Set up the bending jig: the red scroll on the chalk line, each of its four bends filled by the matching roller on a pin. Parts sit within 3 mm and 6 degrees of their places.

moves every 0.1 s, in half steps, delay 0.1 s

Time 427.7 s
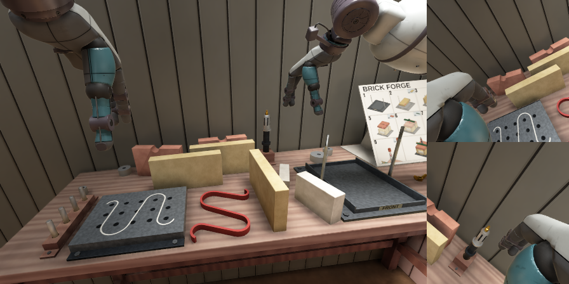C521 R565534407500600501475499597119t521486652i530630654m506630655e679521365 L457521333500600500524500403119t522514652i530370654m506370654e403524227

hold
L498502500t500497501i500503501m500504500
L496504502t500493501i500507501m500507500
L496504502t500490501i500510501m500510500
Lt500490500i500510500m500510500
Lt500490500i500509500m500511500
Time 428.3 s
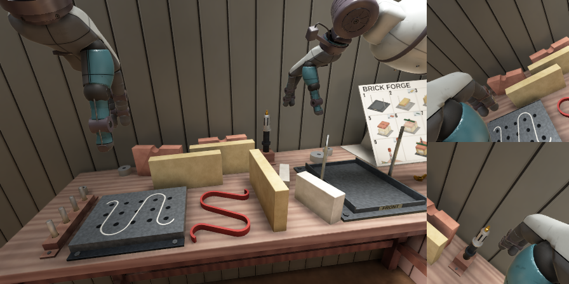C521 R565534407500600501475499597119t521486652i530630654m506630655e679521365 L456522333500600500524500403101t522503653i530382655m506381654e403523226

Lt500490500i500509500m500511500
Lt500490500i500510500m500511500
Lt500489500i500510500m500510500
R500498500 Lt500489500i500510500m500510500
R500492500e492512501 Lt500489500i500510500m500511500e501492494
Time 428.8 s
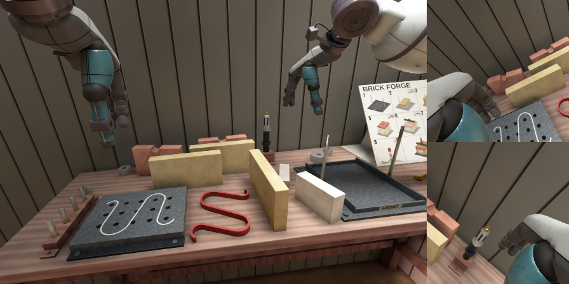C521 R565534407500600501475499597119t521486652i530630654m506630655e679521365 L456522333500600500524500403072t522488653i530396655m506396654e403523226

R500486500e488516503 L498502502t500490500i500511500m500511500
R500482500e488512501 Lt500491500i500511500m500511500e502478484
R500480500e488504501 L500502500t500491500i500511500m500510500e502474480
R500474500e488498499 Lt500491500i500511500m500510500e502466476
R500472498e488494499 Lt500490500i500506500m500505500e503464474
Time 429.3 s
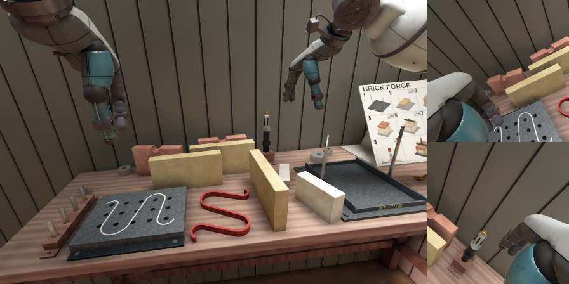C521 R565529407499600501475499597119t521486652i530630654m506630655e676523365 L456522333500600500524500403036t522472653i530415655m506415655e403518223

R500466500e488488499 L500502500t499500500m500501500e503458470
R500462500e488484499 Lt500495498i500507498m500503499e503454470
R500460500e488480497 Lt500499500i500502500m500501500e503450470
R500458500e488476497 L500502500t500496500m500502500e503446470
R498456500e488474497 Lt500501500i500499500m499500500e503444470
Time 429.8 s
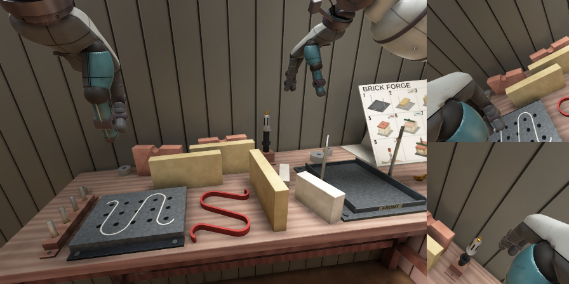C521 R565519407499600501475499597119t521486652i530630654m506630655e673519365 L456522333500600500524499403026t522466653i530420655m506418654e404507216

R498454500e488472497 Lt501492498i500506498m500504499e505446472
R500452500502500500500e490470497 Lt500500501i500499500m500501500e504444476
R500452500e488472497 Lt500500501i500499500e504450480
R500452500e488472497 Lt499502501i500497501e504452482
R500452500e486468497 Le504452482
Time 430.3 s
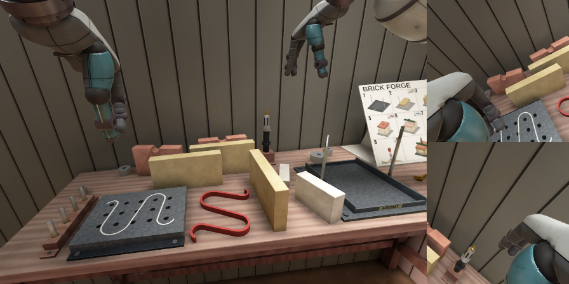C521 R565506407499600501475498597119t521486652i530630654m506630655e670512364 L456522333500600499524499403023t522464653i530421654m506420654e404494211

R500454500e488468495 Le504452484
R500458500e491468493 L500500500e503452486
R500458500e493466491 Le503450488
R500464500e493468491 Le503452488
R500466500e493472491 L498498500e503462492
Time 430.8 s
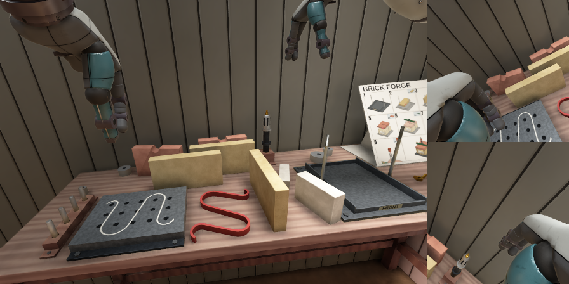C521 R565495407499600502475498597119t521486652i530630654m506630655e667503362 L456522333500600500524500403024t521464653i530420655m506420654e405482207

R500472500e491478493 Le503470494
R500474500e491484493 Le502476496
R500480500e490488495 Le502480496
R500484500e490492495 Le500484498
R498490500e488500497 L500496500
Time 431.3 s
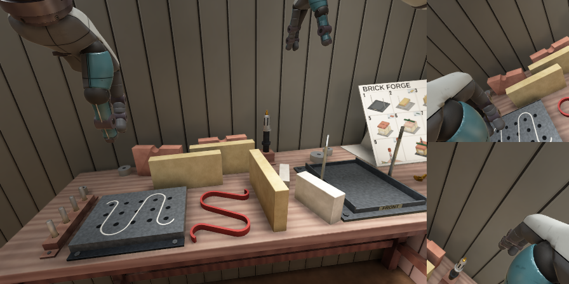C521 R565490407499600501475498597119t521486652i530630654m506630655e666500361 L456522333500600500524500403024t521464653i530420655m506420654e406477206

Re486506499
R500498500498500500500
hold
hold
R500498500 L502498500
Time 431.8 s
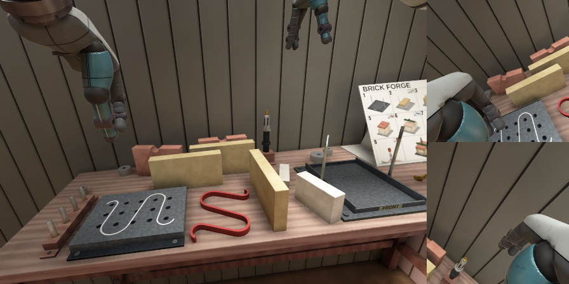C521 R565489407499600500475499597119t521486652i530630654m506630655e664501360 L456522333500600500524500403024t521464653i530420655m506420654e406476206

hold
hold
L496500504500498500500
L487506509500494498500
L476514516500490496500
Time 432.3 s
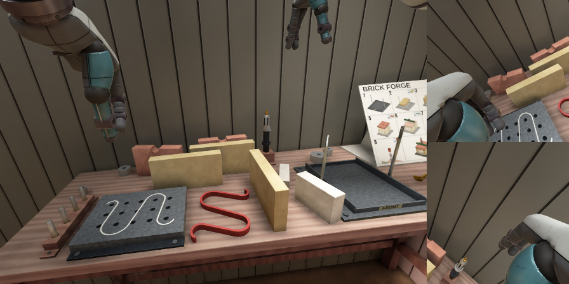C521 R565489407499600500475499597119t521486652i530630654m506630655e664501360 L455522334501600500526500403024t521464653i530420655m506420654e406476206

L466522523498486496500e497506508
L457530530499480494500e498508518
L446536535501476494500e498512516
L438546536499472494500e498516520
L430550539498470496500e497514526
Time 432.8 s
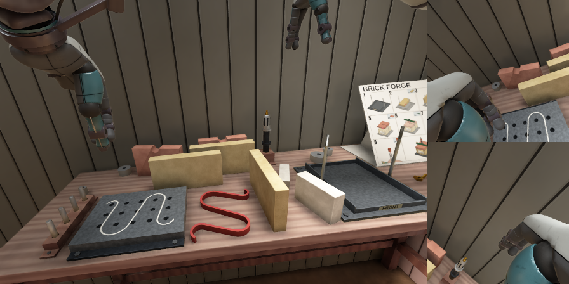C521 R565489407499600500475499597119t521486652i530630654m506630655e664500360 L444531341506600499543496410024t521464653i530420655m506420654e405479210

L426554541498468496500e497514528
L422560539498468498500e499516532
L418562536500466500500e499512530
L417564532500466502500e499506532
L415560528500468504500e499502532
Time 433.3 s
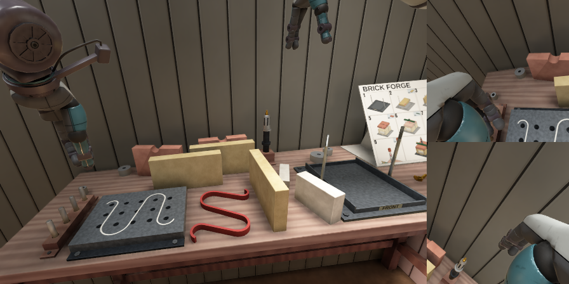C521 R565489407499600501475499597119t521486652i530630654m506630655e664500360 L426544350509600499564494424024t521464653i530420655m506420654e405482217

L417556524499470506500e499500532
L420552520499472508500e501504534
L426544517499476508500e501502532
L435534512499478510500e500496524
L443528507499482510500e500494522
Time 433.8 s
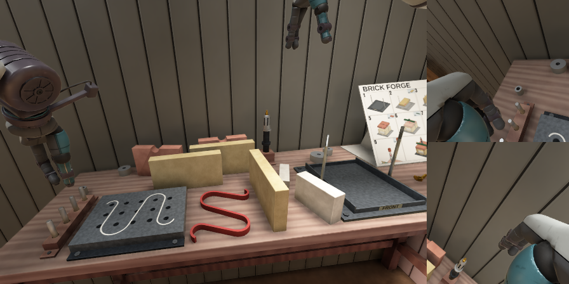C521 R565489407499600501475499597119t521486652i530630654m506630655e664500360 L404558356504600500582496443024t521464653i530420655m506420654e405482227

L455520504501486508500e500496516
L468512503501490506500e501498512
L482510500e500498504
L492502501500498502500
hold
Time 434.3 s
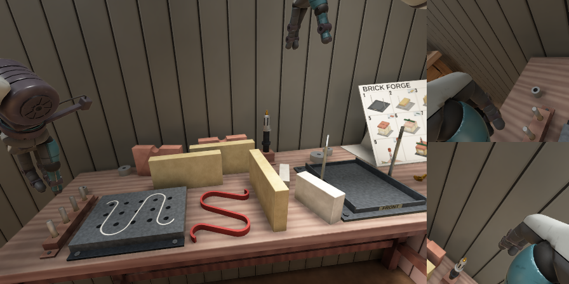C521 R565489407499600500475499597119t521486652i530630654m506630655e664501360 L397562356500600500586500449024t521464653i530420655m506420654e405482229

hold
hold
L506510497
L510524497
L508546497
L504560500
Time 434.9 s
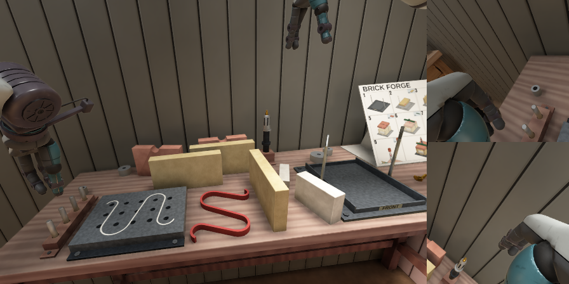C521 R565489407499600501475499597119t521486652i530630654m506630655e664501360 L398565356500600500586500449024t521464653i530420655m506420654e405483230

L500566500
L500562500
L500548500
L500530500
L500514500
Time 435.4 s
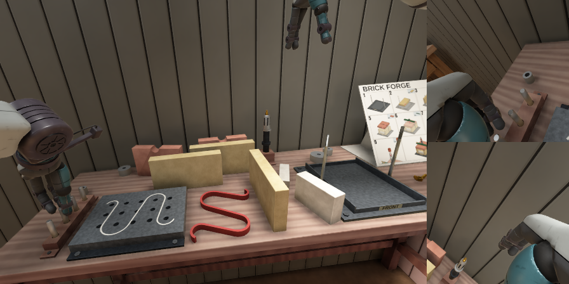C521 R565489407499600501475499597119t521486652i530630654m506630655e664501360 L398579356500600500586500449024t521464653i530420655m506420654e406487233

hold
L502500500
Lt500498500i500502500m500501500
Lt500495500i500505500m500505500
Lt500495500i500505500
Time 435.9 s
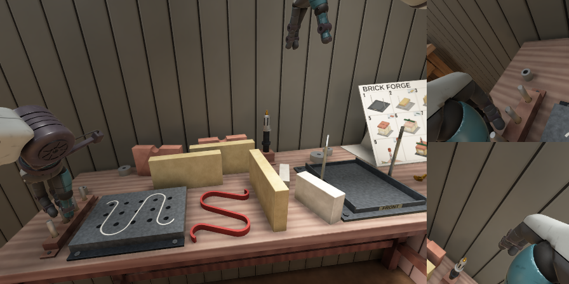C521 R565489407499600501475499597119t521486652i530630654m506630655e664501360 L398580356500600500586500449022t521463653i530421655m506421654e406487233

Lt500495500i500505500m500505500
Lt500496500i500505500m500505500
Lt500496500i500506500m500505500
Lt500495500i500506500m500505500
Lt500495500i500506500m500505500
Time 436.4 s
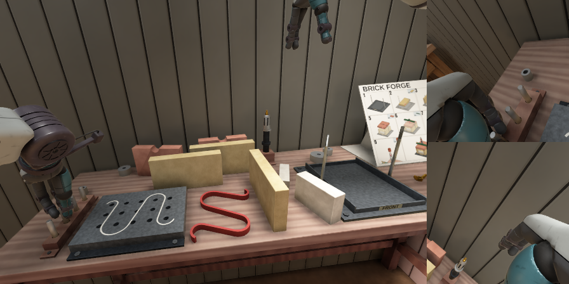C521 R565489407499600500475499597119t521486652i530630654m506630655e664501360 L398580356500600500586500449006t522456653i530430655m506429654e406487233

Lt499500500i500502500m500505500
Lt500497499i500503499m500500499
Lt500493498i500504498m500500499
Lt500492497
L500498500t500492498i500504499m500503499
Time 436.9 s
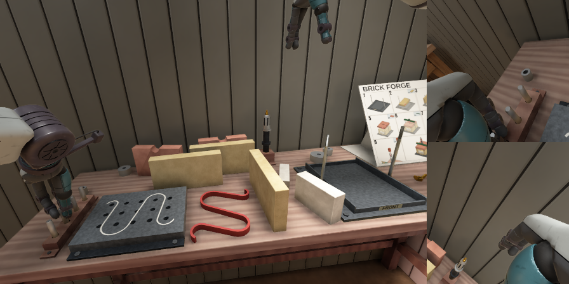C521 R565489407499600500475499597119t521486652i530630654m506630655e664501360 L398580356500600500586500449001t521454653i530434654m506430655e406487233

L500488500t501494498m501504498
L500476500
L502464500m501505498
L510458499
L538462498t500493498i500503498e498486498
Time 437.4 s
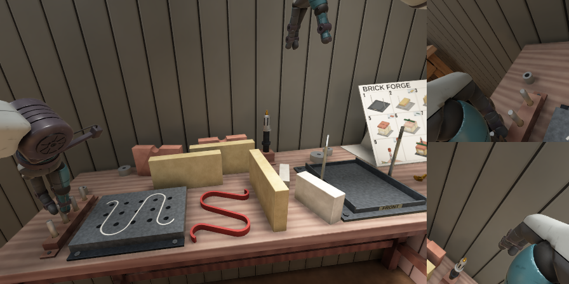C521 R565489407499600500475499597119t521486652i530630654m506630655e664501360 L399576356500600500586500449000t522453653i530435655m506431654e406486232

L573472497t500492497i499504498e499490506
L597484497t500491497m500505498e501498514
L607494496e504510524
L611500497t500492498i500504499e505512533
L611500499e506514539
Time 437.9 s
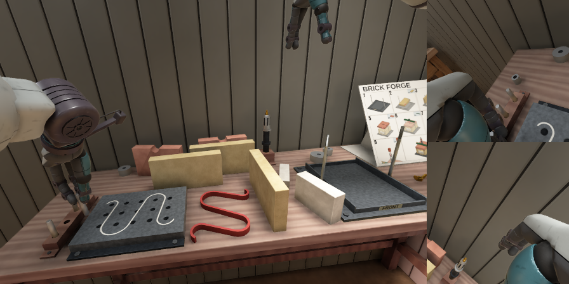C521 R565489407499600500475499597119t521486652i530630654m506630655e664501360 L416570355500600500586500449000t522452653i529435654m506431655e406485233

L611502497e506512541
L611500497
L611502497
L609502498
L601506498
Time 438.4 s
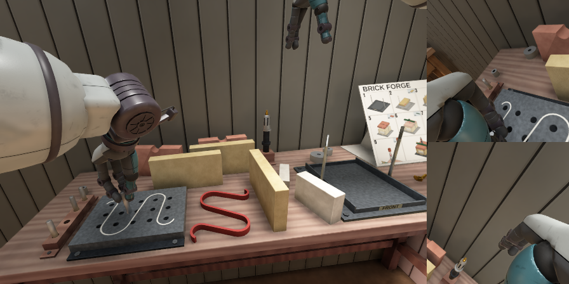C521 R565489407499600500475499597119t521486652i530630654m506630655e664500360 L448570354500600500586500449000t522452653i530435654m506431655e408491247

L587510498e517520554
L560514498e512514539
L534514499e510510525
L514510499e505506513
hold
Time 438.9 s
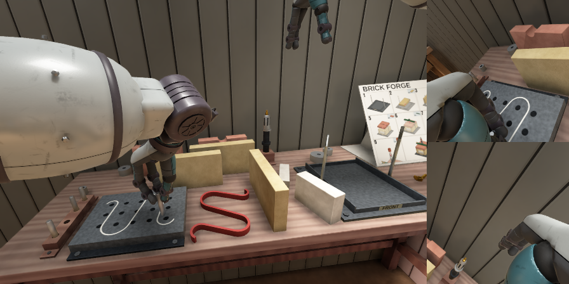C521 R565489407499600500475499597119t521486652i530630654m506630655e664500360 L464573354500600500586500449000t522452653i530435654m506431655e411494255

hold
L500498500
L500500500
L500504500
L498508500
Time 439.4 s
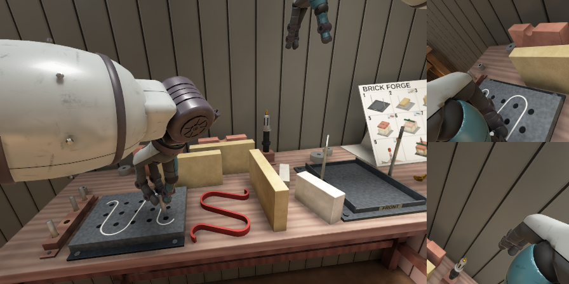C521 R565489407499600501475499597119t521486652i530630654m506630655e664500360 L464573354500600500586500449000t522452653i530435654m506431655e411495256

L500512500
L500514500
L500520500
L500524500
L502524500
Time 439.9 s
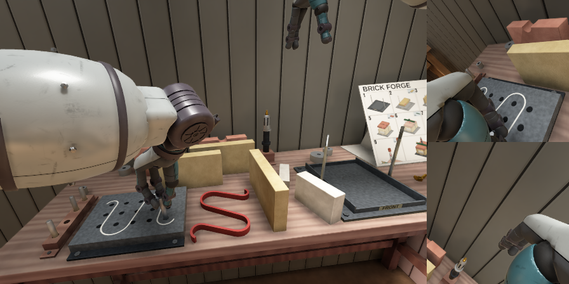C521 R565489407499600501475499597119t521486652i530630654m506630655e664501360 L464577353500600500586500449000t522452653i530435654m506431655e412497256

L502518500
Lm501506497
L500502500
L500500500
hold
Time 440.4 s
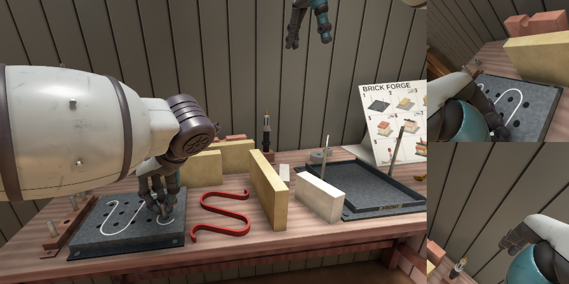C521 R565489407499600501475499597119t521486652i530630654m506630655e664500360 L464580354500600500586500449000t522453653i530435654m506431654e412498256

Lt500494498i500503499m500504498
Lt500498499i500501499m500501499
Lt500501500i500499500m500499500
hold
Lt500501500i500499500m500499500
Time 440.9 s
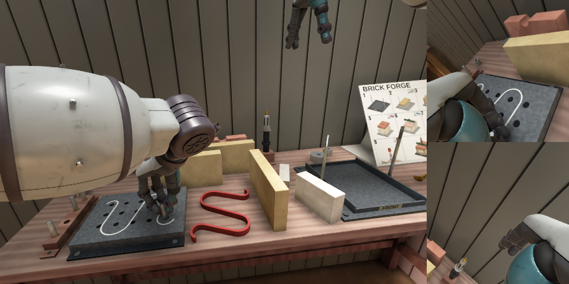C521 R565489407499600501475499597119t521486652i530630654m506630655e664501360 L464580354500600500586500449001t522454653i530434654m506430655e412498256

Lt500501500i500498500
Lt500503500i500496500m500497500
Lt500507500i500490500m500493500
Lt500510500i499486500m500490500
Lt500507500i500490500m500494500
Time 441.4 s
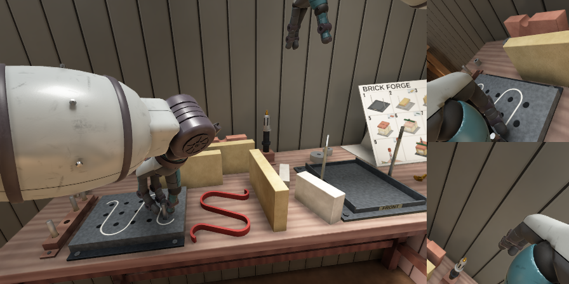C521 R565489407499600501475499597119t521486652i530630654m506630655e664501360 L464580354500600500586500449017t522461653i530424654m506422655e412498256

hold
hold
L500498500
L500488500
L500472500
L494452501
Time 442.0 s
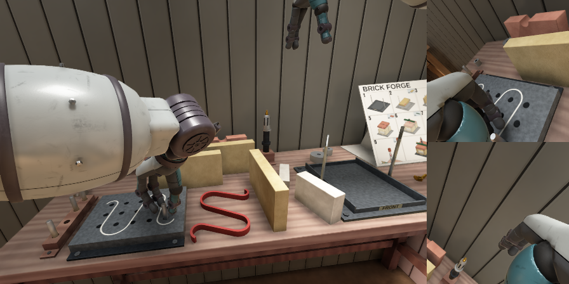C521 R565489407499600500475499597119t521486652i530630654m506630655e664501360 L464579354500600500586500449024t522464653i530420654m506420655e412497256

L483440506e491468491
L450448519e488466481
L417470532e488470475
L394490538
L387494541
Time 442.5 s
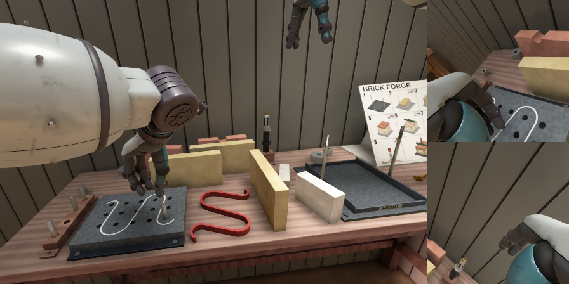C521 R565489407499600501475499597119t521486652i530630654m506630655e664500360 L453568358500600500586500449024t522464653i530420654m506420655e409490251

L389498542
L392500540
L392500540e497488492
L390500540e498488498
L389500542e500492504
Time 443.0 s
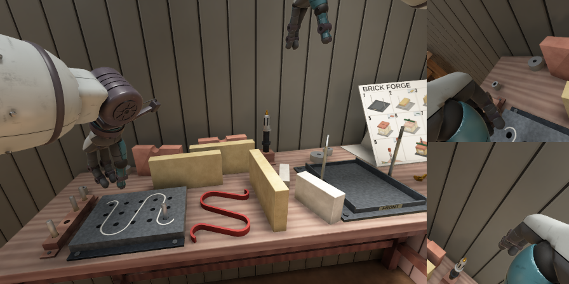C521 R565489407499600501475499597119t521486652i530630654m506630655e664500360 L425568368500600499586499449024t522464653i530420654m506420655e408488248

L392502540e501500508
L398504538e503502514
L410508536e504504517
L437516524e505506515
L463518512
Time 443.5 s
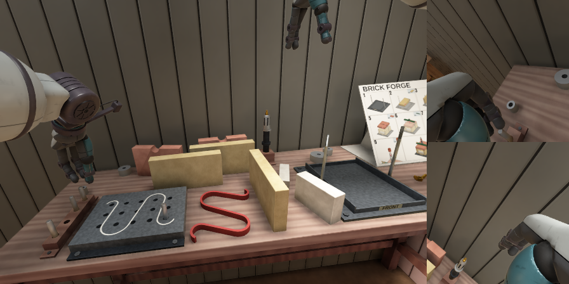C521 R565489407499600501475499597119t521486652i530630654m506630655e664500360 L399569378501600499586499449024t522464653i530420654m506420655e409488251

L485514505
hold
hold
hold
L500510500
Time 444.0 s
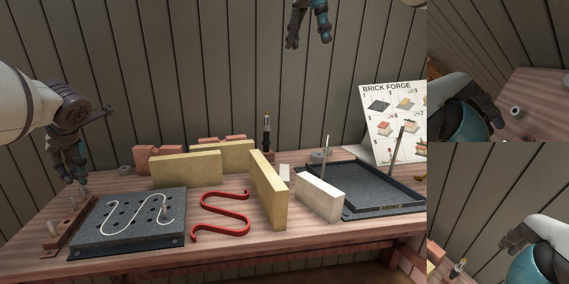C521 R565489407499600501475499597119t521486652i530630654m506630655e664500360 L396571379500600500586500449024t522464653i530420654m506420655e409489252

L502520500
L502536500
L502542502
L500538500
L500524500
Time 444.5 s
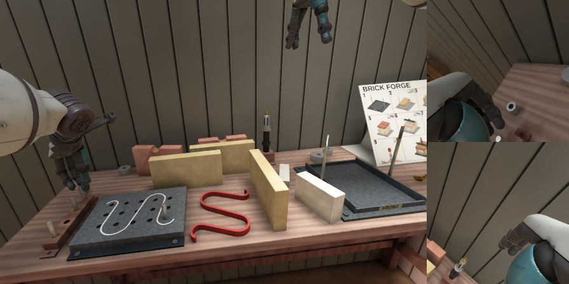C521 R565489407499600501475499597119t521486652i530630654m506630655e664501360 L397578379500600500586500449024t522464653i530420654m506420655e410492253

L500512500
hold
L500500500
Lt500498500m500502499
Lt500495500i500503500m500505499
Lm500505500
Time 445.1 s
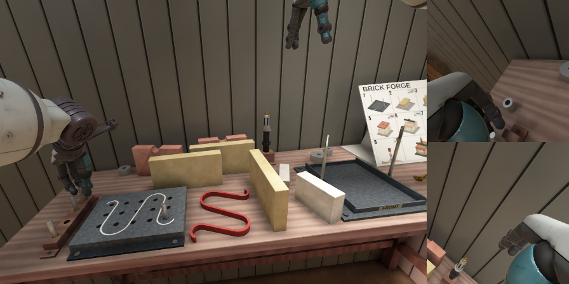C521 R565489407499600501475499597119t521486652i530630654m506630655e664500360 L396580379500600500586500449023t522463653i530420654m506421654e410492254

Lt499496500i500503500m500504500
Lt499496500i500503500m500504500
Li500503500m500504500
Lt500496500i500504500m500504500
Lt500496500i500504500m500504500
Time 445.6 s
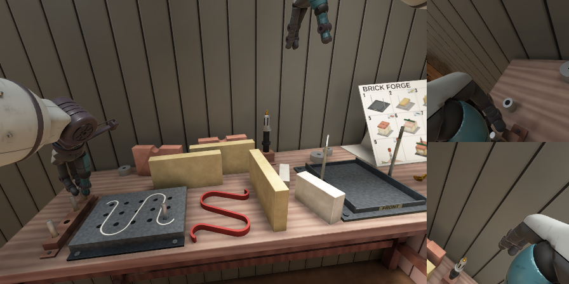C521 R565489407499600501475499597119t521486652i530630654m506630655e664501360 L396580379500600500586500449009t521456653i530426654m506429654e410492254

Lt500496500i500504500m500504500
Lt500498500i500504500m500505500
Lt500501500i500504500m500499500
Lt500499500i500499500m500501500
Lt500494498i500500499m500501499
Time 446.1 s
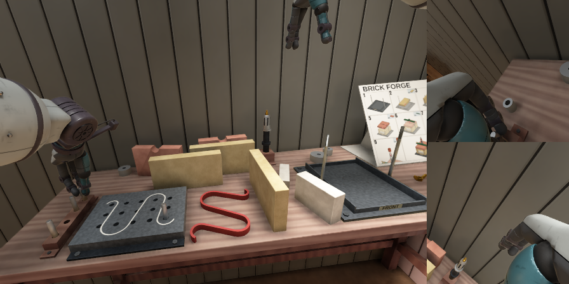C521 R565489407499600501475499597119t521486652i530630654m506630655e664500360 L396580379500600500586500449004t521455654i530430655m506431655e410492253

Lt501491498i499502499m500503499
L500498500t500493498
L500488500i500504499
L500476500m500503499
L504462500
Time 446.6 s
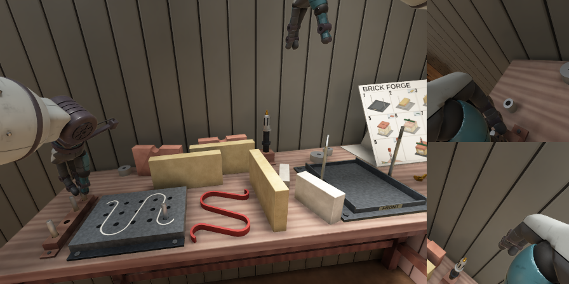C521 R565489407499600500475499597119t521486652i530630654m506630655e664501360 L396578379500600500586500449001t522452653i530430654m505432655e410492253

L512456497e495480493
L543462494t500494498i499504498m501504498e496482496
L573474493i499505498e498490500
L599488492t500493498e501500506
L608496488e503504510
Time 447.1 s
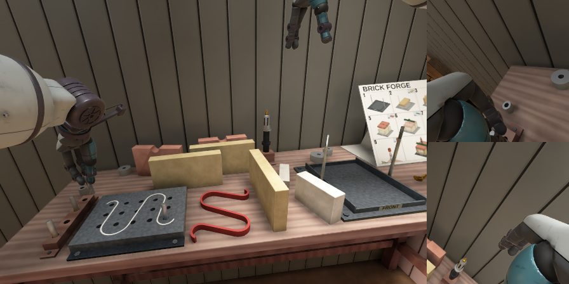C521 R565489407499600500475499597119t521486652i530630654m506630655e664501360 L409571378500600500586500449000t522452653i530430654m506432654e409489252

L612496489e506506517
L612500489e508508523
L614502489e509512529
L612504489e511514531
L603506490e513514533
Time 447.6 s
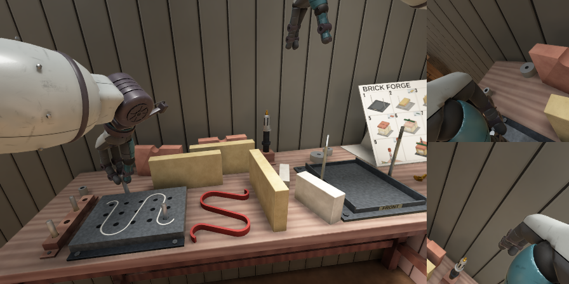C521 R565489407499600500475499597119t521486652i530630654m506630655e664501360 L438570374500600501586501449000t522452653i530430654m506432654e411491258

L589510493e515514534
L563516494e511514527
L536514497
L512510497
hold
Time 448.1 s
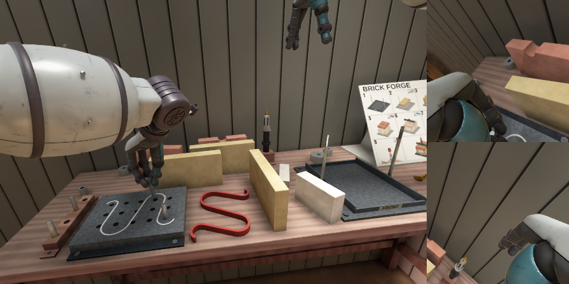C521 R565489407499600500475499597119t521486652i530630654m506630655e664501360 L452573373500600500586500449000t522452653i530430654m506432654e413494263

hold
hold
L502504500
L502508498
L502512498
L500514498
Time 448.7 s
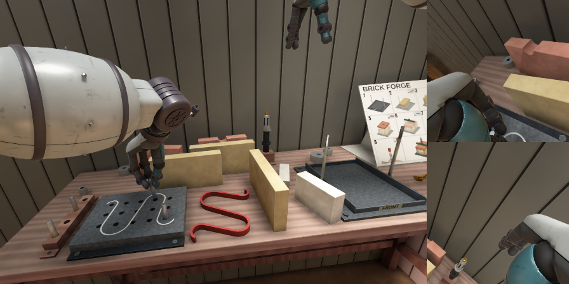C521 R565489407499600500475499597119t521486652i530630654m506630655e664501360 L452574373500600500586500449000t522452653i530430654m506432654e414495263

L500520500
L502524500
L502524500
L502518500
L500510500t499494498i500503499
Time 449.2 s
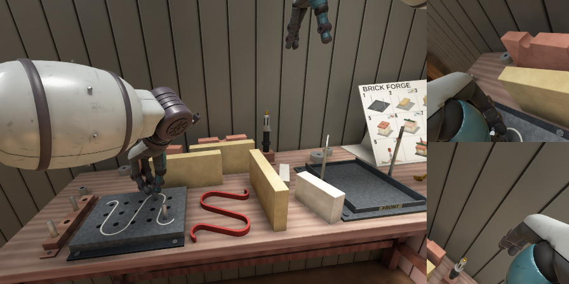C521 R565489407499600501475499597119t521486652i530630654m506630655e664501360 L453579373500600500586500449000t522452653i530430654m506432654e414497264

Lt499496499
hold
hold
Lt499497499i500501500m500502499
Lt500499500i500499500m500499500
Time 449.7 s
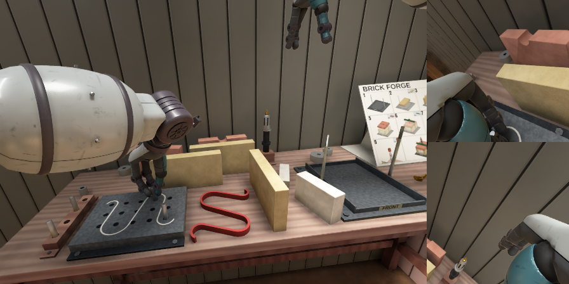C521 R565489407499600501475499597119t521486652i530630654m506630655e664501360 L453580373500600500586500449001t522452653i530430654m506432654e414498264

Lt500501500
Li500499500m500499500
Lt500501500i500499500m500499500
Lt500502500i500499500m500498500
Lt500506500i500495500m500494500
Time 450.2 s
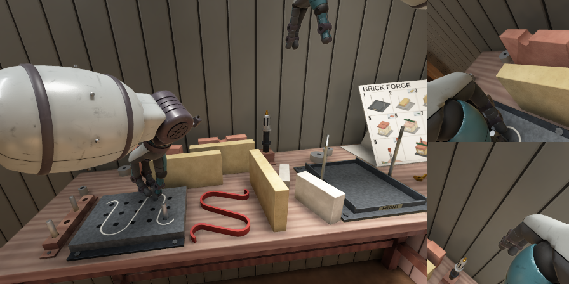C521 R565489407499600500475499597119t521486652i530630654m506630655e664501360 L453580373500600500586500449004t522454653i530428654m506430655e414498264

Lt500510500i500489500m500488500
Lm500491500
Li500495501
Li500500501
Li500502500
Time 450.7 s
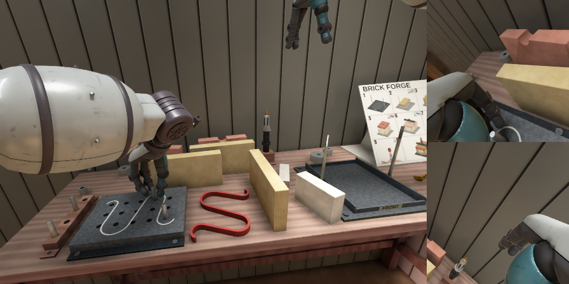C521 R565489407499600501475499597119t521486652i530630654m506630655e664501360 L453580373500600500586500449025t522464653i530418655m506420654e414498264

L500494500
L500480500
L498462500e494480495
L492442495e491470491
L469442483
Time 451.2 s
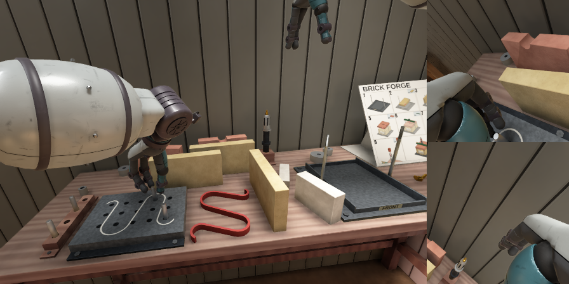C521 R565489407499600500475499597119t521486652i530630654m506630655e664500360 L453577373500600500586500449024t522464653i530420654m506419654e414496263

L437460464
L408480451
L397492446e473472409
L397498446e477470409
L399498446e482472414
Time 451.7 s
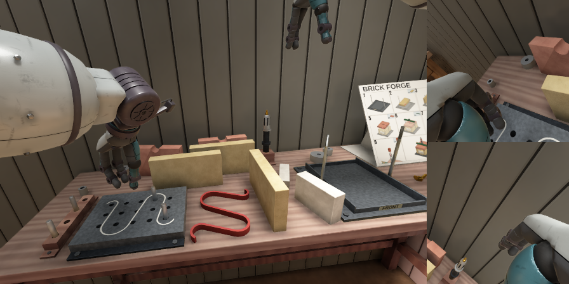C521 R565489407499600501475499597119t521486652i530630654m506630655e664501360 L433568362500600500586500449024t522464653i530420654m506419654e407487243

L399500444e486476414
L397502444e490478419
L401504446e493480425
L408508451e496482435
L427512461
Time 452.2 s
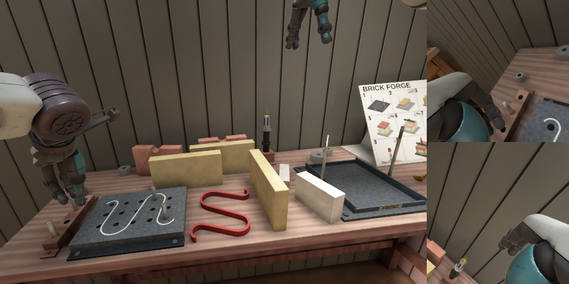C521 R565489407499600500475499597119t521486652i530630654m506630655e664501360 L408568349500600500586500449024t522464653i530420654m506419654e405482224

L452516475
L479512490
L492506497
hold
hold
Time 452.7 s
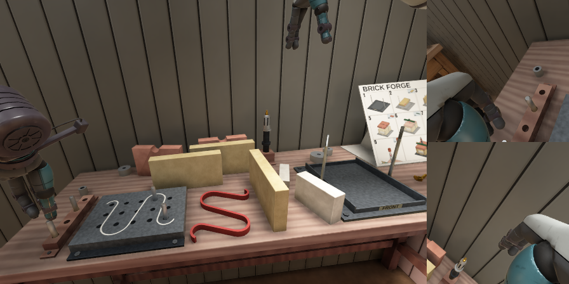C521 R565489407499600500475499597119t521486652i530630654m506630655e664501360 L399571344500600500586500449024t522464653i530420654m506419654e405481220

hold
L500510500
L500520500
L500534500
L500540502
L500536500
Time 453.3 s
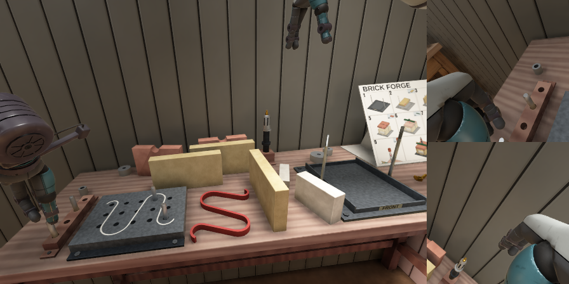C521 R565489407499600501475499597119t521486652i530630654m506630655e664501360 L399576344500600500586500449024t522464653i530420654m506419654e405483222

L500526500
L500512500
hold
hold
Lt500496500i500502500m500504500
Lt500495500i500504500m500505500
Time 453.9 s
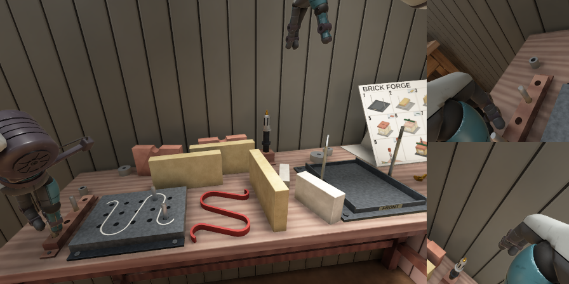C521 R565489407499600501475499597119t521486652i530630654m506630655e664501360 L399580344500600500586500449024t522464653i530420654m506420654e405484222

Lt500495500m500505500
Lt500495500i500504500m500505500
Lt500496500i500504500m500505500
Lt500496500i500504500m500505500
Lt500495500i500504500m500505500
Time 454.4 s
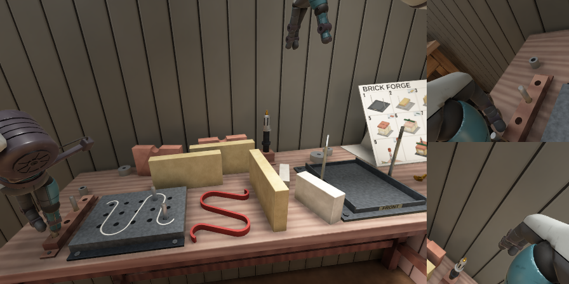C521 R565489407499600501475499597119t521486652i530630654m506630655e664501360 L399580344500600500586500449009t522456653i530426654m506428655e405484222

Lt499495500i500504500m500505500
Lt499495500i500505500m500505500
Lt500498499i500501499m500501499
Lt500495498i499502499m500501499
Lt501491496i499503498m501502498
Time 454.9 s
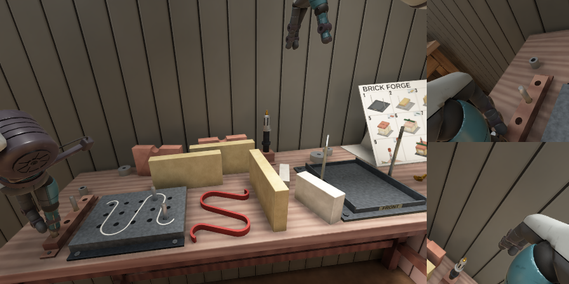C521 R565489407499600501475499597119t521486652i530630654m506630655e664501360 L399580344500600500586500449002t522453654i530430654m505432655e405484222

L500494500t501491497i499505498m501504498
L502482500i500506498
L504468500
L508456501
L528456505
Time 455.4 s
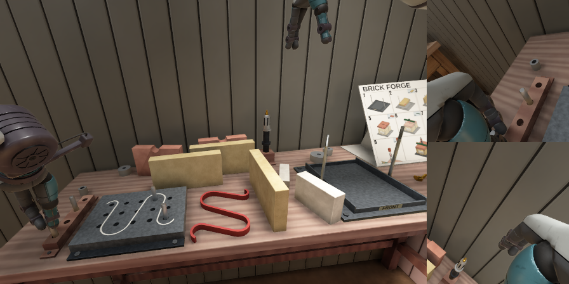C521 R565489407499600500475499597119t521486652i530630654m506630655e664501360 L399577344500600500586500449000t522452653i530430654m506432655e405483222

L561468512
L591484519e501504534
L606494522
L606500522
L601510518
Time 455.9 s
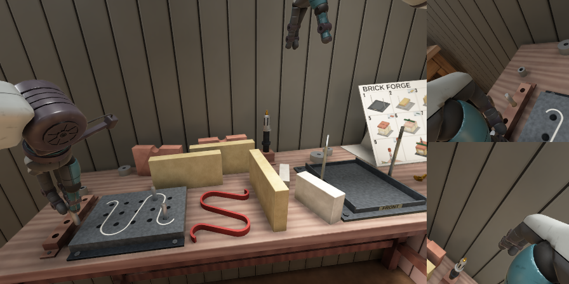C521 R565489407499600501475499597119t521486652i530630654m506630655e664500360 L416570347500600500586500449000t522452653i530430654m506432655e405483226

L579512514
L551516509
L524514504
hold
hold
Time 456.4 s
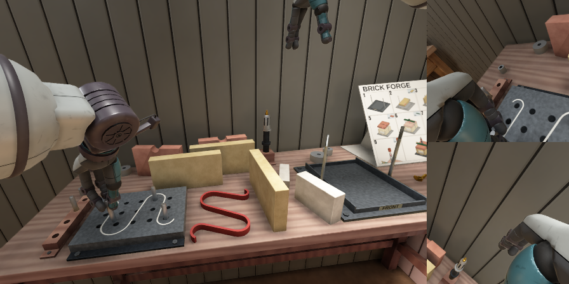C521 R565489407499600500475499597119t521486652i530630654m506630655e664500360 L433573350500600500586500449000t522452653i530430654m506432655e406488236

hold
L500502500
L500508500e500496504
L500512500
L500514500
L502520500
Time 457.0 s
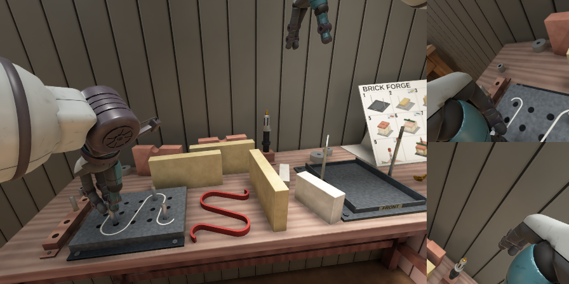C521 R565489407499600500475499597119t521486652i530630654m506630655e664500360 L433575350500600500586500449000t522452653i530430654m506432655e406488236

L502526500
L502524500
L500518500
hold
L500504498
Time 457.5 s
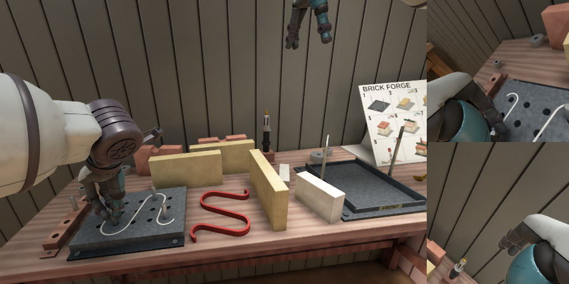C521 R565489407499600501475499597119t521486652i530630654m506630655e664500360 L433580351500600500586500449000t522452653i530430654m506432654e407490237

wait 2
Lt500494498i500503499m500503499
Lt500498500i500501500m500501500
Lt500501500i500499500m500499500
hold
Lt500501500i500499500m500499500
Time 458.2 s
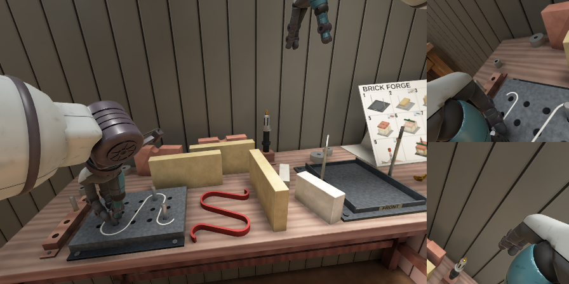C521 R565489407499600501475499597119t521486652i530630654m506630655e664500360 L434580350500600500586500449002t522453653i530429654m506431655e407490237

Lt500501500i500499500m500499500
Lt500503500i500497500m500496500
Lt500508500i500492500m500490500
Lt499510500i499489500m500488500
Li499493500m500493500
Li500499500
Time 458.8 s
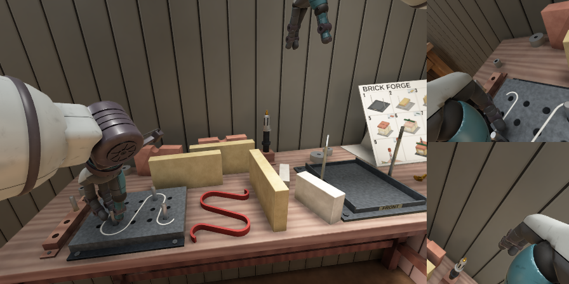C521 R565489407499600501475499597119t521486652i530630654m506630655e664500360 L434580350500600500586500449022t522462653i530419654m506420655e407490237

hold
L500498500
L500490500
L500478500
L500458500
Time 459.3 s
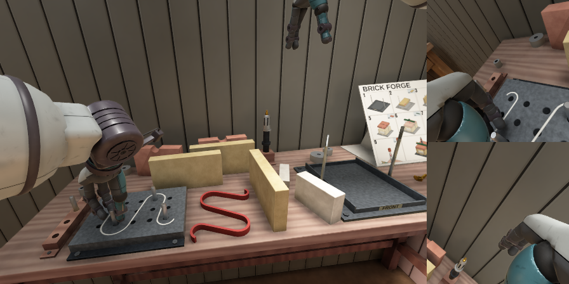C521 R565489407499600500475499597119t521486652i530630654m506630655e664500360 L434579350500600500586500449024t521464653i530420654m506419655e406489237

L494444503
L468448517
L439464530e498482500
L416482540e498484502
L405490545
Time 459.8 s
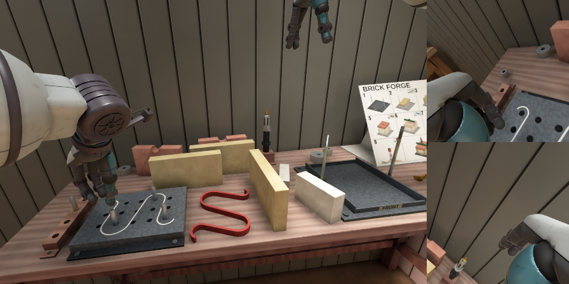C521 R565489407499600501475499597119t521486652i530630654m506630655e664500360 L425568354500600500586500449024t521464653i530420654m506419655e406485236

L403500543
L407502543
L418506538
L428510533
L450514523
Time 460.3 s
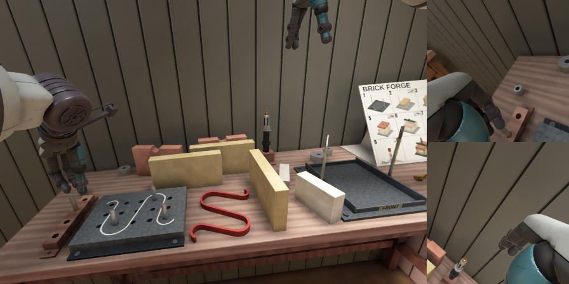C521 R565489407499600501475499597119t521486652i530630654m506630655e664500360 L404568364501600499586499449024t521464653i530420654m506419655e406486239

L473516513
L491510505
L498504502
hold
hold
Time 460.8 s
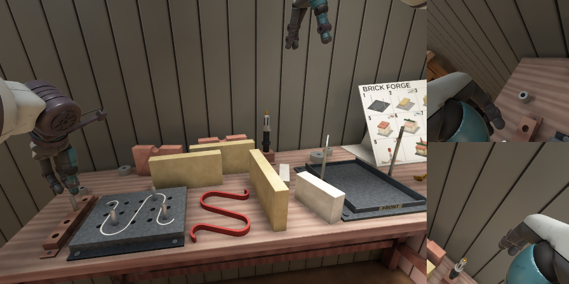C521 R565489407499600501475499597119t521486652i530630654m506630655e664500360 L397571368500600500586500449024t521464653i530420654m506419655e407487241

L500510500e500496502
L500522500
L502534500
L502540500
L500536500
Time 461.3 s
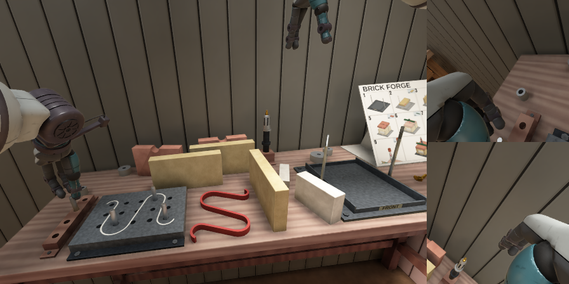C521 R565489407499600501475499597119t521486652i530630654m506630655e664500360 L397576368500600500586500449024t521464653i530420654m506419655e407488242

L500526500
L500512500
hold
hold
Lt500498500m500502500
Lt500495500i500503500m500505500
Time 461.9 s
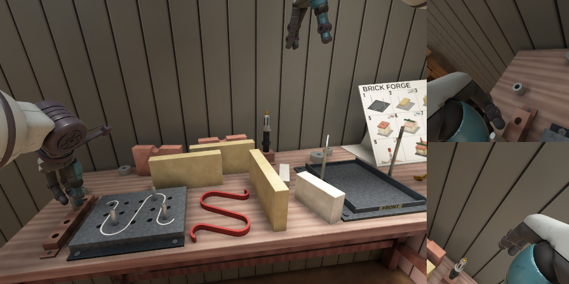C521 R565489407499600501475499597119t521486652i530630654m506630655e664500360 L397580368500600500586500449024t521464653i530420654m506420655e407490243

Lt500495500m500505500
Lt500495500i500504500m500505500
Lt500496500i500504500m500505500
Lt500496500i500504500m500505500
Lt500496500i500504500m500505500
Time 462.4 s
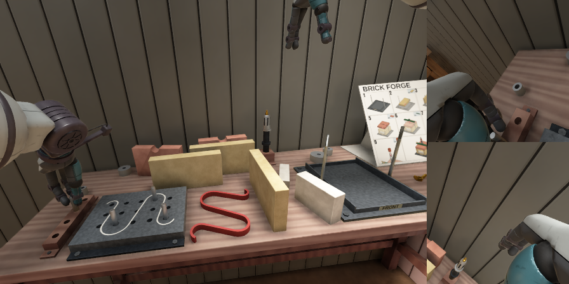C521 R565489407499600501475499597119t521486652i530630654m506630655e664500360 L397580368500600500586500449009t522457653i530426654m506428655e407490243

Lt500496500i500504500m500505500
Lt500496500i500504500m500506500
Lt500501500i500504500m500500499
Li500504500
Lt499499499i500501500m500502499
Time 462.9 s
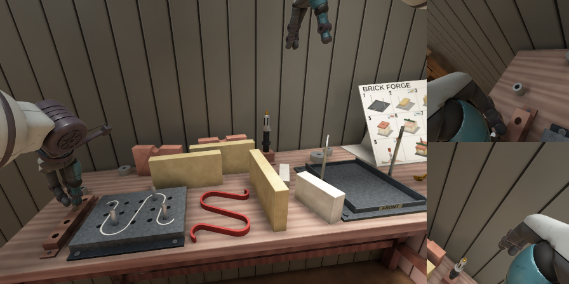C521 R565489407499600501475499597119t521486652i530630654m506630655e664500360 L397580368500600500586500449004t522455654i530431655m506431655e407490243

Lt500494498m500504499
Lt501490498i500502499m500505499
L500498500
L500488500t500494498i499503498
L500474500i499504498
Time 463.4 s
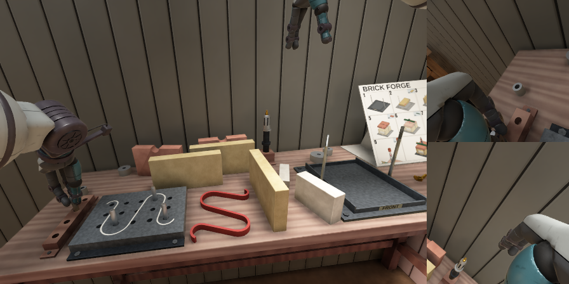C521 R565489407499600500475499597119t521486652i530630654m506630655e664500360 L397580367500600500586500449000t522452653i530431654m505433655e407490243

L504460500
L516452502
L550460505t500493499i500505499e499486506
L581478510t500492498e502494520
L599496514i500506498e505504529
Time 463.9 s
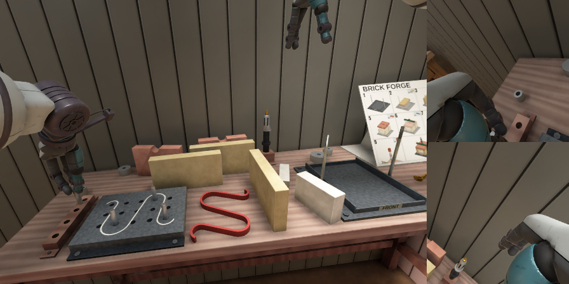C521 R565489407499600501475499597119t521486652i530630654m506630655e664500360 L404571368500600500586500449000t522452653i530431654m505433655e407487242

L593506513t500491497m501504498e507512531
L567512511
L538518504
L514514499
hold
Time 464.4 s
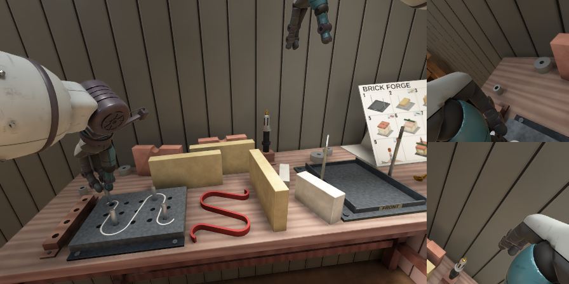C521 R565489407499600500475499597119t521486652i530630654m506630655e664501360 L421573370500600500586500449000t522452653i530432654m506433655e409490249

L500500500
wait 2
L500502500
L500506500
L500512498
L500516500
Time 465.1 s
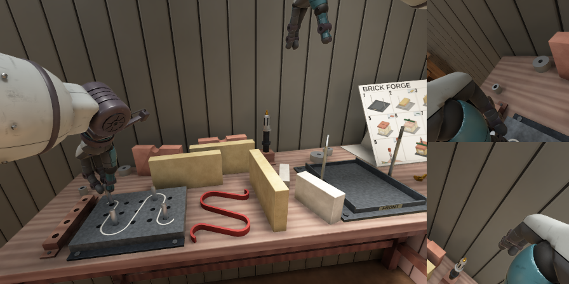C521 R565489407499600501475499597119t521486652i530630654m506630655e664501360 L421574370500600500586500449000t522452653i530432654m506433655e409490249

L500520500
L500524500
L500524498
L502518500
L502510500
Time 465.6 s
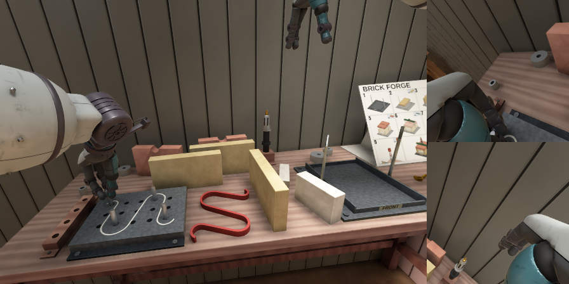C521 R565489407499600500475499597119t521486652i530630654m506630655e664501360 L421579370500600500586500449000t522452653i530432654m506433655e409492250

hold
hold
Li499505498
Lt500496498i499501499m500500499
Lt499506500i500494500m500492500
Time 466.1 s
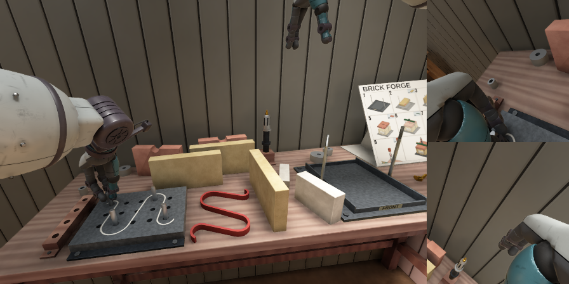C521 R565489407499600501475499597119t521486652i530630654m506630655e664501360 L421580370500600500586500449000t522452653i530431654m506433655e409493250

Lt499512500i500490500m500492499
Lt499513501i500490501m500490500
Lt500508500m500492500
Lt500503500
Lm500498500
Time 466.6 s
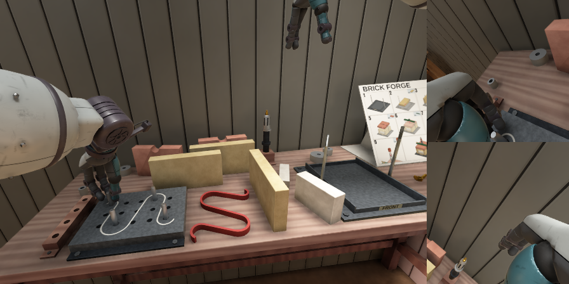C521 R565489407499600500475499597119t521486652i530630654m506630655e664501360 L421580370500600500586500449023t521464653i530420655m506421654e409493250

L500498500
L500490500
L500476500t500499500
L498456502e496480496
L489444507500498500500t500502500i500498499m500498500e496476498
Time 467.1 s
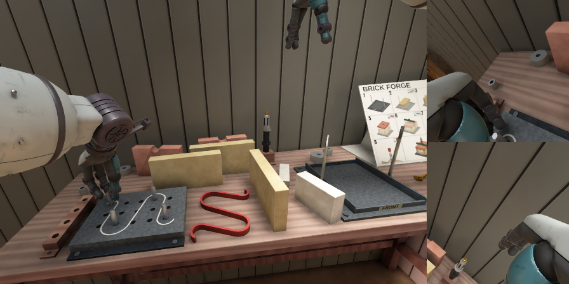C521 R565489407499600500475499597119t521486652i530630654m506630655e664500360 L422577370500600500586500449025t521465653i530420655m506419654e409491249

L463450525t500506500i500494499m500495500e499480508
L436472542500496500500i500494500m500494500e504492522
L418486558500496500500t500504500
L414496562500494500500
L414500562
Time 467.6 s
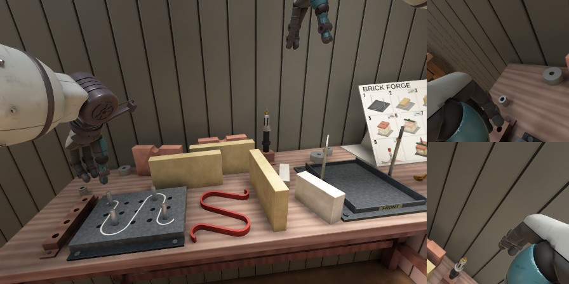C521 R565489407499600501475499597119t521486652i530630654m506630655e664500360 L408569379500600500587500451036t521470653i530414655m506413654e410489255

L414502558502496500500
L416514556502494500500e519508554
L420530555502494502500e524514561
L437550544502496502500e525522553
L459562530502496502500e522528540
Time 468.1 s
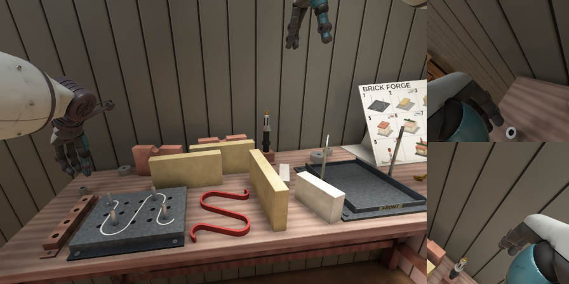C521 R565489407499600501475499597119t521486652i530630654m506630655e664501360 L389571392501600499589499455037t521471653i530413655m506413654e414491267

L481556514
L494536503
L498514500
hold
L500504500
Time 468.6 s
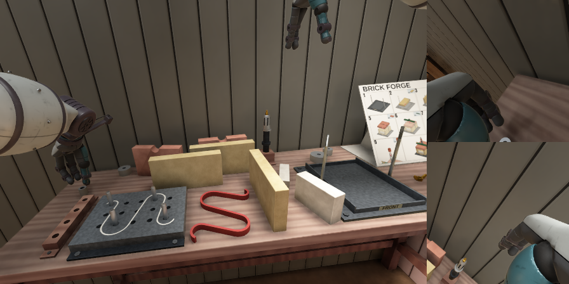C521 R565489407499600501475499597119t521486652i530630654m506630655e664501360 L383582396500600500590500457037t521471653i530413655m506413654e418496272

hold
hold
L502508500
L504518500
L504530500
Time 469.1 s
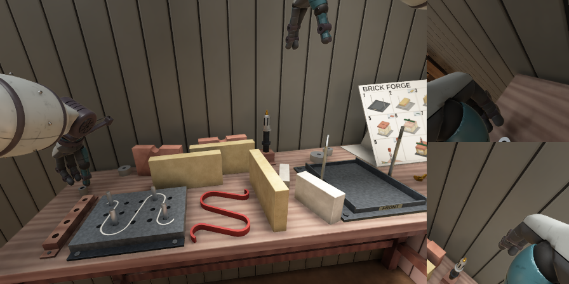C521 R565489407499600501475499597119t521486652i530630654m506630655e664501360 L384583397500600500590500457037t521471653i530413655m506413654e418497273

L502536502
L500534502
L500526500
hold
hold
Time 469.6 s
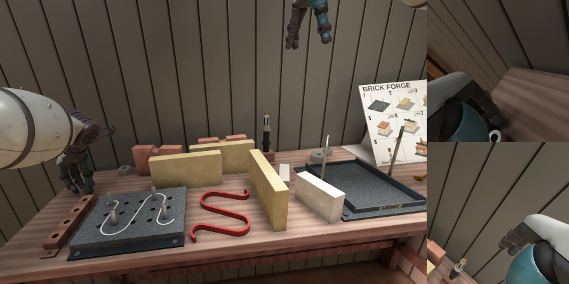C521 R565489407499600500475499597119t521486652i530630654m506630655e664501360 L384591397500600500590500457037t521471653i530413655m506413654e419500274

hold
L500500500t500496500i500503500m500503500
Lt500495500i500505500m500504500
Lt500495500i500505500m500504500
Lt500496500i500505500m500504500
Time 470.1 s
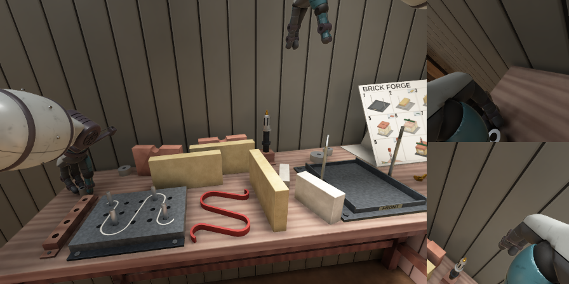C521 R565489407499600501475499597119t521486652i530630654m506630655e664501360 L384591397500600500590500457030t521467653i530417655m506416654e419500274

Lt500497500i500505500m500504500
Lt500497500i500505500m500504500
Lt500497500i500505500m500504500
Lt500496500i500505500m500504500
Lt500496500i500506500m500505500
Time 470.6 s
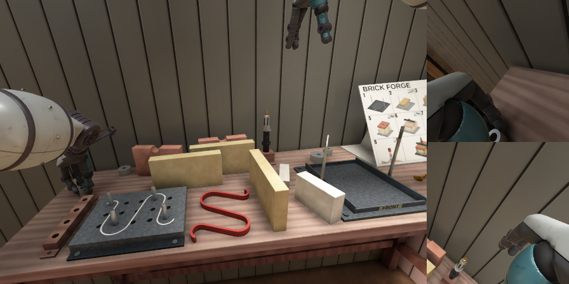C521 R565489407499600501475499597119t521486652i530630654m506630655e664501360 L384591397500600500590500457019t522462653i530424655m506422654e419500274

Lt500499500i500502500m501500500
Lt500494498i500503498m500501499
Lt501489497i500505498m500502499
L500494500t501488497i500506498m500503499
L500482500i499507498m500505498
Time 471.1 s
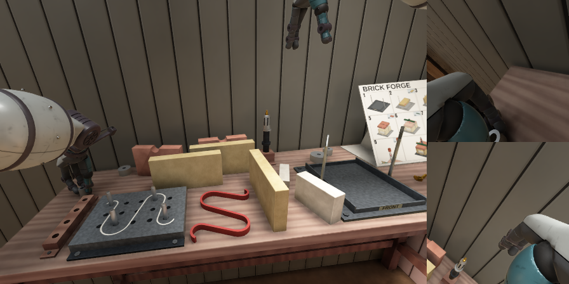C521 R565489407499600500475499597119t521486652i530630654m506630655e664501360 L384591397500600500590500457015t522460653i530427654m506423655e419500274

L504458498e491476491
L511430493i499507498e484464482
L526410482e477460470
L543412466e472462455
L565430454e473470449
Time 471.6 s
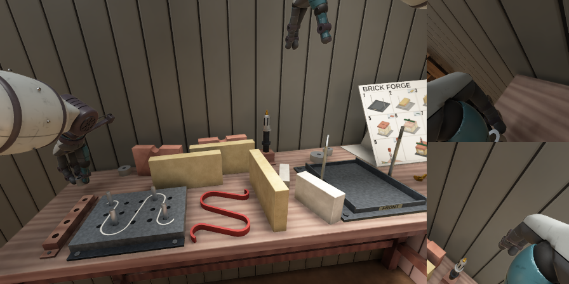C521 R565489407499600500475499597119t521486652i530630654m506630655e664500360 L386578395500600500590500457014t522460653i530427655m505423654e416494270

L582456444e475478445
L593480437498500500500e479486446
L597496433e484492454
L593504435e488496461
L586510440
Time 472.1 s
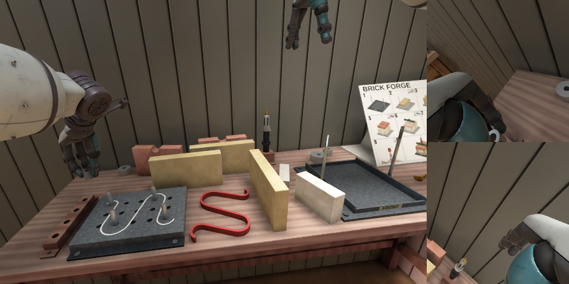C521 R565489407499600500475499597119t521486652i530630654m506630655e664501360 L406567381499600501590502457014t522460653i530427655m505423654e410489256

L569514452
L545516470
L524514484
L511510495
hold
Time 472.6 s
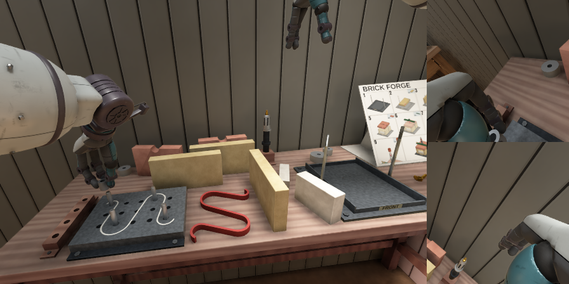C521 R565489407499600500475499597119t521486652i530630654m506630655e664501360 L421570371499600500590501457014t522460653i530427655m505423654e409490251

hold
hold
L500502502
L500506504
L500508502
L500508500
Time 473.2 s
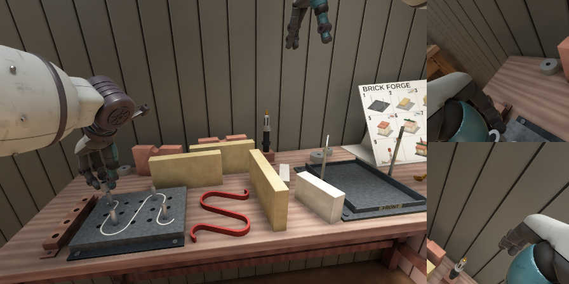C521 R565489407499600501475499597119t521486652i530630654m506630655e664501360 L421571371500600500590500457014t522460653i530427655m505423654e409490252

L500508500
L500510500
L500514500
L500518500
L500526500
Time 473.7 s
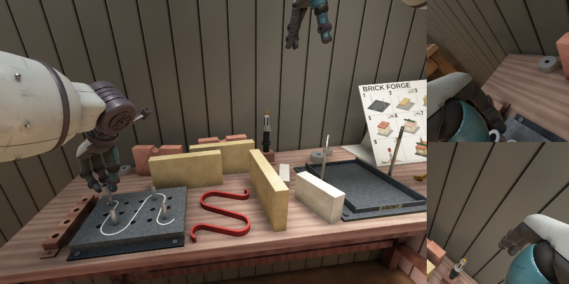C521 R565489407499600501475499597119t521486652i530630654m506630655e664501360 L421574371500600500590500457014t522460653i530427655m505423654e409491252

L500530500
L500534500e503508506
L500532500t500490497m501505498e503506508
L500526500
L500518500
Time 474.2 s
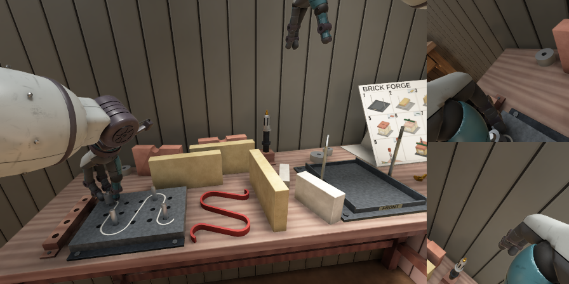C521 R565489407499600501475499597119t521486652i530630654m506630655e664501360 L421582371500600500590500457014t521460653i530427655m506423654e410494253

hold
hold
hold
Lt500495499i500503499m500503499
Lt501500500i500501500m500501500
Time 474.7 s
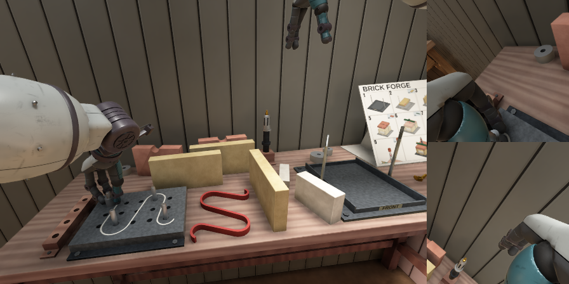C521 R565489407499600501475499597119t521486652i530630654m506630655e664501360 L421584371500600500590500457015t521460653i530428655m506423654e410494254

Lt500501500i500499500m500499500
hold
Lt500500499i500499500m500498500
Lt500501500i500498500
Lt500505500i500494500m500495500
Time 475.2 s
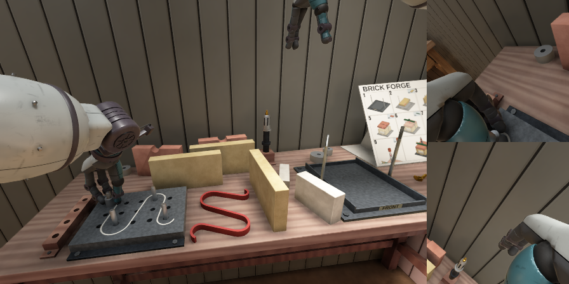C521 R565489407499600501475499597119t521486652i530630654m506630655e664501360 L421584371500600500590500457019t521463653i530426655m506421655e410494254

Lt500507500i500490500m500493500
Lt500505500m500495500
Lm500498500
hold
hold
L500494500
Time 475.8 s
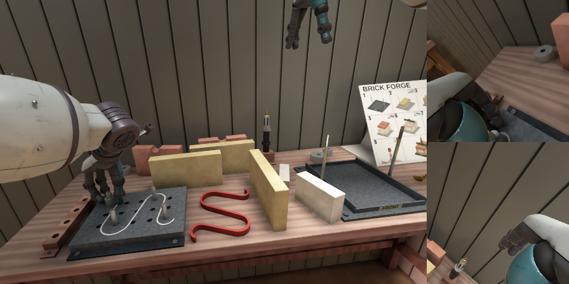C521 R565489407499600501475499597119t521486652i530630654m506630655e664501360 L421584371500600500590500457033t521469653i530416655m506415655e410494254

L500484500
L500464500
L500444500
L488438517500498500500t500503500i500496500m500497500
L471452547t500507500i500493500m500494500e507484533
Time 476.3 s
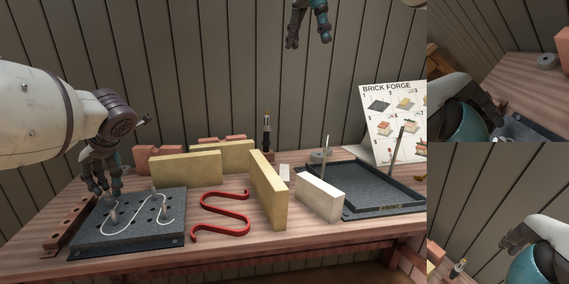C521 R565489407499600501475499597119t521486652i530630654m506630655e664501360 L421574372500600500590500457035t521469653i530415655m506414655e410491253

L456474578t500510500i500490500m500491500e515492556
L449488595t500508500i500492500m500492500e523500571
L450500600e529510577
L456498604e536510584
L466500605e543512591
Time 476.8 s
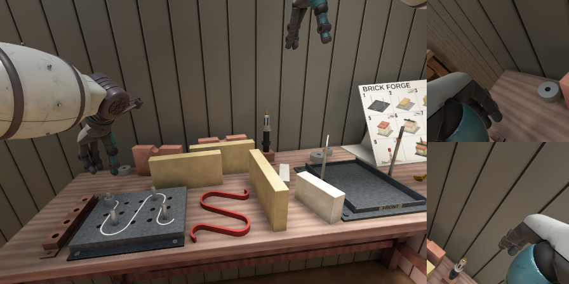C521 R565489407499600501475499597119t521486652i530630654m506630655e664500360 L410570392500600499591499458055t521479653i530404655m505404655e414491266

L475496608e551510595
L485504611e560512602
L491516612e570516605
L497532598e573522595
L499554572e569530577
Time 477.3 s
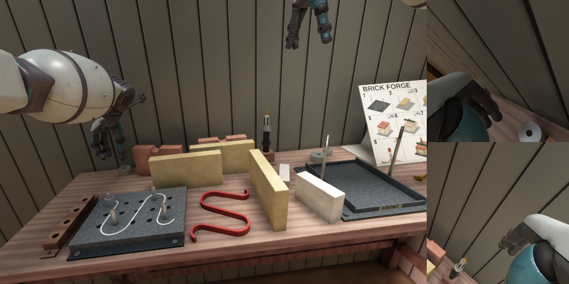C521 R565489407499600501475499597119t521486652i530630654m506630655e664501360 L405573422501600499591499457055t521480653i530404655m505404655e432495296

L498558544e553530551
L498550520
L497530506
L500514500
hold
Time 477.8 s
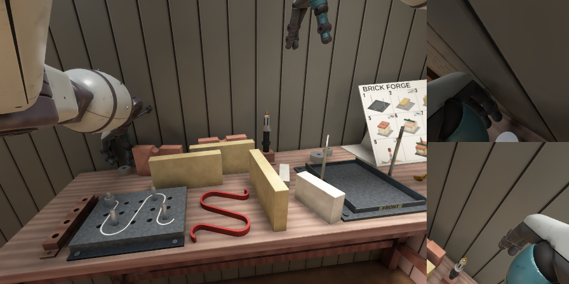C521 R565489407499600501475499597119t521486652i530630654m506630655e664500360 L405582428500600500591500458055t521480653i530404655m505404655e440500304

hold
hold
L500510500501498494500t500503500i500498500m500498500
L502520500501494488500
L502530502501494488500
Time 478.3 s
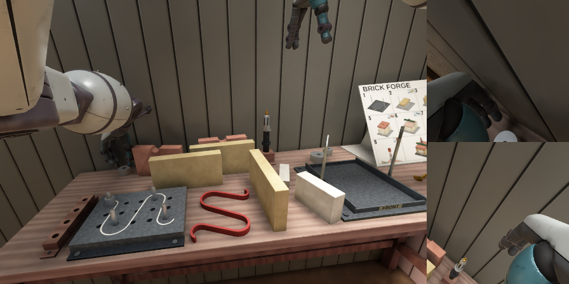C521 R565489407499600501475499597119t521486652i530630654m506630655e664500360 L405584428502600500591498458058t521481653i530403655m505403655e440500304

L502532502
L502530502500500498500
L500522500
L500510500
hold
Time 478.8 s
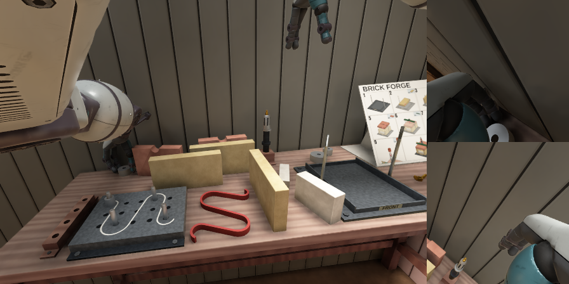C521 R565489407499600501475499597119t521486652i530630654m506630655e664500360 L406591428507600500592494460060t521482653i530402655m505402655e443504306

L500500500
Lt500497500i500502500m500502500
Lt500494500i500505500m500505500
Li500505500m500505500
Lt500496500i500506500m500505500
Lt500496500i500506500m500505500
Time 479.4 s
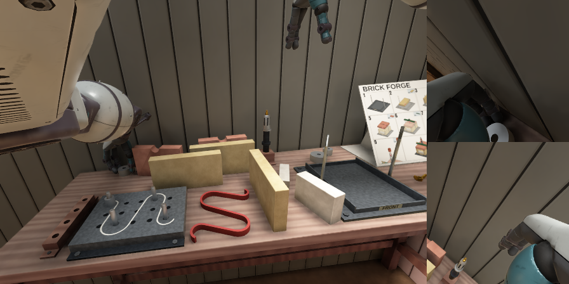C521 R565489407499600501475499597119t521486652i530630654m506630655e664500360 L406591428507600500592494460051t521478653i530406655m505406655e443504306

Li500506500m500505500
Lt500502500i500506500m500505500
Li500501500m500505500
Lt501497500i500502500m500501500
Lt501489499i500506499m500501499
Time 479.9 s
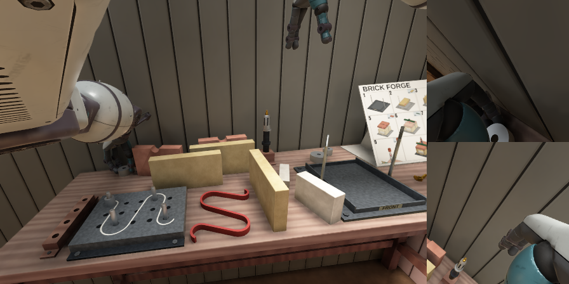C521 R565489407499600501475499597119t521486652i530630654m506630655e664500360 L406591428507600501592494460044t521478653i530414655m506414655e443504306

Lt501483497i500510497m500503498
Lt501483497i500511497m501505498
L500498500t501483497i499512497m501507498
L498486500
L494470497
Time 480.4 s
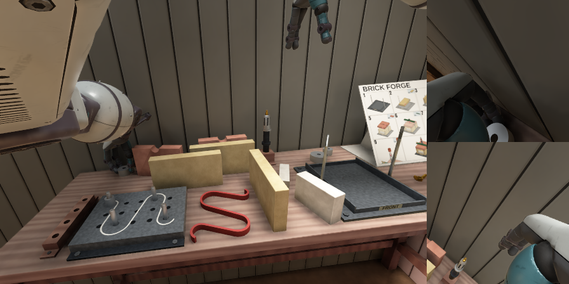C521 R565489407499600500475499597119t521486652i530630654m506630655e664501360 L406591428507600500592494460039t521474653i530415654m506414654e443504305

L489440491500504500500
L486414479500508500500e449456463
L486404458500510500500e432448439
L490408435500510498500e420452416
L501440410498510498500e417468398
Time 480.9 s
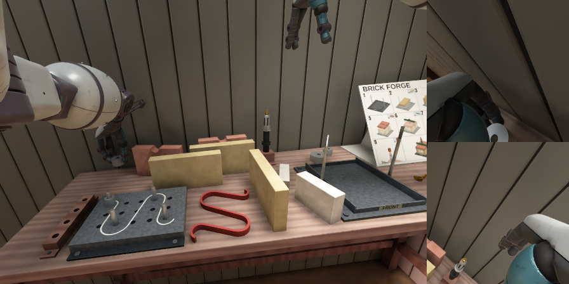C521 R565489407499600500475499597119t521486652i530630654m506630655e664500360 L403573423506600501589495456039t521475653i530415654m506414654e430495293

L512466395498510498500e423478386
L535488391498510498500e436488391
L554494397498512498500e448488396
L575500409498512498500e462490418
L588502420498510498500e472494435
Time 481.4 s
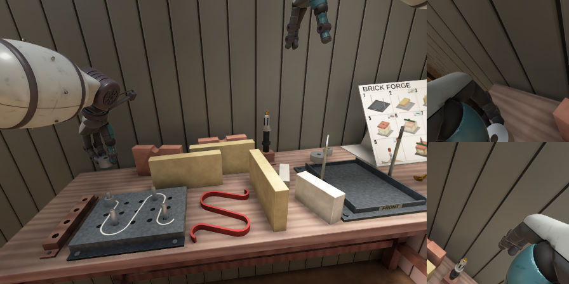C521 R565489407499600500475499597119t521486652i530630654m506630655e664501360 L410567397506600500585495448039t521475653i530415654m506414654e414491267

L599500433498510498500e483496452
L604500442498510498500e489498467
L608500446498512498500e492500477
L606504448496512498500e495502485
L601506454498510498500e499504492
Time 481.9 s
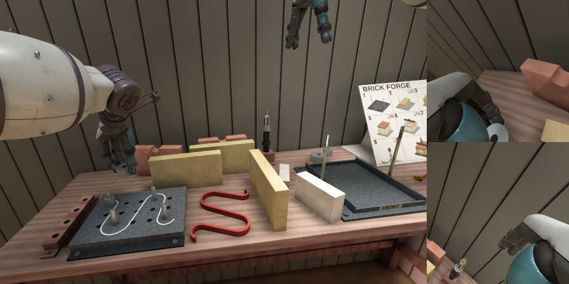C521 R565489407499600500475499597119t521486652i530630654m506630655e664500360 L433567383506600500581495441039t521475653i530415654m506414654e411490258

L590506461498508500500e500506498
L565516468498506500500e502510502
L538518482498504498500e502508502
L515508495498502498500
hold
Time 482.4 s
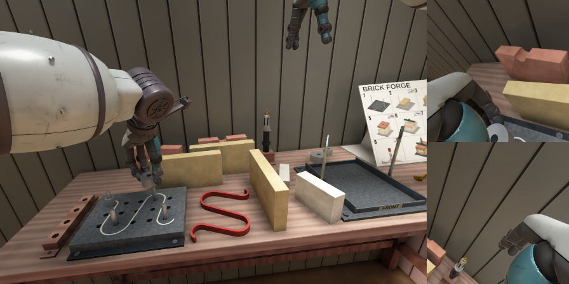C521 R565489407499600501475499597119t521486652i530630654m506630655e664500360 L452570374506600499576495436039t521475653i530415654m506414654e411492257

hold
hold
hold
hold
L500504500
L498510500
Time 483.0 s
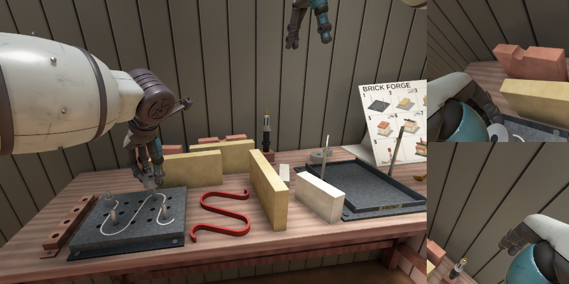C521 R565489407499600500475499597119t521486652i530630654m506630655e664500360 L452570374507600498576494436039t521475653i530415654m506414654e411492258

L498512498
L500510500
L500512500
L500518500
L500524498
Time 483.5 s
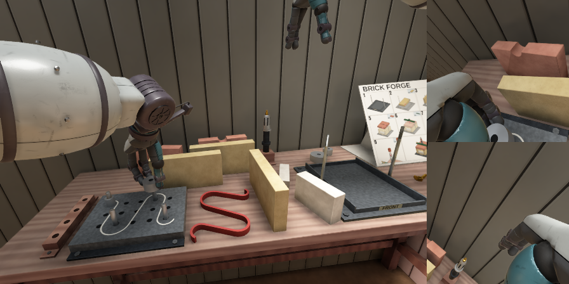C521 R565489407499600501475499597119t521486652i530630654m506630655e664500360 L452574374507600498576494436039t521475653i530415654m506414654e412494258

L500528500
L500530500
L500532500
L500526498
L500514500
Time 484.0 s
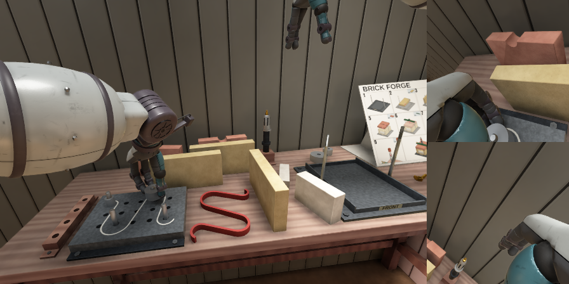C521 R565489407499600501475499597119t521486652i530630654m506630655e664500360 L452581374507600498576494436039t521475653i530415654m506414654e412497258

L500504500
L500500500
hold
hold
L500500500t500491499i500505499m500503500
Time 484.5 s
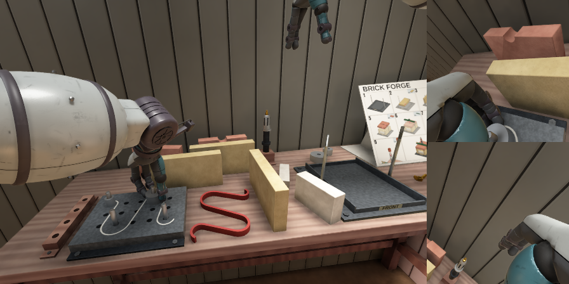C521 R565489407499600501475499597119t521486652i530630654m506630655e664500360 L452584374507600498576494436039t521475653i530415654m506414654e413498259

Lt500501500i500501500m500501500
Li500499500m500499500
hold
Lt500500499i500499500m500499500
Lt500501500i500499500m500499500
Lt500504500i500495500m500494500
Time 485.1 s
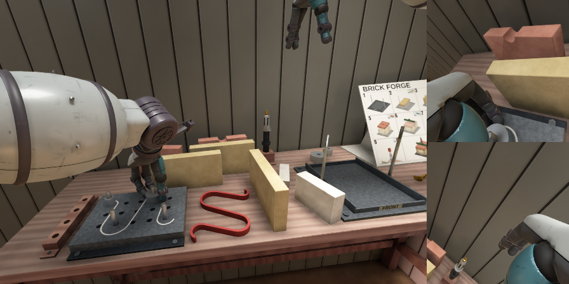C521 R565489407499600500475499597119t521486652i530630654m506630655e664501360 L452584374507600498576494436044t521477653i530413655m506412655e413498259

Lt500507500i500490500m500492500
Lt501504500i500492500
Lt501500500
Lm500499500
hold
R500496500 L500492498t500499500
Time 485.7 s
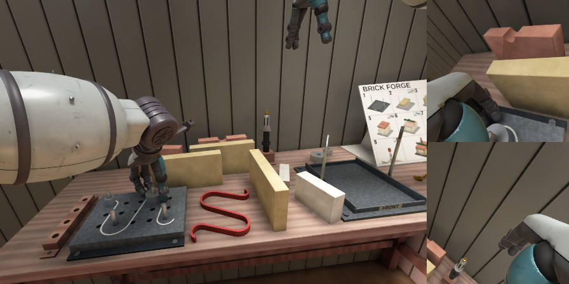C521 R565489407499600500475499597119t521486652i530630654m506630655e664501360 L452584374507600498576494436056t522481653i530404655m506404655e413498259

R500488500e504484502 L500480498e496486500
R500474500e510464505 L500460500500502500500e494478497
R500458500e513444507 L500440500e493472493
R500446500e515426508 L510424499500506500500t500496500i500504500m500504500e493472493
R500438500e520414506 L526410503500508500500t500497500i500502500m500501500e494470499
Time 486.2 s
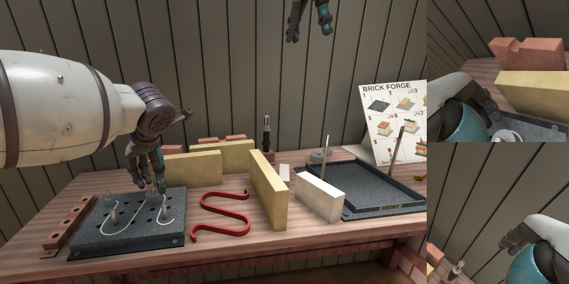C521 R565483407500600500475499597119t521486652i530630654m506630655e665494361 L452575373507600498576494435056t522480653i530404655m506404655e412494258

R502436500e520410504 L552416503500512502500t500492499i500505499m500503499e501476514
R502436500e516416502 L580434506500512502500t500499500i500502500m500502500e507486533
R502444500e512426499 L602464508500514500500t500497500i500503500m500502500e517498550
R502452502e508442499 L611484511500514500500t500493499i500506499m500504499e522508558
R502464502 L613494515500514502500t500501500i500499500m500499500e529510569
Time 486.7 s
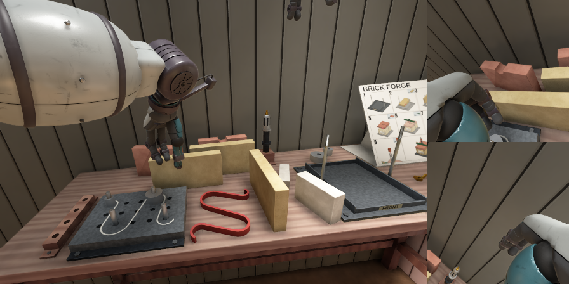C521 R565466407500600501475499597119t521486652i530630654m506630655e670470362 L473558375506600499567495426042t522473653i530411654m506409654e414490266

R500482500 L615500519500514502500m500499500
L612500529500516500500
R500498502 L611502535500516500500e546516581
L609500541500514500500e550510583
L606498542502514500500e558510584
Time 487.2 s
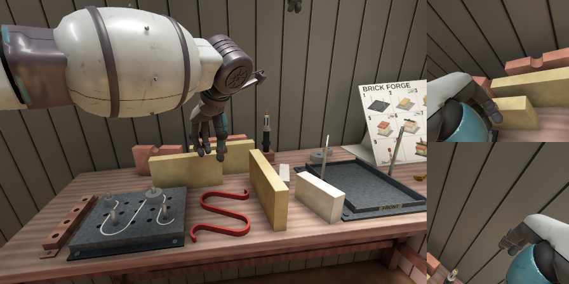C521 R565464407500600500475499597119t521486652i530630654m506630655e669468362 L498558381504600498558496419047t521476653i530408655m506408654e422493282

L604500544502514500500e561512580
L604500546502514500500e565510579
L604500550500514500500e569508577
L604500550500514500500e571508573
L603500552502516500500e574506569
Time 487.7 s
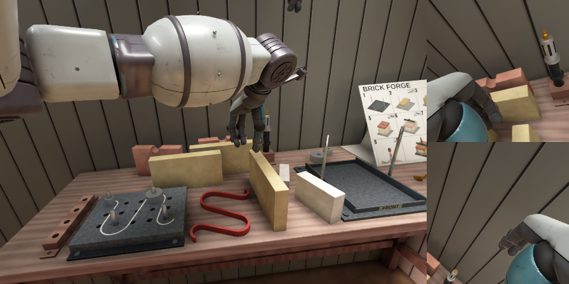C521 R565464407499600501475499597119t521486652i530630654m506630655e669468362 L528558394503600498547496412047t522476653i530408655m506408654e441496306

L601502552502514500500e576506566
L601498554502514500500e578502564
L601500554502514500500e581502560
L601500556504516500500e583502556
L599500558504514500500e585500552
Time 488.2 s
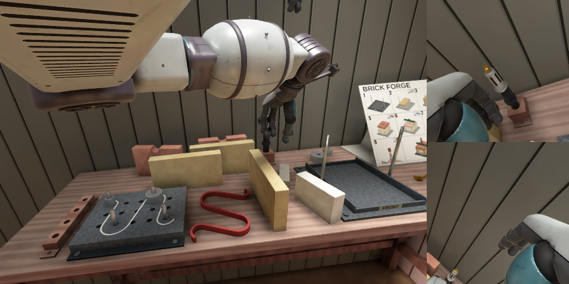C521 R565464407499600501475499597119t521486652i530630654m506630655e669468362 L554558408502600498535497406047t522476653i530408655m506408654e462497323

L599500556502514500500e588500549
L599500556502514500500e590500545
L599498558502514500500e592498541
L599498558502514500500e595498537
L601498558504516500500e597496532
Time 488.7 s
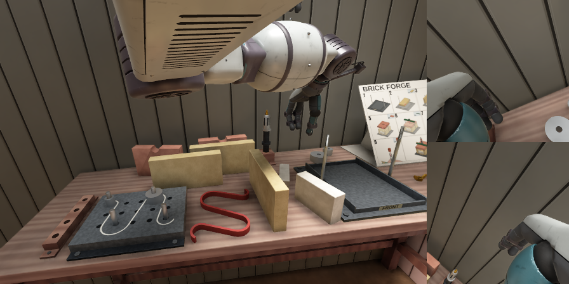C521 R565464407500600501475499597119t521486652i530630654m506630655e669468362 L579558422501600498523498403047t522476653i530408655m506408654e486496334

L601500556504516500500e600496528
L599506556504514500500e604498524
L595518555502514500500e607506518
R500500500 L585538552502514500500e602516510
L572564543504514500500e590530501
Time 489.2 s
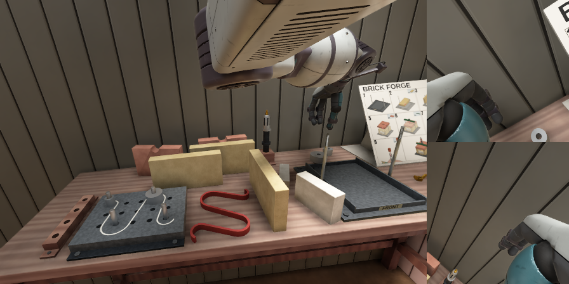C521 R565464407499600501475499597119t521486652i530630654m506630655e669468362 L604561436500600498510498401047t522476653i530408655m506408654e514496340

L551586531504512498500e569542495
L530594519504512498500e547546490
L511582511504510500500e525540488
L499562508502508500500m500496501
L495538508m500495501
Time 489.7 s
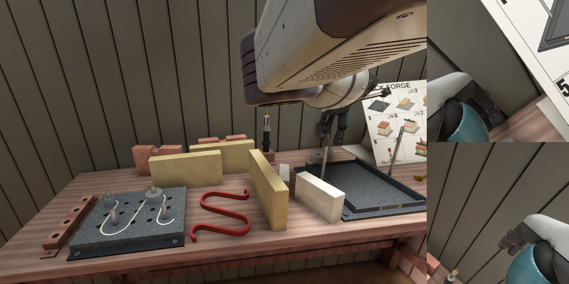C521 R565464406499600501475499597119t521486652i530630654m506630655e669468362 L613580440499600501501501400046t522476653i530408655m506411654e526505338

Lm500494501
L493508507496502500500
Lm500494500
Lm500493500
hold
Lm500492500
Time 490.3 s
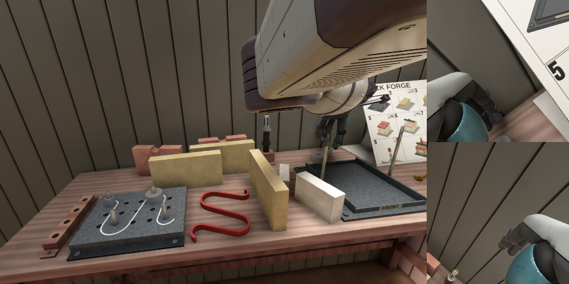C521 R565464407499600501475499597119t521486652i530630654m506630655e669468362 L613582440500600502500502400046t522476653i530408655m506411654e526507338

Lm500492500
R501504506 Lm500491500
R501504508 Lm500491501
Lm501491501
Lm501491501
Lm501491500
hold
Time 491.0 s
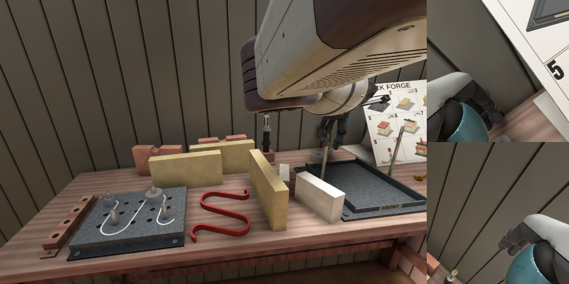C521 R565464407499600501475499597119t521486652i530630654m506630655e669469362 L613582440500600502500502400047t522476653i530408655m506409655e525507338

L491510509m500491500
L487518507
L485532507m500491500
L487546509
L489544511
L489534511i500501500m500495500
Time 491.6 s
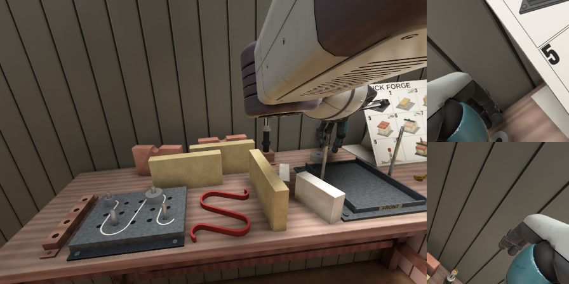C521 R565464407499600501475499597119t521486652i530630654m506630655e669469362 L612588439499600503499503400048t522476653i530408655m506406654e526510337

L489520511t500496500i500504500m500502500
L487516511492500499500i500505500m499504500
R499504506 Lt500496500i500505500m499504500
L491508505t500497500i500505500m499504500
Lt500497500i500505500m500504500
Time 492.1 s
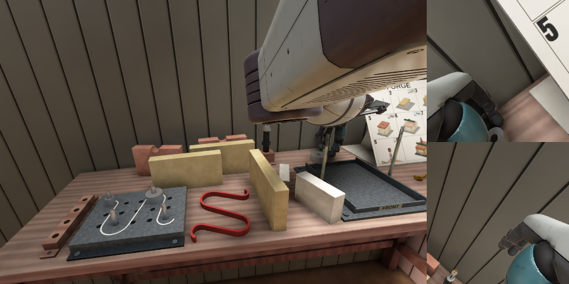C521 R565464408499600501475499597119t521486652i530630654m506630655e669469362 L612590440499600502499502400037t522472653i530414655m506414654e527511336

Lt500497500i500505500m500504500
Lt500497500i500505500m500504500
Lt499496500i500505500m500504500
Lt499501500i500499500m500504501
Lt500499500i500502499m500499500
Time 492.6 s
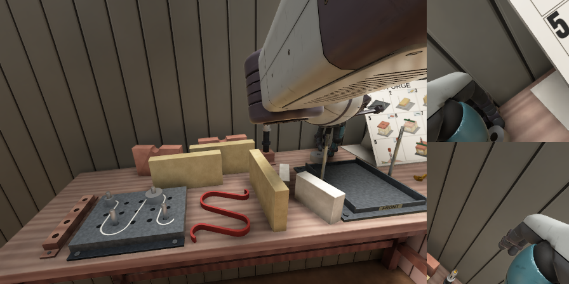C521 R565464408499600501475499597119t521486652i530630654m506630655e669469362 L611591441500600501499501400029t522469653i530419655m506420654e527511336

Lt501493499i500505499m500500499
Lt501488498i500508499m500501499
Lt501492499i500505499
Lt501492498i499506498m500503499
L500490500t501491498
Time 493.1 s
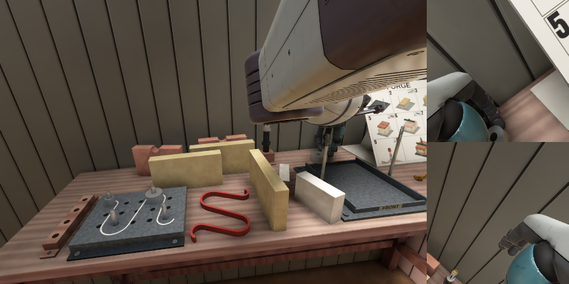C521 R565464408499600501475499597119t521486652i530630654m506630655e669469362 L611591440500600500499500400028t521468653i530420655m506420654e527511336

L500476500500504500500e489482507
L498446500500506500500t501490498i500507498e475468512
L494418497500510500500i500508498e464456515
L487396493500512500500t502488497m500503499e448450513
L477388488498514500500t502487497i500509498m500504499e439446510
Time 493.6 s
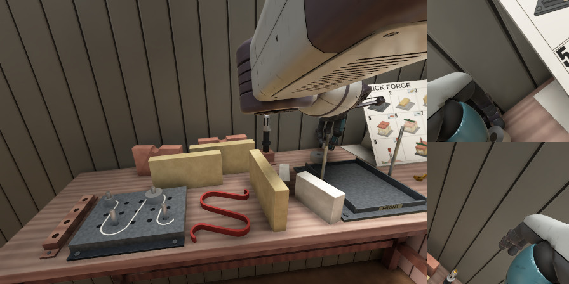C521 R565464408499600500475499597119t521486652i530630654m506630655e669468362 L610579440499600501494501400027t521468653i530421655m506420654e520503339

L460396476498514500500e421450506
L445406467498514500500e404454499
L424432456498514500500e387468489
L409462447498514500500e378484478
L399484442496514500500e375494466
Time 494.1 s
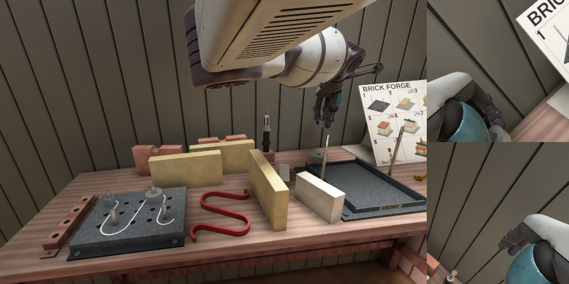C521 R565464408499600501475499597119t521486652i530630654m506630655e669469362 L597557433499600501482501402027t522467653i530421655m505420654e494494337

L397494440496514500500e377498458
L397498440498516500500e382498452
L398504438498516500500e384500449
L397502440496514500500e391496443
L397502440496514500500e396494438
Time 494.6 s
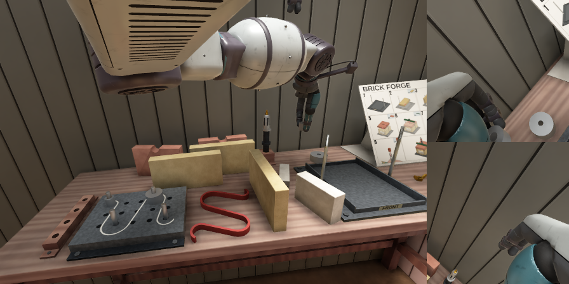C521 R565464408499600501475499597119t521486652i530630654m506630655e669469362 L572555417499600501470501405027t522467653i530421655m505420654e464493325

L397500440496514500500e400492434
L398502438498514500500e402492428
L398502438498516500500e407492425
L397498440498516500500e411488421
L397502440496514500500e418488418
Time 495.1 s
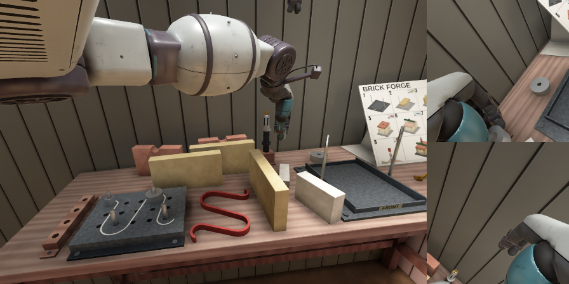C521 R565464408499600501475499597119t521486652i530630654m506630655e669469362 L546555402499600501457500410027t522467653i530421655m505420654e440491306

L397502440496514500500e422486414
L397500440498514500500e426484410
L398502438498514500500e432486409
L397500440498514500500e437484405
L397500440498516500500e443482406
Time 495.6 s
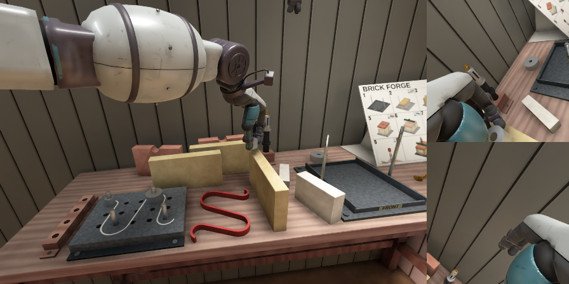C521 R565464408499600501475499597119t521486652i530630654m506630655e669469362 L520555387499600500447500415027t522467653i530421655m505420654e422488283

L398502438498516500500e449484405
L397502440498514500500e455486405
L397500440498514500500e461486406
L397502440496514500500e467488408
L397500440498514500500e471488407
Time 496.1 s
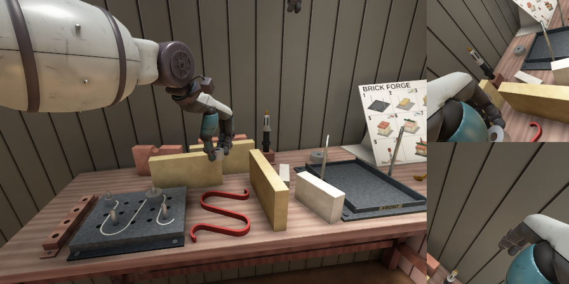C521 R565464408499600500475499597119t521486652i530630654m506630655e669469362 L494556372499600500436499423027t522467653i530421655m505420654e410484259

L399500440498514500500e476488411
L401512440498514502500e480494414
L403524444498514502500e487494428
L420548454498514500500
L441564468498512500500
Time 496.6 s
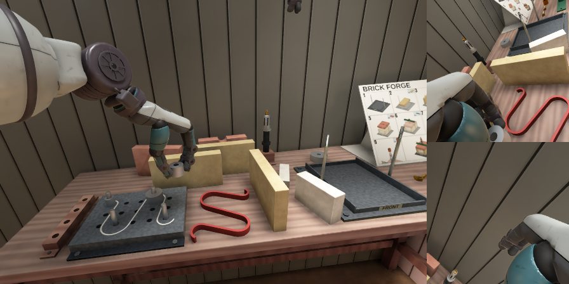C521 R565464407499600501475499597119t521486652i530630654m506630655e669469362 L469559357498600499427498432026t522467653i530421655m505420654e406482238

L468562483498510500500
L486546495
L498524500500504502500
L500508500500502502500
hold
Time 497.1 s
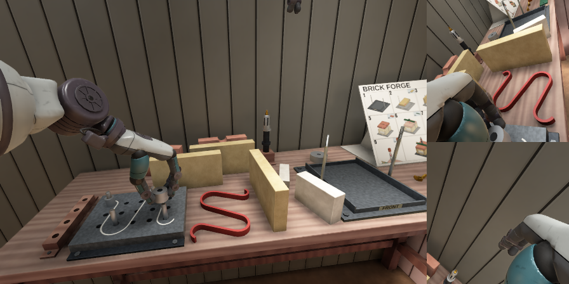C521 R565464408499600500475499597119t521486652i530630654m506630655e669469362 L463571354499600499423498437026t522467653i530421655m505420654e406485237

hold
L505500492502500498500
L507502489506500497500
L505504490
L500504496
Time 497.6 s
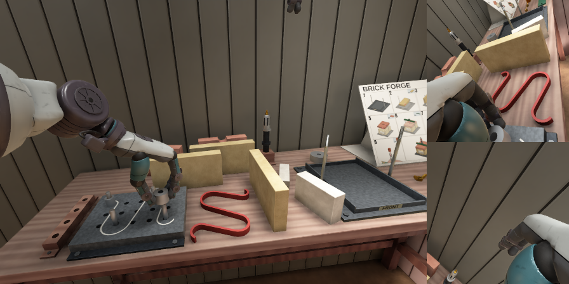C521 R565464408499600500475499597119t521486652i530630654m506630655e669469362 L464571353499600500423500437026t522467653i530421655m505420654e406485236

L500504500
L500506500
L500508500i499510497m501504498
L500510500
L500514500
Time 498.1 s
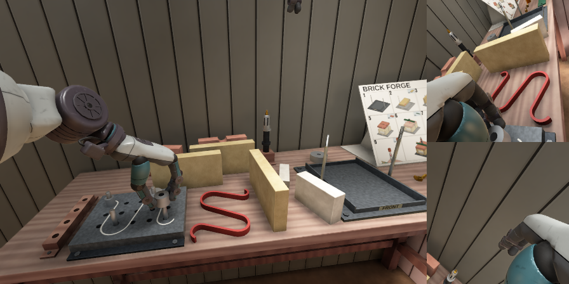C521 R565464408499600500475499597119t521486652i530630654m506630655e669469362 L464573352500600501423501437026t522468653i530421655m506420654e406486235

L500518500
L500526500
L500530500
L500534500
L500532500
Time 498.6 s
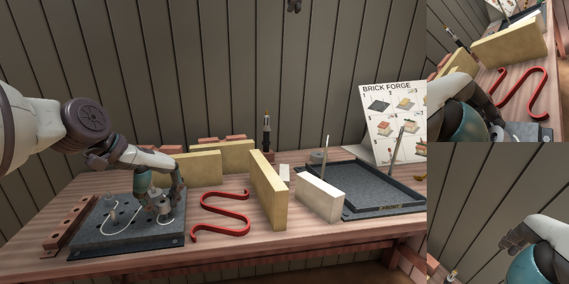C521 R565464408499600501475499597119t521486652i530630654m506630655e669469362 L464578352500600501423501437026t522468653i530421655m506420654e406488236

L500526500
L500514500e501498508
L500506500
hold
hold
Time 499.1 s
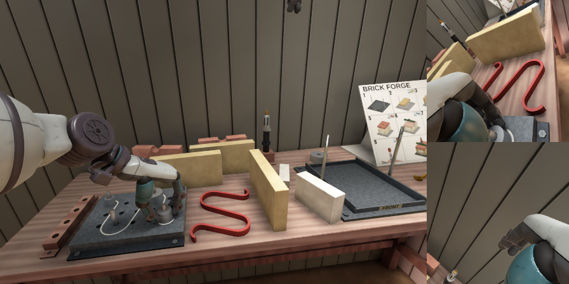C521 R565464408499600501475499597119t521486652i530630654m506630655e669468362 L464584352500600502423501437027t522468653i530421655m506420654e407489238

hold
Lt501491498i499507498m500503499
Lt500497500i500502500m500501500
Lt500501500i500499500m500499500
hold
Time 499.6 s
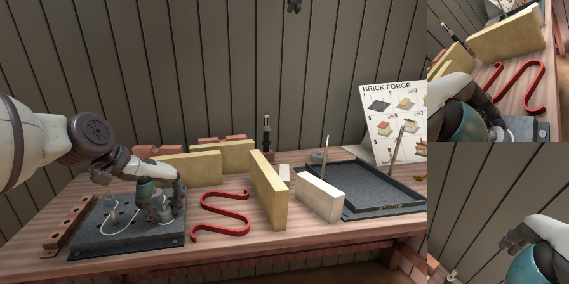C521 R565464408499600501475499597119t521486652i530630654m506630655e669469362 L464584352500600501423501437028t521469653i530420655m506420654e407489238

Li500499500m500499500
Lt500501500i500499500m500499500
Lt500503500i500497500m500497500
Lt500507500i500492500m500492500
Lt500505500i500492500
Lt500502500
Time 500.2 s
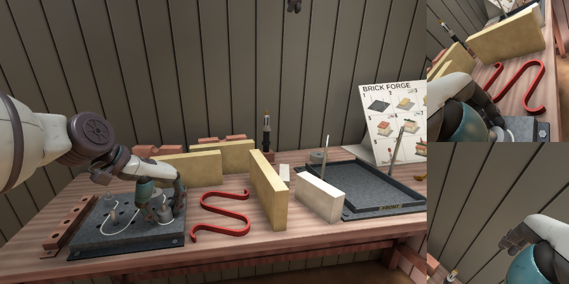C521 R565464408499600501475499597119t521486652i530630654m506630655e669469362 L464584352500600501423501437040t521474653i530413655m506413654e407489238

Lt500499500
Lm500499500
hold
L500488500
L500472500
L500448500
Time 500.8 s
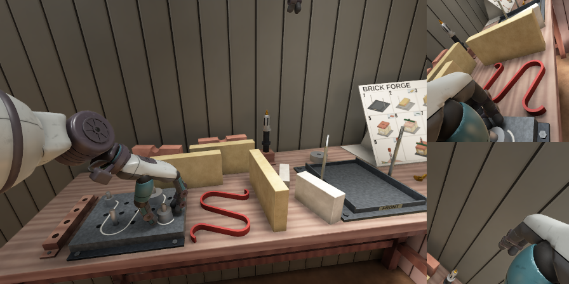C521 R565464408499600500475499597119t521486652i530630654m506630655e669469362 L464582352500600501423501437044t521474653i530410655m506410654e406488237

L502430500t500501500i500499499m500498500
L512412505t500505500i500495499m500495500
L527406515t500508500i500492500m500492500
L551416531t500511500i500490500m500490500e503480536
L574438543t500510500i500491500m500491500
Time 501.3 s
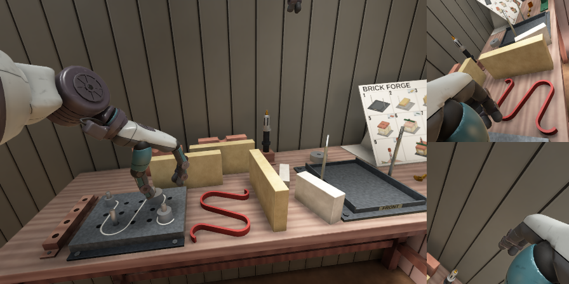C521 R565464407499600501475499597119t521486652i530630654m506630655e669469362 L469561355500600502423501437060t521482653i530402655m506402654e406483238

L593466553i500494500m500494500
L599486558
L601496560e525510597
L601498560500500500500e529506597
L601500558e535508598
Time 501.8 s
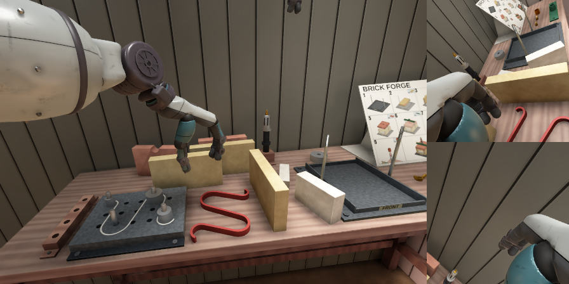C521 R565464408500600501475499597119t521486652i530630654m506630655e669469362 L494556369500600501423500437072t521488653i530396655m506396654e411485260

L601500558e539510596
L601500558e543510595
L601500558e549510595
L601500558e553510592
L601500558e558508590
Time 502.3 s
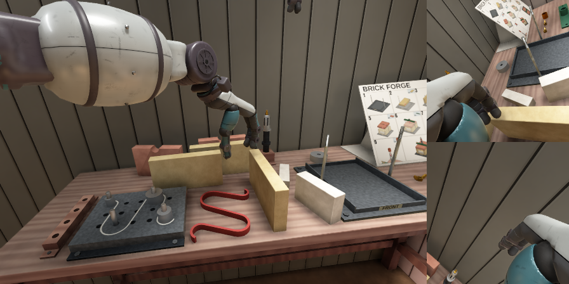C521 R565464408500600501475499597119t521486652i530630654m506630655e669469362 L520556384500600500423500437072t521488653i530396655m506396654e423487285

L601500558e564506589
L601500558e568506587
L601498560e572506583
L601500558500500500500e575508580
L601500558e579506576
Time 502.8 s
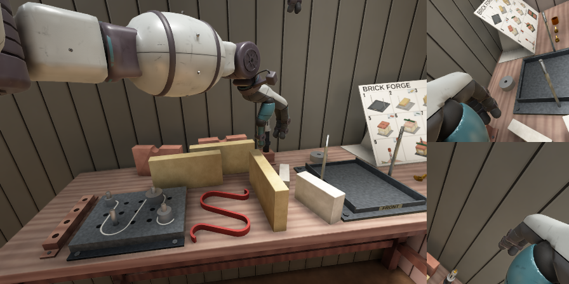C521 R565464408500600500475499597119t521486652i530630654m506630655e669469362 L543556398500600500422500437072t521488653i530396655m506396654e437488303

L601500558e583506572
L601498560e588504569
L601500560e590504563
L601500558e593504559
L599502558e597504556
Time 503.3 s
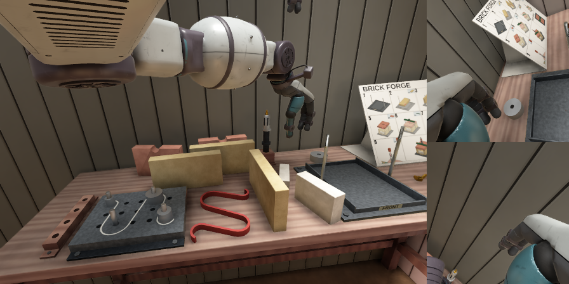C521 R565464408500600501475499597119t521486652i530630654m506630655e669469362 L569556412500600499422499437072t521488653i530396655m506396654e459490322

L597512558e600510550
L593528555502498498500e602518542
L580558546e593534531
L563580538e582546520
L538596524502500500500e562554508
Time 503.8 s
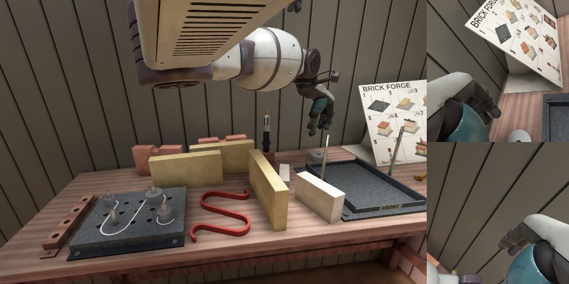C521 R565464408499600500475499597119t521486652i530630654m506630655e669469362 L594566426500600499423499436072t521488653i530396655m506396654e489496335

L519594514e540552500
L503574506e520540496
L500548502
L498518502
hold
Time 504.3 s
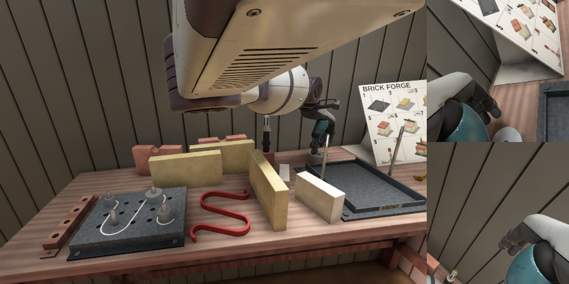C521 R565464408499600501475499597119t521486652i530630654m506630655e669469362 L596582428500600500423500436072t521488653i530396655m506396654e495504335

L500502500
hold
hold
hold
L498508498
L500516496
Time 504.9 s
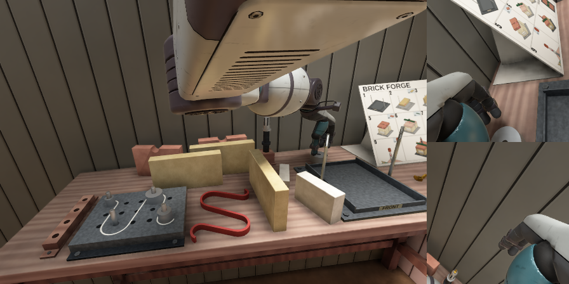C521 R565464408499600501475499597119t521486652i530630654m506630655e669469362 L597582428500600500423500436072t521488653i530396655m506396654e495505335

L500530496
L500536498
L500534498
L500522500
hold
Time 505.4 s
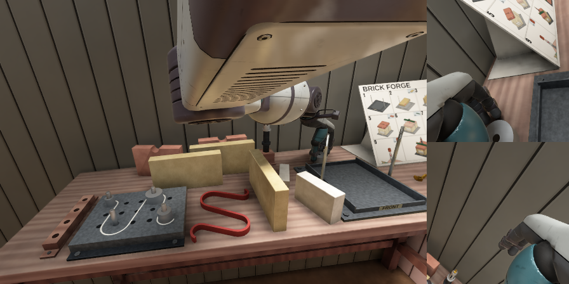C521 R565464408499600501475499597119t521486652i530630654m506630655e669469362 L597589428500600500423500436072t521488653i530396655m506396654e497509334

hold
hold
Lt500494500i500504500m500503500
Lt500493500i500505500m500505500
Lt500494500i500505500m500505500
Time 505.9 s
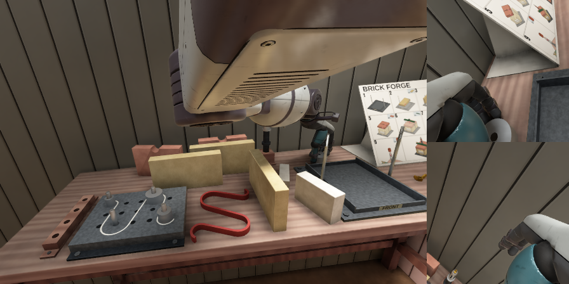C521 R565464408499600501475499597119t521486652i530630654m506630655e669469362 L597590428500600500423500436067t521485653i530398655m506397654e497509334

Lt500496500i500505500m500505500
Lt500497500i500505500m500505500
Lt500497500i500505500m500505500
Lt500497500i499500500m500505500
Li500502500m500501500
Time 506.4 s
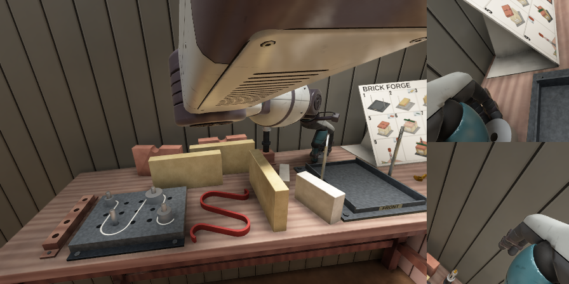C521 R565464408499600501475499597119t521486652i530630654m506630655e669469362 L597590428500600500423500436055t521480653i530405655m506405654e497509334

Lt501489499i500507499m500502499
Lt501482497i500512498m500504499
L500494500t501480497i500512498m500506499
L500482500t501480497i500514498m500508499
L500456500e487472507
L498424498t501480496i499514498m501508498e479454508
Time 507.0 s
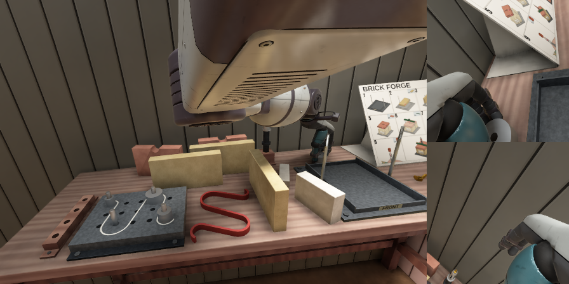C521 R565464408499600500475499597119t521486652i530630654m506630655e669469362 L596589427500600500423500436052t522478653i531406655m505405655e496508334

L490396495e467442507
L481384490e458440502
L466388483e444442497
L448398475e431446487
L427422465e416458476
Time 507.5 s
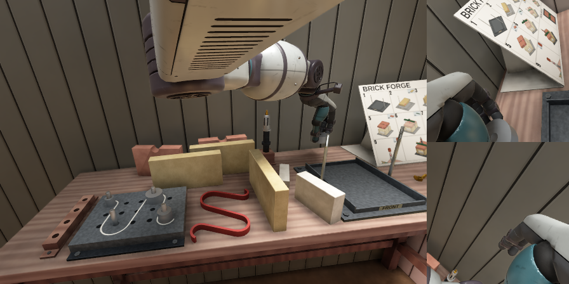C521 R565464408499600501475499597119t521486652i530630654m506630655e669469362 L592564425500600501423500436051t522478653i530407655m506406655e483493334

L412448457e405472465
L398476450e398486454
L394490450e401492448
L392496449e403494442
L394498450e407496439
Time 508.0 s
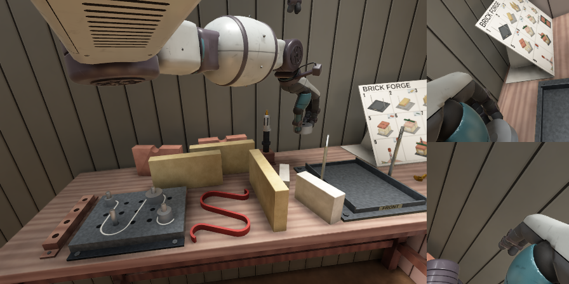C521 R565464408499600501475499597119t521486652i530630654m506630655e669469362 L568555414500600501423501436051t522478653i530407655m506406655e459489322

L393500447e412498435
L395498448e416496432
L393498447e421496428
L395498448e425496424
L393498447e429496423
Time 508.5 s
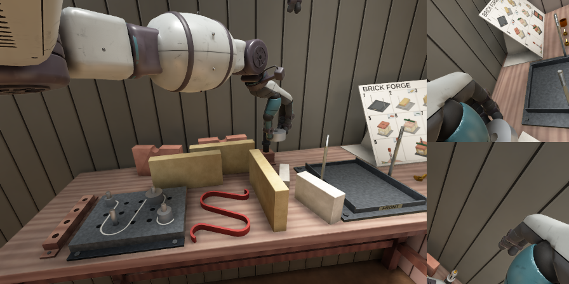C521 R565464408499600501475499597119t521486652i530630654m506630655e669469362 L541555401500600501423501436051t522478653i530407655m506406655e437489304

L394498450e433494421
L394498450e437494420
L394496450e442492418
L394496450e446492416
L394498450e450492415
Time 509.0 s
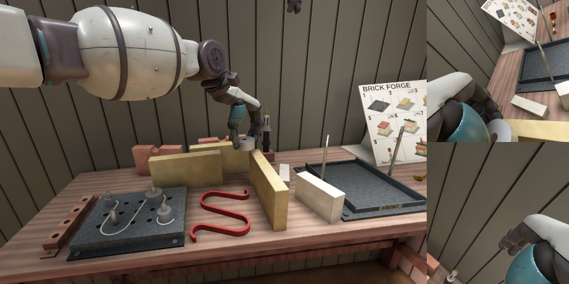C521 R565464408499600500475499597119t521486652i530630654m506630655e669469362 L517555390500600501423501436051t522478653i530407655m506406655e424488287

L396498450e456492415
L397498448e460492414
L397496448e464490414
L396496450e468490417
L396496450e472490417
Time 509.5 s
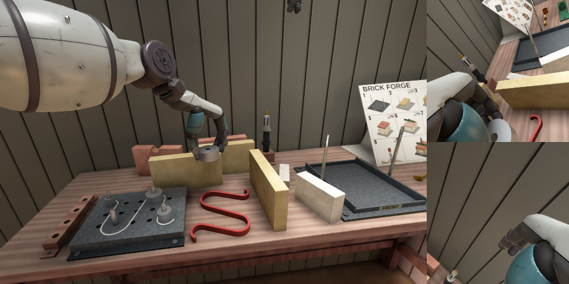C521 R565464408499600500475499597119t521486652i530630654m506630655e669469362 L491555377500600500423500436051t522478653i530407655m506406655e413486264

L396498450e476492417
L394496450e480488420
L394496450e483486424
L396496450e487486430
L398496450e490490435
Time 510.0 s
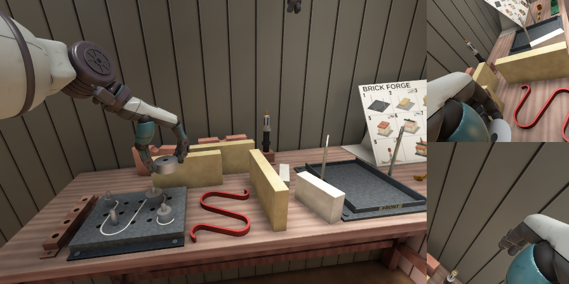C521 R565464408499600500475499597119t521486652i530630654m506630655e669469362 L461555363500600500423501436051t522478653i530407655m506406655e406483240

L398506450e492488437
L400516452
L414538457
L435556470
L462562482
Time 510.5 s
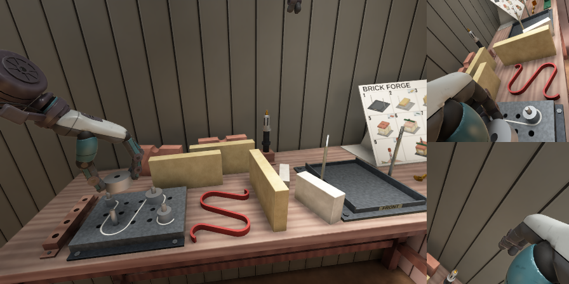C521 R565464407499600501475499597119t521486652i530630654m506630655e669469362 L437561351500600500423500436051t522478653i530407655m506406655e405482227

L483548492
L496526498
L500508500
hold
hold
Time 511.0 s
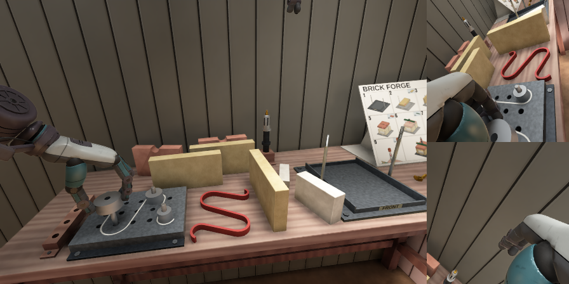C521 R565464408499600500475499597119t521486652i530630654m506630655e669469362 L433570349500600500423500436051t522478653i530407655m506406655e405484228

hold
L502502500
L502506500
L502510498
L500510498
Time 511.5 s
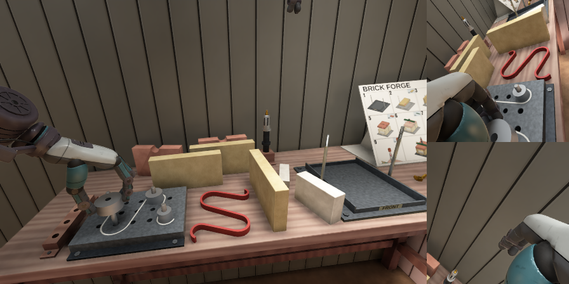C521 R565464408499600500475499597119t521486652i530630654m506630655e669469362 L433572349500600500423500436051t522478653i530407655m506406655e405485228

L500512500
L500514500
L502520500
L500526500
L500530500
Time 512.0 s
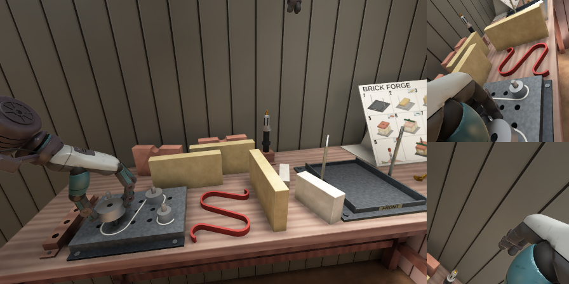C521 R565464408499600501475499597119t521486652i530630654m506630655e669469362 L433577349500600500423500436051t522478653i530407655m506406655e405486229

L500530500e501506510
L502522500e501502508
L500510500e501502508
L500502500e500500502
hold
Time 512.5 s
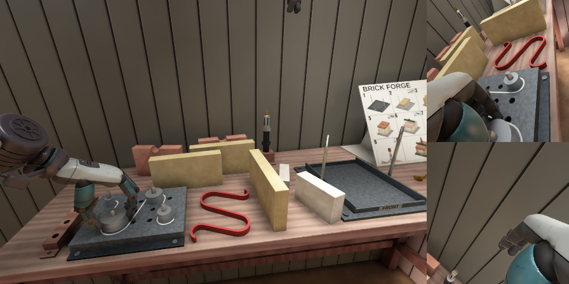C521 R565464408499600501475499597119t521486652i530630654m506630655e669468362 L433583349500600500423500436051t522478653i530407655m506406655e406488231

hold
hold
hold
hold
L500498498t500488499i499508499m500505499
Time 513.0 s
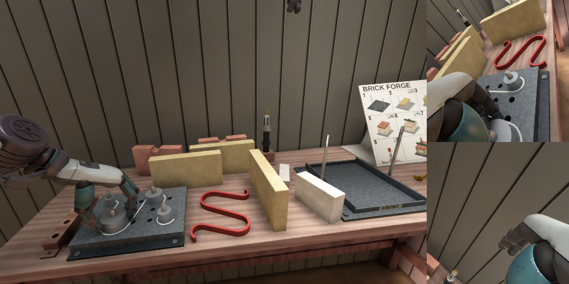C521 R565464408499600500475499597119t521486652i530630654m506630655e669469362 L433583349500600500423500436051t522478653i530407655m506406655e406488231

Lt500498500i500501500m500501500
Lt500501500i500499500m500499500
hold
Li500499500m500499500
Lt500501500i500499500m500499500
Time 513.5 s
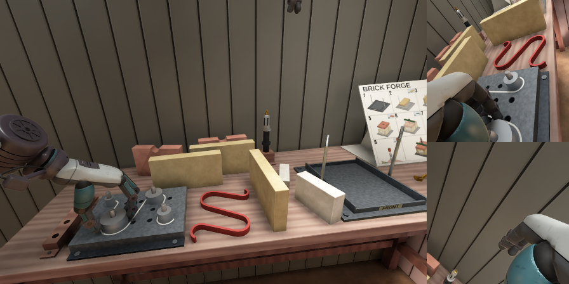C521 R565464408499600501475499597119t521486652i530630654m506630655e669469362 L433583349500600500423500436056t522481653i530405655m505404655e406488231

Lt500504500i500496500m500496500
Lt500507500i500493500m500493500
hold
Lt500503500
Li499499500
Lt500499500
L500496500
L500486500
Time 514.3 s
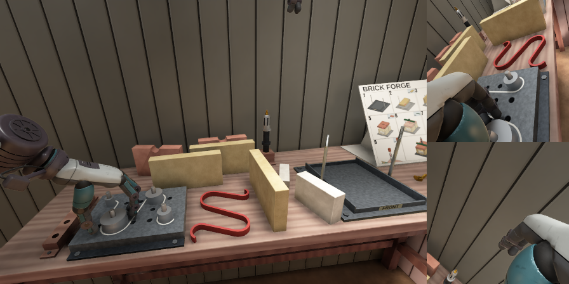C521 R565464408499600501475499597119t521486652i530630654m506630655e669469362 L433583349500600500423500436069t521487653i530398655m505397655e406488231

L502470500
L504448500500498500500
L520442502500494500500t500498500i500502500m500503500
L553454509500490500500t500494500i500506500m500507500
L587474512500488500500t500491500i500509500m500510500
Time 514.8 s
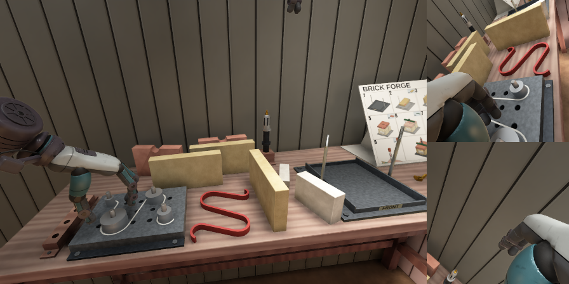C521 R565464407499600501475499597119t521486652i530630654m506630655e669469362 L436573349500600500425500434066t521485653i530399655m505399655e405485228

L603488516500486500500t500489500i500510500m500510500e500496516
L607496516500484500500t500490500i500510500m500510500e502496524
L609498517500484498500t500490500i500511500m500511500
L609500515500484498500t500490500i500511500m500511500
L607502514500484500500t500490500i500506500m500506500
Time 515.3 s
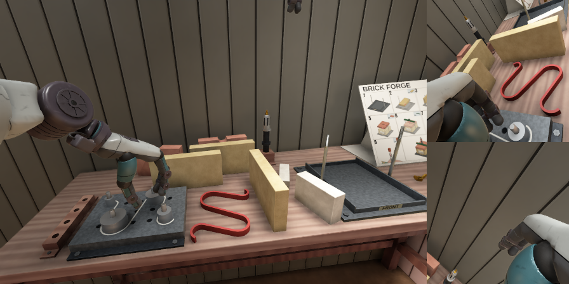C521 R565464408499600500475499597119t521486652i530630654m506630655e669468362 L462570354500600499434499425034t522470654i529415655m505416655e406485234

L609500517502484500500t500496500i500505500m500504500
L609500517502484498500i500502499m500501499e511514555
L607506514500482498500t500497499i500505499m500503499
L605520516500482500500t500498500i500501500m500501500
L593538513500484500500
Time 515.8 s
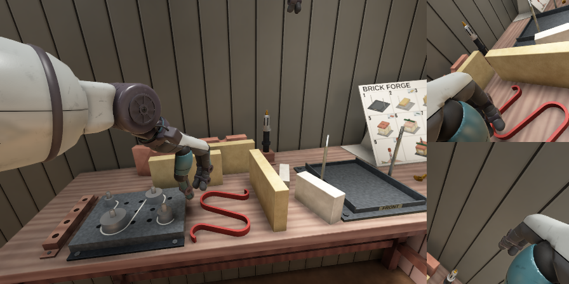C521 R565464408499600501475499597119t521486652i530630654m506630655e669469362 L489571357500600499446500416019t522462653i529423654m505422654e409490249

L569554511502486500500
L544560506502488500500
L520550502502492498500
L506532501500494498500
Le502502502
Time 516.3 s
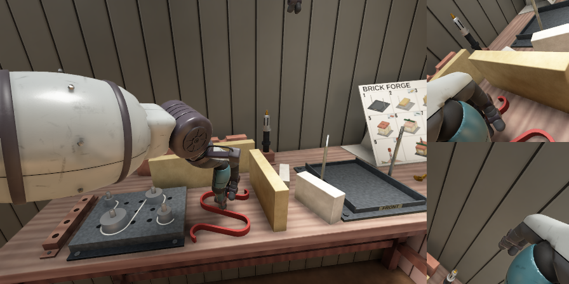C521 R565464408499600500475499597119t521486652i530630654m506630655e669469362 L503583359500600500454500411019t522462654i529423655m505422655e412499256

hold
hold
hold
L498508498
L498516498
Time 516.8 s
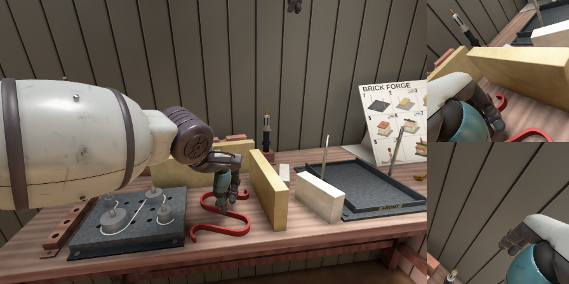C521 R565464408499600500475499597119t521486652i530630654m506630655e669468362 L503585359501600500456500410019t522462654i529423655m505422655e413500256

L500526498
L500530500
L500528500
L500520500
hold
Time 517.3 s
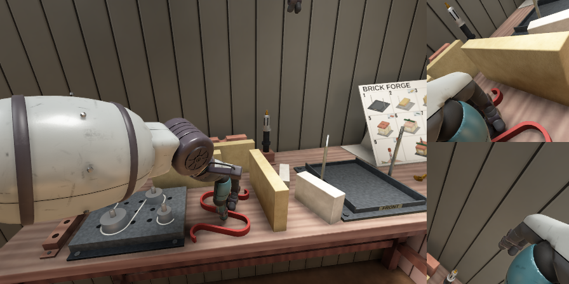C521 R565464408499600501475499597119t521486652i530630654m506630655e669468362 L503591359501600499456500410019t522462654i529423655m505422655e413503257

L500504500
Lt500496500i500504500m500504500
Lt500494500i500505500m500506500
Li500506500m500506500
Lt500492499i500506500m500506500
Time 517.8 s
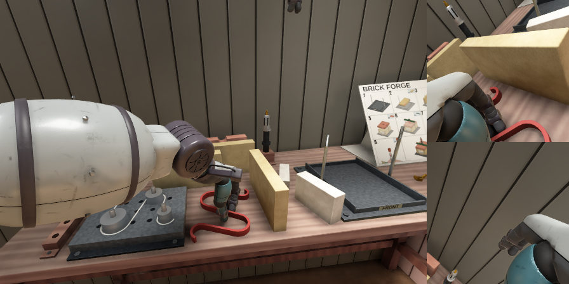C521 R565464407499600501475499597119t521486652i530630654m506630655e669469362 L503591359501600499456500410013t522460654i529427655m505427655e413503257

Lt500492499i500506500m500501500
Lt500493499i500500499
Lt500499499i500501499m500502499
Lt501490496i500508497m501505498
Lt502482493i500515495m501508497
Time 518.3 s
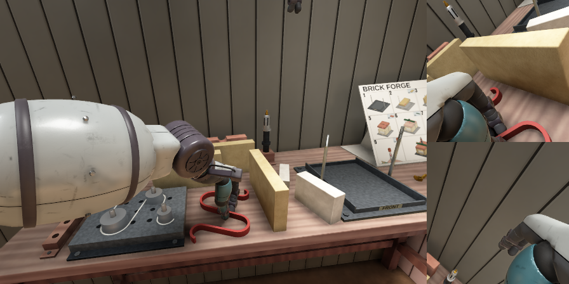C521 R565464407499600501475499597119t521486652i530630654m506630655e669469362 L503591359501600499456500410004t522454653i529430655m505430655e413503257

Lt503474490i499519493m501510496
hold
Lm500508496
L498500500i501516493
L498498500
L500490502500496502500
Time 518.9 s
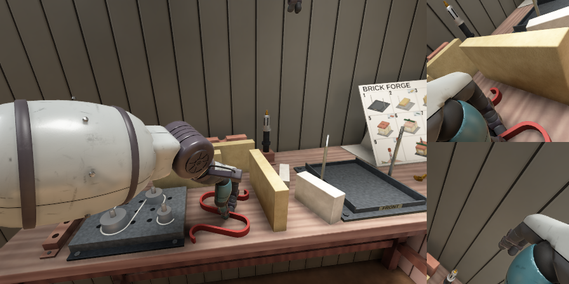C521 R565464408499600501475499597119t521486652i530630654m506630655e669469362 L503591359501600500456500410000t522453653i530433654m505432654e413503256

L500478500502490502500
L500462500502482500500
L498448500502476500500e495488493
L494436501500470500500
L490436501500464502500
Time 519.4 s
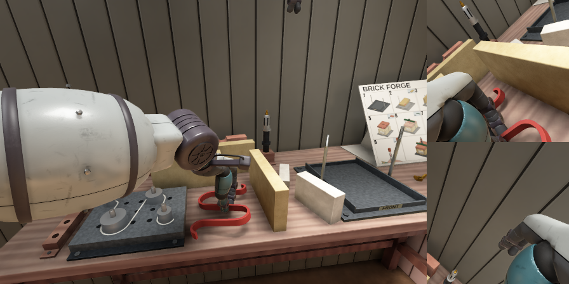C521 R565464408499600501475499597119t521486652i530630654m506630655e669468362 L502584359501600500469501405001t522453653i531433654m505432654e413502255

L486442501500462502500
L482448500500462500500
L472450501502462500500
L466456501500462502500
L460462502500462502500t506479492i498519492
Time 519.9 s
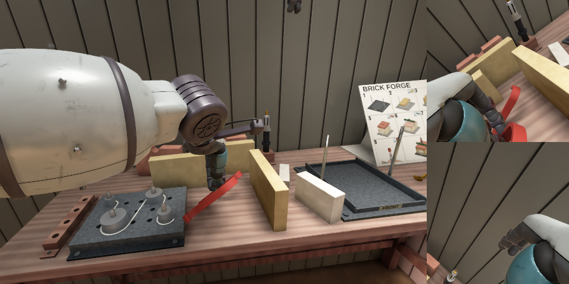C521 R565464408499600500475499597119t521486652i530630654m506630655e669469362 L496570360500600501505501400000t518448651i531433654m506437651e412500254

L455468504500462502500e496490500
L452478501500462502500t505482493i498513495m501504499e496490498
L448496501500460502500t505482492i498513494e498496498
L445502505500460500500m500505498
L445504505500462500500t505481492i499514494
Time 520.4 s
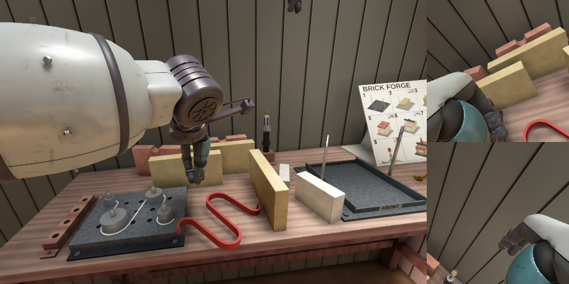C521 R565464408499600501475499597119t521486652i530630654m506630655e669468362 L485565360500600501535501406000t519446651i530437653m506436653e411499253

L445502503500462502500
L445500503500462502500m501505498
L447500505500462502500t506484494i499512495m501504499
L449500505500462502500t504491497i500507497m500502500
L466502503500476502500t503498499i501502499m500499501e501498508
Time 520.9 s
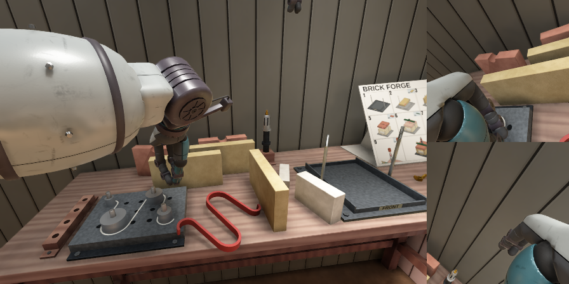C521 R565464407499600501475499597119t521486652i530630654m506630655e669468362 L470565362500600501567501426000t518446651i530437654m506436653e412500253

Lt502504501i501498501m500497502
hold
L502498500t502503500
L500500500500500500500t502500499i500501499m500501499
Lt502489496i500508497m500504498
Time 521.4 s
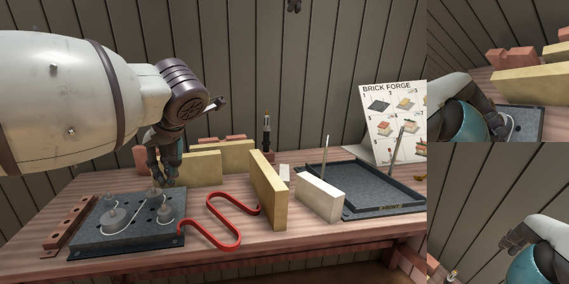C521 R565464407499600501475499597119t521486652i530630654m506630655e669469362 L468566362499600501570501428000t520450651i531435654m506434654e412499254

Lt503480492i499514494m500507496
L504500498500506500500t503483493i499511495m500505497
L513500495500516502500t501496498i499502498m500497500
L523500490498526502500t500512501i500489501m500490501
L529502489498532504500t500518503i501484502m500486502
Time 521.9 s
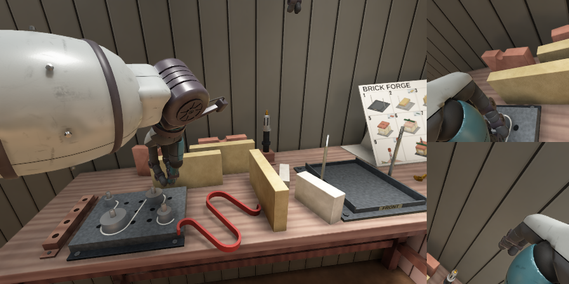C521 R565464408499600500475499597119t521486652i530630654m506630655e669469362 L470566361498600500563502422000t520448650i532434653m505433653e411499252

L531502489498536504500i500486502
L533504489498536504500i499493501
L533502489498536502500t500502500
L533504487498538502500t501500500i499500499e495488487
L531504487498538502500i499501499e493486485
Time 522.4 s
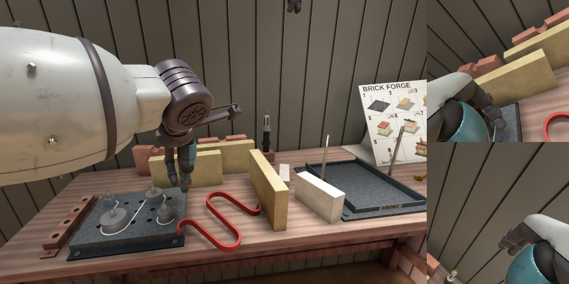C521 R565464408499600500475499597119t521486652i530630654m506630655e669469362 L477566358495600499538501407021t520463652i531421655m505422655e410498250

L531502487498538502500e495488487
L533504487498538502500t500499500e497492492
L533504489498538504500
L531504489498536504500t501499501i499501500
L531504489498536502500
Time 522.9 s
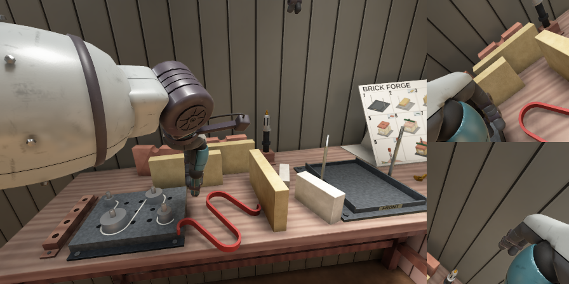C521 R565464408499600500475499597119t521486652i530630654m506630655e669469362 L486567355491600500505500400020t521463653i530421655m505422655e409496248

L531506487498538502500
L531508487496538502500
L531510487496538504500
L531512489498536504500
L529516489498536502500e501492508
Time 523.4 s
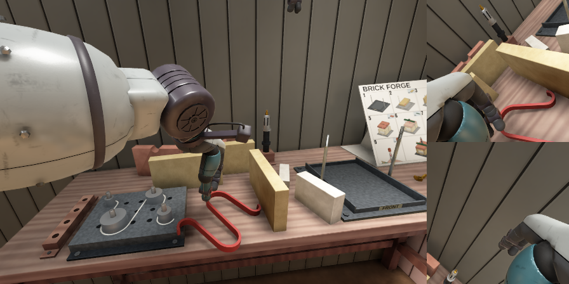C521 R565464408499600501475499597119t521486652i530630654m506630655e669469362 L494570352488599501469497405020t521462654i529422655m505422655e409495248

L527516491498538502500
L525518490498538502500
R500502500 L525524490498538504500
L521528492496536504500
L517530496496536502500
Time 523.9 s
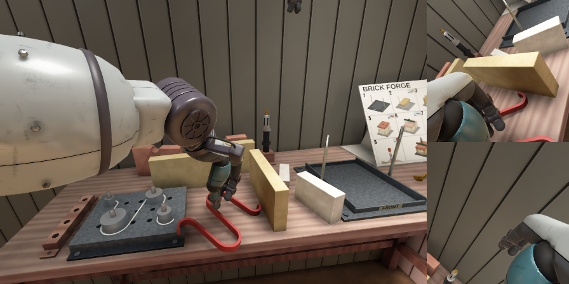C521 R565464407499600501475499597119t521486652i530630654m506630655e669469362 L501575349485599504440494421020t521462654i529422655m505422655e410495251

L510530497498534502500
L506528497498532502500
L502520498498524502500
hold
L500504500500504500500
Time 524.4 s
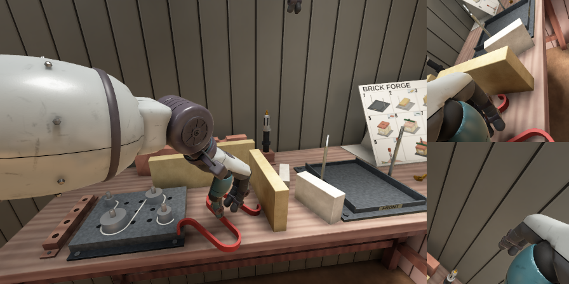C521 R565464408499600501475499597119t521486652i530630654m506630655e669469362 L502581349485599505423491437020t522462654i529422655m505422655e410495253

Le500492504
hold
hold
hold
L498508500
L496518502498500500500
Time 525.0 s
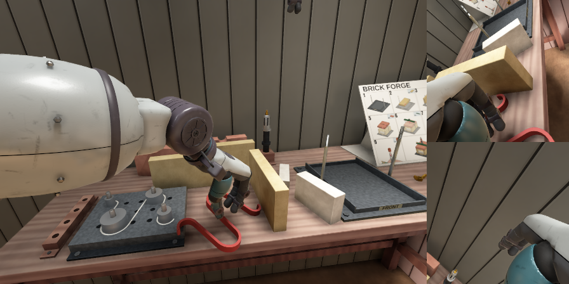C521 R565464408499600501475499597119t521486652i530630654m506630655e669469362 L502581349485599506423492437020t521462654i529422655m505422655e410494254

L494530501
L494534501
L496530502
L498520502
L498510500
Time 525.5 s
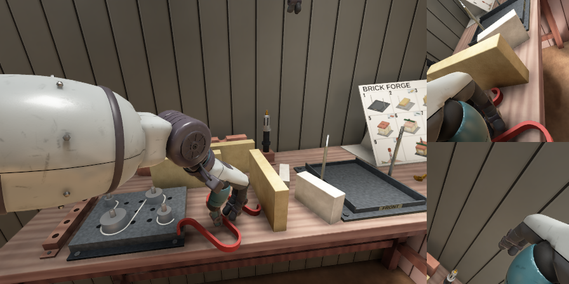C521 R565464408499600501475499597119t521486652i530630654m506630655e669469362 L501588349485599505423491437020t521462654i529422655m505422655e411496254

hold
hold
Lt500497500i500501500m500502500
Lt500494500i500505500m500505500
Lm500505500
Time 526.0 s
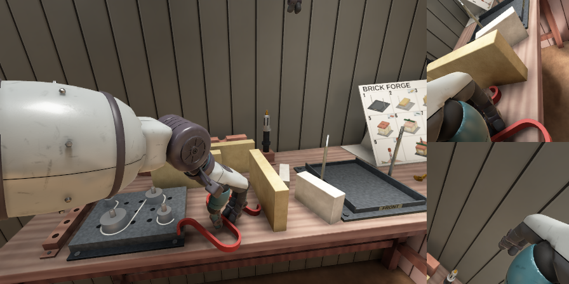C521 R565464408499600501475499597119t521486652i530630654m506630655e669469362 L501589349485599505423491437015t522459654i529424655m505424655e411497254

Lt500494500i500505500m500506500
Lt500495500i500505500m500506500
Lt500495500i500505500m500506500
Lt500495500i500506500m501501500
Lt501490497i500506498m501504498
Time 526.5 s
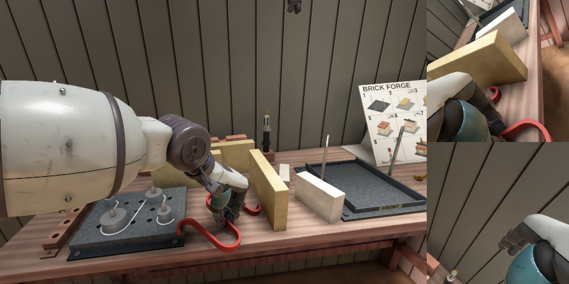C521 R565464408499600501475499597119t521486652i530630654m506630655e669469362 L501589349485599505423491437003t522454654i530431655m505430656e411497255

Lt502480492i500511495m501507496
Lt503473488i500516492m500510495
hold
hold
Lt502476490
L500496500
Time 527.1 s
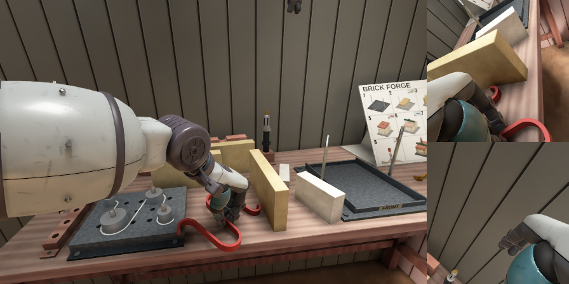C521 R565464408499600501475499597119t521486652i530630654m506630655e669469362 L501589349485599505423491437000t522452653i531431654m505431655e411497254

L500492500
L498486502
L496480504500500498500
L491472509499500490500
L485470513496500482500
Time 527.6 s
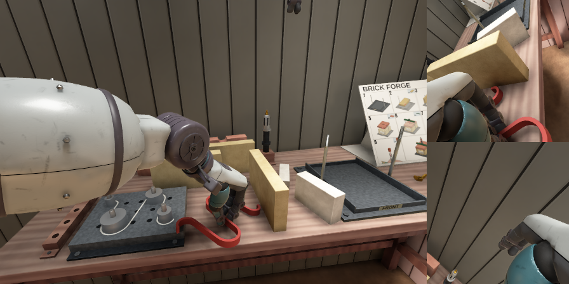C521 R565464408499600500475499597119t521486652i530630654m506630655e669469362 L500587349486599504423492437000t522452653i531431654m505430655e411496253

L482466516496500478500
L485472515496500478500
L491482509
L498492504
L502494500
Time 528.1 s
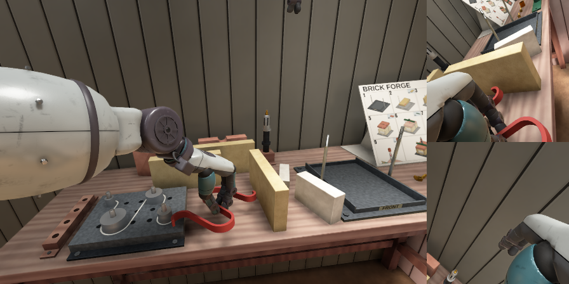C521 R565464408499600501475499597119t521486652i530630654m506630655e669469362 L497582352501600501422502437000t522452653i531431654m505430655e409494251

hold
hold
hold
L500492500502494500500t503473489i498516493m501511494
L500488500504488500500t503473488i498517493
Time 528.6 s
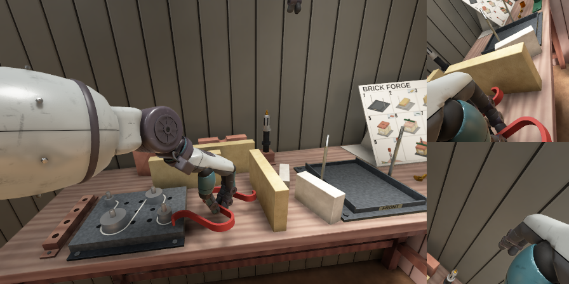C521 R565464408499600501475499597119t521486652i530630654m506630655e669469362 L498582352501600501422502437000t522452653i531431654m505430655e409494251

L500480500506482503500
L500474500506480505500
L498470500505476507500e497492488
L494472503505474507500e497492490
L491474507507472507500e499500490
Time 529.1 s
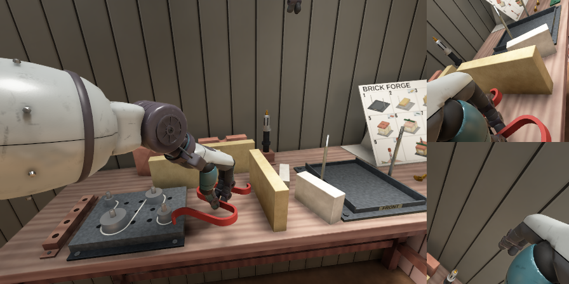C521 R565464408499600500475499597119t521486652i530630654m506630655e669469362 L497577353498600505435502424000t522451653i530431654m505431655e409492247

L489476509507472507500e499504492
L489476513508470505500e501506494
L487478513508472505500e502506498
L487480513507474507500e502506502
L489482511507478507500
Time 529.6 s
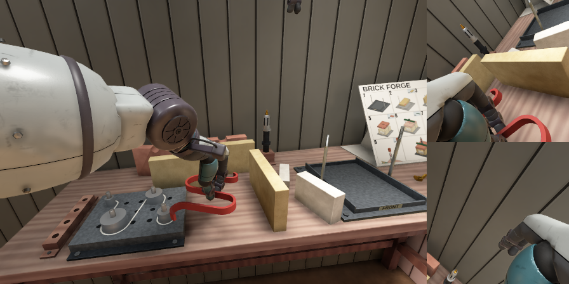C521 R565464408499600501475499597119t521486652i530630654m506630655e669469362 L493572356492599509455504411000t522451653i530431654m505431655e409494246

L491484509506482505500
L493488507504486504500
L498492502502492502500
L502494500502496502500
hold
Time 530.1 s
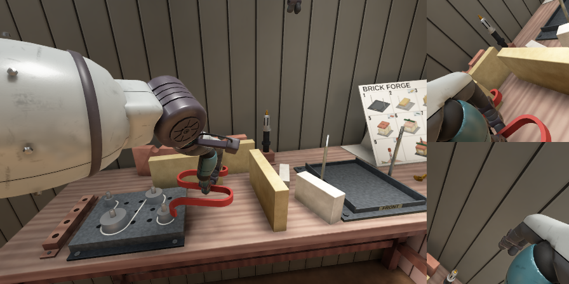C521 R565464408499600500475499597119t521486652i530630654m506630655e669469362 L492570358488599511467506406000t522451653i530431654m505431655e409495247

hold
hold
hold
L496496498500496500500t502474489i499518492
L492494499500488500500
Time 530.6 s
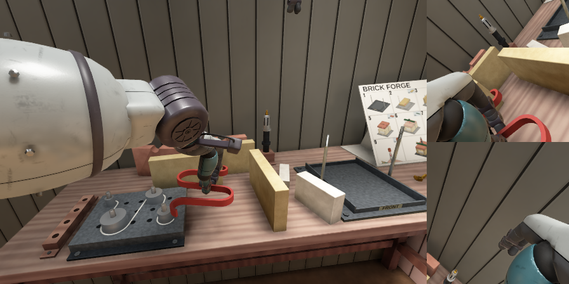C521 R565464408499600500475499597119t521486652i530630654m506630655e669469362 L492570358487599511467506406000t522451653i530431654m505431655e409495247

L484492500502482500500
L478490502502476502500
L472492503502472502500
L469492505502468500500
L467492505502468500500
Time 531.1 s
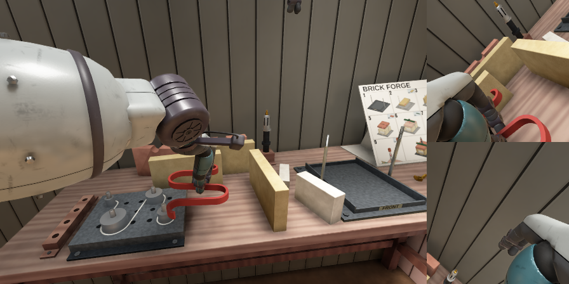C521 R565464408499600500475499597119t521486652i530630654m506630655e669469362 L487570358486599509483507402000t522451653i530431654m505431654e409496246

L470490503500466502500
L470492503500466502500e503502512
L470492503502466502500e505502515
L469492505502468502500e505504513
L470494503502468502500e505508513
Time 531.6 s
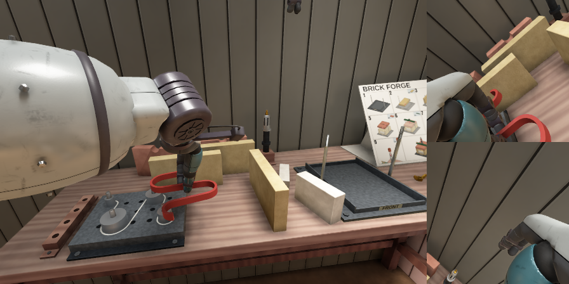C521 R565464408499600501475499597119t521486652i530630654m506630655e669469362 L478569360484599505516507402000t522451653i530431654m505431654e410498248

L469494505502466502500e506508519
L470496503500466502500
L469494505500466502500
L467494505502466502500
L470496503502466502500
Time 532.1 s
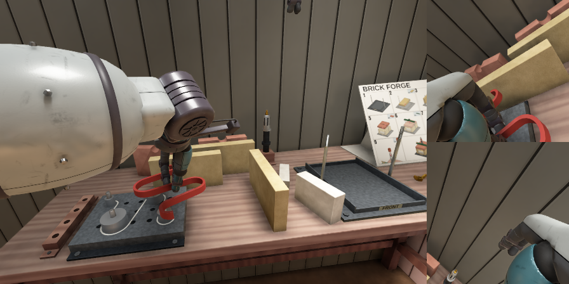C521 R565464408499600501475499597119t521486652i530630654m506630655e669469362 L469569361483599500544508411000t522451653i530431654m505431654e411501252

L470496503500468502500
L470496503500468502500
L469496505500466502500e506506521
L469496505500466500500e508504523
L467494505502466502500t501474489e508504521
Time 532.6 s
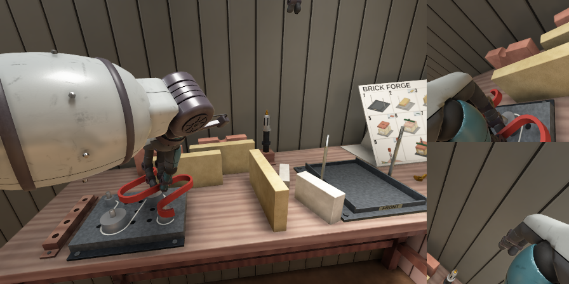C521 R565464408499600501475499597119t521486652i530630654m506630655e669469362 L462569361483599497566509425000t522451653i530431654m505431654e413503255

L468496503502466502500e508508519
L470498503500466502500e508508521
L467500505500466502500e510508523
L469500505500468502500
L469500505500468502500
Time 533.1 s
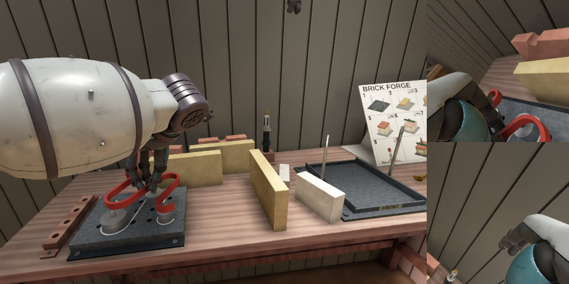C521 R565464408499600501475499597119t521486652i530630654m506630655e669469362 L453570362485599493585509449000t522451653i530431654m505431654e415505260

L470502503500468500500
L470502503500470500500
L474504503500474502500
L482500502500480502500
L490498501500484502500
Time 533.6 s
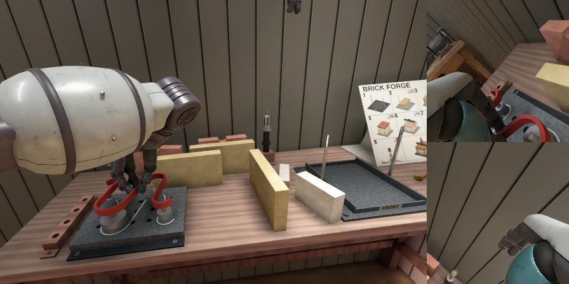C521 R565464408499600501475499597119t521486652i530630654m506630655e669469362 L445572364488599489596509475000t522451653i530431654m505431654e418508265

L496496500
hold
hold
hold
hold
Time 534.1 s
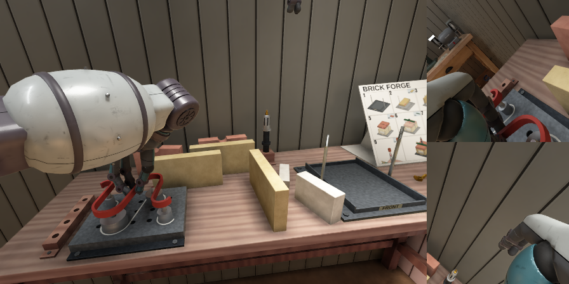C521 R565464408499600501475499597119t521486652i530630654m506630655e669469362 L444572363488599489597510480000t522451653i530431654m505431654e418509265

L500504502496498500500
L498514502494498499500e503500510
L498520502e503502508
L500518500e502504502
L500514500e504506500
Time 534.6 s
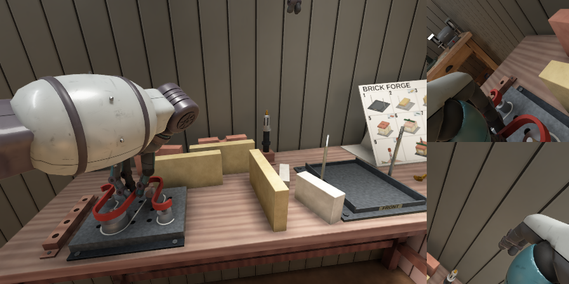C521 R565465408499600500475499597119t521486652i530630654m506630655e669469362 L444576364488598486598509481000t522451653i530431654m505431654e419510267

L500512498e502506500
L500506500e502504500
L502506500e502502502
L502502502e500500502
L502504498e500502500
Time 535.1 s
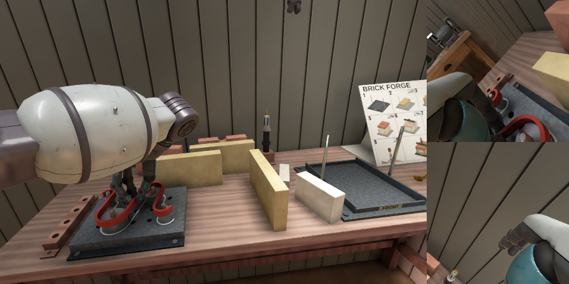C521 R565464408499600501475499597119t521486652i530630654m506630655e669469362 L444579364488598486598509481000t522451653i530431654m505431654e420511267

Le500502500
L500494500
hold
hold
L500496500
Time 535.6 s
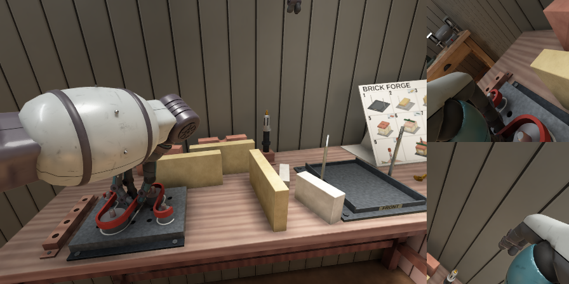C521 R565464408499600500475499597119t521486652i530630654m506630655e669469362 L444581364488598486598509481000t522451653i530431654m505431654e420511267

L500498500500500502500
L500500500
L502502500
hold
L502498498
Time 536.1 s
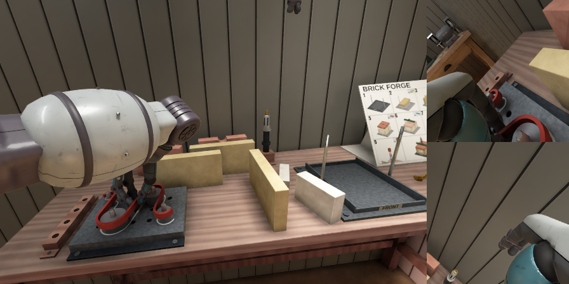C521 R565464408499600500475499597119t521486652i530630654m506630655e669469362 L444581364487598486598510481000t522451653i530431654m505431654e420512267

hold
Lt500474489m502511494
L500494500
hold
hold
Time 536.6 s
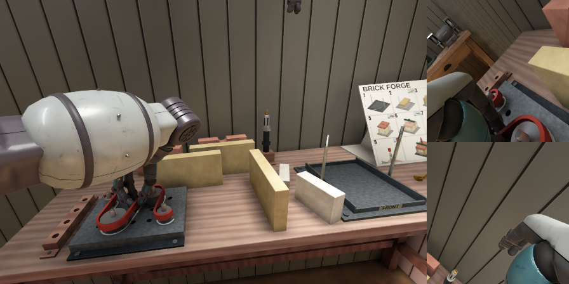C521 R565464408499600500475499597119t521486652i530630654m506630655e669469362 L444582364487598486598510481000t522452653i530431654m506431654e420512267

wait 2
L500498500
L500504498
L502510498
L502510500
L502506500
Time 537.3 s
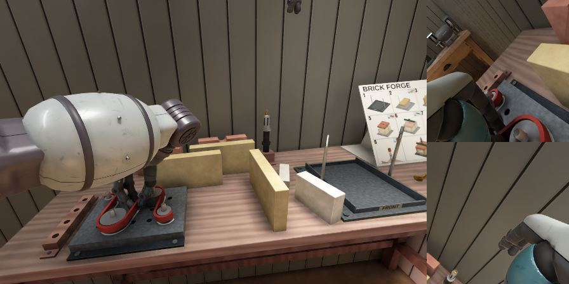C521 R565465408499600500475499597119t521486652i530630654m506630655e669469362 L444584364488598486598510481000t522452653i530431654m506431654e420513267

L500502500
hold
hold
hold
L500502498t501480492i499514494m500508496
L500500498t500493498i500505499m500503499
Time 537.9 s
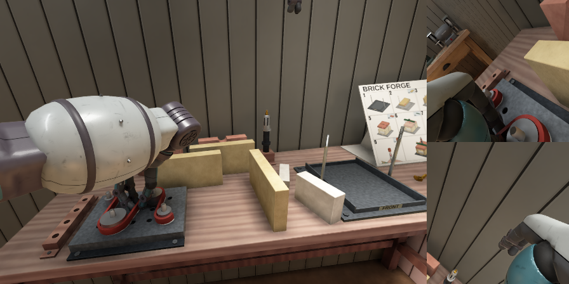C521 R565465408499600501475499597119t521486652i530630654m506630655e669469362 L444584364488598487598510481000t521451653i530431654m506431654e420513267

Lt500501500i501500500m501500500
L500498500i501500500m500499500
L500488500t500501500i500500499
L502476500t500501500m500499499
L502460500500502500500t500503500i499498499m500497499e492478499
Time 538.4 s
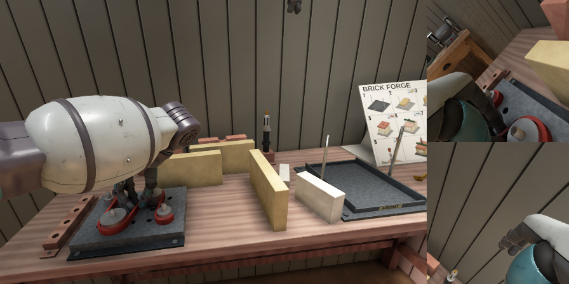C521 R565465408499600500475499597119t521486652i530630654m506630655e669469362 L444583363487598486598510481004t522453653i530428655m506429655e420513267

L500450498t500505500i500496500
L500432498504508496500i500497500m500497500
L503420494507514491500
L510404483509518487500t500505500i500496500m500496500e468452455
L521400470511518487500t500508500i500493500m500493500e467450447
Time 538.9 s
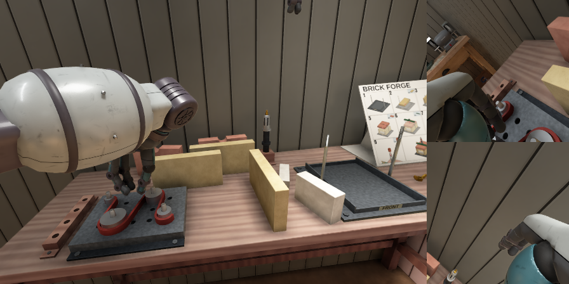C521 R565465408499600500475499597119t521486652i530630654m506630655e669469362 L444569363489599490597508475012t522458653i530426654m506425654e417507263

L530408463511518487500t500510500i500490500m500490500e471456445
L534426461509518487500t500511500i500489500m500489500e477464448
L527448468507514491500t500511500i500489500m500489500
L518468480505508494500t500511500i500489500m500489500
L509486491t500511500i500489500m500490500
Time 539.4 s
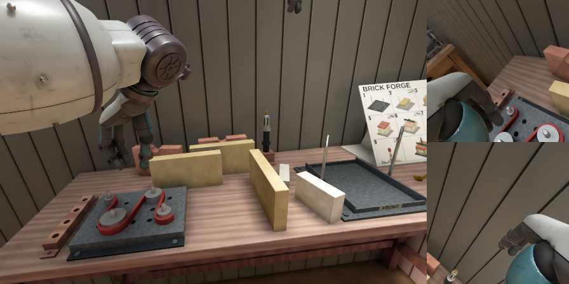C521 R565464407499600501475499597119t521486652i530630654m506630655e669469362 L451549355498600500592501461040t521472653i530411654m506411654e410496250

Lt500511500i500489500m500490500
Lt500511500i500490500m500489500
Lt500511500i500490500m500489500
Lt500512500i500490500m500489500
Lt500512500i500489500m500490500
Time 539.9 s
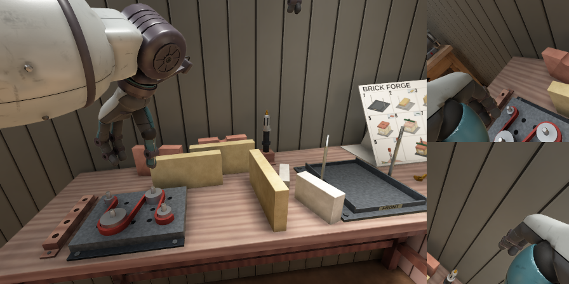C521 R565464408499600501475499597119t521486652i530630654m506630655e669469362 L452547354499600500592501460078t521491653i530392654m506392654e410496249

Lt500511500i500489500m500489500
Lt500511500i500491501m500489500
Lt500510499i500490500m500489500
Lt500509499m500490500
Li500494499
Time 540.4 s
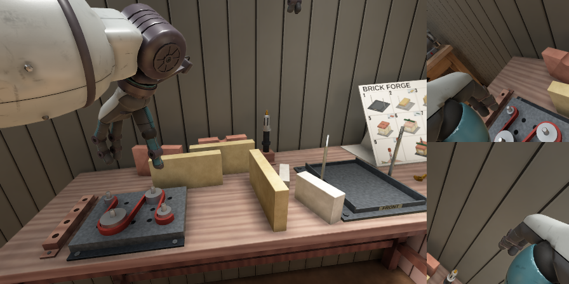C521 R565464408499600501475499597119t521486652i530630654m506630655e669469362 L452547354500600500592501460111t521508653i530376655m506376654e410496249

hold
hold
hold
hold
hold
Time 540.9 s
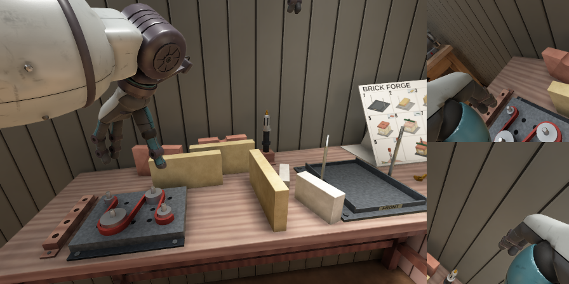C521 R565464408499600501475499597119t521486652i530630654m506630655e669469362 L452547354499600500592501460119t521513652i530370654m506370654e410496249

hold
hold
hold
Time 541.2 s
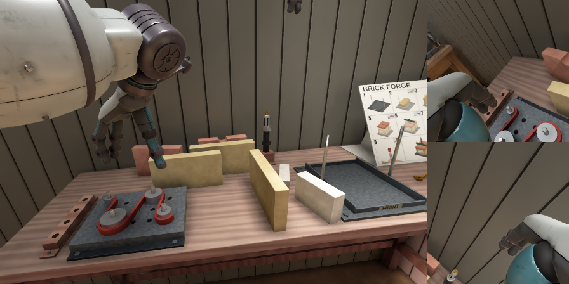C521 R565464408499600501475499597119t521486652i530630654m506630655e669469362 L452547354499600500592501460119t521513652i530370654m506370654e410496249

hold
hold
hold
hold
hold
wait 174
done
